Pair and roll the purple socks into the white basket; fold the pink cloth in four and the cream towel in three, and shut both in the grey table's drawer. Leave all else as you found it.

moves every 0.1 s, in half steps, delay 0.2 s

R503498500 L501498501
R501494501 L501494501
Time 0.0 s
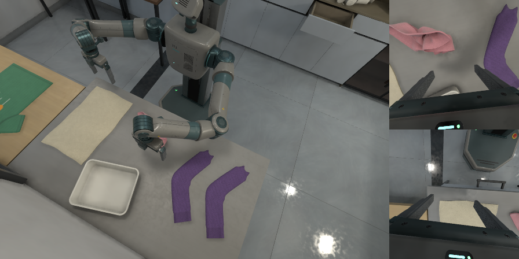C564 R382737449500600500586500449128e347706517 L465732333500600500586500449128e540699355

R501486501e500490497 L501486501e496490501
R501474501e500478497 L503474500e497478500
R503460500e500462497 L503460500e497462500
R504446501e500450497 L504448501e497450500
R504436501e500444494 L503438503e497442500
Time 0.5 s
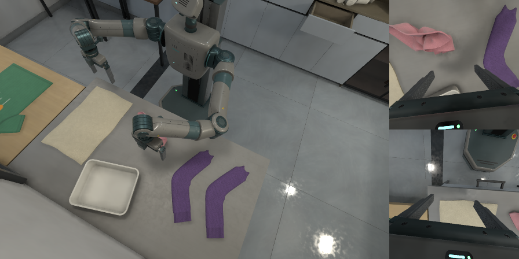C564 R382735449500600500586500449128e347705517 L465730333500600500586500449128e540698355

R501430501e500440492 L503430503e493438501
R501436501e501446493 L501436501e493444501
R501442501e500448494 L501442501e496448501
R503446500e501450496 L503448500e497450500
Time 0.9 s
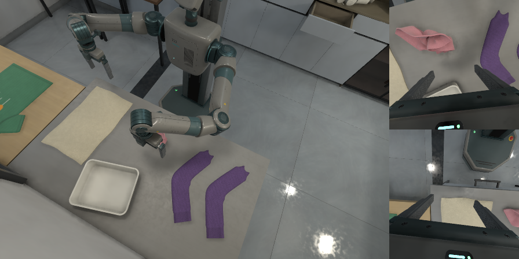C564 R382725449500600500586500449128e347695517 L465720333500600500586500449128e540688355

R503446500e500448497 L503446500e497448500
R503442500e501446496 L503442500e497444500
R503442500e500446497 L503442500e497444500
R503440500e501444496 L503440503e496444501
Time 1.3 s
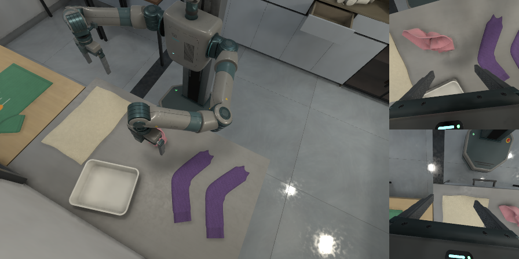C564 R382715449500600500586500449128e347686517 L465711333500600500586500449128e540679355

R503446500e500450497 L503446503e497448500
R503446503e500450497 L501446501e496450501
R503450503e500454497 L503450500e497452500
R503446503e500450497 L503446500e497448500
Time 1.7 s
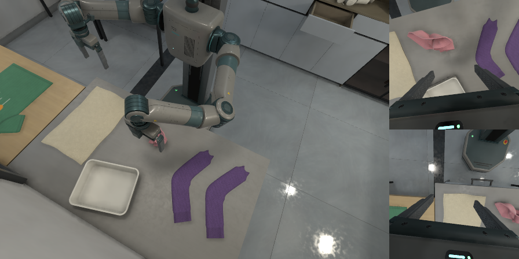C564 R382706449500600500586500449128e347676516 L465701333500600500586500449128e540669355

R503444500e501448496 L504444501e497446500
R503446500e500446497 L504446501e497448500
R503456500e500452500 L503456503e497454500
R501470501e500466500 L501472501e497468500
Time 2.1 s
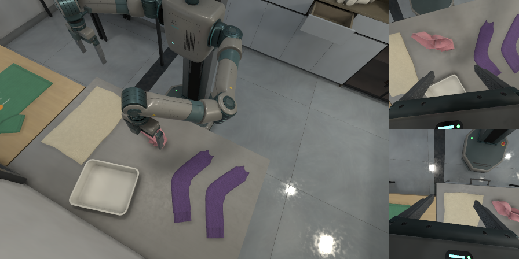C564 R382697449500600500586500449128e347667517 L465692333500600500586500449128e540660355

R501484501 L501486501
hold
hold
hold
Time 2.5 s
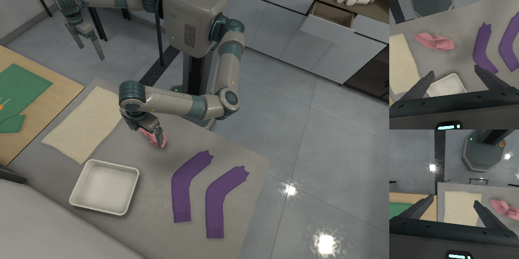C564 R382691449500600500586500449128e347660517 L465686333500600500586500449128e540653355

hold
hold
B502505502
B504512505
B507521509
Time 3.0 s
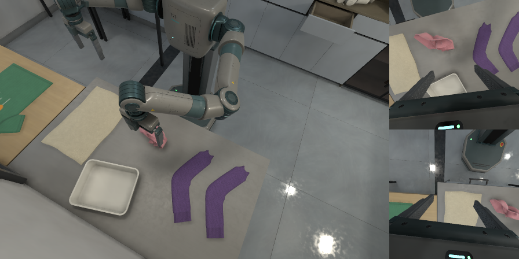C564 R382691449500600500586500449128e347660517 L465686333500600500586500449128e540653355

B509529512
B512537515
B514543518
B516549521
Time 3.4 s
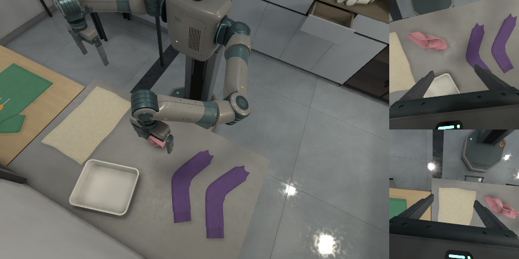C564 R391691437500600500587500451128e353660506 L478686323501600500587500451128e550653349

B517555523
B519559524
B520563526
B520566528
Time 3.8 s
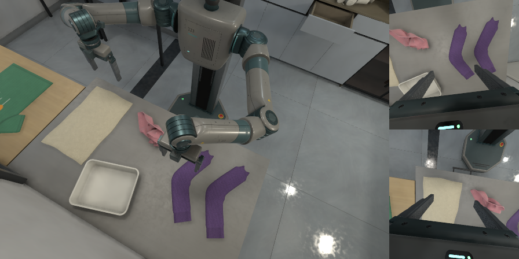C564 R411691412500600500590500457128e368660480 L505686304501600500590500457128e574653335

B521567528
B521567528
B521566528
B520565527
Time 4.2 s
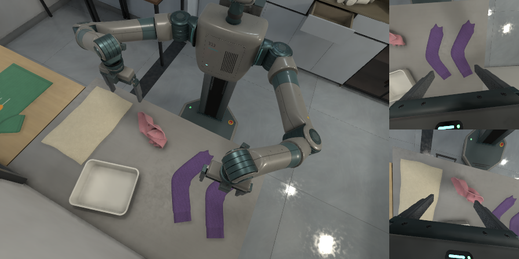C564 R440691382500600500594500465128e391660447 L543686282500600500594500465128e608653319

B519562526
B518558525
B517553523
B515547520
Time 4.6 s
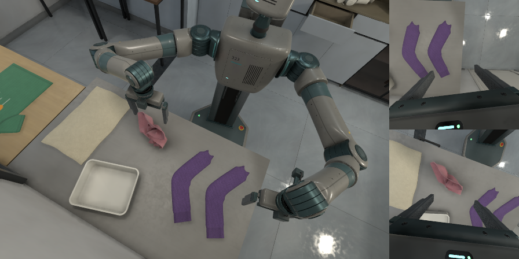C564 R467691358500600500596500472128e416660415 L576686265500600500596500472128e643653305

B513541517
B511534514
B509527511
B506518508
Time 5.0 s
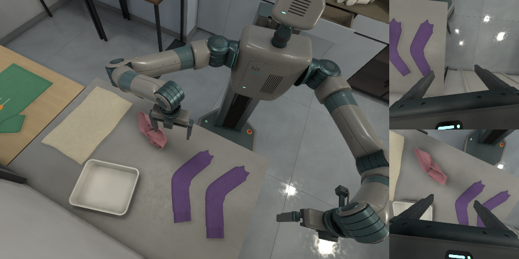C564 R493691337500600500598500478128e437660393 L609686252500600500598500478128e670653297

B504510505
hold
hold
hold
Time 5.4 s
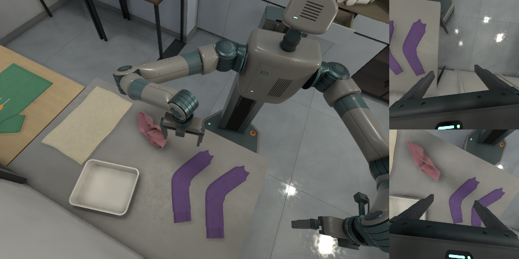C564 R502691331500600500598500480128e446660384 L619686249500600500598500480128e681653294

hold
hold
hold
hold
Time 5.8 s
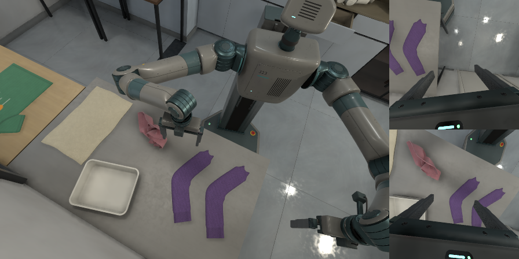C564 R501691331500600500598500480128e446660384 L618686249500600500598500480128e681653294

R507500501501500497500
R513502500500500496500
R521504499500500491500
R529506500501500488500e501504497
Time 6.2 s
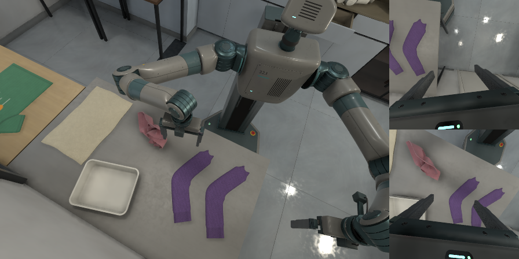C564 R501691331501600501598499480128e446660384 L618686249500600500598500480128e681653294

R537506498503500483500e501502497
R543508497504500480500e501500497
R551508496504500476500e501504497
R559508494505502473500e501500497
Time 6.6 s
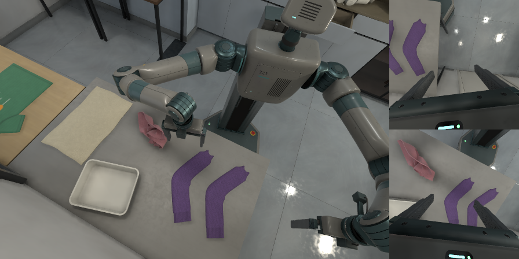C564 R506692330509600502598492480128e446661383 L618686249500600500598500480128e681653294

R565506493505504469500e501506497
R572502492504506467500e501506497
R578502492505506464500e501508497
R583496487507508459500e504506494
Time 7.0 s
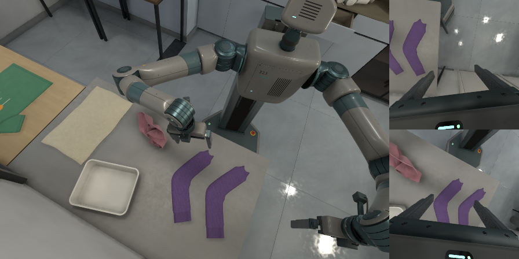C564 R516694329525597505595477478128e446661383 L618686249500600500598500480128e681653294

R585492484508512456500e500506500
R587484478509516454500e501508497
R586478472510520451500e500508500
R586472466512522450500e501510497
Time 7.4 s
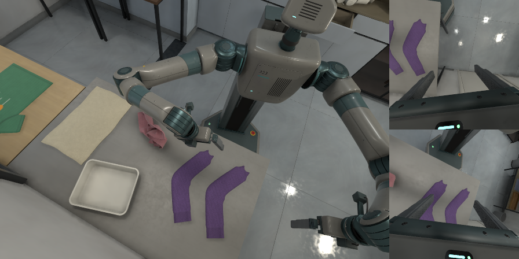C564 R530694327547588507586457472128e446662383 L618686249500600500598500480128e681653294

R581466457513526447500e500508500
R575460449513530447500e500510500
R565456436514536447500e500508500
R554454423516540446500e500510500
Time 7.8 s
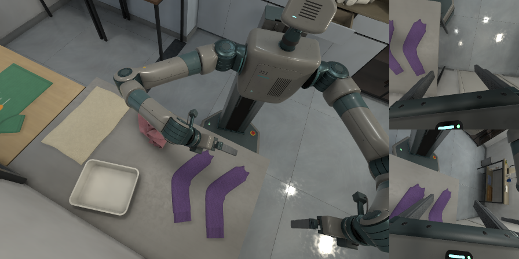C564 R544689321572570505565437457128e446663383 L618686249500600500598500480128e681653294

R540454408517546448500e500510500
R524458396519550447500e503512496
R505464385520556449500e502516499
R484474373522560449500e503514496
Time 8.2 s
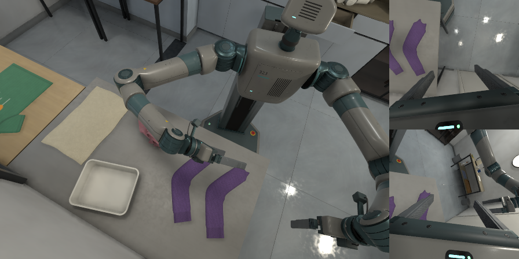C564 R553682307589544492530427439128e446664383 L618686249500600500598500480128e681653294

R462486363524566453500e503512496
R439502358526568457500e500508500
R420516361530572457500e502512499
R418520388545570450500e500512504
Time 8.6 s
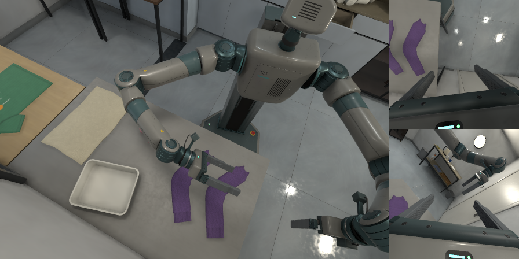C564 R551678285591521464485435426128e446665383 L618686249500600500598500480128e681653294

R444508443566558433500e493508519
R478492495580544417500
R492482515585536409500
R482484500580538413500
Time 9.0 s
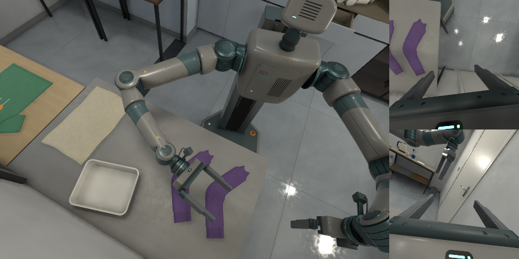C564 R539681268576509436440471425128e446667384 L618686249500600500598500480128e681653294

R464498480576542422500
R451514468573544430500
R447532472573546434500e500496500
R448550483573546439500e500500500
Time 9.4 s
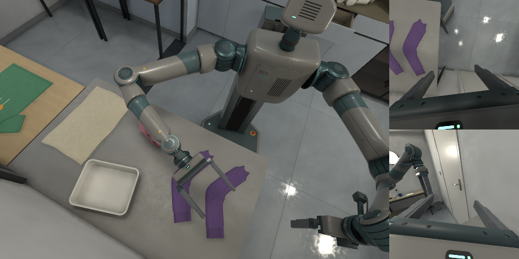C564 R535679267563508423427541444128e444666389 L618686249500600500598500480128e681653294

R453566498574546442500e500500500
R455578508575544449500e502496495
R458586518574544456500
R460590528575544462500
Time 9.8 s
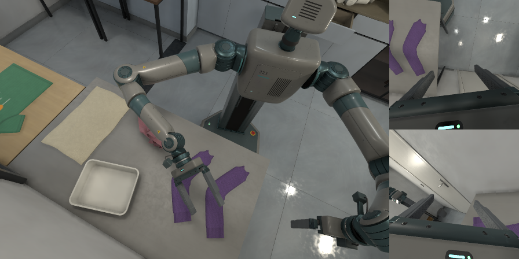C564 R525688264546524415442581492128e444665389 L618686249500600500598500480128e681653294

R465592539574542469500
R467586542571540477500
R467574538564536490500e512490465
R467558533557530499500e518490454
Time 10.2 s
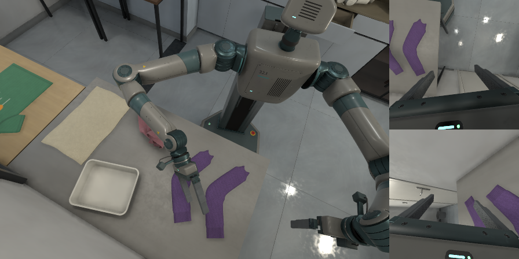C564 R518704268533553422466584542128e444664389 L618686249500600500598500480128e681653294

R471546532554526506500e520488449
R473536537550522507500e518484454
R480524541546520509500e520484453
R482518546545518510500
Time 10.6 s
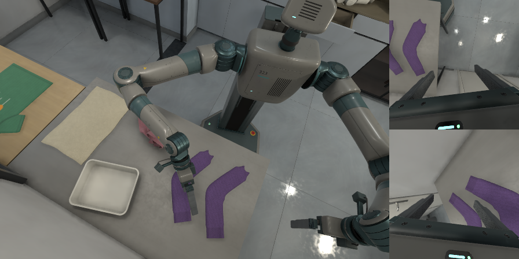C564 R512715274521577439478564573128e446661383 L618686249500600500598500480128e681653294

R486512551542516509500
R489506552540514510500
R491500551537510509500
R493496550537508507500e519490465
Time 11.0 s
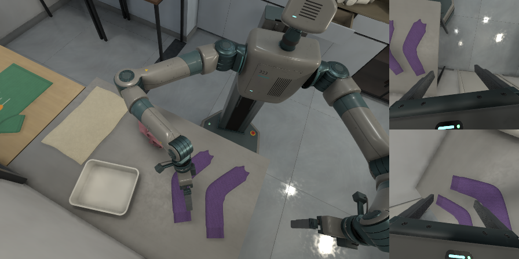C564 R509718282512591460484542589128e448658377 L618686249500600500598500480128e681653294

R495492549534508506500e518494467
R497488546530506508500
R498486543526506508500
R498486538523504507500
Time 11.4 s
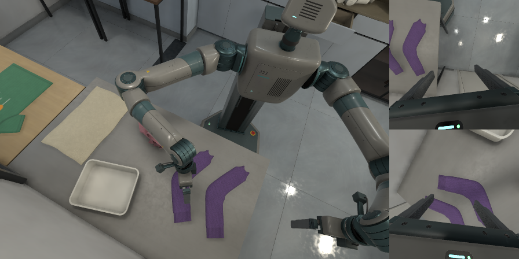C564 R507718290506598480488521597128e451656372 L618686249500600500598500480128e681653294

R498486534520504506500
R499486529518502505500
R500488524515502504500
R501490520511500504500
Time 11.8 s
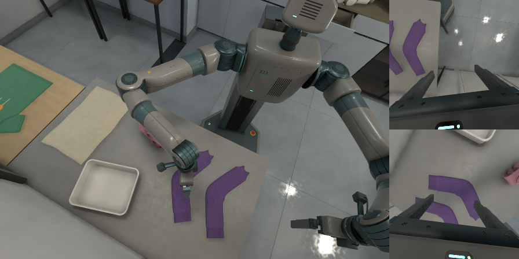C564 R506716296502600493490507599128e453654369 L618686249500600500598500480128e681653294

R501492515508500503500
R501494511
hold
hold
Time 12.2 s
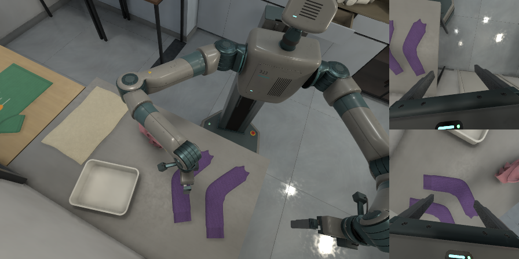C564 R506714299500600499490501599128e454652367 L618686249500600500598500480128e681653294

hold
hold
hold
R504496503
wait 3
R501508488500500500460 L492506515500496500460e498502501
R501524471500500500460 L477516531500492500460e504494503
R500550440500500500460 L455534555500486500460e500486500
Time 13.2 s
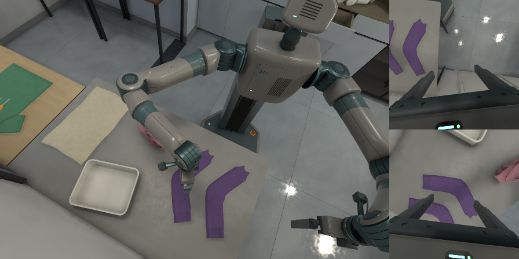C564 R506714300500600500490500599128e454652367 L618686249500600500598500480128e681653294

R499570414500500500460 L436546575500478500460e501474502
R498586394500502500471 L421562595500474500460e489468501
R500598385 L413570606501470502485e474490497
R499600381 L408572610501470502500e459516493
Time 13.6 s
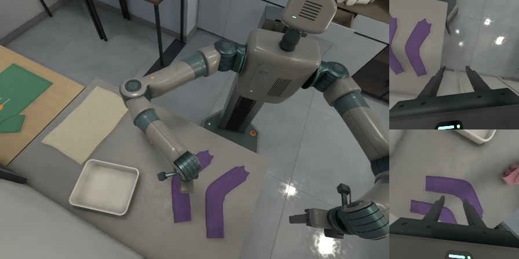C564 R506721291500600500490500599047e458655361 L611691256501600500599499488059e682650295

R498600384 L406570614502468504500e447534490
R499602401 L406572614502468504500e436540491
R501598422 L406572614501468502500
R500586453 L406572614501468502500
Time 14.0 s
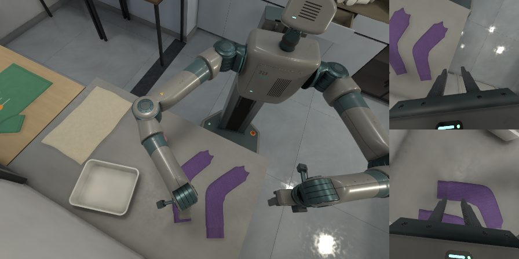C564 R506736273501600502491498600044e470664347 L597702272501600499600499503044e677650294

R500570476 L406570614503470501500
R499548494 L406572614503470501500
R502528499 L405572612501470502500
R503512501 L405572612501468502500
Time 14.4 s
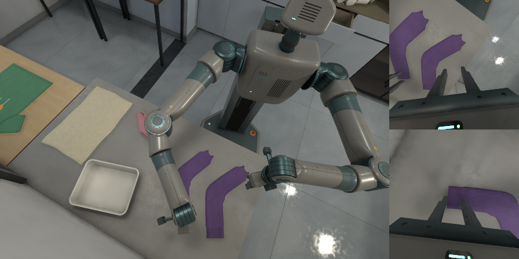C564 R506754260500600501491499600044e479673340 L579716293500600500597500525044e663657293

R503506501500500500497 L407572611501468502500
R503506501500500500490 L407570611501468502500
R503506501500500500505 L408572608501470502500
R502506499498500501509 L408572606499470503500
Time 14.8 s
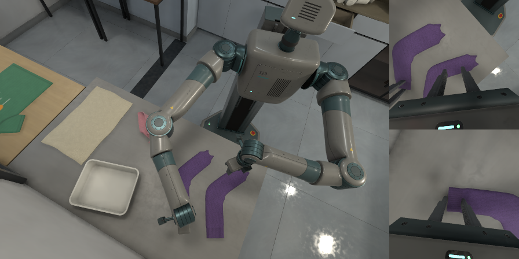C564 R506757260500600501491499600042e480675340 L562729312500600500591500543044e644666294

R501506502 L415574600499472503500
L429576584499476503500e419568548
L448578562501482502500
L472572538
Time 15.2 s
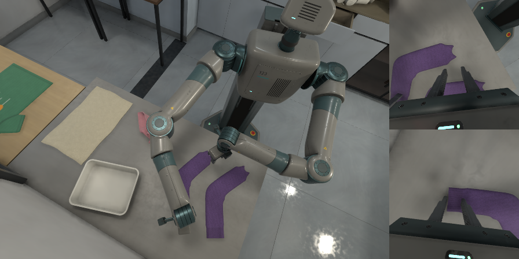C564 R506757260500600501491499600044e481675339 L545742330500600500581500558044e625676301

L489562519
L498542505
L500524500
hold
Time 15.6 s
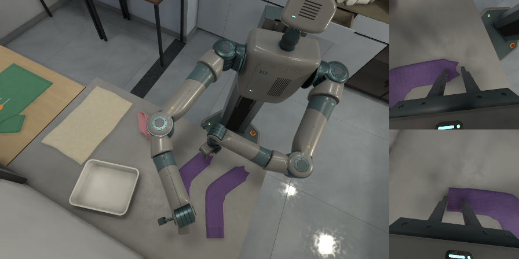C564 R506757260500600501491499600044e481675339 L538755339500600500576500565044e617686307

L503506501500500500500
hold
hold
R501504502499500498460 L503506501502500499460
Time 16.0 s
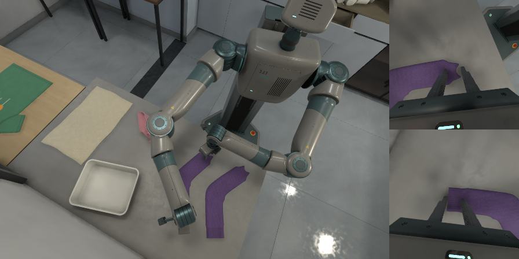C564 R506757260500600501491499600044e481675339 L538757339499600500576501565044e617687307

R501504502497500499460 L503504501502500499460
R500504500497500499490 L503504501501500497473
R501504502498500501495
R504500503 L504502500
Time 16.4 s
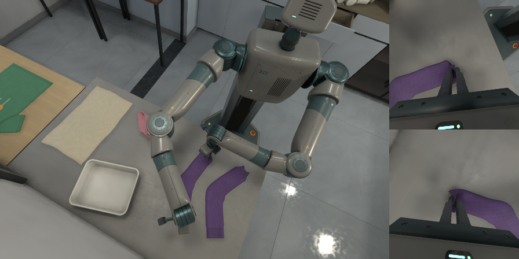C564 R506757260501600501490499600004e481675339 L538757338499600500576501565003e617687307

R507494501 L508494498
R515478499 L514478493
R526458499 L522458485
R539436495500502500500 L534438477500502500500
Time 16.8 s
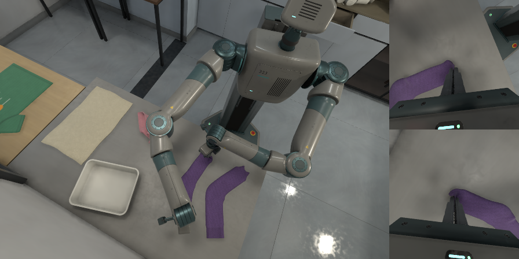C564 R506757260500600500490500600003e480675340 L538757338500600500576500565003e617687307

R551426491500504500500 L548428471500506500500
R562426486500510500500e535464470 L566428462500510500500e563450461
R569430478500514500500e545462463 L583432456500514500500
R577440472500514500500 L596440450500516500500
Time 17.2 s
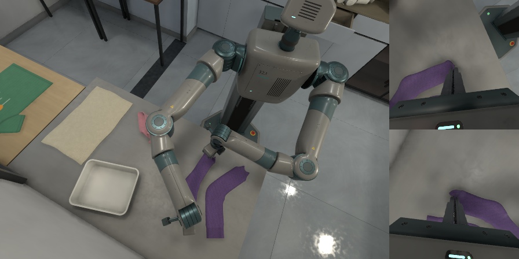C564 R512749259500600500491500600003e482671338 L543749335500600500577501564003e622682304

R581448470500514500500 L604450448500516500500
R581464470500510500500 L604466448500510500500
R576480473 L598482451497506504500
R565500478 L585502460492502511500
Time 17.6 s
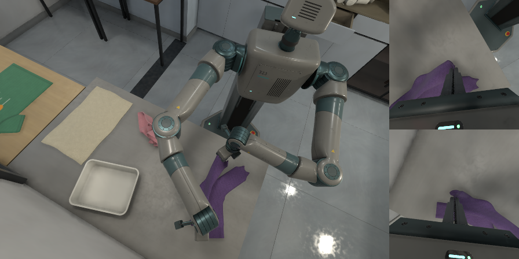C564 R522739255500600500498500600003e489664332 L556739327499600499582501558003e638675297

R553514481 L569516467485502520500
R544528486 L551530478482500526500
R538538486 L541538483482500531500
R533548485 L535548490483500526500
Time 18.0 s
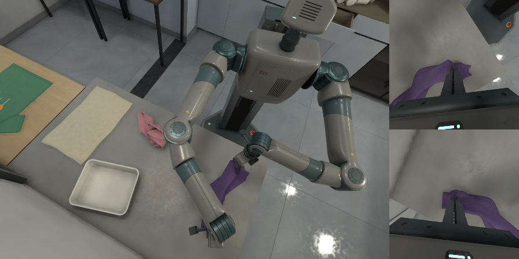C564 R535736250500600501502499600003e499664327 L572737319494600497583507555003e658675294

R527556483 L534556493487500519500
R524560484 L530558497
R518556487 L524556500496500506500e545538516
R512544492 L517544499
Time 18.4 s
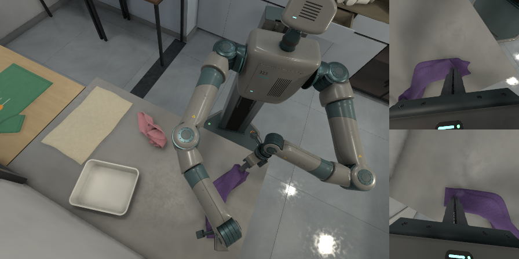C564 R542745247500600501502499600003e506669324 L580745316477596485581527553003e674683296

R507528497 L509530500
R503514501 L504514500
hold
L501500502
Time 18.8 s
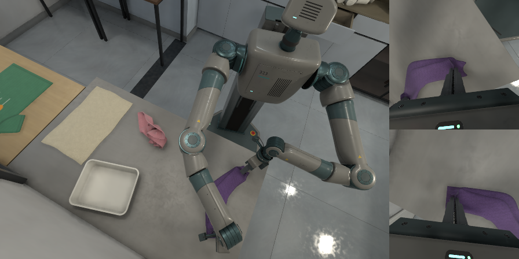C564 R544753245500600501502499600003e512674323 L583754315475595484580530552003e680689299

hold
hold
hold
hold
R499496503 L500496504
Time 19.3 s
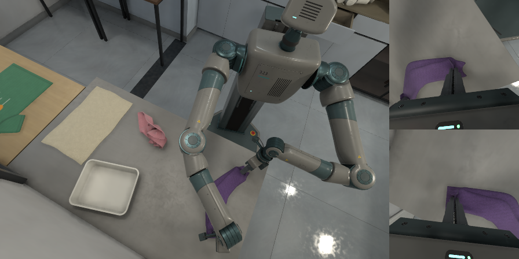C564 R545754245500600500502500600003e512675323 L584754315475595484580530552003e680689299

hold
hold
hold
hold
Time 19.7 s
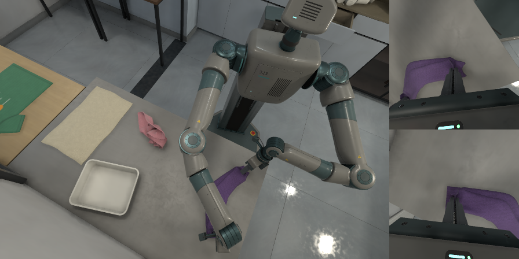C564 R544754245500600500502500600003e512675323 L584754316475595484580530552003e680689299

hold
R500496504500502500540 L501498502500500500540
R500496504500502500540 L501496502500500500540
R499496503500500500540 L501490502500500500540
R500496500502500499500 L504482503500500500516
R498498496504500500500 L508464507
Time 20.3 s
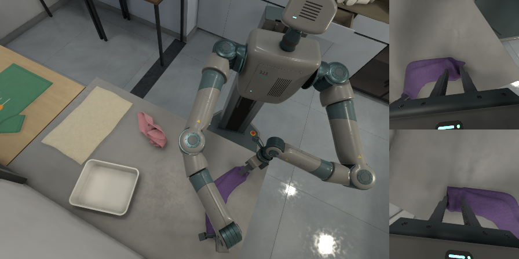C564 R544754245500600500502500600042e512675323 L584754316475595484580530552036e680689299

R499498494509500500500 L513446505504500503500
R499506494509500500500 L515428490512498512500
R500512496507500501500 L515416471526494521500e588456509
R500518500 L511410444543490535500
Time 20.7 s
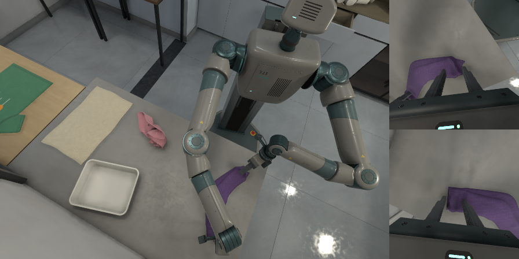C564 R544754244501600504502496600052e515674322 L585747316474595485579530553052e681686298

R501518502 L505406422552486544500
R499514503 L501418424549486543500
R499508503 L499438438537490536500
L499464465521494521500
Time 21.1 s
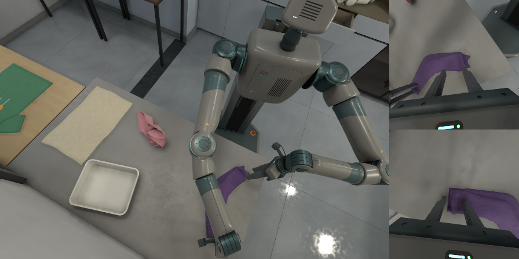C564 R544757243500600507502493600052e522676320 L587733306456590506570530565052e699680301

hold
hold
hold
L498500501
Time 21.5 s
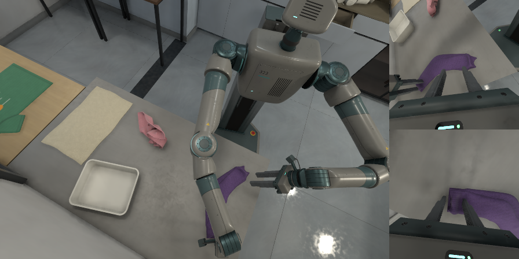C564 R544757243500600506502494600052e522676320 L587726300445582515564530571052e707681305

hold
L498500501500500500500
R500504504500500500460 L498498501501500502500
R500504504500500500460 L494494496507498506500
R499502503500500500460 L488490488511496510500
L476482474523494520500
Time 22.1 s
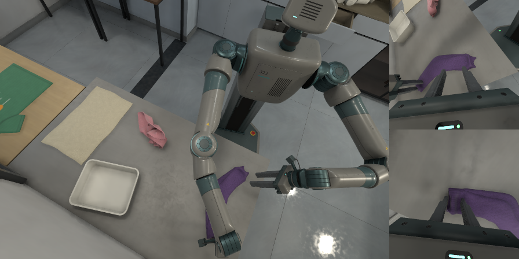C564 R544757243500600507502493600025e522676320 L587726300444582515563530571052e707682305

R499504503 L468472460533492528500
R498500505 L463464449542490538500
R499492507 L457460443546488540500
R498472514 L457460438547486542500
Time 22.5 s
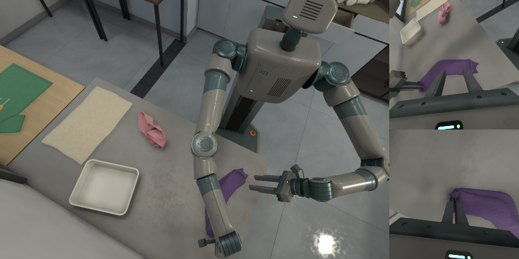C564 R544757243500600507502493600006e523676320 L583723295434571524557526578052e707685306

R500446522e458466509 L457458437546488540500
R498420532 L459456437543488539500
R499404540 L459456437541488536500
R500398547501502497500 L461460441539488535500
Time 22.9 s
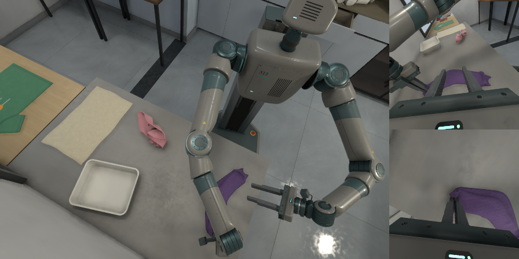C564 R544752245500600506502494600006e518674321 L576716283418544536546515587052e702696308

R501394553499508498500 L460464448534490530500
R501392568499516498500 L460476466526492523500
R501388586498526501500e421444535 L458484482517494516500
R502386603496534502500e417440544 L460494499509496509500
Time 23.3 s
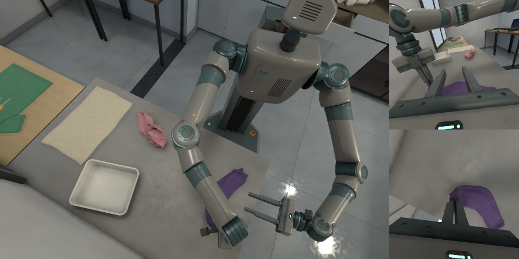C564 R544735252500600505505495600006e505665324 L570710273409519538539503592052e692705308

R502388612496540500500e420440547 L459498511e470508497
R503400605497538499500 L456502519
R503416590497532499500 L451502523
R502444561500522500500 L443506525
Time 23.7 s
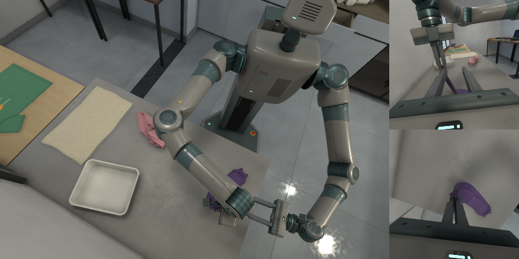C564 R544716269500600501524499597006e490654332 L562709272408511537537500593052e686709308

R502468537 L436506528
R501484515502508499500 L433508527
R501492506500504500500 L436506528
R502496504500502500500 L449506524
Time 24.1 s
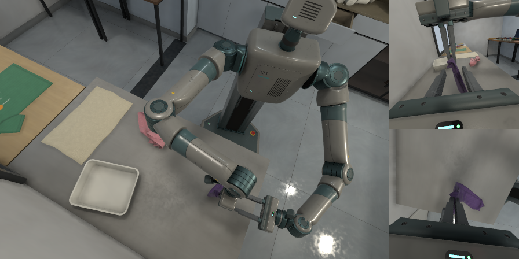C564 R545707279500600500536500593006e483649337 L552710277408511537537500593052e680710307

L465502519
L481500511
hold
R501498502
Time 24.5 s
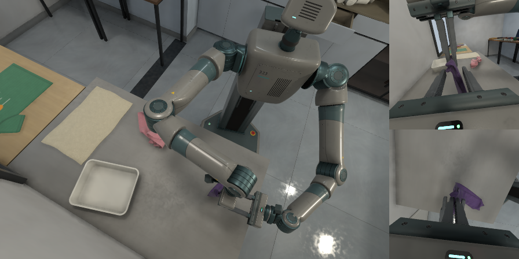C564 R545706279501600500537500593006e483648337 L544711280408512537537500593052e674711307

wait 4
L503498501
hold
hold
hold
L502496504500500500460
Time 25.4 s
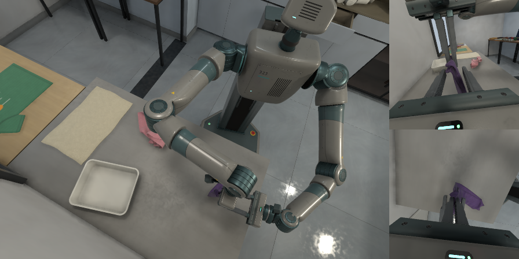C564 R545706279501600500537499593006e483648337 L543711280408512536537500593052e673711307

L502496504500500500460
L501496502500500500460
L501498502500500500487
hold
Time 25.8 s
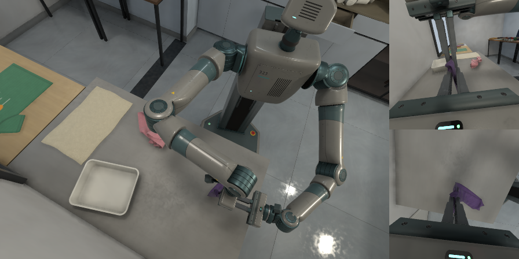C564 R545706279501600500537499593006e483648337 L543711280408512536537500593013e673711307

hold
hold
hold
hold
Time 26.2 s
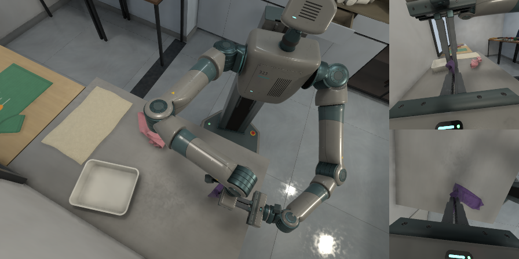C564 R545706279501600500537499593006e483648337 L543711280408512537537500593005e673711307

R501496502500502500540
R501494502500500500540
R504482505500502500537
R510470511498504501500
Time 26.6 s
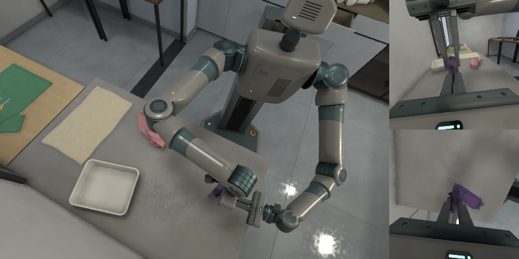C564 R544706279501600500537499593036e483648337 L543711280408512537537500593005e673711307

R529460528498510501500
R552460548497518504500
R581472572497526504500e526474485
R599490588495532504500e534480479
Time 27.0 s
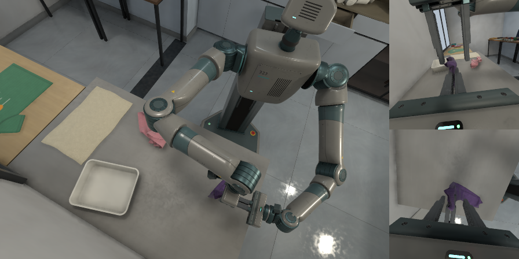C564 R547702282500600500540500592057e483646337 L543711280408512537537500593005e673711307

R601522591496534502500e539496475
R593552584496532502500e540514472
R576588572498528501500
R566616559498522501500
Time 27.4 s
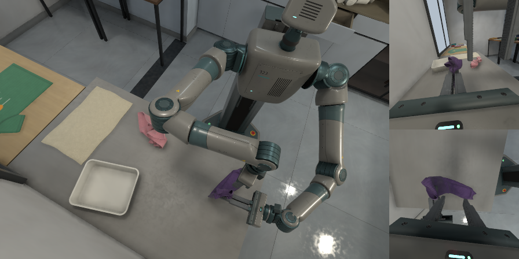C564 R563701296497600497557504582057e488642334 L543711280408511537537500593005e673711307

R556636553498520501500
R552642548498518501500
R547640544498516501500
R540636538500512500500
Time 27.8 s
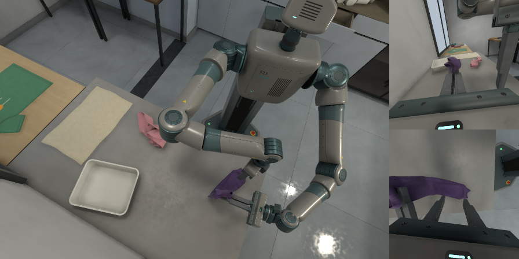C564 R574722306495600496568506573057e494651329 L543711280408512536537500593005e673711307

R532626529499508498500e525582492
R518612520499506498500
R510590511
R503568507
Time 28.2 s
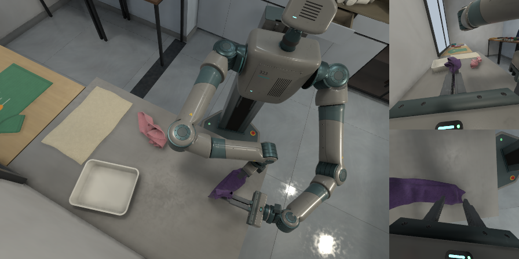C564 R581745312495600496573507568057e501666326 L543711280408512536537500593005e673711307

R502544504
R499526503
hold
hold
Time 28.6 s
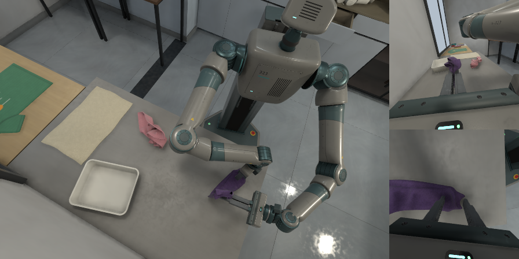C564 R582757313495600496574507567057e502675327 L543711280408512536537500593005e673711307

hold
R501502502500500500460
R501500502498500501460
R500500500498500501460
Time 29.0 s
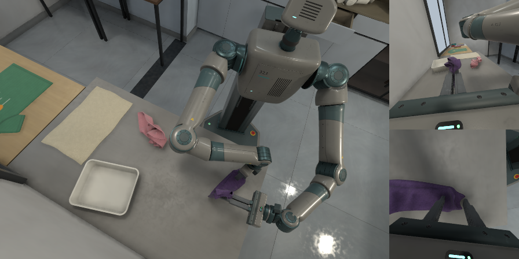C564 R582757313495600495574506567057e502676327 L543711280408512536537500593005e673711307

R500502504500500500490 L501496502
R502504513502498499491 L501496502495500503500
R501506526502498499494 L501496502486502504500
R502506555502494499500 L499498503470504512500
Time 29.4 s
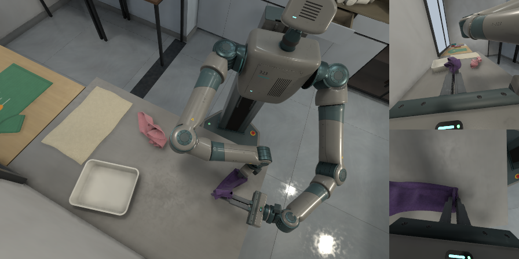C564 R582757312495600495574507567009e502676327 L543711280408512537537500593005e673711307

R500498580502492499500 L499498503453506518500e489508505
R497470597504488498500 L499500503435508526500
R495438596504486498500 L499498503420510532500
R491410579504482498490 L499498503411512536500
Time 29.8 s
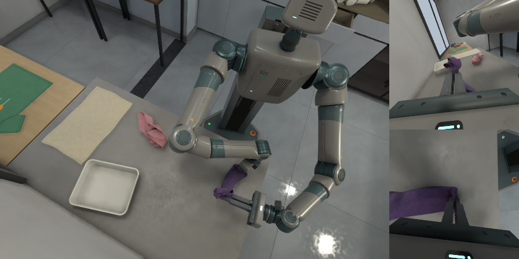C564 R582757321496600495571507570006e502677327 L543711280408512536538521590005e672712308

R486404560504482500500 L499496503404512539500e481520511
R479424534506480499500 L501498502398514542500
R474450515506480499500 L500498500391514545500
R470474501505478497500 L500498500385514546500
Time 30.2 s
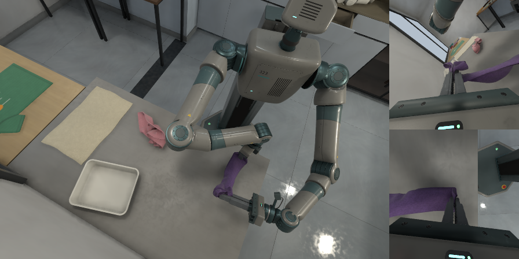C564 R580744333497600495565506576005e499670327 L543711280408512537535565568005e670716310

R468484493504478498500 L498498501381514548500
R467488491504476498500 L500496500379514549500e477518511
R468480493504478498500 L499496503379516549500
R468456498504478498500 L500496500381516548500
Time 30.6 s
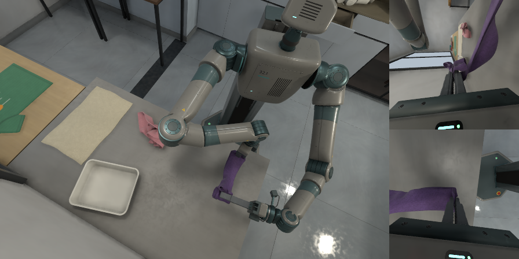C564 R575738333498600497554503584005e493664330 L543711280408512536512599499004e667720313

R466426503504478498500 L500498500385514546500
R467392505504480498500e463420529 L500498500392514543500
R466370503504484498500e463406533 L501498502400512541500e483510506
R467356491 L501496502407512538500
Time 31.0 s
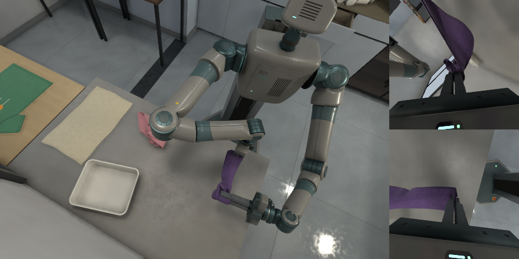C564 R569729332500600499543501590005e486659334 L543711280408512536484574435004e663724315

R465352477 L501496502411510536500
R461358459503498501500 L501498502416510533500
R457364443 L500500500418510532500
R453376425 L500500500420510532500
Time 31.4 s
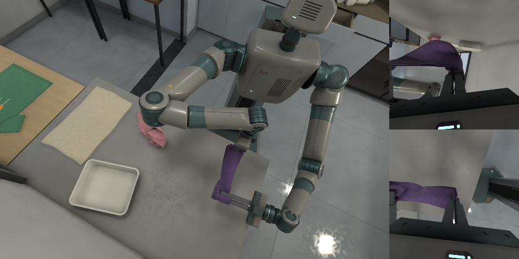C564 R562705330501600499538500593005e479643340 L543711280408512536467523409004e661726316

R451388410 L503498501422510532500
R446406395 L501498502426510531500
R442422383e510458506 L501498502431508528500
R440440374e518456500 L501500502444506522500
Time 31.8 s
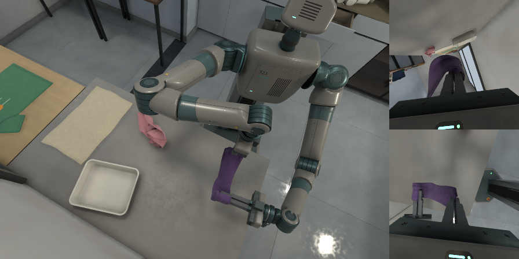C564 R554684316501600501537499593005e476633345 L543711280408512536462473412004e658727318

R438458365e527470487 L504498503459506515500
R440482360e535496472 L504496503476504509500
R444504358e543514460 L503498501487502506500
R447532361e548528453
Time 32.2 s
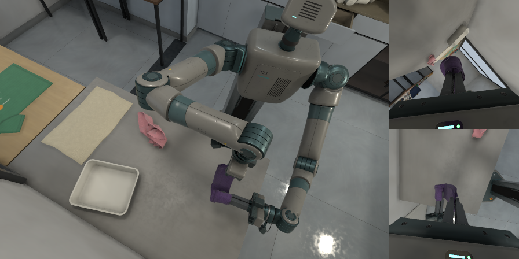C564 R544674294501600502537498593005e478626346 L543711280408512536464442427004e657728319

R455558369e551538449 L501498502
R464586382e549552450
R472606398e545560454
R483622422e535570461
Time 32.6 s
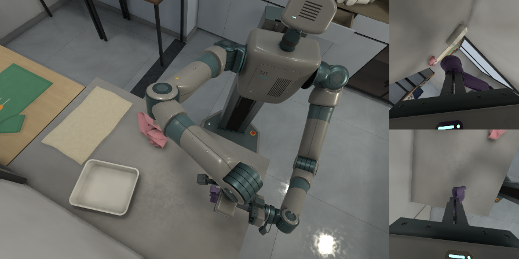C564 R536680271502600502537498593005e486629339 L543711280408511536464440429004e657728319

R491626444e528568467
R501606469
R504580485
R504544494
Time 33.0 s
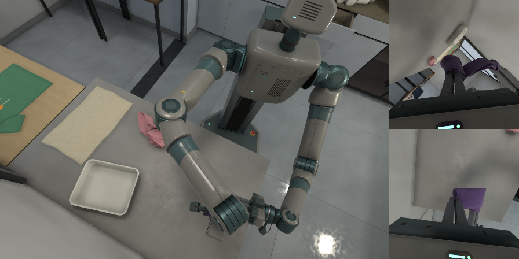C564 R533697258501600501537498593005e492639332 L543711280408512536464440429004e657728319

hold
hold
hold
hold
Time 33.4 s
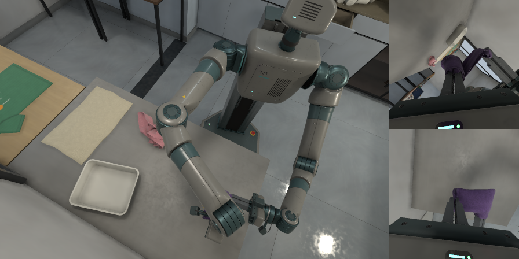C564 R533708256501600500537499593005e493645331 L543711280408512536464440429004e657728319

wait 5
R501492502500498500540
R502484504500498500540
R502470504500500500540
R503462507498500501540
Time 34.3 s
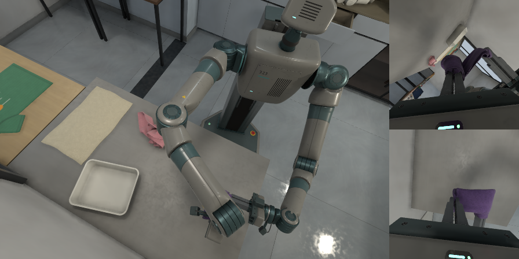C564 R533707256500600501537499593019e493645331 L543711280408512536464440429004e657728319

R505458520498500501540
R506462537500500500529
R510474562
R515486582
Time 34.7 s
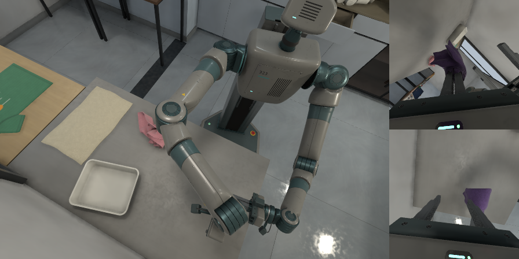C564 R534701257500600500537500593088e492642331 L543711280408511536464440429004e657728319

R519496595e450494535
R520502597
R516512585
R513526569
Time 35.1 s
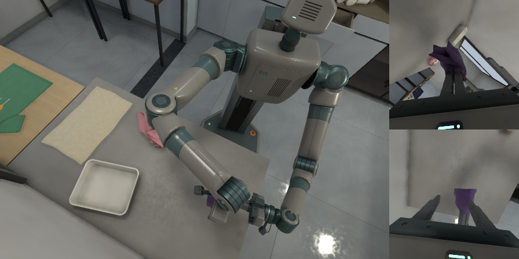C564 R536699271500600500537500593088e484641337 L543711280408511536464440429004e657728319

R510542544
R507554523
R504558509
R502558504
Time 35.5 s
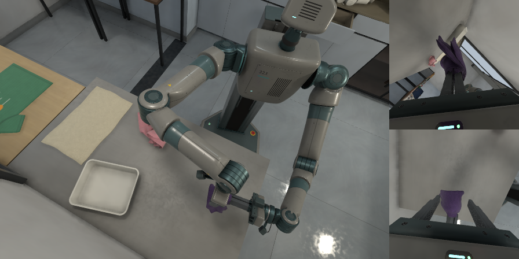C564 R538704281500600500537500593088e478642342 L543711280408512536464440429004e657728319

R502544504
R502532504
hold
hold
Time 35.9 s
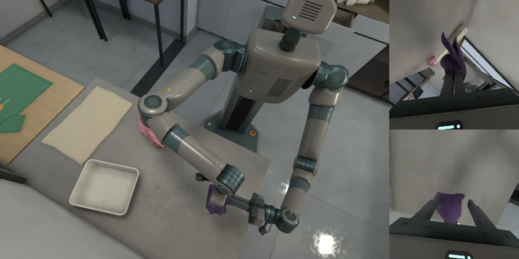C564 R538714282500600501537499593088e477648341 L543711280408512536464440429004e657728319

R503500501
hold
hold
R501498502
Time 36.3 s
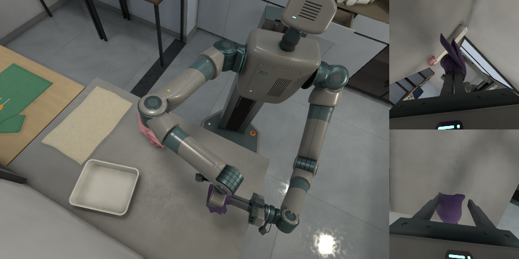C564 R538715282500600501537499593088e477649341 L543711280408512536464440429004e657728319

hold
R501498502500500500460
R501498502500500500460
R501496502500500500460
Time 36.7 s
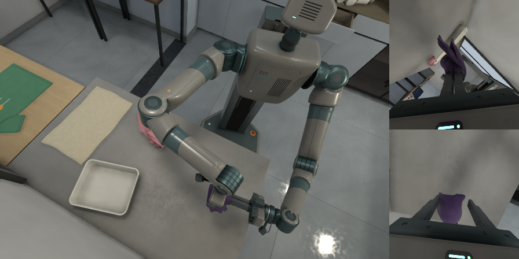C564 R538715282500600501537499593088e477649341 L543711280408512536464440429004e657728319

R502496504500500500460
R504498503500500500490
R506498504500500500491
R505498502500498500490
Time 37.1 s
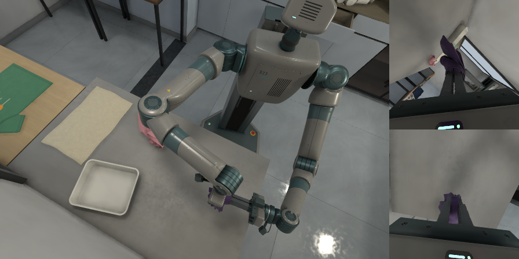C564 R537715282500600500537500593020e477649341 L543711280408512537464440429005e657728319

R504498503500498500490
R504498505500498500490
R504498505500500500490
R504498505501500497491
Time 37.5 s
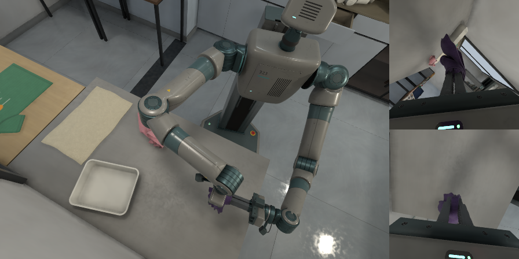C564 R537715282500600500537500593020e477649341 L543711280408512537464440429005e657728319

R504498505501500497491
R506498504501498497492
R506498504502498499500
hold
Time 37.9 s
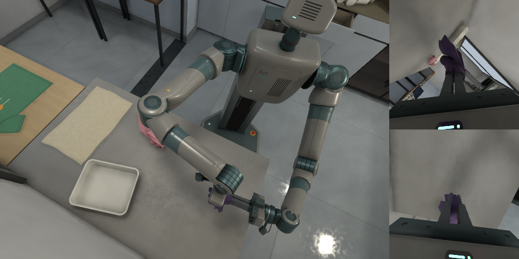C564 R537715282500600499538501593016e476649342 L543711280408512537464440428005e657728319

hold
hold
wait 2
L498496501505498497515
L498494501517496494505
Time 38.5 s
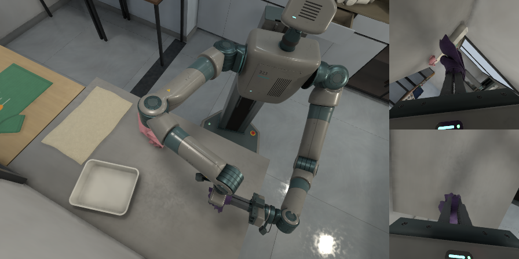C564 R537715282499600499537501593016e477649341 L543711280408512537464440428005e657728319

L500496500537494485500
L504496498552492480500e511490490
L511496495558492477500
L518496491552492480500
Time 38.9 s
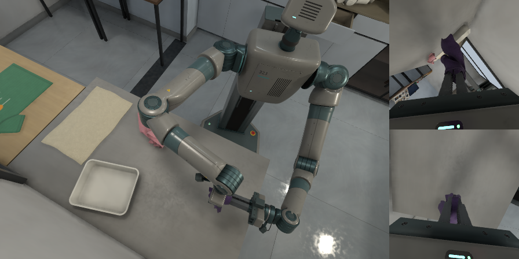C564 R537715282500600500537500593015e477649341 L543711280408512537462453420009e657728319

L530494488537494485500
L541492483523496491500
L549492481
R499498503e502496499 L553492481
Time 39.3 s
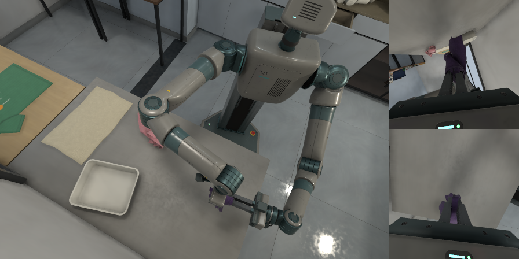C564 R538715282500600500537500593014e477649341 L547711279408512537461481410009e660727317

R491498504 L555492481
R477498507 L559492479
R446498512500498500500 L555490481
R413498517 L550490483
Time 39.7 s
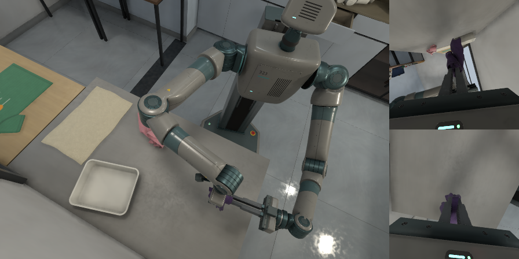C564 R537715282500600500537500593014e477649342 L556710275408511537462484409009e666726317

R379500524500496500500 L535494490
R356500529500494500500e430504576 L520494495
R344502530500492500500
R340500532
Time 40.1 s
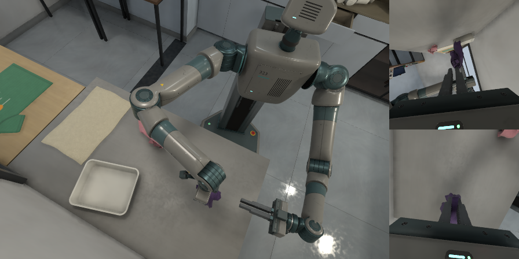C564 R521716285500600500535500594014e469650349 L563709272408511537462484409009e671725316

R340500532500494500500
R342500531501494502500e450508577
R342500531501492502500e459506568
R344500530501492502500e467504560
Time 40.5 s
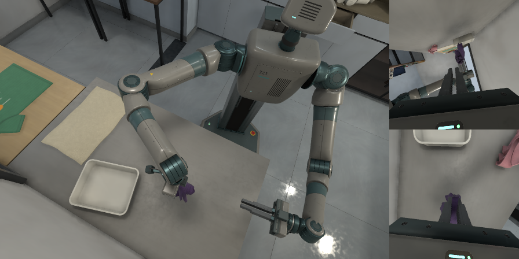C564 R497716289501600500531500595014e456651364 L564708272408511537462484409009e671724316

R342500531e472506553
R344500530499494503500e477506549 L503498501
R342500531499494503500e481508540
R344500530499492503500e487504533
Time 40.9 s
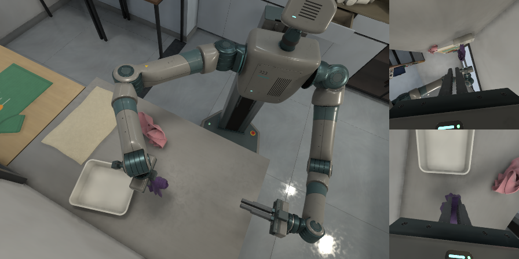C564 R466717294501600501527499596014e449652376 L564709272408511537462484409009e671724316

R342500531499492503500e492504520
R344500530499492503500e497502508
R349498527499494503500
R362498526499494503500
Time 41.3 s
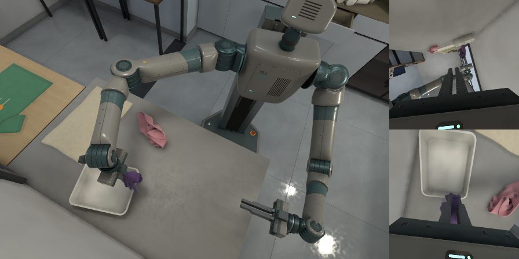C564 R438717299501600501523499597014e446653383 L564709272408511537462484409009e671724316

R390498521
R423498515499496503500
R460496508
hold
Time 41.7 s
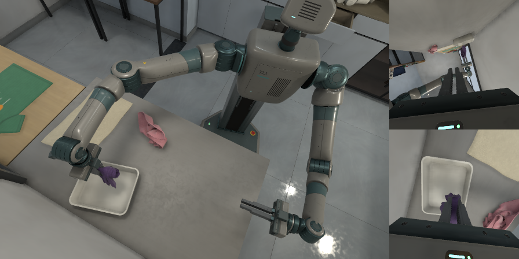C564 R415718303502600500520499598014e446653383 L564709272408511537462484409009e671724316

hold
R503496501
hold
hold
hold
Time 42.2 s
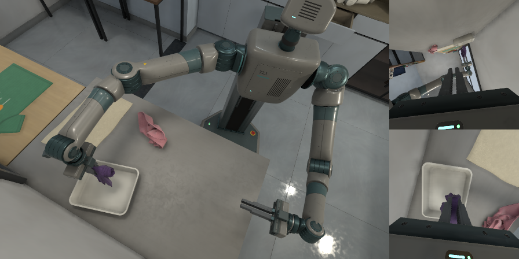C564 R411718303501600500519500598014e447653381 L564709272408511537462484409009e671724316

hold
R506496499
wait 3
R504496503
hold
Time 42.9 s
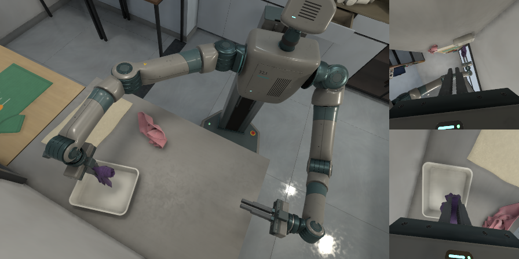C564 R411718303501600500519500598014e447653381 L564709272408511537462484409009e671724316

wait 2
R504510503 L501500506495498489500
R503528501 L501502511490498474500
R503556501498500501500 L498504519480498450500
R502578495495500503500 L497508526475498430500
R500590487488500503500e497540504 L499508529468496413500
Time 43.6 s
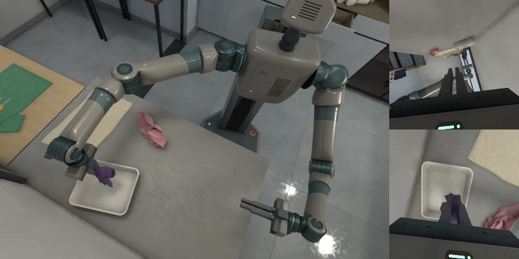C564 R411721303501600500519500598014e447654381 L563709273409521535461485409009e673723315

R497590475479498503500e495538509 L502508532464496402500
R492580460469498506500 L507504530462496396500
R490570447460500508500 L511500528462496396500
R490558436452500510500 L514494524462496401500e386338452
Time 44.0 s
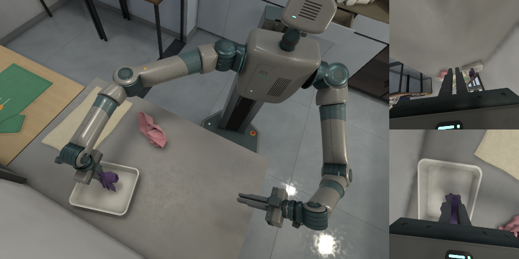C564 R411736300499600493519507598014e446660383 L562711278432569526456490411009e674704304

R491548434448500512500 L516490524465496408500e384322466
R490538438450500511500 L515488517472496427500e401342483
R493528448455500508500 L512488512480496448500e425378496
R496518464466500507500 L510492506489498472500e454432502
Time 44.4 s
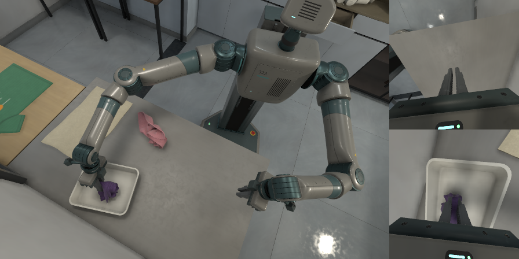C564 R409748289494594467518533592014e444667389 L564711283482598507454498411009e657676294

R499510479478500504500 Le479466501
R499504489488500503500
hold
hold
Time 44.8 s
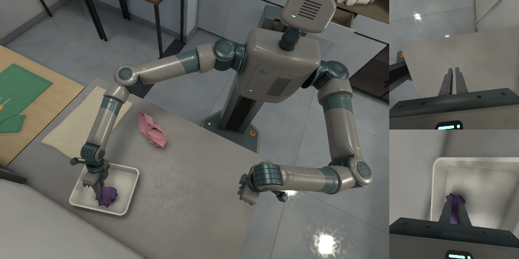C564 R408751283491587451517550585014e443671394 L565710283500600500455500411009e648660294

hold
hold
hold
R503498501498500501532 L504498503500500500536
R503496501 Le497490499
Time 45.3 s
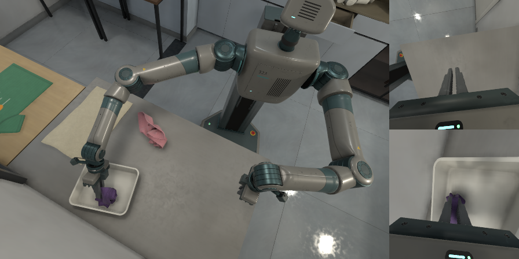C564 R407751282491586449517552584014e443672395 L565710283500600500455500411009e648659294

Le500482500
R504494505
R505484511
R507468519
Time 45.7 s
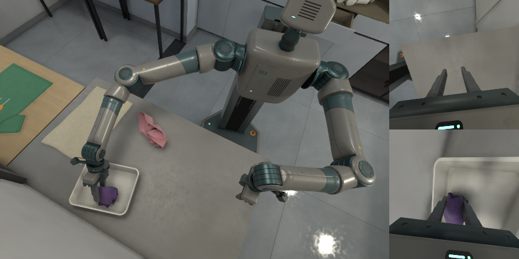C564 R407751282490585449517552584046e443672395 L565710283500600500455500411045e648658294

R507448530 L504500500500504500500
R510432540 L512504497500510500500
R511422546 L530516488500524500500e522506496
R516420548502500499500 L547528478500538500500e542512495
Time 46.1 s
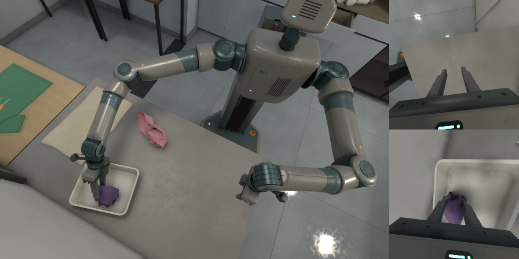C564 R408746286490585449517552584046e441669399 L565710283500600500454500411045e649657294

R537428545504502498500 L552532475500542500500
R563438539507506497500 L546528476500538500500
R600454534511512495500 L529518486500524500500
R632468530515516490500e498480505
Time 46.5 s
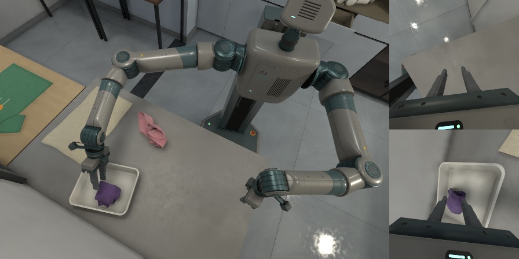C564 R412733293490586450517551584046e439664409 L572714280500600500437500422045e655658293

R657476527517518490500
R669478524519520489500
R673480524520520491500
R673480524522522490500
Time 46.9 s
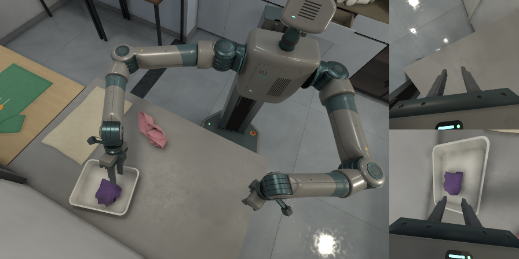C564 R434728299490590458528543586046e438661413 L575716278500600500431500427045e658660293

R673480524521522488500e510488424 L503498501
R676480525521520488500
R676480525521520488500
R677480527522520490500
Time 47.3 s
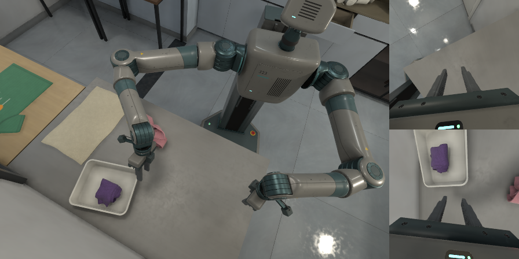C564 R463724303490595470541532585046e439660405 L575716278500600500431500427045e658660293

R676480525522522490500
R676480525521522488500e544486379 Le496504500
R678480524521520488500
R678480524521520488500
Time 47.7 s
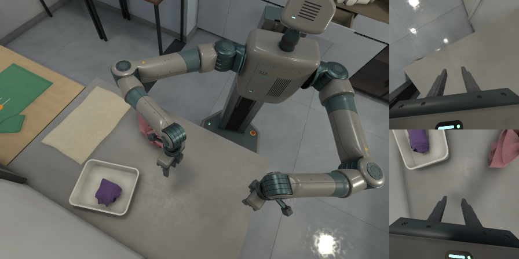C564 R493721307493598482553519582046e444658388 L575716278500600500431500427045e658660293

R673480524520520491500
R661480523520520491500e575488382
R629484520515516490500
R592488516510510493500
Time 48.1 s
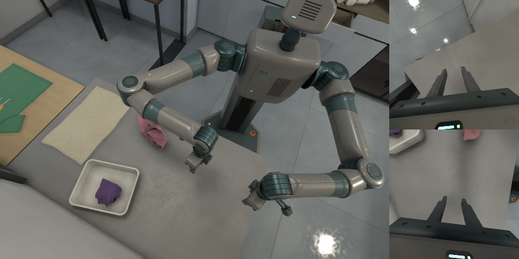C564 R522718311497600494564507576046e454655367 L575716278500600500431500427045e658660293

R552494511506506495500
R525496506
hold
hold
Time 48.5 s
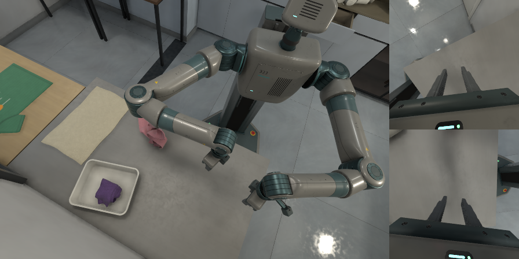C564 R537716313500600500569500572046e463654355 L575716278500600500431500427045e658660293

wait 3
R501498502
hold
hold
B499498499
B496491496
B492481491
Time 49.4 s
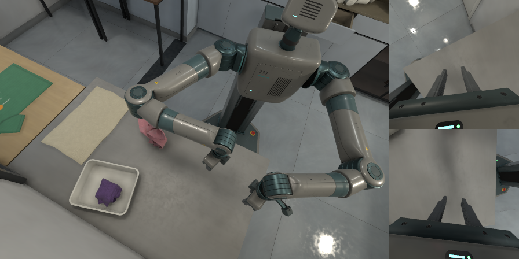C564 R537716314501600500569499572046e463654355 L575716278500600500431500427045e658660293

B488472486
B483463482
B480455479
B477449476
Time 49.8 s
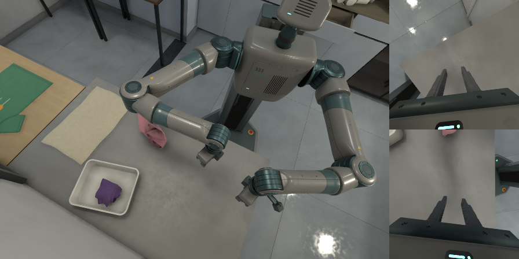C564 R529716319500600501571499570046e455654363 L565716283500600500430500429045e648660296

R499500503 B475445473
B473441471
B472439470
B471439470
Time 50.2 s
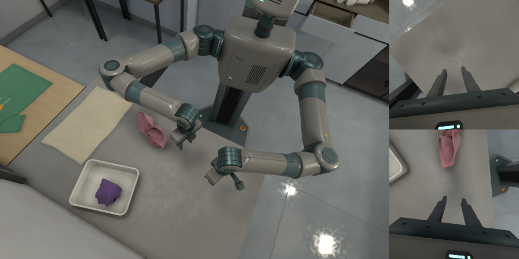C564 R502716340501600501576499565046e432654388 L535716301500600500425500434045e619660308

B472441470
B474443472
B477448474
B479454477
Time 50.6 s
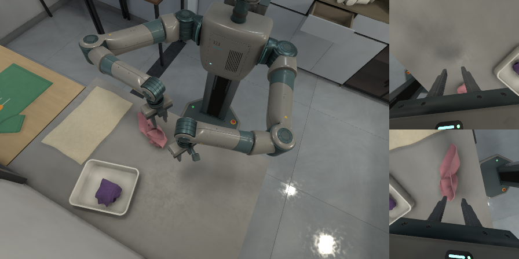C564 R470716368501600500581499558046e405654422 L501716326500600500419500441045e585660325

B482461481
B486469485
B491478489
B495488494
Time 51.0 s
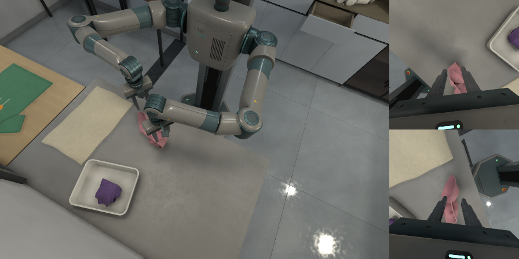C564 R448717391501600500585499552046e387654449 L476716347501600500415500447045e560660340

hold
hold
hold
hold
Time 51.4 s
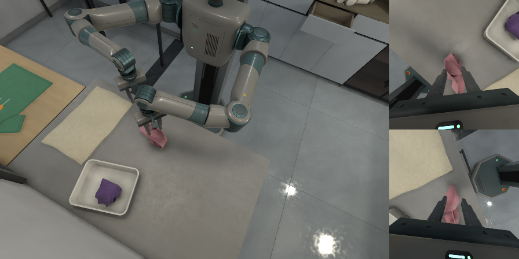C564 R442716398501600500586499550046e382654457 L468716354500600500414500449045e553660345

hold
hold
hold
hold
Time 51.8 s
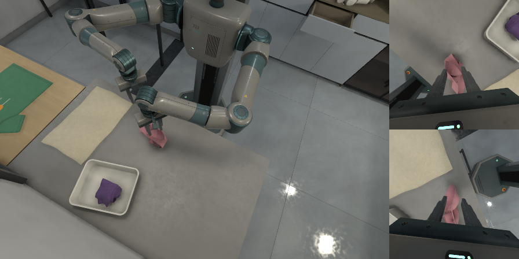C564 R442716398501600500586499550046e382654458 L469716353500600500414500449045e553660344

R503512503495496497488 L511510506507496505489
R500532506486492491500 L519524513515492511500
R496562511473484481500 L535548522528484520500
R496588514462476472500 L544566528538480528500
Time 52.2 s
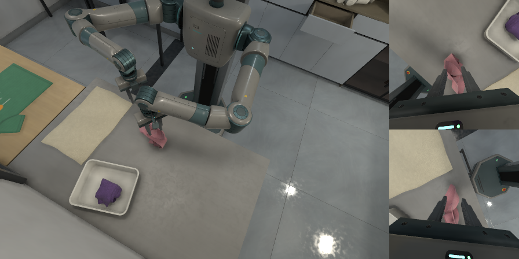C564 R442717398501600500586499551044e382654458 L469717354500600501414500449034e553660344

R498604515457472469500 L546576531539478527500
R500606516456474472500 L536574529534482523500
R504592507465480478500 L520564525522488516500
R507576502475486484500 L504556520512494508500
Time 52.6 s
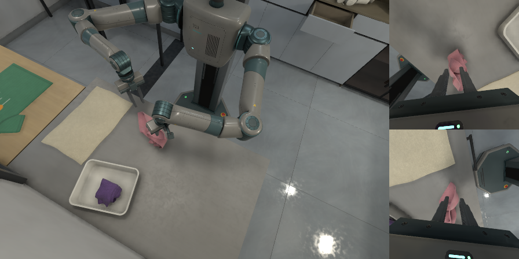C564 R442731399517597483579498561034e376667476 L475727358485597519420499440034e569674342

R512560492 L495548515
R514550488e505524493 L492544515
R517542485 L492536512
R515536487 L495528510
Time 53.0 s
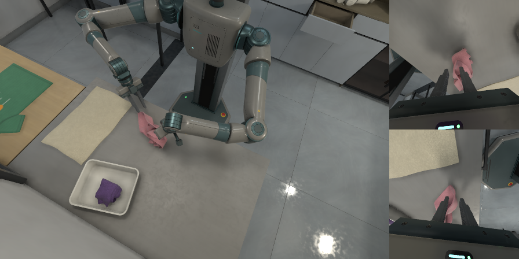C564 R442745400529591470572500569034e375677491 L477738361477594527424500436034e577685343

R513526491 L498518507
R509518495
R506510498
hold
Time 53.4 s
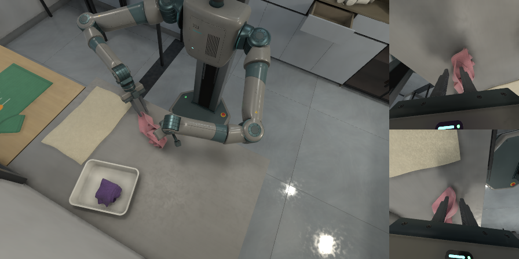C564 R445752398530590469572500569034e376680487 L475743363478594527424501436034e575688344

hold
hold
R501496502500500500466 L503498500501500502465
hold
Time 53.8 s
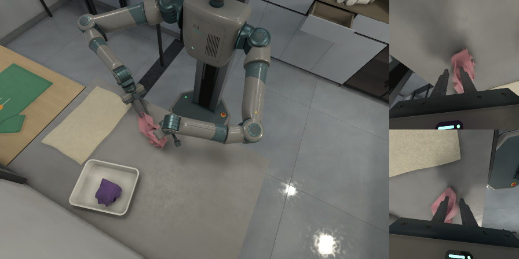C564 R445754397530590469572500569034e377681487 L475744363478594527424500436034e575688344

hold
R503496500 L503496500498500501500
R503490500 L503492500497500500500
R504480502503500503500 L506484500496500498500
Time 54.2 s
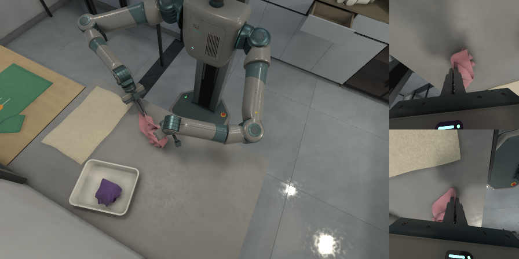C564 R445753397530590469572500569003e377681487 L475744363477593528424500436003e576689344

R505456503508500509500 L508466501492500494500
R508432503515502514500 L513446499488498489500e482450489
R511406504519502518500 L516424497484498485500
R512392505524502521500 L520412496483498483500
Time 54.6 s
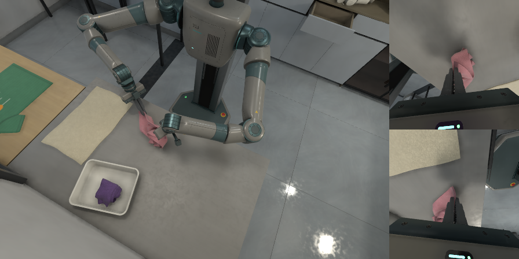C564 R445750397528591470572500569003e376679485 L476742363478594526424500435003e575687344

R514382507525502523500 L523406496480500483500
R512378508527502524500e521410399 L523404496478498482500
R512376508527502524500 L523404496478498482500
R511376504525500523500 L523402496481496482500
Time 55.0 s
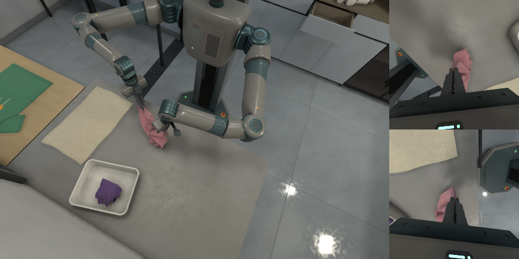C564 R447733398517597481573500568003e378669473 L479728362487598515424500435003e571674342

R509374492522494518500 L527398497484490485500
R507372481516486515500 L531390496488482489500e494382502
R502370463509474511500 L537382497493470492500e515376502
R500370452505464506500 L543374497496462495500e532368506
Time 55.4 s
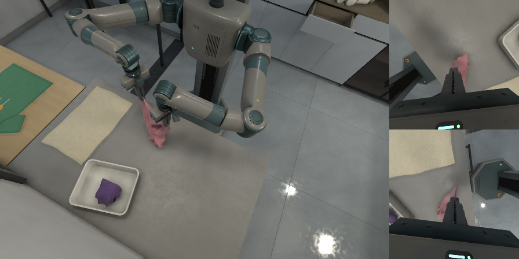C564 R448713398504600495573500568003e382653457 L482711361497600504426500433003e566660341

R498372440503460503500e538416458 L544374496499458498500e539388508
R499382432501460502500e542412460 L543382486500460500500e542404511
R505406415498468501500e550428448 L542406460502468499500e546418513
R515434399498476501500e559440437 L541434432502476499500e546442510
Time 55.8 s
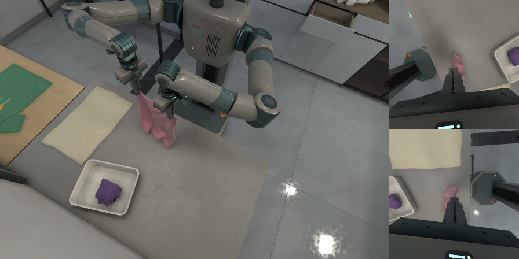C564 R448690390500600501559499580003e389639448 L489690361499600499441499419003e570638342

R523464381498486501500e571452424 L536462399e542474503
R530484367e582470412 L535484376
R533494359e590488405 L534494363
R533500359e595502405 L534498360
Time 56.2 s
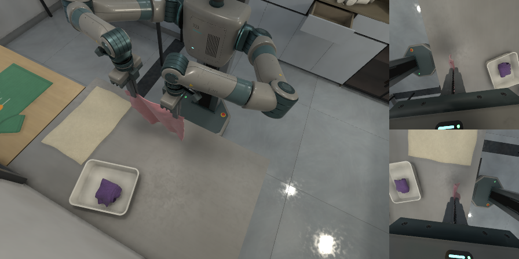C564 R450677374500600502546499589003e399627438 L496677351500600501454501411003e579627344

R531500366e602506407 L534498366
R530502377e605508413 L532500376
R525500401 L525500401
R516502430 L519500430
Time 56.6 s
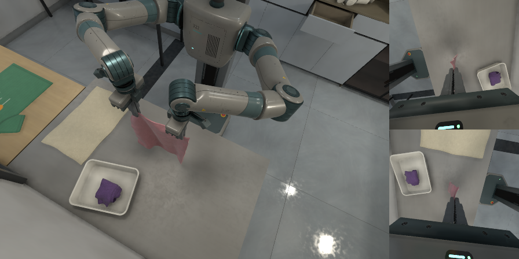C564 R455676350500600502545498589003e415625422 L501676326500600502455501411003e582629343

R507502462 L508498464
L502496487
hold
R500498503
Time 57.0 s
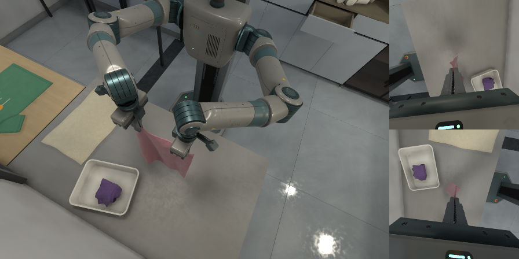C564 R459677335500600501545499589003e428626413 L505677312500600501455501411003e582630342

hold
hold
hold
hold
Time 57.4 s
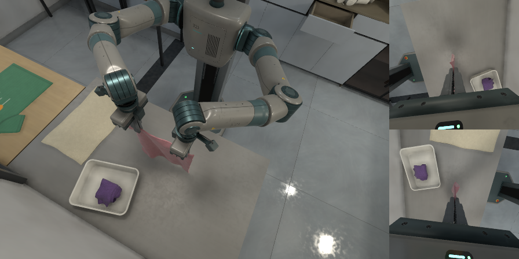C564 R459677335500600500545500589003e429626412 L505677312500600500455500411003e582630343

R497498505 L497498505
hold
R497498505 L497498505
hold
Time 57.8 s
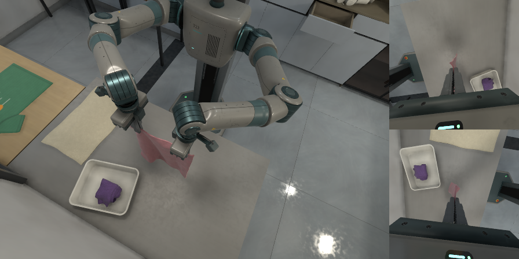C564 R459677335500600500545500589003e429626412 L505677311500600500455500411003e582630343

hold
L500498503
hold
hold
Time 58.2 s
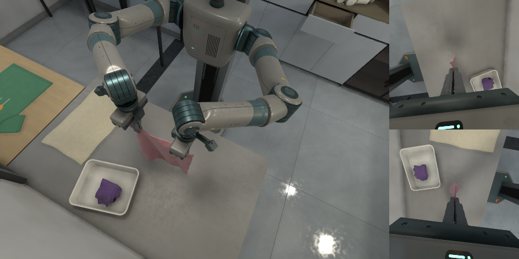C564 R459677335500600500545500589003e428626413 L505677312500600500455500411003e582630343

hold
hold
R501508507 L501506504
R502518509 L502516509
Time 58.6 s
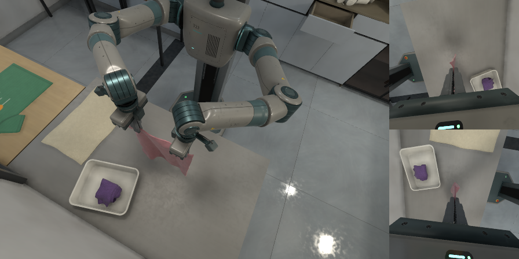C564 R459677335500600500545500589003e428626413 L505677312500600500455500411003e582630343

R505534517 L509534516
R510546526 L514546525
R517552544 L522554540
R526552560e458526521 L529552557
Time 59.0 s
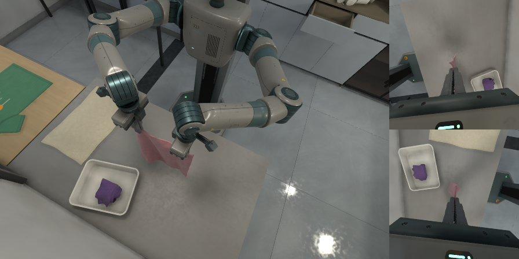C564 R459679335499600500545500589003e427627413 L505679312500600500455500411003e583632342

R535548576e454522527 L536546575
R541542586e457518527 L541542586e558522499
R544542589e462520526 L544542589e555522499
R545544591e466520522 L545546591e552522502
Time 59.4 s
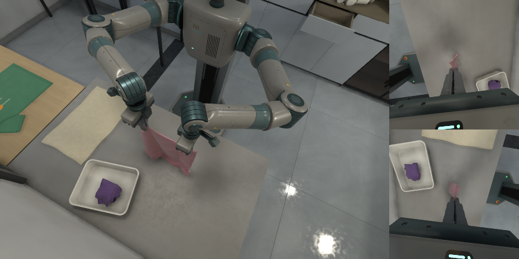C564 R463689344499600500545501589003e419631417 L510689321500600499455499411003e591637341

R545550591 L545550591e549526502
R545554591 L544554592e547530502
R544558592 L547558592e542530503
R545560591 L545560591
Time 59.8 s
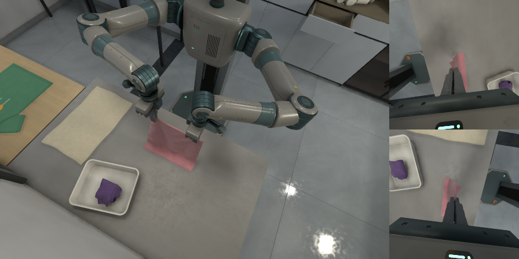C564 R471697359499600500545501589003e412634421 L517697336500600499455499411003e602640341

R544562589 L544562589
R543564585 L543564585
R539566580 L539564580
R538566576 L538566576
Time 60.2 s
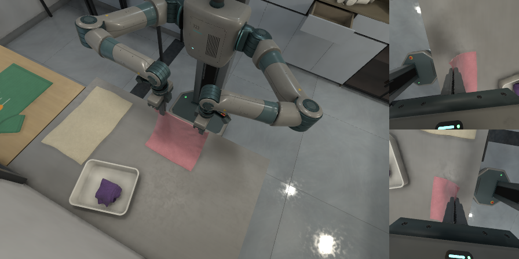C564 R478708375499600500545501589003e409639423 L525708351500600499455499411003e609645342

R535564573 L535564573
R533560567 L533560567
R525548553 L525548553
R517534538 L517532538
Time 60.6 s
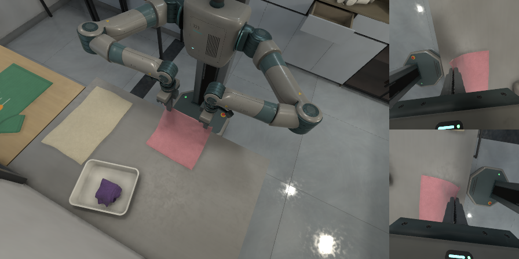C564 R485719388499600500545500589003e408645423 L532719364500600500455500411003e613652342

R510516520e499508498 L509516522
R505506512 L505506512
hold
hold
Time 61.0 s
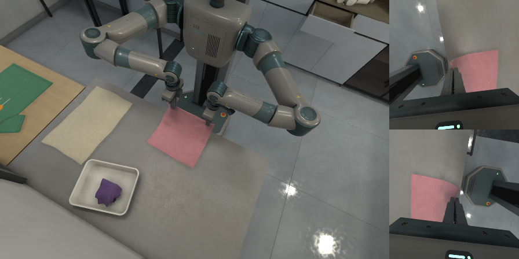C564 R488726395499600500545500589003e409650421 L535726371500600500455500411003e615656343

hold
R498498501
hold
R496498498 L496498498
R492500491502500499500 L491498489502500499500
R483502478505500496500e497506505 L482500473506500498500e487496498
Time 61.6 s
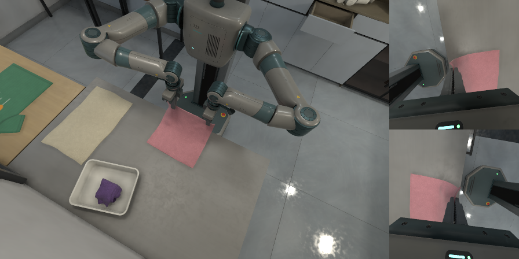C564 R489727395500600501545500589003e409649421 L536727372500600500455500411003e615656343

R469502458510502494500e488514511 L470502454512502495500
R458504441516502491500e489518509 L459506435516502491500
R451510429519502488500 L451508423518502490500
R450520425521502487500 L449518417519502488500
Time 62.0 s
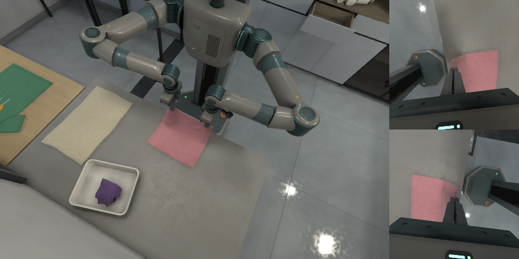C564 R486727392501600503545496589003e408650422 L533727368502600504454504411003e613656342

R451528423523502487500 L450526419523502487500
R455538425525502486500 L454538423525502486500
R459548429525502486500 L458548428525500486500e414534493
R462554435523500487500 L462554432523500487500e408534496
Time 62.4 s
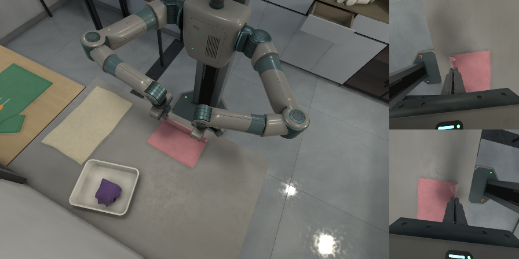C564 R478730378509598517546481587003e408656422 L525730354508598517454519413003e604659340

R465558443520500490500 L467558438519500488500
R469562450516500491500 L472562447515500490500
R474558456513500494500 L476558455512500492500
R480554465509500495500 L480556465509500495500
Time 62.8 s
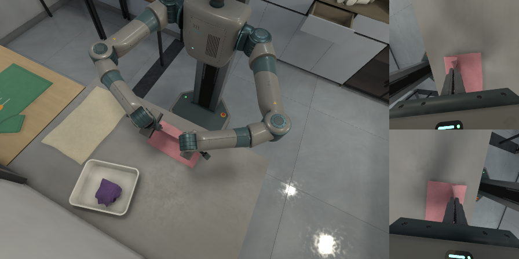C564 R471739366517593532544464582003e415664417 L518739341516593532456536418003e589665339

R485550474 L486550475505500496500
R488542481503500500500 L490542482
R492530491 L494530490
R496518495 L496518493
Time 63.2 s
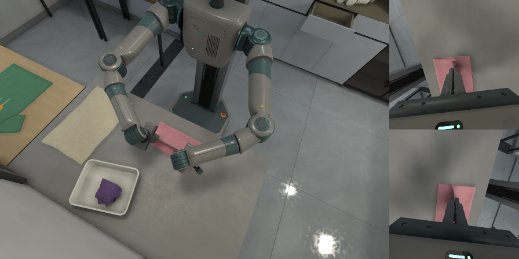C564 R467749359521590538542457580003e423672412 L514749334520590539458543420003e578671340

hold
hold
hold
R500498503 L501498504502502499500
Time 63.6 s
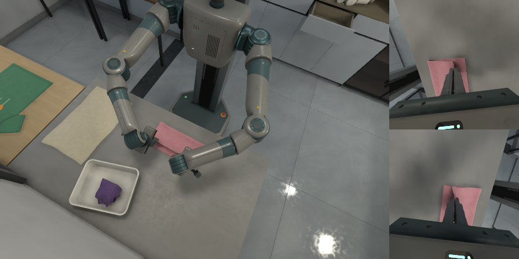C564 R466753357520590539543456579003e426675411 L513753332520590538458543420003e576674341

R500498503500500500539 L501498504502502499539
hold
R498494501 L498494501
R499490498 L497490500
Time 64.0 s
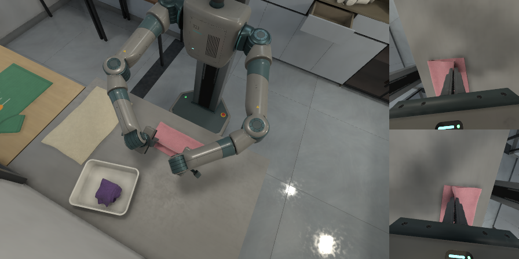C564 R466753357520590538543457579003e426675411 L513753332520590538457543421003e575674341

R496480495 L496480495
R492466488e515476487 L492464488
R487448488e508468493 L490450482497496500500
R480436499496500501500e487460501 L491444484496486498500
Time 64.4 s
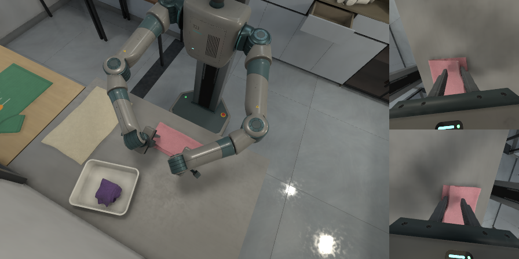C564 R466752356520590539543456579042e426674410 L512752332521590539457544421042e575673341

R474434522493500504500 L496450490493472498500
R465442557487500506500 L504464502486452496500e543476494
R459450587484498509500 L512480514482436495500e563480493
R453454613481498509500 L517492522479422494500e580484494
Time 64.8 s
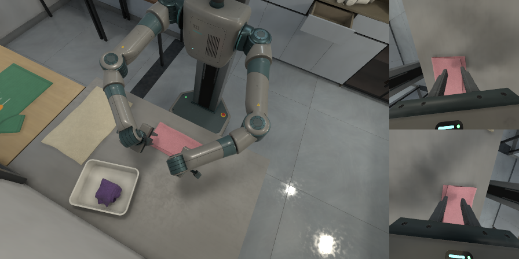C564 R463743356519591537543458580042e423667411 L511744328518591538463542417042e574669340

R449454630480498510500 L522500528476414494500e591488497
R447454640478500511500 L525502529476408494500e595488502
R447454645478498511500 L528502529475404493500
R447454648478498511500 L529502527475402493500
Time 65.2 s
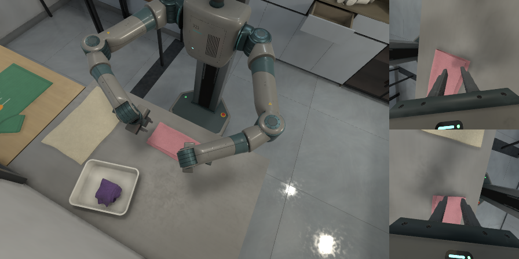C564 R455735372513596526544471585042e402659428 L514742331507595532503531405042e588665339

R445454647478498511500 L529504527475402493500
R447456640478498511500 L528508526476408494500
R451458629481498512500 L527518522478416496500e538498507
R462468602484500509500 L522538518483436496500e520510504
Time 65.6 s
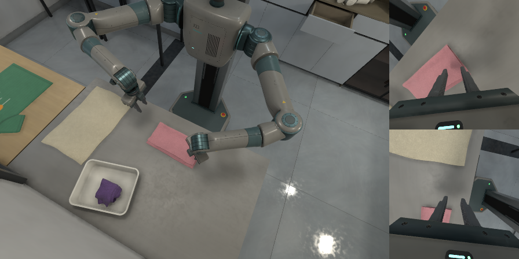C564 R445727397506599512545487588042e385653452 L518743336497599517557515419042e603662340

R473476572490500506500 L515556511490456498500e504520502
R486488539 L508566506496478498500
R493494517 L504562502
L503546500
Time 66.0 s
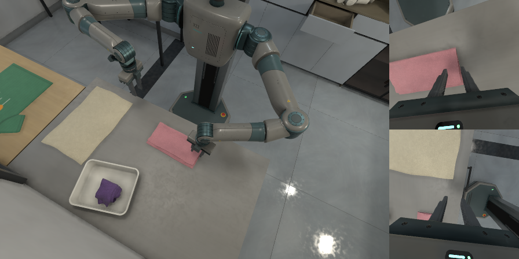C564 R438721416501600500545500589042e377650474 L522749339495600503585506448042e609663341

L501528502
hold
L503510503
hold
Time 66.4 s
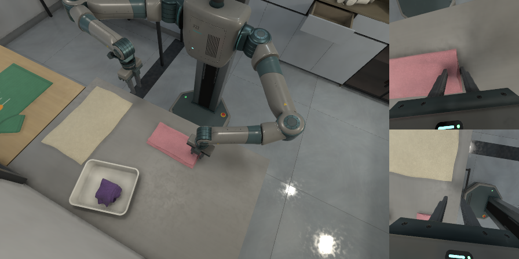C564 R437720418500600500545500589042e376650477 L522757339495600503587506452042e608667342

hold
L503510503499500498500
hold
hold
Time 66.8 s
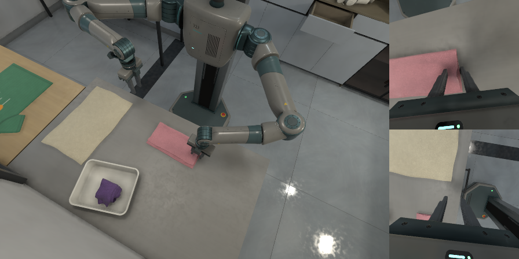C564 R437720418500600500545500589042e376650476 L522757339495600503587506452042e608668342

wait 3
R502498499
R503498497
hold
hold
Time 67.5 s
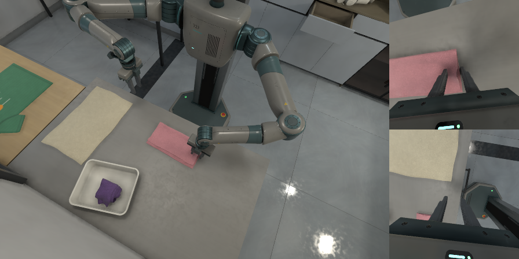C564 R437720418500600500545500589042e376650476 L522757339494600502587506452042e608668342

hold
L501508502500500497460
L501506502500500497490
L506508500499500496490
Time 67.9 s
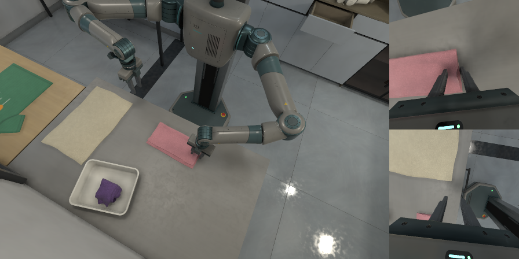C564 R437720417500600500545500589042e376650476 L522757339494600503587506452039e608668342

L504508502499500498492
L501502504499500498490
L501496504500500497495
L489476509500500497490
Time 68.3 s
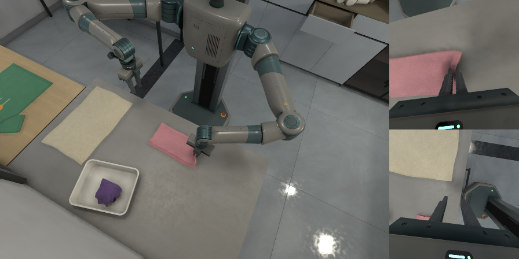C564 R437720417500600500545500589042e376650476 L522757339495600502588506452014e608668342

L479456516499500496494
L466432522496500495495
L457418527496502493500
L444410533495502491500e426444488
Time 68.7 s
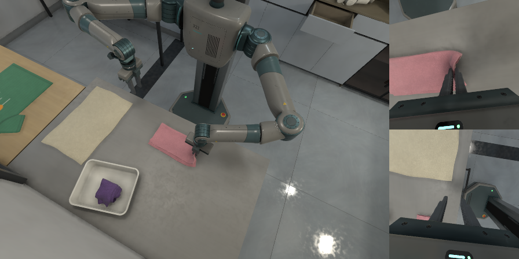C564 R437720417500600500545500589042e376650476 L520752340496600502588504452007e606666341

L435408538494500490500
L425412545491500484500
L418424549490500480500
L412448554486500475500
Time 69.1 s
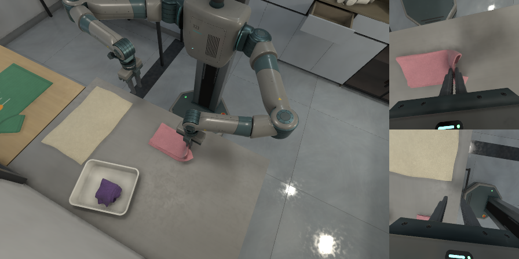C564 R437720417500600500545500589042e376650476 L510737346501600499588498452007e595657339

L407474555483500472500
L406506556484500469500
L409530554482500471500e314508555
L416550550485500474500e330524561
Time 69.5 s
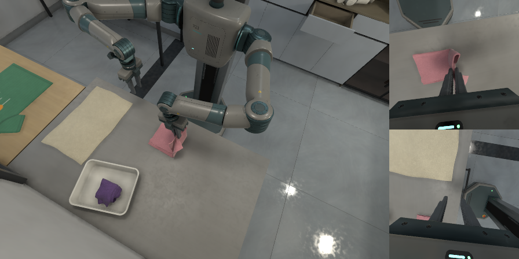C564 R437720417500600500545500589042e376650476 L494729354517598491586481453007e569650341

L425560545486500478500
R504498502 L437566540487500482500
L447568533491502487500
L456562526492502491500
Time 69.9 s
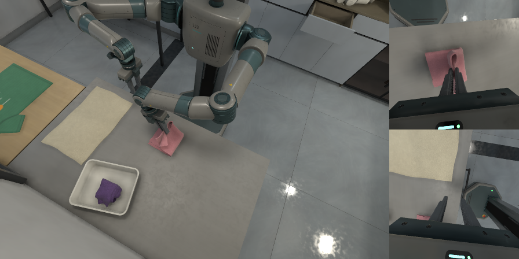C564 R437720417500600500545500589042e376649476 L479738363533593483582463455007e539652350

L465554520
L475540517
L485526510
L494514505500500500500
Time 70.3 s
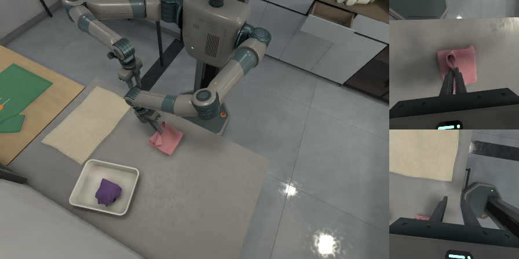C564 R437720417500600500545500589042e376649476 L471749367538590479579457457007e525661359

hold
L501500502
hold
hold
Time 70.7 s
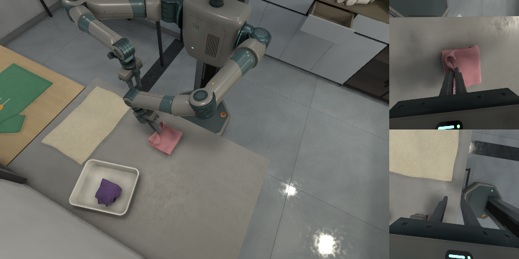C564 R437720417500600500545500589042e376649476 L470751368538590479579456456007e522664361

hold
hold
L504498499
hold
L504498499
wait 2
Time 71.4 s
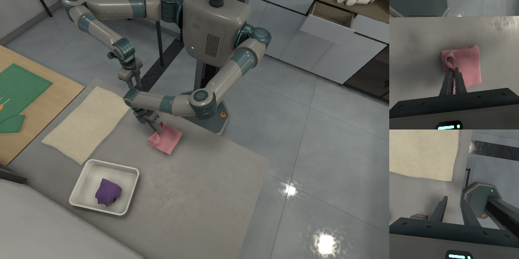C564 R437720417500600500545500589042e376649476 L470751368538590479579457456007e522664361

R503496500500500500505 L503496500500500500537
hold
L501492502
R501498502500500500497 L498488504
L491474508
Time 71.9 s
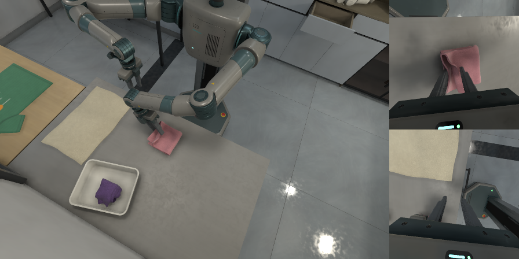C564 R437720417500600500545500589047e376649476 L470751368538590479579457456044e522664361

L486458512
L488444516501504502500e490466506
R504498502 L496438520504512502500e499458498
L523444523508530503500
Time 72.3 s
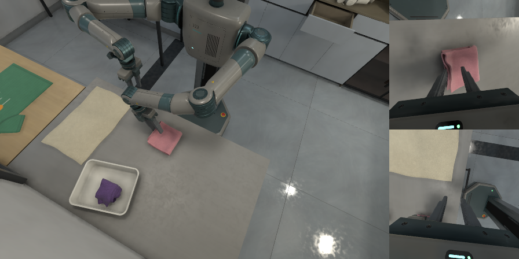C564 R437720417500600500545500589044e376649476 L468746369538590479579457456044e521662361

L555454526515550505500
L589466528521570506500
L613474531527582506500
L624480535529590506500
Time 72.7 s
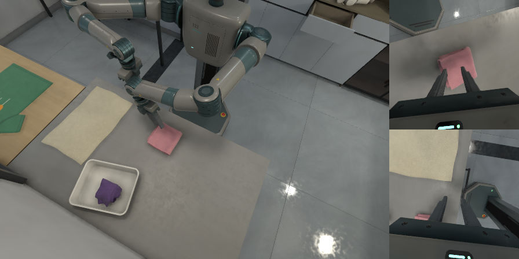C564 R437720418500600500545500589044e376649476 L472737373531592477569461439044e525654358

R508498501 L628480537531592508500e649486436
R528504499 L629482538531592508500e654490445
R555512496 L631482539531592508500e656494456
R591522492 L631480539529592506500
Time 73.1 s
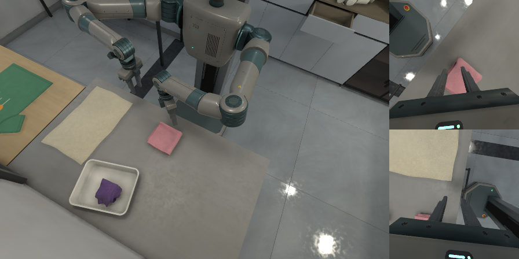C564 R438720417500600500545500589044e376649476 L493734379515597480528477407044e548650346

R621530489 L626482541529590506500
R637536489 L611486535525576504500
R634534489e565520362 L586488528520560504500
R608528493e560514389 L554492519513538502500
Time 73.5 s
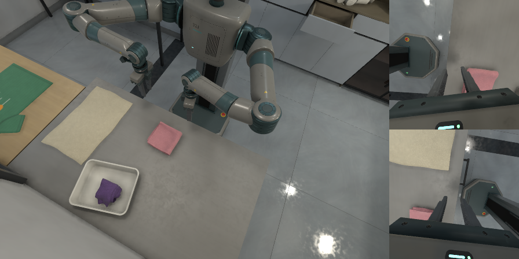C564 R453724416500600500545500589044e380650463 L514731385502600493476493403044e575649340

R577518496 L528494510507520502500
R543508500 L511496506
L504498505502502499500
hold
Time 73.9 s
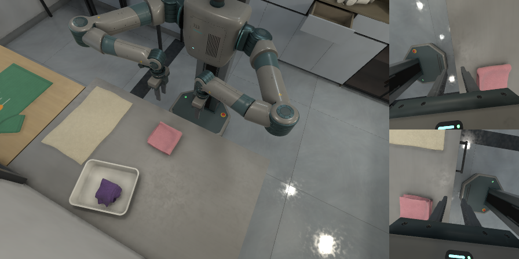C564 R471729414499600500545500589044e391653442 L523730388499600500455499411044e591650339

R501500502
hold
hold
hold
hold
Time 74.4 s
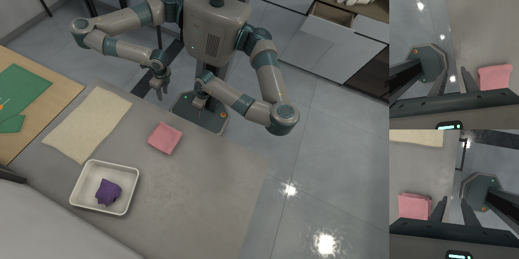C564 R472729415500600500545500589044e392654440 L524730388500600500454500411044e591650339

L498500504
hold
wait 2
R501498502
L501498502
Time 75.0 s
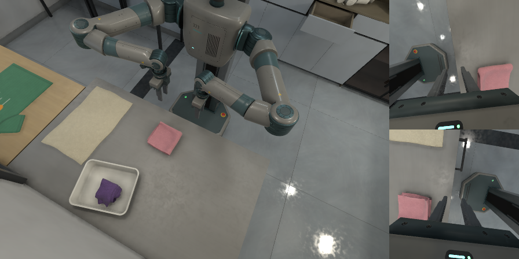C564 R472730414500600500545500589044e392654440 L523730389500600500455500411044e591650339

hold
B500498500
B502492500
B504483500
B507473501
B509465501
B511457501
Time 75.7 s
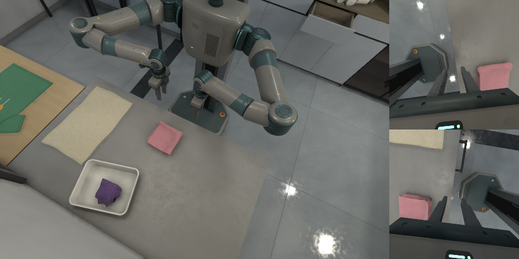C564 R470729415500600500545500589044e389654441 L521730389499600500455500411044e588650340

B512451501
B514445502
B515440502
B516436502
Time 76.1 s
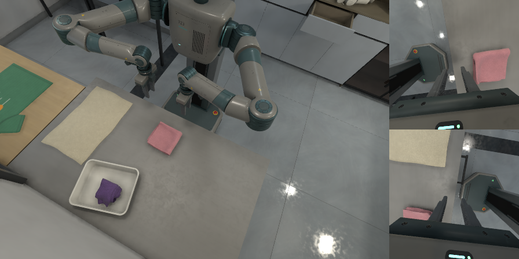C564 R451730419500600500545500589044e371654445 L502730394500600500455500411044e570650344

L497498503 B516434502
B517433502
B517433502
B516434502
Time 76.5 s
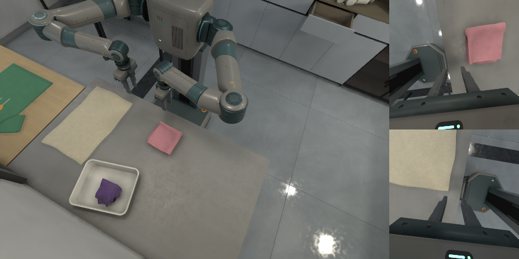C564 R424730425500600500544500590044e344654450 L476730400500600500455500410044e544650351

B516437502
B515441502
B514446501
B512451501
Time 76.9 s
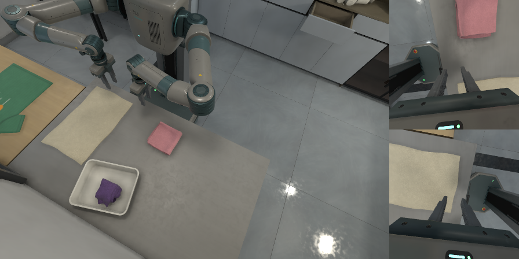C564 R396730431500600500544500590044e315654455 L447730406500600500456500410044e516650358

B510458501
B508466501
B506475501
B504484501
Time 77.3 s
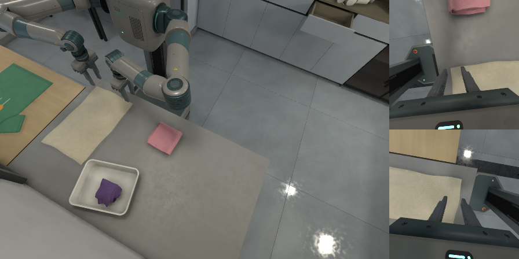C564 R374730436501600500543500590044e294654460 L425730411500600500456500410044e494650363

B502492500
hold
hold
hold
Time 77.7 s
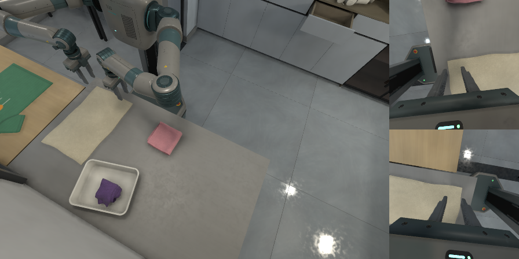C564 R367730437500600500543500590044e286654461 L418730413500600500456500410044e487650365

hold
hold
R505514503 L495514507
R512532508 L492532515
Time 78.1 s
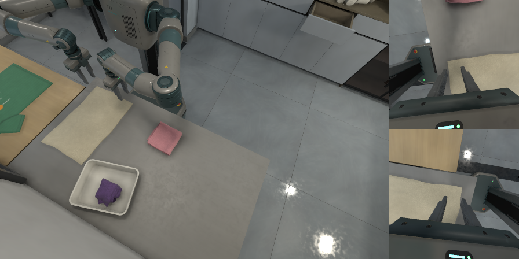C564 R367729437500600500543500590044e286654461 L418730413500600500456500410044e487650365

R520564512500502500500 L482564525
R524590513 L475588532
R523604515 L476604531500502500500
R519604513 L481602524
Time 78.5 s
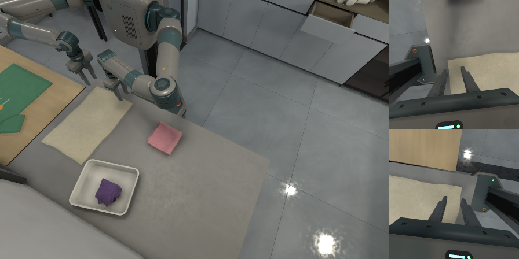C564 R368735438500600500544500590044e287658460 L417735414500600500457500410044e483654364

R512586508 L490586516
R507566505 L495566510
R504542502 L498542504
R501524502 L501524502
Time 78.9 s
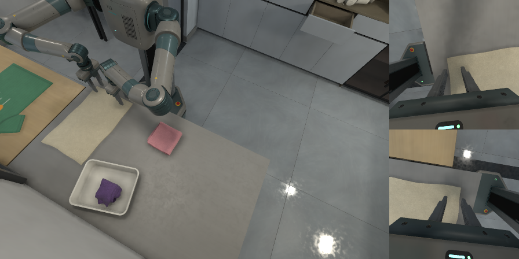C564 R372752440500600501544499590044e290672457 L413752419501600500456500410044e476668365

L501510502
hold
hold
R501506502502500499460 L501506502502500499490
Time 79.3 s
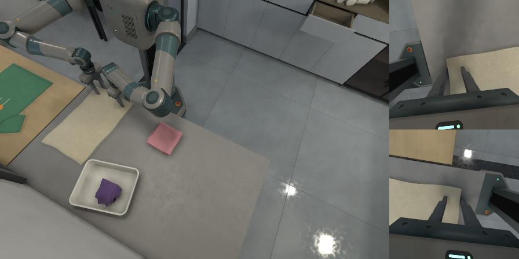C564 R372757440500600500544500590044e291676458 L413757419500600500456499410044e476673366

R501504502502500499490 L501504502502500499490
R501504504502500499490 L503504503502500499490
R500504503503500500490 L503504503502500499490
R498500501503500500490 L501500502502500499490
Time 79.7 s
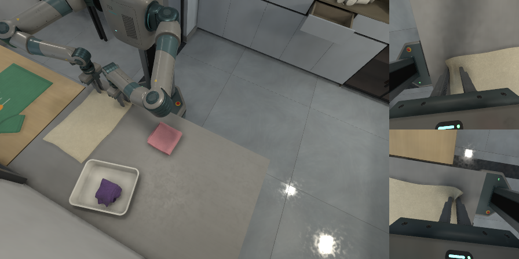C564 R372757440500600499544501590026e291676458 L413757419499600499456499410034e476673366

R499492498503500500492 L500492497503500497490
R494472490502500499491 L495472488503500497492
R486452478502500499490 L489452478503500497493e505450493
R479430466506500498495 L482430466506500498495e506434495
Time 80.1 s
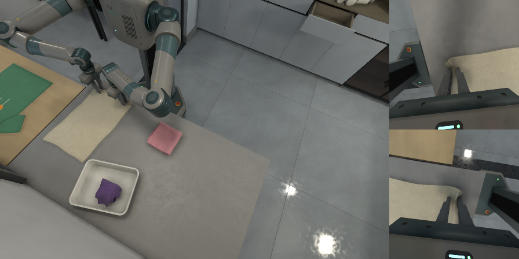C564 R372757440500600500544500590020e291675458 L412757418500600499456499410015e476672366

R475418455507500496495 L477418457507500496500e513430494
R468410441510500494500 L468410443509500495500
R462412430512500493500 L463412432512500493500
R456424420518500490500 L457424421518500490500
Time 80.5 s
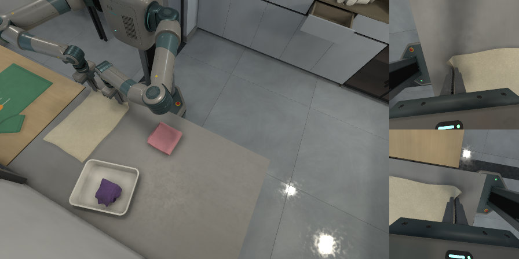C564 R369747434501600502544497590005e288667459 L410747413501600502456503410004e477663365

R452444412522500489500 L452444415524500488500
R448476408525500487490 L450476409527500485500
R450506406527500485500e525518468 L450506409527500485500
R452536412527500485500e536534456 L453536414525500487500
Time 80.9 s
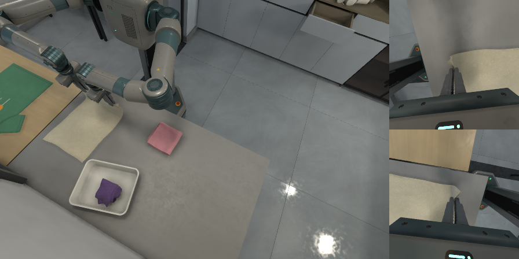C564 R361734421507599513544486589005e287658459 L403734400507599512456514411004e477654364

R456554420524500488500e542544454 L457554421524500488500
R462568433518500490500e545552454 L463568432518500490500
R468570443513500494500e545552460 L469570442514500491500
R473568455509500495500e541548465 L477568454508500494500
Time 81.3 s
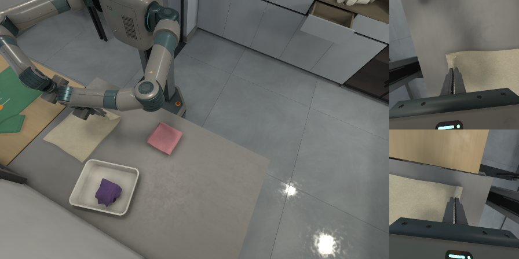C564 R353738404516594529541467585004e293662453 L394738384515594529458533415004e468660365

R480560464e538540468 L483560465
R487546475503500500500 L489544475
R493530485 L493530485
R496516495 L496516493
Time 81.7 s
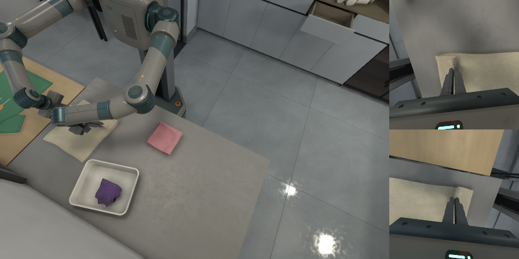C564 R348749395520591536540459582004e299670447 L389749375519591536460541418004e458668367

L499506498500500500500
hold
hold
R501498502
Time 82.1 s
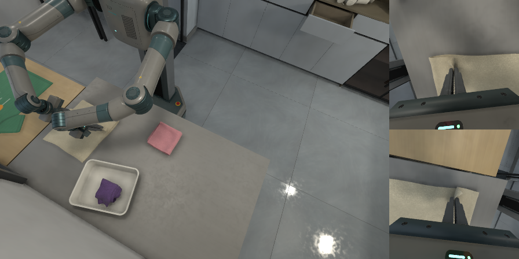C564 R347753393519591536540459582004e301672446 L388753373519591536460540418004e456671368

hold
R501496502500500500540 L503498503500500500540
hold
R500494500 L501494502
R500490500 L500490497
R498478494 L496478493
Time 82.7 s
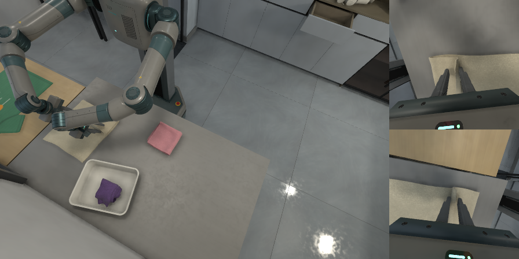C564 R347753393519591536540459582037e301672446 L388753373519591536460541418044e456671368

R493462488 L494462487
R484452472497500503500 L485452473497500503500
R474450451491500505500 L473450452491500505500
R460464421481500511500 L457462424481500511500e461468507
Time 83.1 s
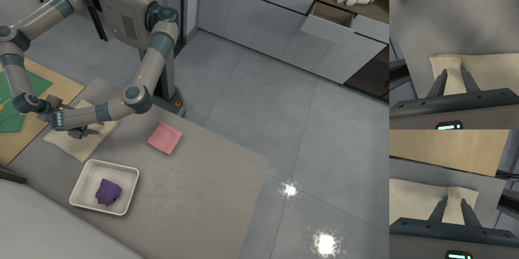C564 R346750392519591536540459582044e302671445 L387750371519591536460541418044e455669368

R443482391470500517500 L439482394469500516500e455474512
R431502372461500522500 L429502372460500521500e446484514
R427516363457500523500 L422514364457502523500e445498518
R432528376460502521500 L432528376460502521500e447514518
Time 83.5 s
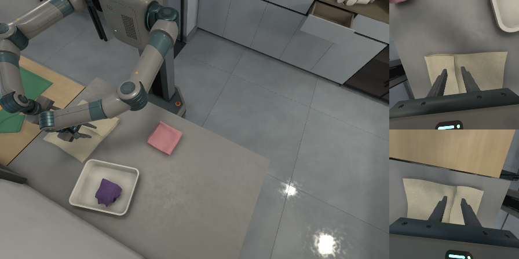C564 R340744379515595527542469585044e305666442 L381744359514595527458531415044e451664369

R446544402467500517500 L447544403467500517500e459526519
R466556437478500514500 L466556437476500512500
R483558467 L483560467
R494550490 L495550488
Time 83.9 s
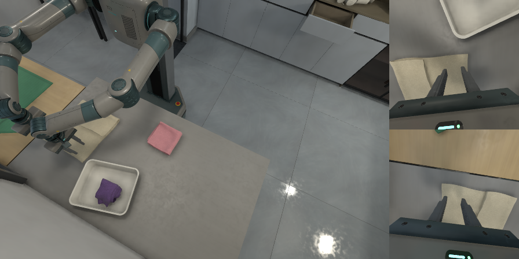C564 R328748358504600506545493589044e311666437 L369748338503600506455507411044e442665372

R499534498 L500536500
R501518502 L501518502
R503508503
hold
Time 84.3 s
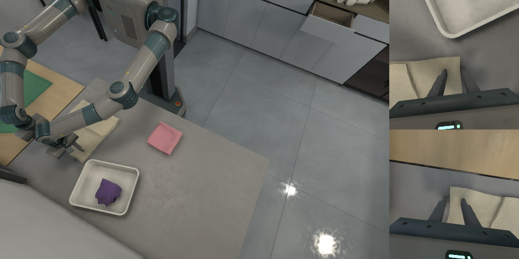C564 R326757353500600501545499590044e313671436 L367757334500600500455500411044e440670373

hold
R503506503500500500460 L501506502500500500490
R503504503500500500460 L501504502500500500490
R500504503498502501467 L501504502500500500490
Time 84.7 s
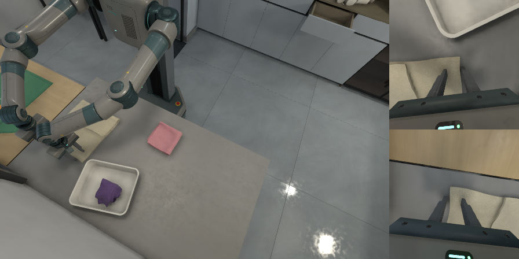C564 R326757353500600500544500590044e314672436 L367757334500600500455500411044e440670373

L501504502498500501490
R500502503 L503502503498500501490
R502496506 L505496506498500501490
R506480513e488484507 L509480514498500501492
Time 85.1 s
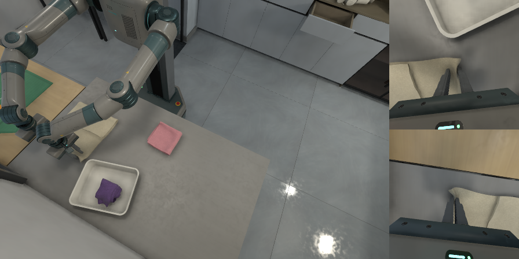C564 R326757354500600500545500589004e313671436 L366757334500600500455500411025e439670373

R511462522498500501500e476472515 L514460522498500501493
R518438534496500501500e461458522 L520438533497500503495
R523422543496500501500 L525422542497500503500
R530414554494500502500 L530414554494500502500
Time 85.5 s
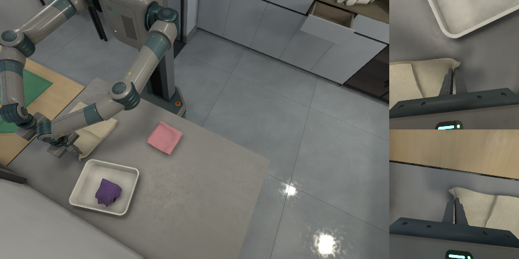C564 R327755355499600499545501589004e311669438 L367755335500600499455499411008e443668371

R534410563493500504500 L533410561493500504500
R541414573490500506500 L539414571490500506500e577434482
R546422582486500509500 L546424579486500509490e576438485
R551444588482500510500 L551444588481500511500e575448489
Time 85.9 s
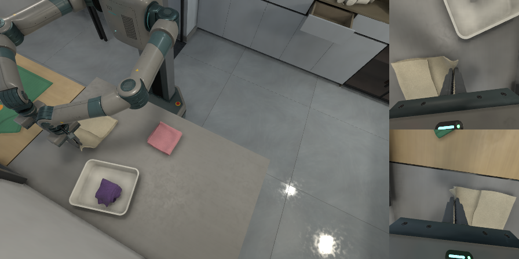C564 R331741363497600495545506589004e301659445 L372741343498600495455495411005e455658367

R553470594479500512500 L553470594479500512500e574468492
R553500594476500512500 L553500594478500514500
R552524592475500513500 L550524591476500515500
R548546585478500514500 L547548586478500514500
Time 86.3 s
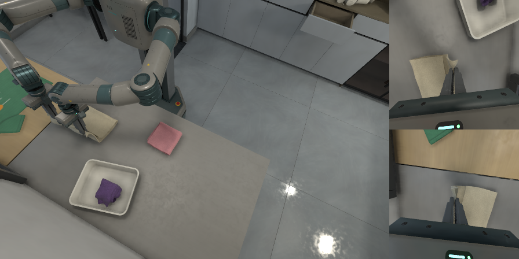C564 R339731377491598484544518588004e292652454 L380731357491598484456482412005e469649365

R543558576481500511500e497538503 L542558577481500511500e513528497
R537564566484500509500e500544497 L538564567484500509500e503550497
R533564558487500506500 L532562557487500506500
R527560548491498505500 L527560548
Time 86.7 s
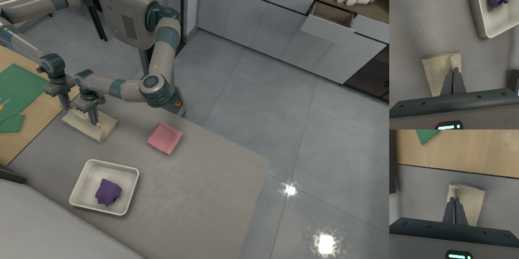C564 R346736391484595472542532585004e289655457 L387736371484595472458468415005e476651365

R522550539 L521550537494500502500
R515538527 L515538527
R510524518 L511526519
R505512509
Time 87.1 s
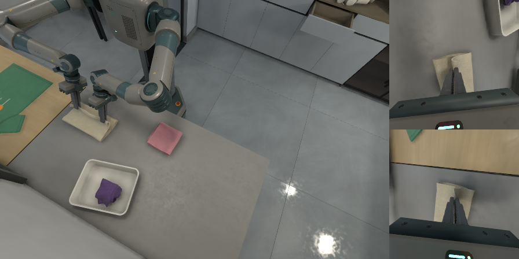C564 R352748401481592465541540582004e290663456 L392747381481592465459460418005e475660364

hold
hold
R501498502498500501500
hold
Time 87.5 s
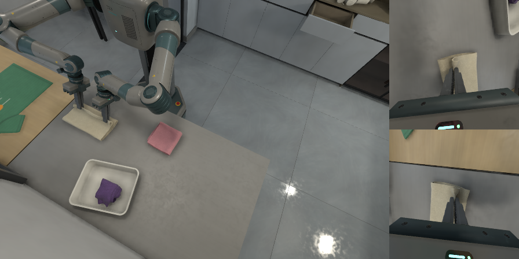C564 R353751403481592465540540582004e290666456 L394751383481591464459459418005e475663365

hold
hold
R500498503500500500540 L501498502498500501539
R500496503 L501496502
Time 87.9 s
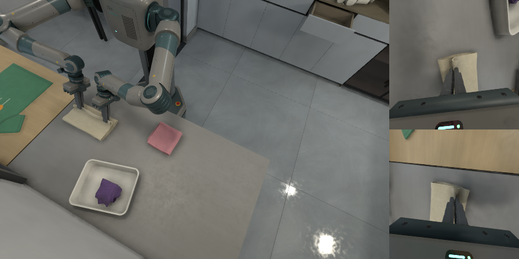C564 R353751403481591464540541582004e290666456 L394751383481591464459460418005e475663365

R501490504 L503492503
R505484506 L502484506500500500500
R507468512 L506468513
R510452521 L512450521
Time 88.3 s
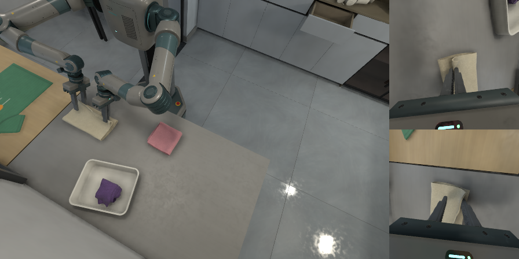C564 R353750403481591464540540582044e290666456 L394750383480591464459459418005e475663365

R505434530503500497500 L525434521503500497500
R494422539509502495500 L538422515509500495500
R470416549519502489500 L558418501519500489500e565424503
R450418553527500485500 L575418489526500484500
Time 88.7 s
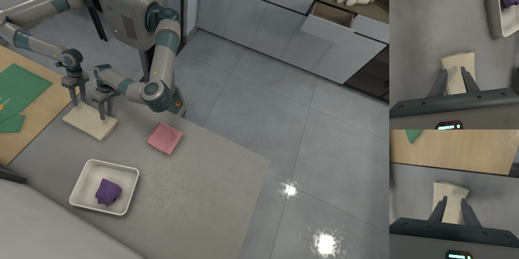C564 R354742407481592465541540582044e289662457 L396742386481592465459460418044e476659364

R445432546526500484500 L572432483526500484500
R453450537520500486500 L558450485522500486500
R472472523514500491500 L533472490
hold
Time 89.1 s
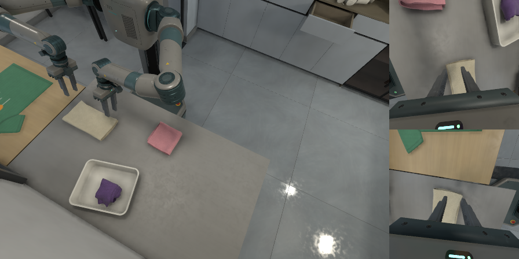C564 R346729415489597478544525587044e282650468 L408729384489597478456475414044e490646365

R497496503 L506496500
hold
L501498502500500500500
hold
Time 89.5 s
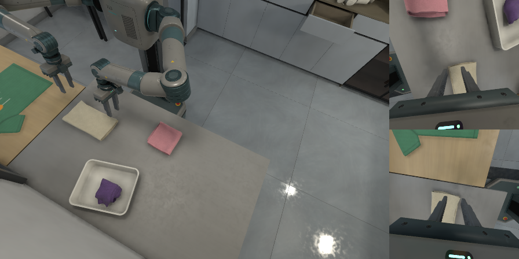C564 R344727417492598482544519588044e279648474 L411727383491598482456480412044e495644366

hold
B497501500
B490504500
B480509499
B469514499
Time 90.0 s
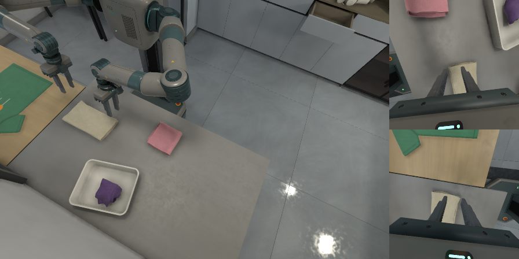C564 R344727417492598483544519588044e279648474 L411727383491598482456480412044e495643366

B459518499
B451521499
B446524498
B442526498
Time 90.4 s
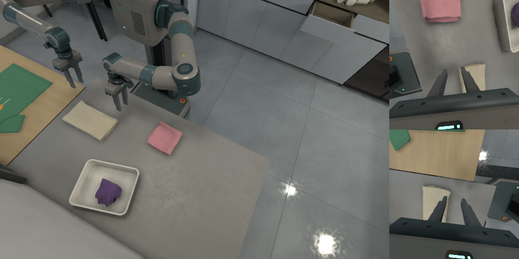C564 R354727426492598483544519588044e289648483 L421727392491598482456480413044e505643375

B440526498
B441525498
B444525498
B448523498
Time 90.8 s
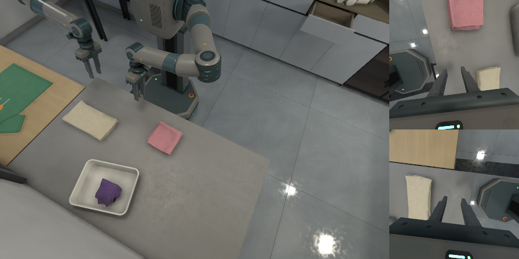C564 R377727446491598483545520587044e310648501 L444727412491598482455480413044e525643392

B455520499
B463516499
B472512499
B483507500
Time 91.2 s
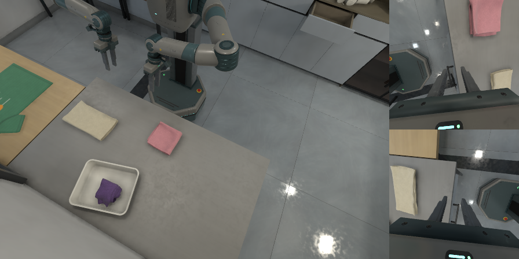C564 R395726462491598482545520587044e329648518 L462726427490598482455480413044e543644407

hold
hold
hold
hold
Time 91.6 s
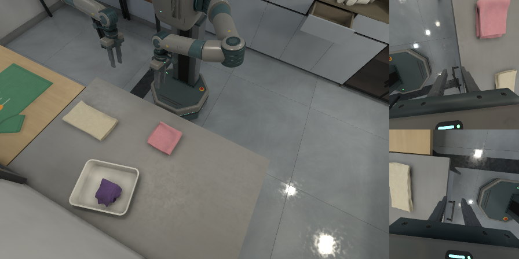C564 R400727466491598482545520587044e335648523 L467727431490598482455480413044e550644413

hold
hold
hold
hold
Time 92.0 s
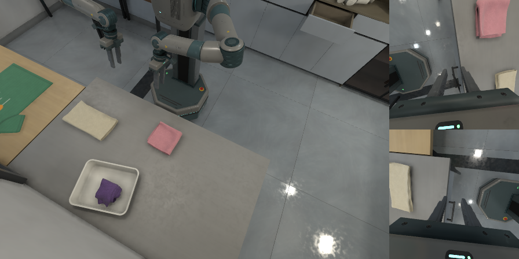C564 R399727466491598482545520587044e335648523 L466727431491598482455480413044e550643413

R513510494500500500488 L504502483501490502518
R531524487 L510504462505476503500
R560546472 L520510425511452509500
R584568459498498501500 L529518393515432511500
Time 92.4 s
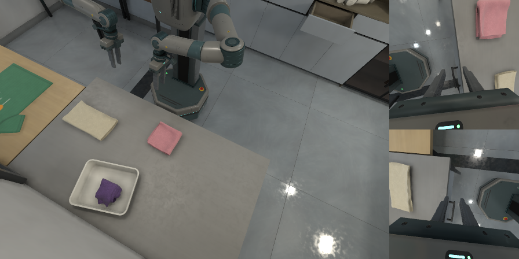C564 R400728465491598482545520587032e335648523 L466727430491598482457480412062e550644413

R603584448 L535522366517416514500
R612594443 L536524352519408516500e559532510
R606596445496500501500 L538524348520406517500e545530509
R593598448 L536524347520404517500e532530507
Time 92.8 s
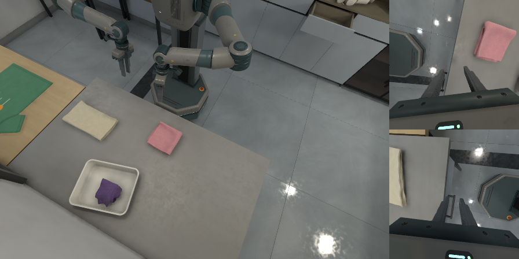C564 R415740458491598482545520587032e344656509 L471730411491599488497488401062e560648414

R564600458 L536522347519404516500e515532503
R536602466497498500500 L535522348519404516500e499530498
R510602475 L534528356515412514500
R497598481 L533536368513426512500
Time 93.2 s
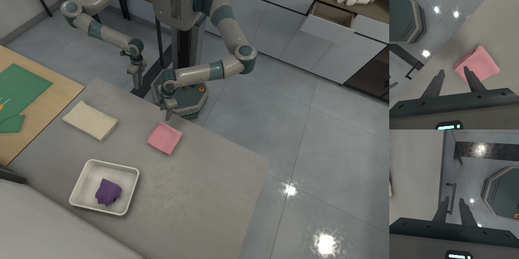C564 R430757449490598481544521587032e359669493 L478735384486599494553503415062e566653416

R490586485e511550504 L536548392508448509500
R491572487 L537560412504468505500
R491558489 L534566439
R495546491 L527564458
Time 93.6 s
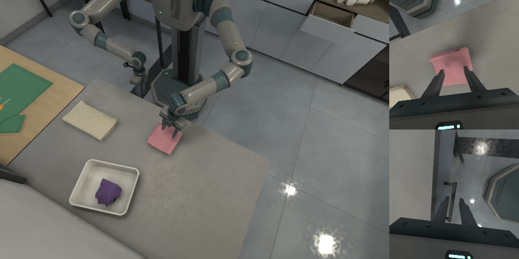C564 R430774445490598481544521587032e363680492 L484742362481598497582514444062e564659415

R496534495 L516554478
R497522497 L508544491
L502532499
L500520500e490508501
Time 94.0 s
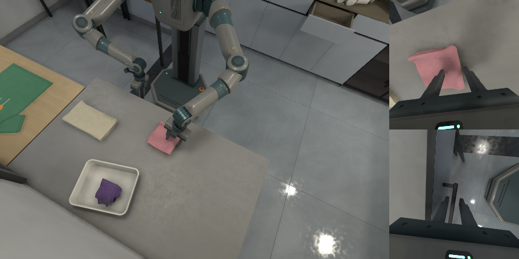C564 R429782443490598481544522587032e365685493 L489752354481598496584514448062e562666415

hold
hold
R498500501
hold
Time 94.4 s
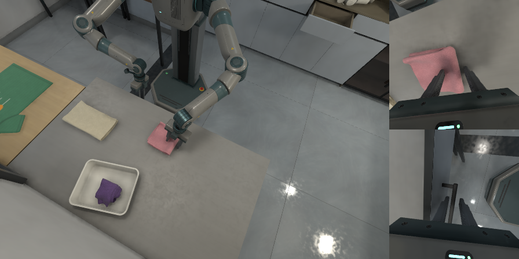C564 R429783443490598480544522587032e365686493 L489756354481598496584514448062e561668415

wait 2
R498496501500500500468 L500504503499500498460
L500502503499500498460
L501502502499500498460
R501498504 L503506503499500498490
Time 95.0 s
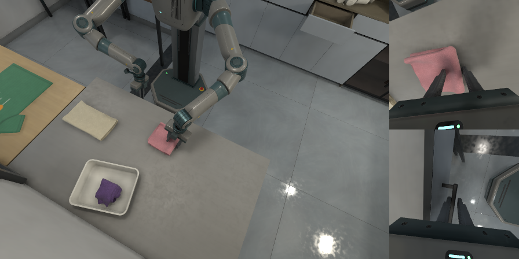C564 R428783443490598480544522587014e365686493 L489756354480598496584515447039e561668415

R502498506 L500502506497500497492
R504498510 L495492507498500494492
R510500521 L485472513496500493493
R517500535 L472448519495500488494
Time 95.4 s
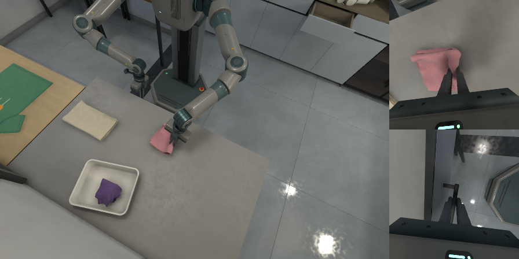C564 R428783443490598481543522587014e365686493 L489755354481598495584514448013e561667415

R529500557 L461424526493500485495
R537500574 L454408529491500484495
R542500585e505520503 L448400537493500485495e455438491
R545500588 L446398547495500488500
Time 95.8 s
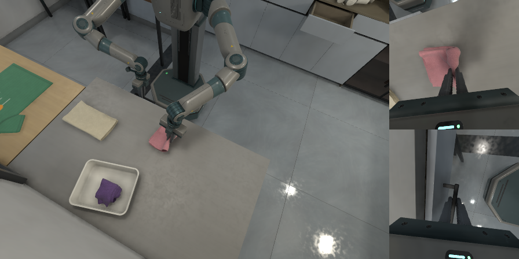C564 R430783447490598480543522587014e365687493 L485749356486599493585508447009e559663414

R546500590 L442400561496500493500
R546500590 L442404574
R546500590 L457418590500500497500
R547500591 L477438605502498499500e507460505
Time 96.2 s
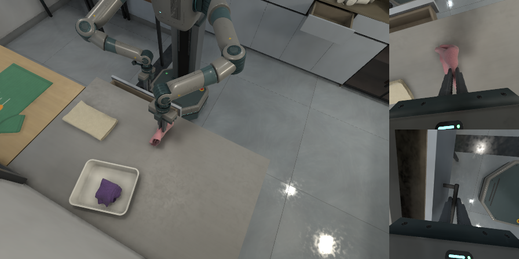C564 R438783463490598480543522587014e366691494 L474730364493599488585500448009e554652413

R547500591 L506464619502496499500
R547500591e531540497 L529484631502494499500
R546500590e536540495 L543496638503492500500
R548500588e539544496 L548502641503492500500
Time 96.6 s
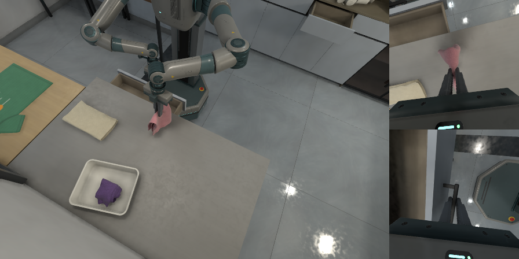C564 R446783478490598480543522587014e370697494 L471720382494599488586499449009e555644414

R545500585e541546499 L547502637504492499500
R541500578e543546500 L545502628504492499500
R533500559 L537502603
R523500541 L527502574
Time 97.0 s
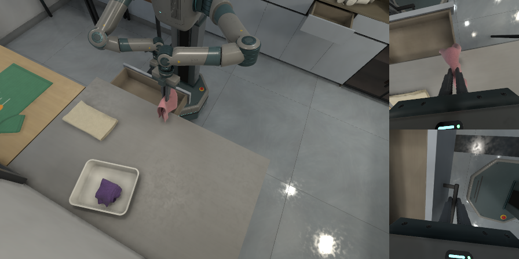C564 R453783493490598481543522587014e376705493 L478720406494599488588500453009e566643416

R514500522 L515502542
L507500520502498499500
hold
hold
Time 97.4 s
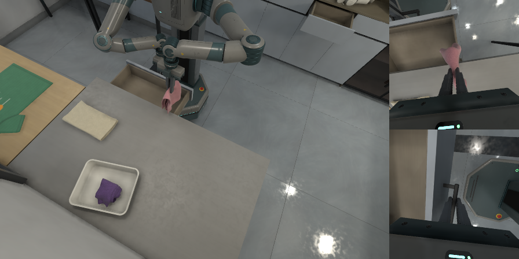C564 R456783499490598481543522587014e381710493 L483720417494599489589500454009e570643418

hold
hold
hold
hold
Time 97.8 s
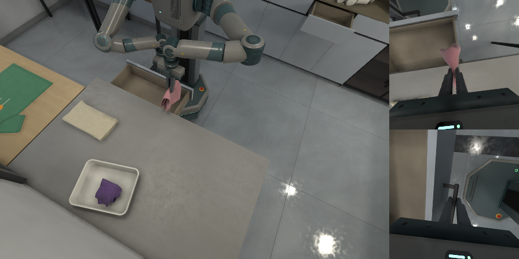C564 R456783499490598481543522587014e382710493 L483720418495599489589500455009e571643418

hold
hold
hold
hold
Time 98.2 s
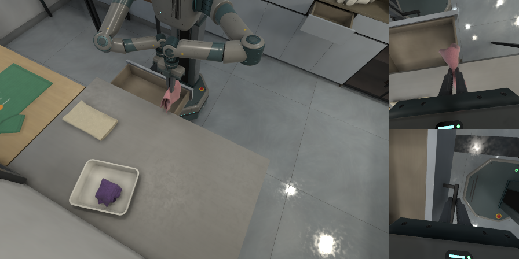C564 R456783499490598481543521587014e382710493 L483720418495599489589500455009e571643418

hold
hold
hold
hold
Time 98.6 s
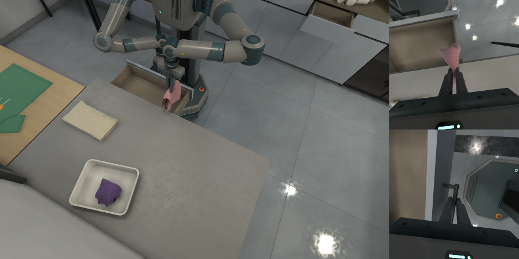C564 R456783499490598481543521587014e382710493 L483720418495599489589500455009e571643418

hold
hold
hold
hold
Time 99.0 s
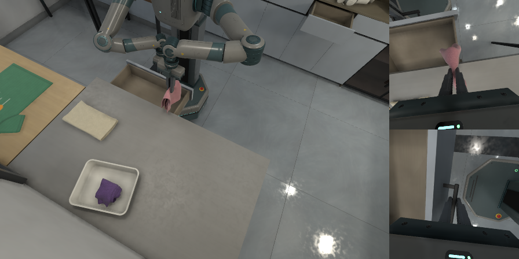C564 R456783499490598481543521587014e382710493 L483720418495599489589500455009e571643418

hold
hold
hold
hold
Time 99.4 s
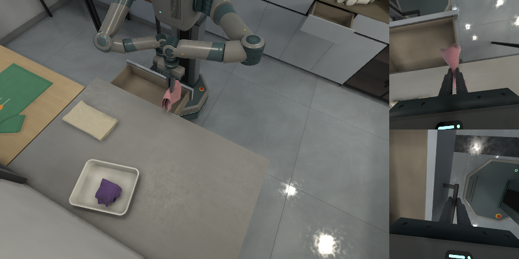C564 R456783499490598481543521587014e382710493 L483720418495599489589500455009e571643418

hold
hold
hold
hold
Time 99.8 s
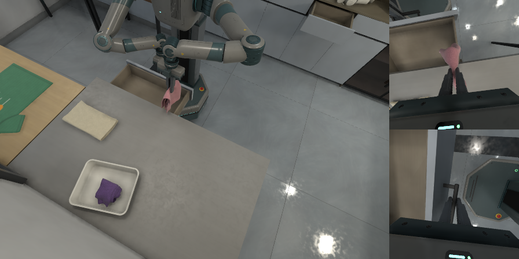C564 R456783499490598481543521587014e382710493 L483720418495599489589500455009e571643418

hold
hold
hold
R503498500499500498518
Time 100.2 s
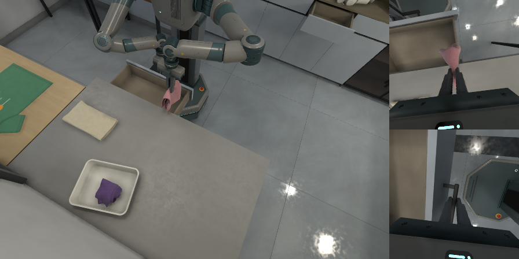C564 R456783499490598481543521587014e382710493 L483720418495599489589500455009e571643418

L497498505
R501494502 L487502519
R500486503503502497500 L475510538
R501466507509500495500 L457520564
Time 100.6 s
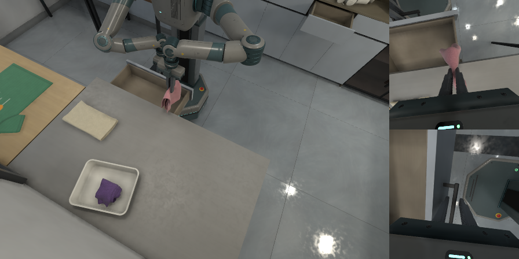C564 R457783499490598481543521587032e382710493 L483720418494599489589500455009e570643418

R502446509515500493500 L442528582e418504479
R500420506519500491500 L432532596500498500500
R496402498521500490500 L429536601
R485390486519500489500 L432540601
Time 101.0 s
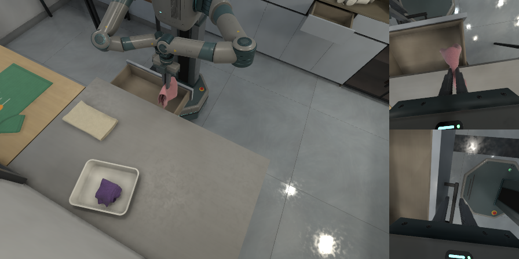C564 R457777500493599487544515588032e380707493 L475724428495599489589500455009e562644415

R471388475516500491500 L432546596
R446400462513500494500 L438556581
R424416452 L443568563
R405432442 L449580545e419560501
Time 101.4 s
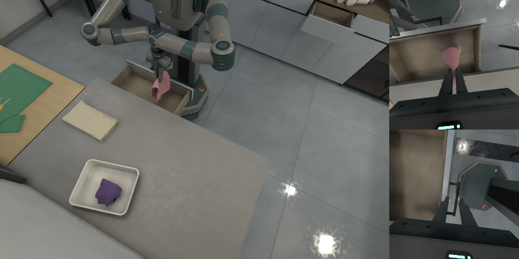C564 R454758497499600498545503589032e372694490 L463732445495599489589500455009e541647412

R394440436 L454588532e433562505
R389446433 L466590522
R387450431 L481586514
R390460426498502501500 L507578499
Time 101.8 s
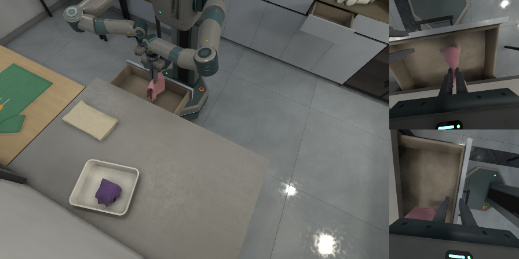C564 R438746487500600500545500589032e357678498 L454746452495599489589500455009e525657412

R392468419496502501500 L534568487
R397480409493502504500e463468546 L554562474
R399490402491502505500e475476532 L566558469501500502500
R401496398490504506500e483484523 L571556465501500504500
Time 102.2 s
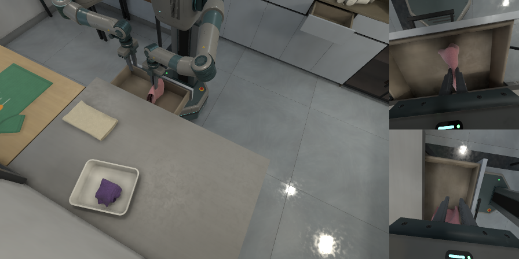C564 R419740473500600499545501589032e344669510 L455760452495599489589500455009e524667413

R401498398490504506500e491490514 L571554465502500506500
R402498397490504506500e495496507 L569554467504500507500
R401500395490502506500e502494496 L566554469504500507500
R401500395490502506500 L560554472504500510500
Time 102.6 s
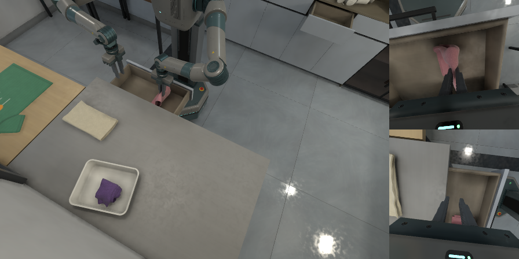C564 R401739455497600495547506588032e340665515 L467770446492599491589503455009e539673413

R401500395490502506500 L554552474504500510500e585520516
R401498395490504506500 L547548478505500509500e570514516
R402498397490504506500 L538540483504500507500
R405500400490504506500 L525532489
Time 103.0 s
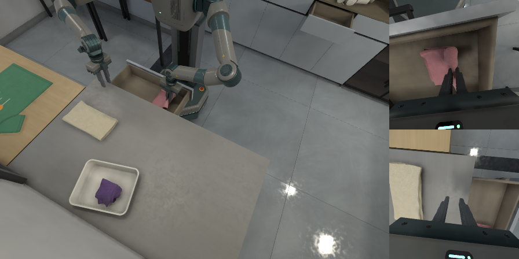C564 R384739436495599490548511587032e340664514 L477780441487599493589509454009e556678415

R413500406490502506500 L516520494
R433500426491502505500
R451500450
R475500471495500504500
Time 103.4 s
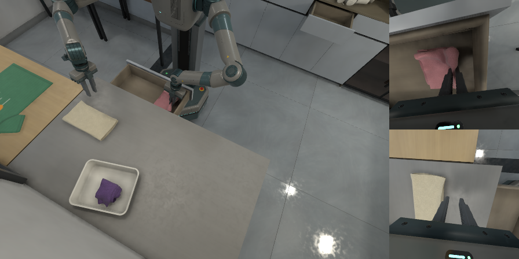C564 R368739419492599485549517586032e344664510 L482785438484599494588511454009e563680417

hold
R497498497
hold
hold
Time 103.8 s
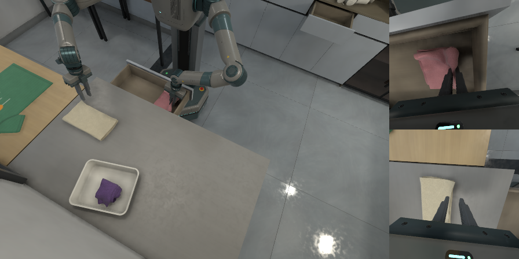C564 R363739414490598483549519585032e346665507 L482785438484599494588511454009e564680417

R501498502500500500524 L501498502500502500540
R501496502 L501498502500502500540
L500494500500500500532
R501498502 L498490501
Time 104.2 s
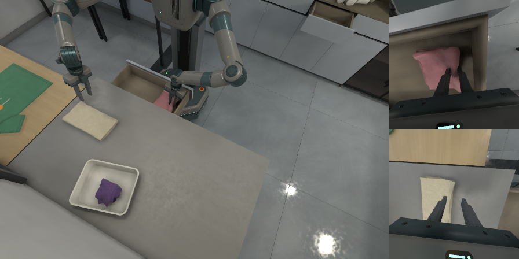C564 R363739414490598483549519585056e346665507 L482785438484599495588511454040e564680417

L498474501
L500456503
L497430503
L493410504e505444490
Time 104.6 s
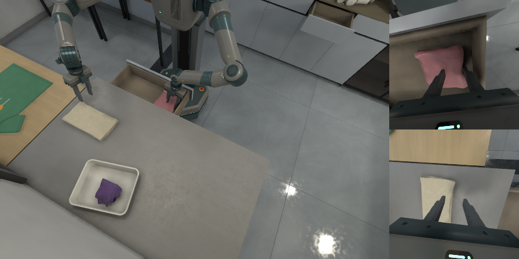C564 R363739414490598483549519585056e346665507 L482783438484599495588511454056e564679417

L480388504e491428487
R501496504 L466374506500502500500e474422485
L444374503499510498500e452414481
L427386492497520497500
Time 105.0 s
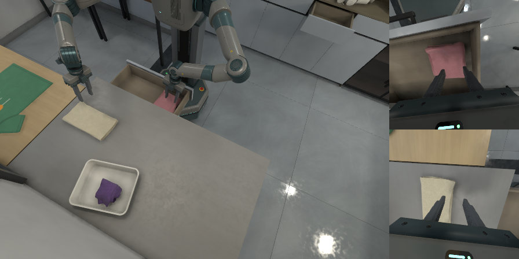C564 R363739414490598483549519585056e346665507 L480767439484599494588512454056e565670416

L403412470492540494500
L385440449489558491500
L369462434485574489500
L361474425485580489500
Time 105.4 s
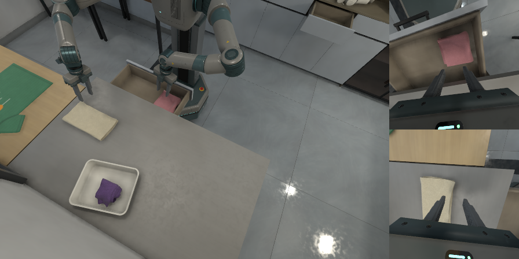C564 R364739414490598483549519585056e346664507 L466749436485599494580508441056e555656413

L358480422484584488500e359476506
R500500500 L357482418482584489500e360484513
R496510493 L357482418482586489500e364492520
R490524482 L357482418481586490500e366508526
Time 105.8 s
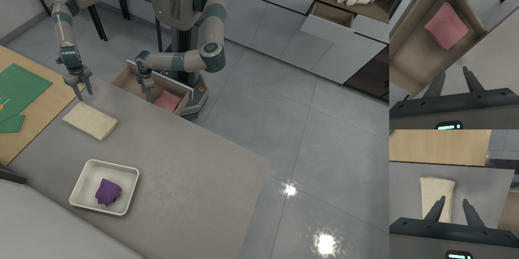C564 R363739414490598483549519585056e346665507 L442744422490599492544498410056e531650412

R485544471 L357484418481586490500e366512534
R483558462 L359486416481584490500
R485562468 L365492418484580490500
R490556477 L378502420485570492500
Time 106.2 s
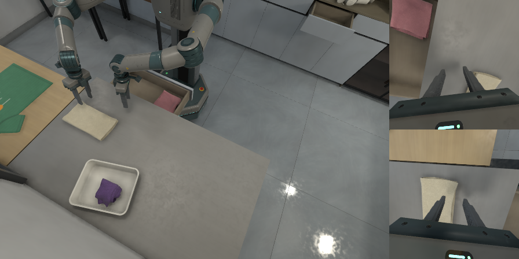C564 R361744410490598484549519585056e348667505 L417742408491599488493487401056e508649416

R495546491 L402522426488552495500
R500534497 L431542433490534498500
R501522502 L458556446493518501500
R503510500e509504492 L477560459
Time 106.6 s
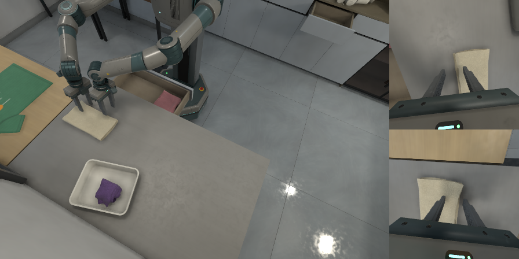C564 R359754406491598484549519585056e352673501 L397743394491598485455483412056e486656424

R503504500 L492558475
L498550486
L503538495
L505522496
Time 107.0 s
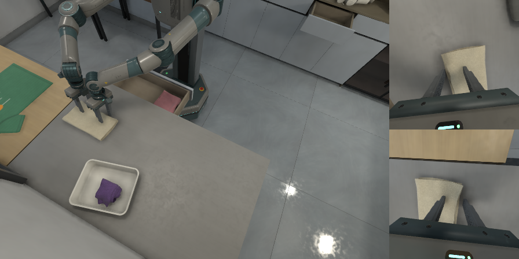C564 R359756406490598484549519585056e353674500 L392753388490598484450481415056e476666431

L506512500
L506508500
hold
hold
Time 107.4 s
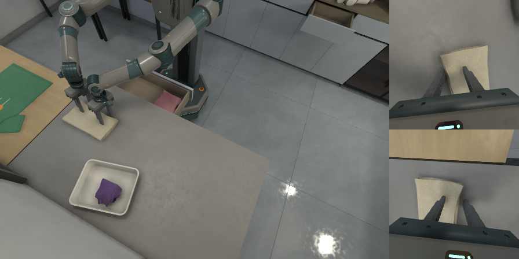C564 R359756406490598484549519585056e353674500 L392756387490598483451480415056e474669432

R503504500498500501460 L506506500499500498490
R503502500498500501460 L506506500499500498490
R503502500498500501460 L504504499500500500490
R503498503500500500490 L506502500500500500490
R502496506500500500492 L504496502500498500490
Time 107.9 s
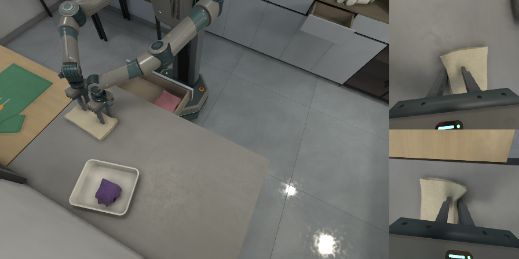C564 R359756406490598483549520585016e353674500 L392756387490598483450480415042e474669433

R504488507500502500492 L507488505498498501490
R505468509502502499495 L508466509500500500490e505472493
R509444513502500499495 L512444511500500500490e514460485
R514420519500498500495 L517422520500500500490e524442479
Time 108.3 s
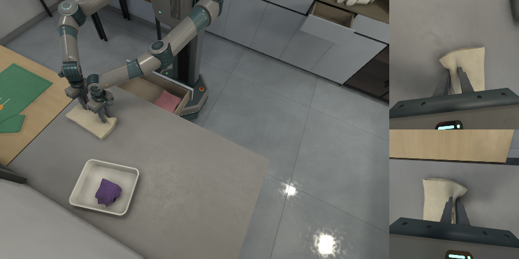C564 R359755406490598482549520585009e352673501 L392755387490598483451480415019e475669432

R522408529 L526410530500498500491
R534402536500496500500 L540402543500496500494
R546402547502494499500e479450521 L553402555502494499494
R557410559503492500500e478452524 L566408567502492499494
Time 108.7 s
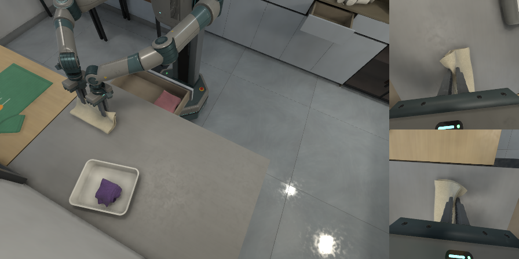C564 R361745409490598482549520585009e349667504 L394745390490598482451480415012e480659428

R566418570503492500500e477454528 L572420577503492497500
R572444586504494499500e477470531 L577444592506494498500
R575466599507496496500e477484531 L581466602507496496500
R579486609509498495500e478494532 L580484611509498495500
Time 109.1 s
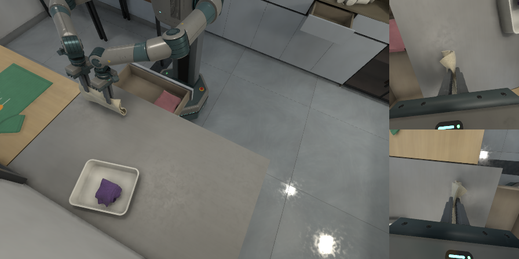C564 R371727420491598482545520587009e344659509 L404728402491598482455480413011e492644422

R580498616509500495500e481500530 L581498615510498494500
R581504618510500494500e483504526 L582506616510498494500
R578512618512500495500e489508520 L582510616510498494500
R573528612512498495500e492516515 L574526610510500494500
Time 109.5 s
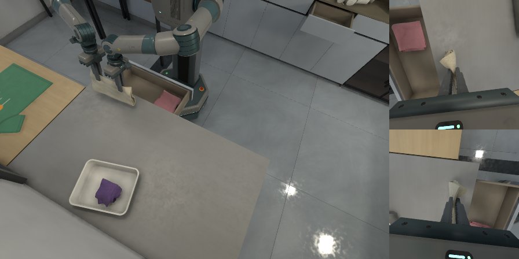C564 R384725438493599485545516588009e339656516 L418725421493599486455484412011e503637419

R565550600512498495500 L567548598512500492500
R550576581513500494500 L551578580512500492500
R535598559512500495500 L535598559512500495500
R519610534509500495500 L520610533e486574493
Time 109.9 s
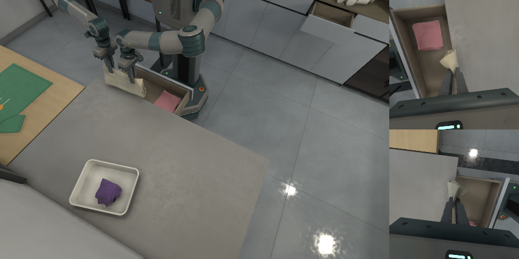C564 R396730457495599491545511589009e337658520 L430730440496599491455490411011e508637417

R510612515 L510612515506500498500
R506606510502500499500 L507606508502500499500
R507598515498500501500 L509598513498500501500
R516584531494500502500 L516584531494500502500
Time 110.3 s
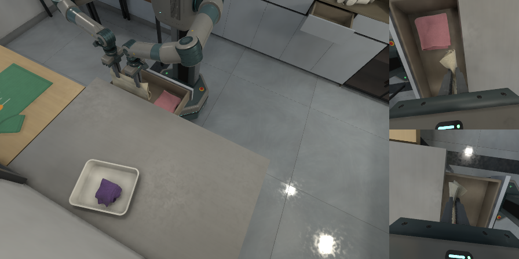C564 R399749462498600495545505589009e337668520 L433749445498600495455495411011e507648416

R526572549493498504500 L526572549493500504500
R534564563491498505500 L534564563491500505500
R535562568491500505500 L538562568491500505500e479548510
R535562568491500505500 L536562566491500505500
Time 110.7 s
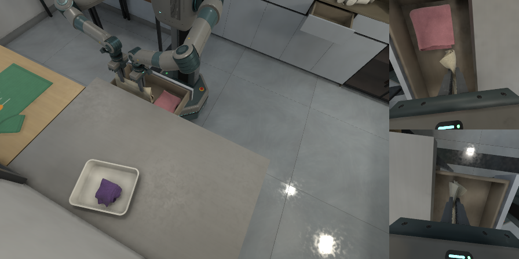C564 R402763468496600492545509589009e338679522 L435763450496600492455491411011e504659417

R534562563491500505500 L532562562491498505500
R531560558491500505500 L530560556491498505500
R528558550491500505500 L529558552491500505500
R523552541 L524554543493500504500
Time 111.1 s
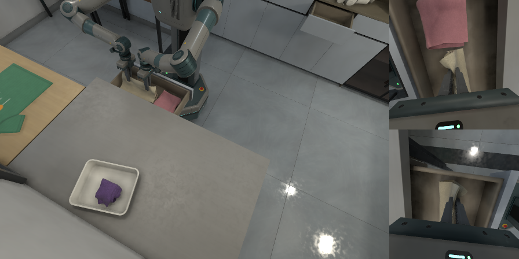C564 R407774479493599486545515588009e339688526 L441774462493599487456485412011e501668418

R517546535495500504500 L520546535
R514534525e507524505 L515534524
R509522516 L510522515497500500500
R505510509
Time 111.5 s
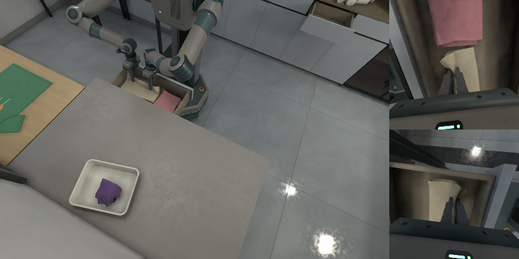C564 R411784486491598483544519588009e341697529 L445784469491598483456481412011e498679421

hold
L503500500
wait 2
R501498502500500500525 L503498500500500500529
R501496502 L503496500
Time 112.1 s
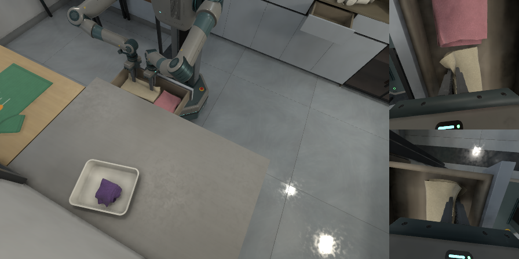C564 R412786487491598483544519587009e342699530 L445786470491598482456480413011e497682422

hold
R502492499 L500492500502500499500
R503478500506500498500 L500478500507500496500
R503460500513500494500 L500460500513500494500
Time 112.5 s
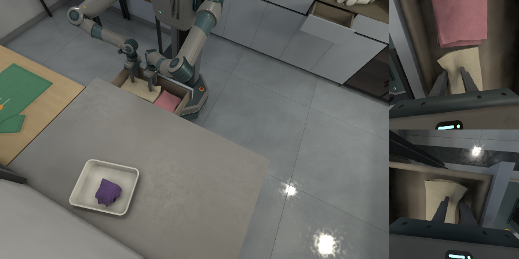C564 R412786488491598483544519587034e341699530 L445786470491598482456480413040e497682422

R502436499521500490500 L501436502519500491500e516438481
R503416500524498487500 L501416502524500487500e519422479
R504394502522500489500 L503394500522500489500e521406479
R512382505516500491500 L509380495516500491500
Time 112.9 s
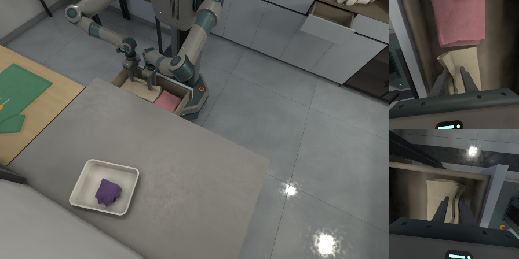C564 R412780487494599489545512588034e340695528 L445780470495599489455488411040e499676420

R535390510 L527378482510500496500
R564410516 L549386465
R602446526 L578406443
R630474530 L599424425
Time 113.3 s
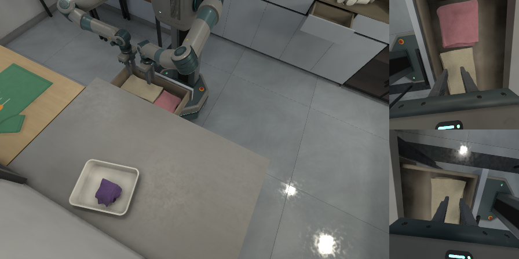C564 R413762488500600499545501589034e338682524 L447761469500600499455499411040e504659417

R649494535 L613436413e662440482
R653500536e627546374 L617440409e668444492
R645502536e631544389 L619440408e672448507
R627502533 L617442409
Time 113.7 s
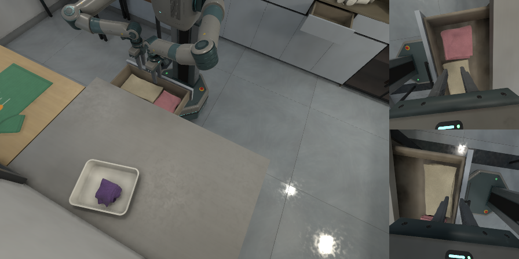C564 R433755492500600499545501589034e350685507 L462746457499600500455500411040e527647412

R593500525502500499500 L613444413
R560500517 L602448419
R529500509 L581458438
L555470457
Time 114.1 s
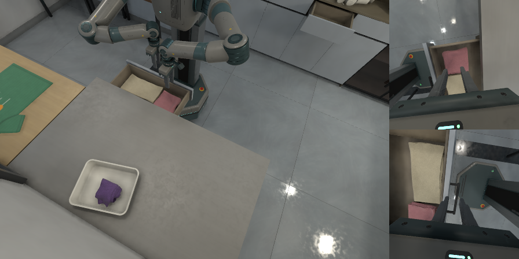C564 R456755498499600500545501589034e372692490 L482736441499600501455500411040e558639415

L528484478
L511492491
hold
L501498502
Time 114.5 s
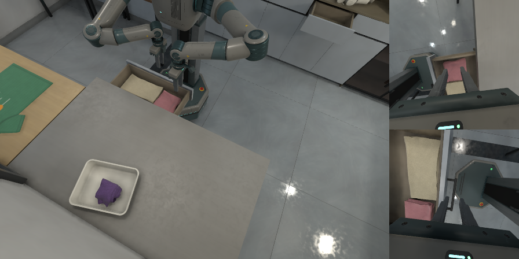C564 R459755499500600500545500589034e376694488 L494731432499600501455500411040e574638420

hold
hold
R500514503496500501500
R500532503493500504500
R501558504490500506500
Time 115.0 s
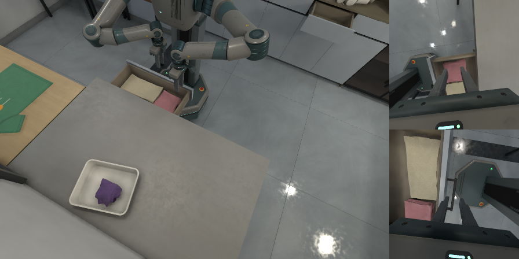C564 R459756499500600500545500589034e376694488 L494730432500600500455500411040e574638420

R501578504485500507500
R500588506484500509500
R498588504485500507500
R497582500488500505500
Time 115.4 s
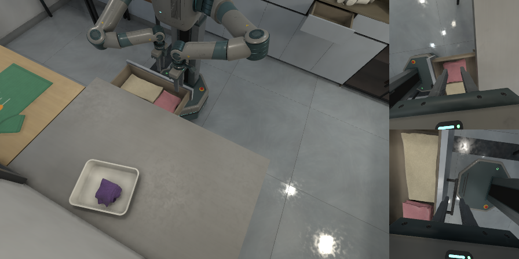C564 R460766499496600494545507589034e379700489 L494730432500600500455500411040e574638420

R496572495
R490552482
R481530466
R469512442497500500500
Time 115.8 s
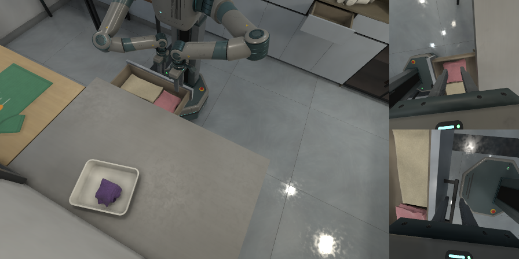C564 R459780499493599488545514588034e381709493 L494730432500600500455500411040e574638420

R459504422
R449502404496500501500e456448498
R445500397495500504500
R442498394
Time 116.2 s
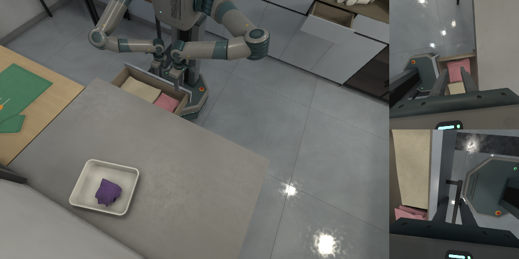C564 R454783489494599487544515588033e376706495 L494730432500600500455500411040e574638420

R442496394494502502500
R444496395494502502500
R442494394493502504500
R442494394493500504500e486462493
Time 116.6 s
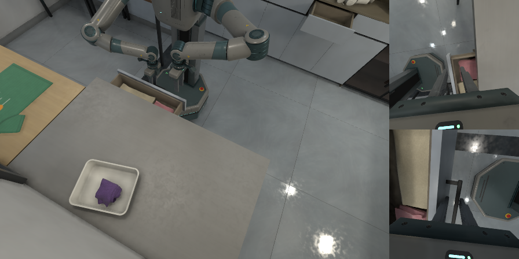C564 R446784471493599485544516588033e370698494 L494731432500600500455500411040e574638420

R442494397493500504500e489464494
R450494409e493470492
R457494423494502502500
R467494441
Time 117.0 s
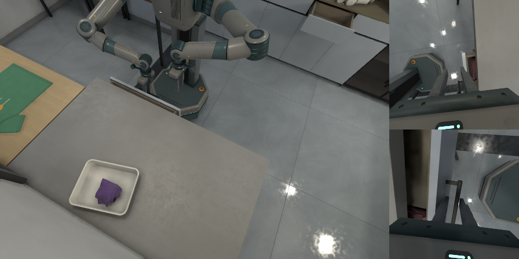C564 R436784453491598483543519588033e367692494 L494730432500600500455500411040e574638420

R475494456
R480494467
R485494473
R492498488
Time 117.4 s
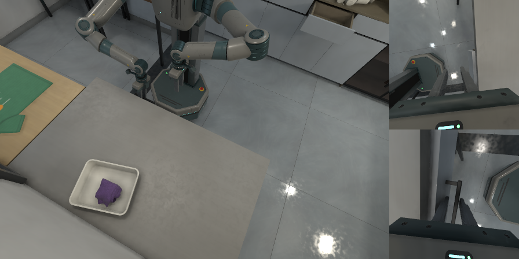C564 R431783443491598482544521588034e367689493 L494731432500600500455500411040e574638420

R500496500
R507482515
R512464526
R512434529
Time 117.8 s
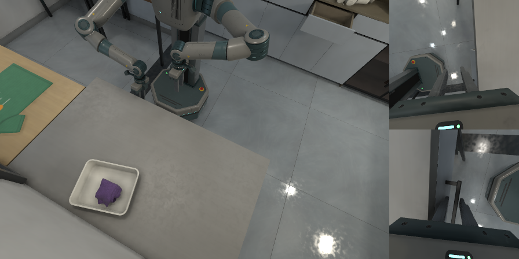C564 R430783441490598481544521587034e367689493 L494731432500600500455500411040e574638420

R511410531
R506394540e477436498
R502392557e470432505
R495394573
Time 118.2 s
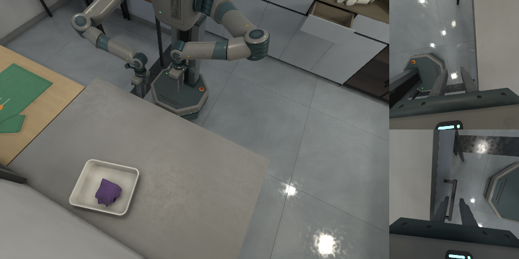C564 R432774445490598480544522587034e364684493 L494730432500600500455500411040e574638420

R490398583
R490412577
R491432563
R494460539
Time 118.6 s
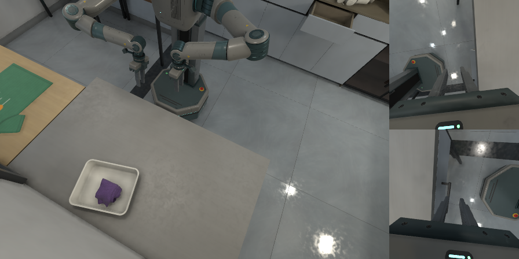C564 R431753457491598480544522587034e359673494 L494730432500600500455500411040e575638420

R496482520501500502500
hold
hold
hold
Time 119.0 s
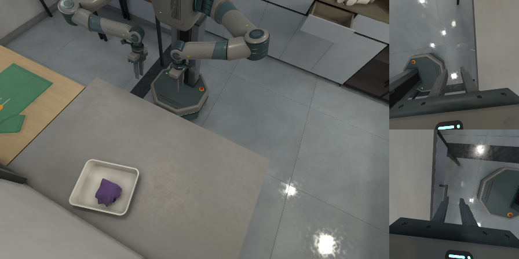C564 R430746463490598480544522587034e356668496 L494730432500600500455500411040e575638420

hold
hold
hold
hold
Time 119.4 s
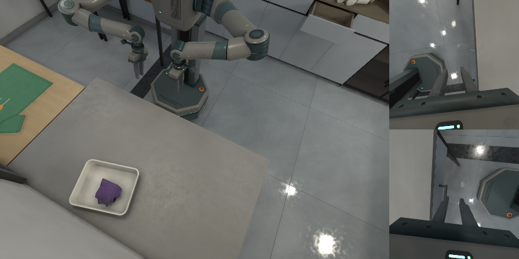C564 R430747464490598481544522587034e356668496 L494730432500600500455500411040e575638420

hold
hold
hold
hold
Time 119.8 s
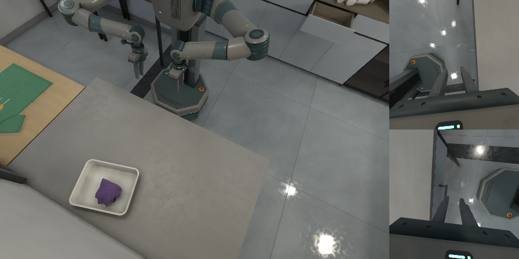C564 R430747463490598481544522587034e356668496 L494730432500600500455500411040e575638420

done
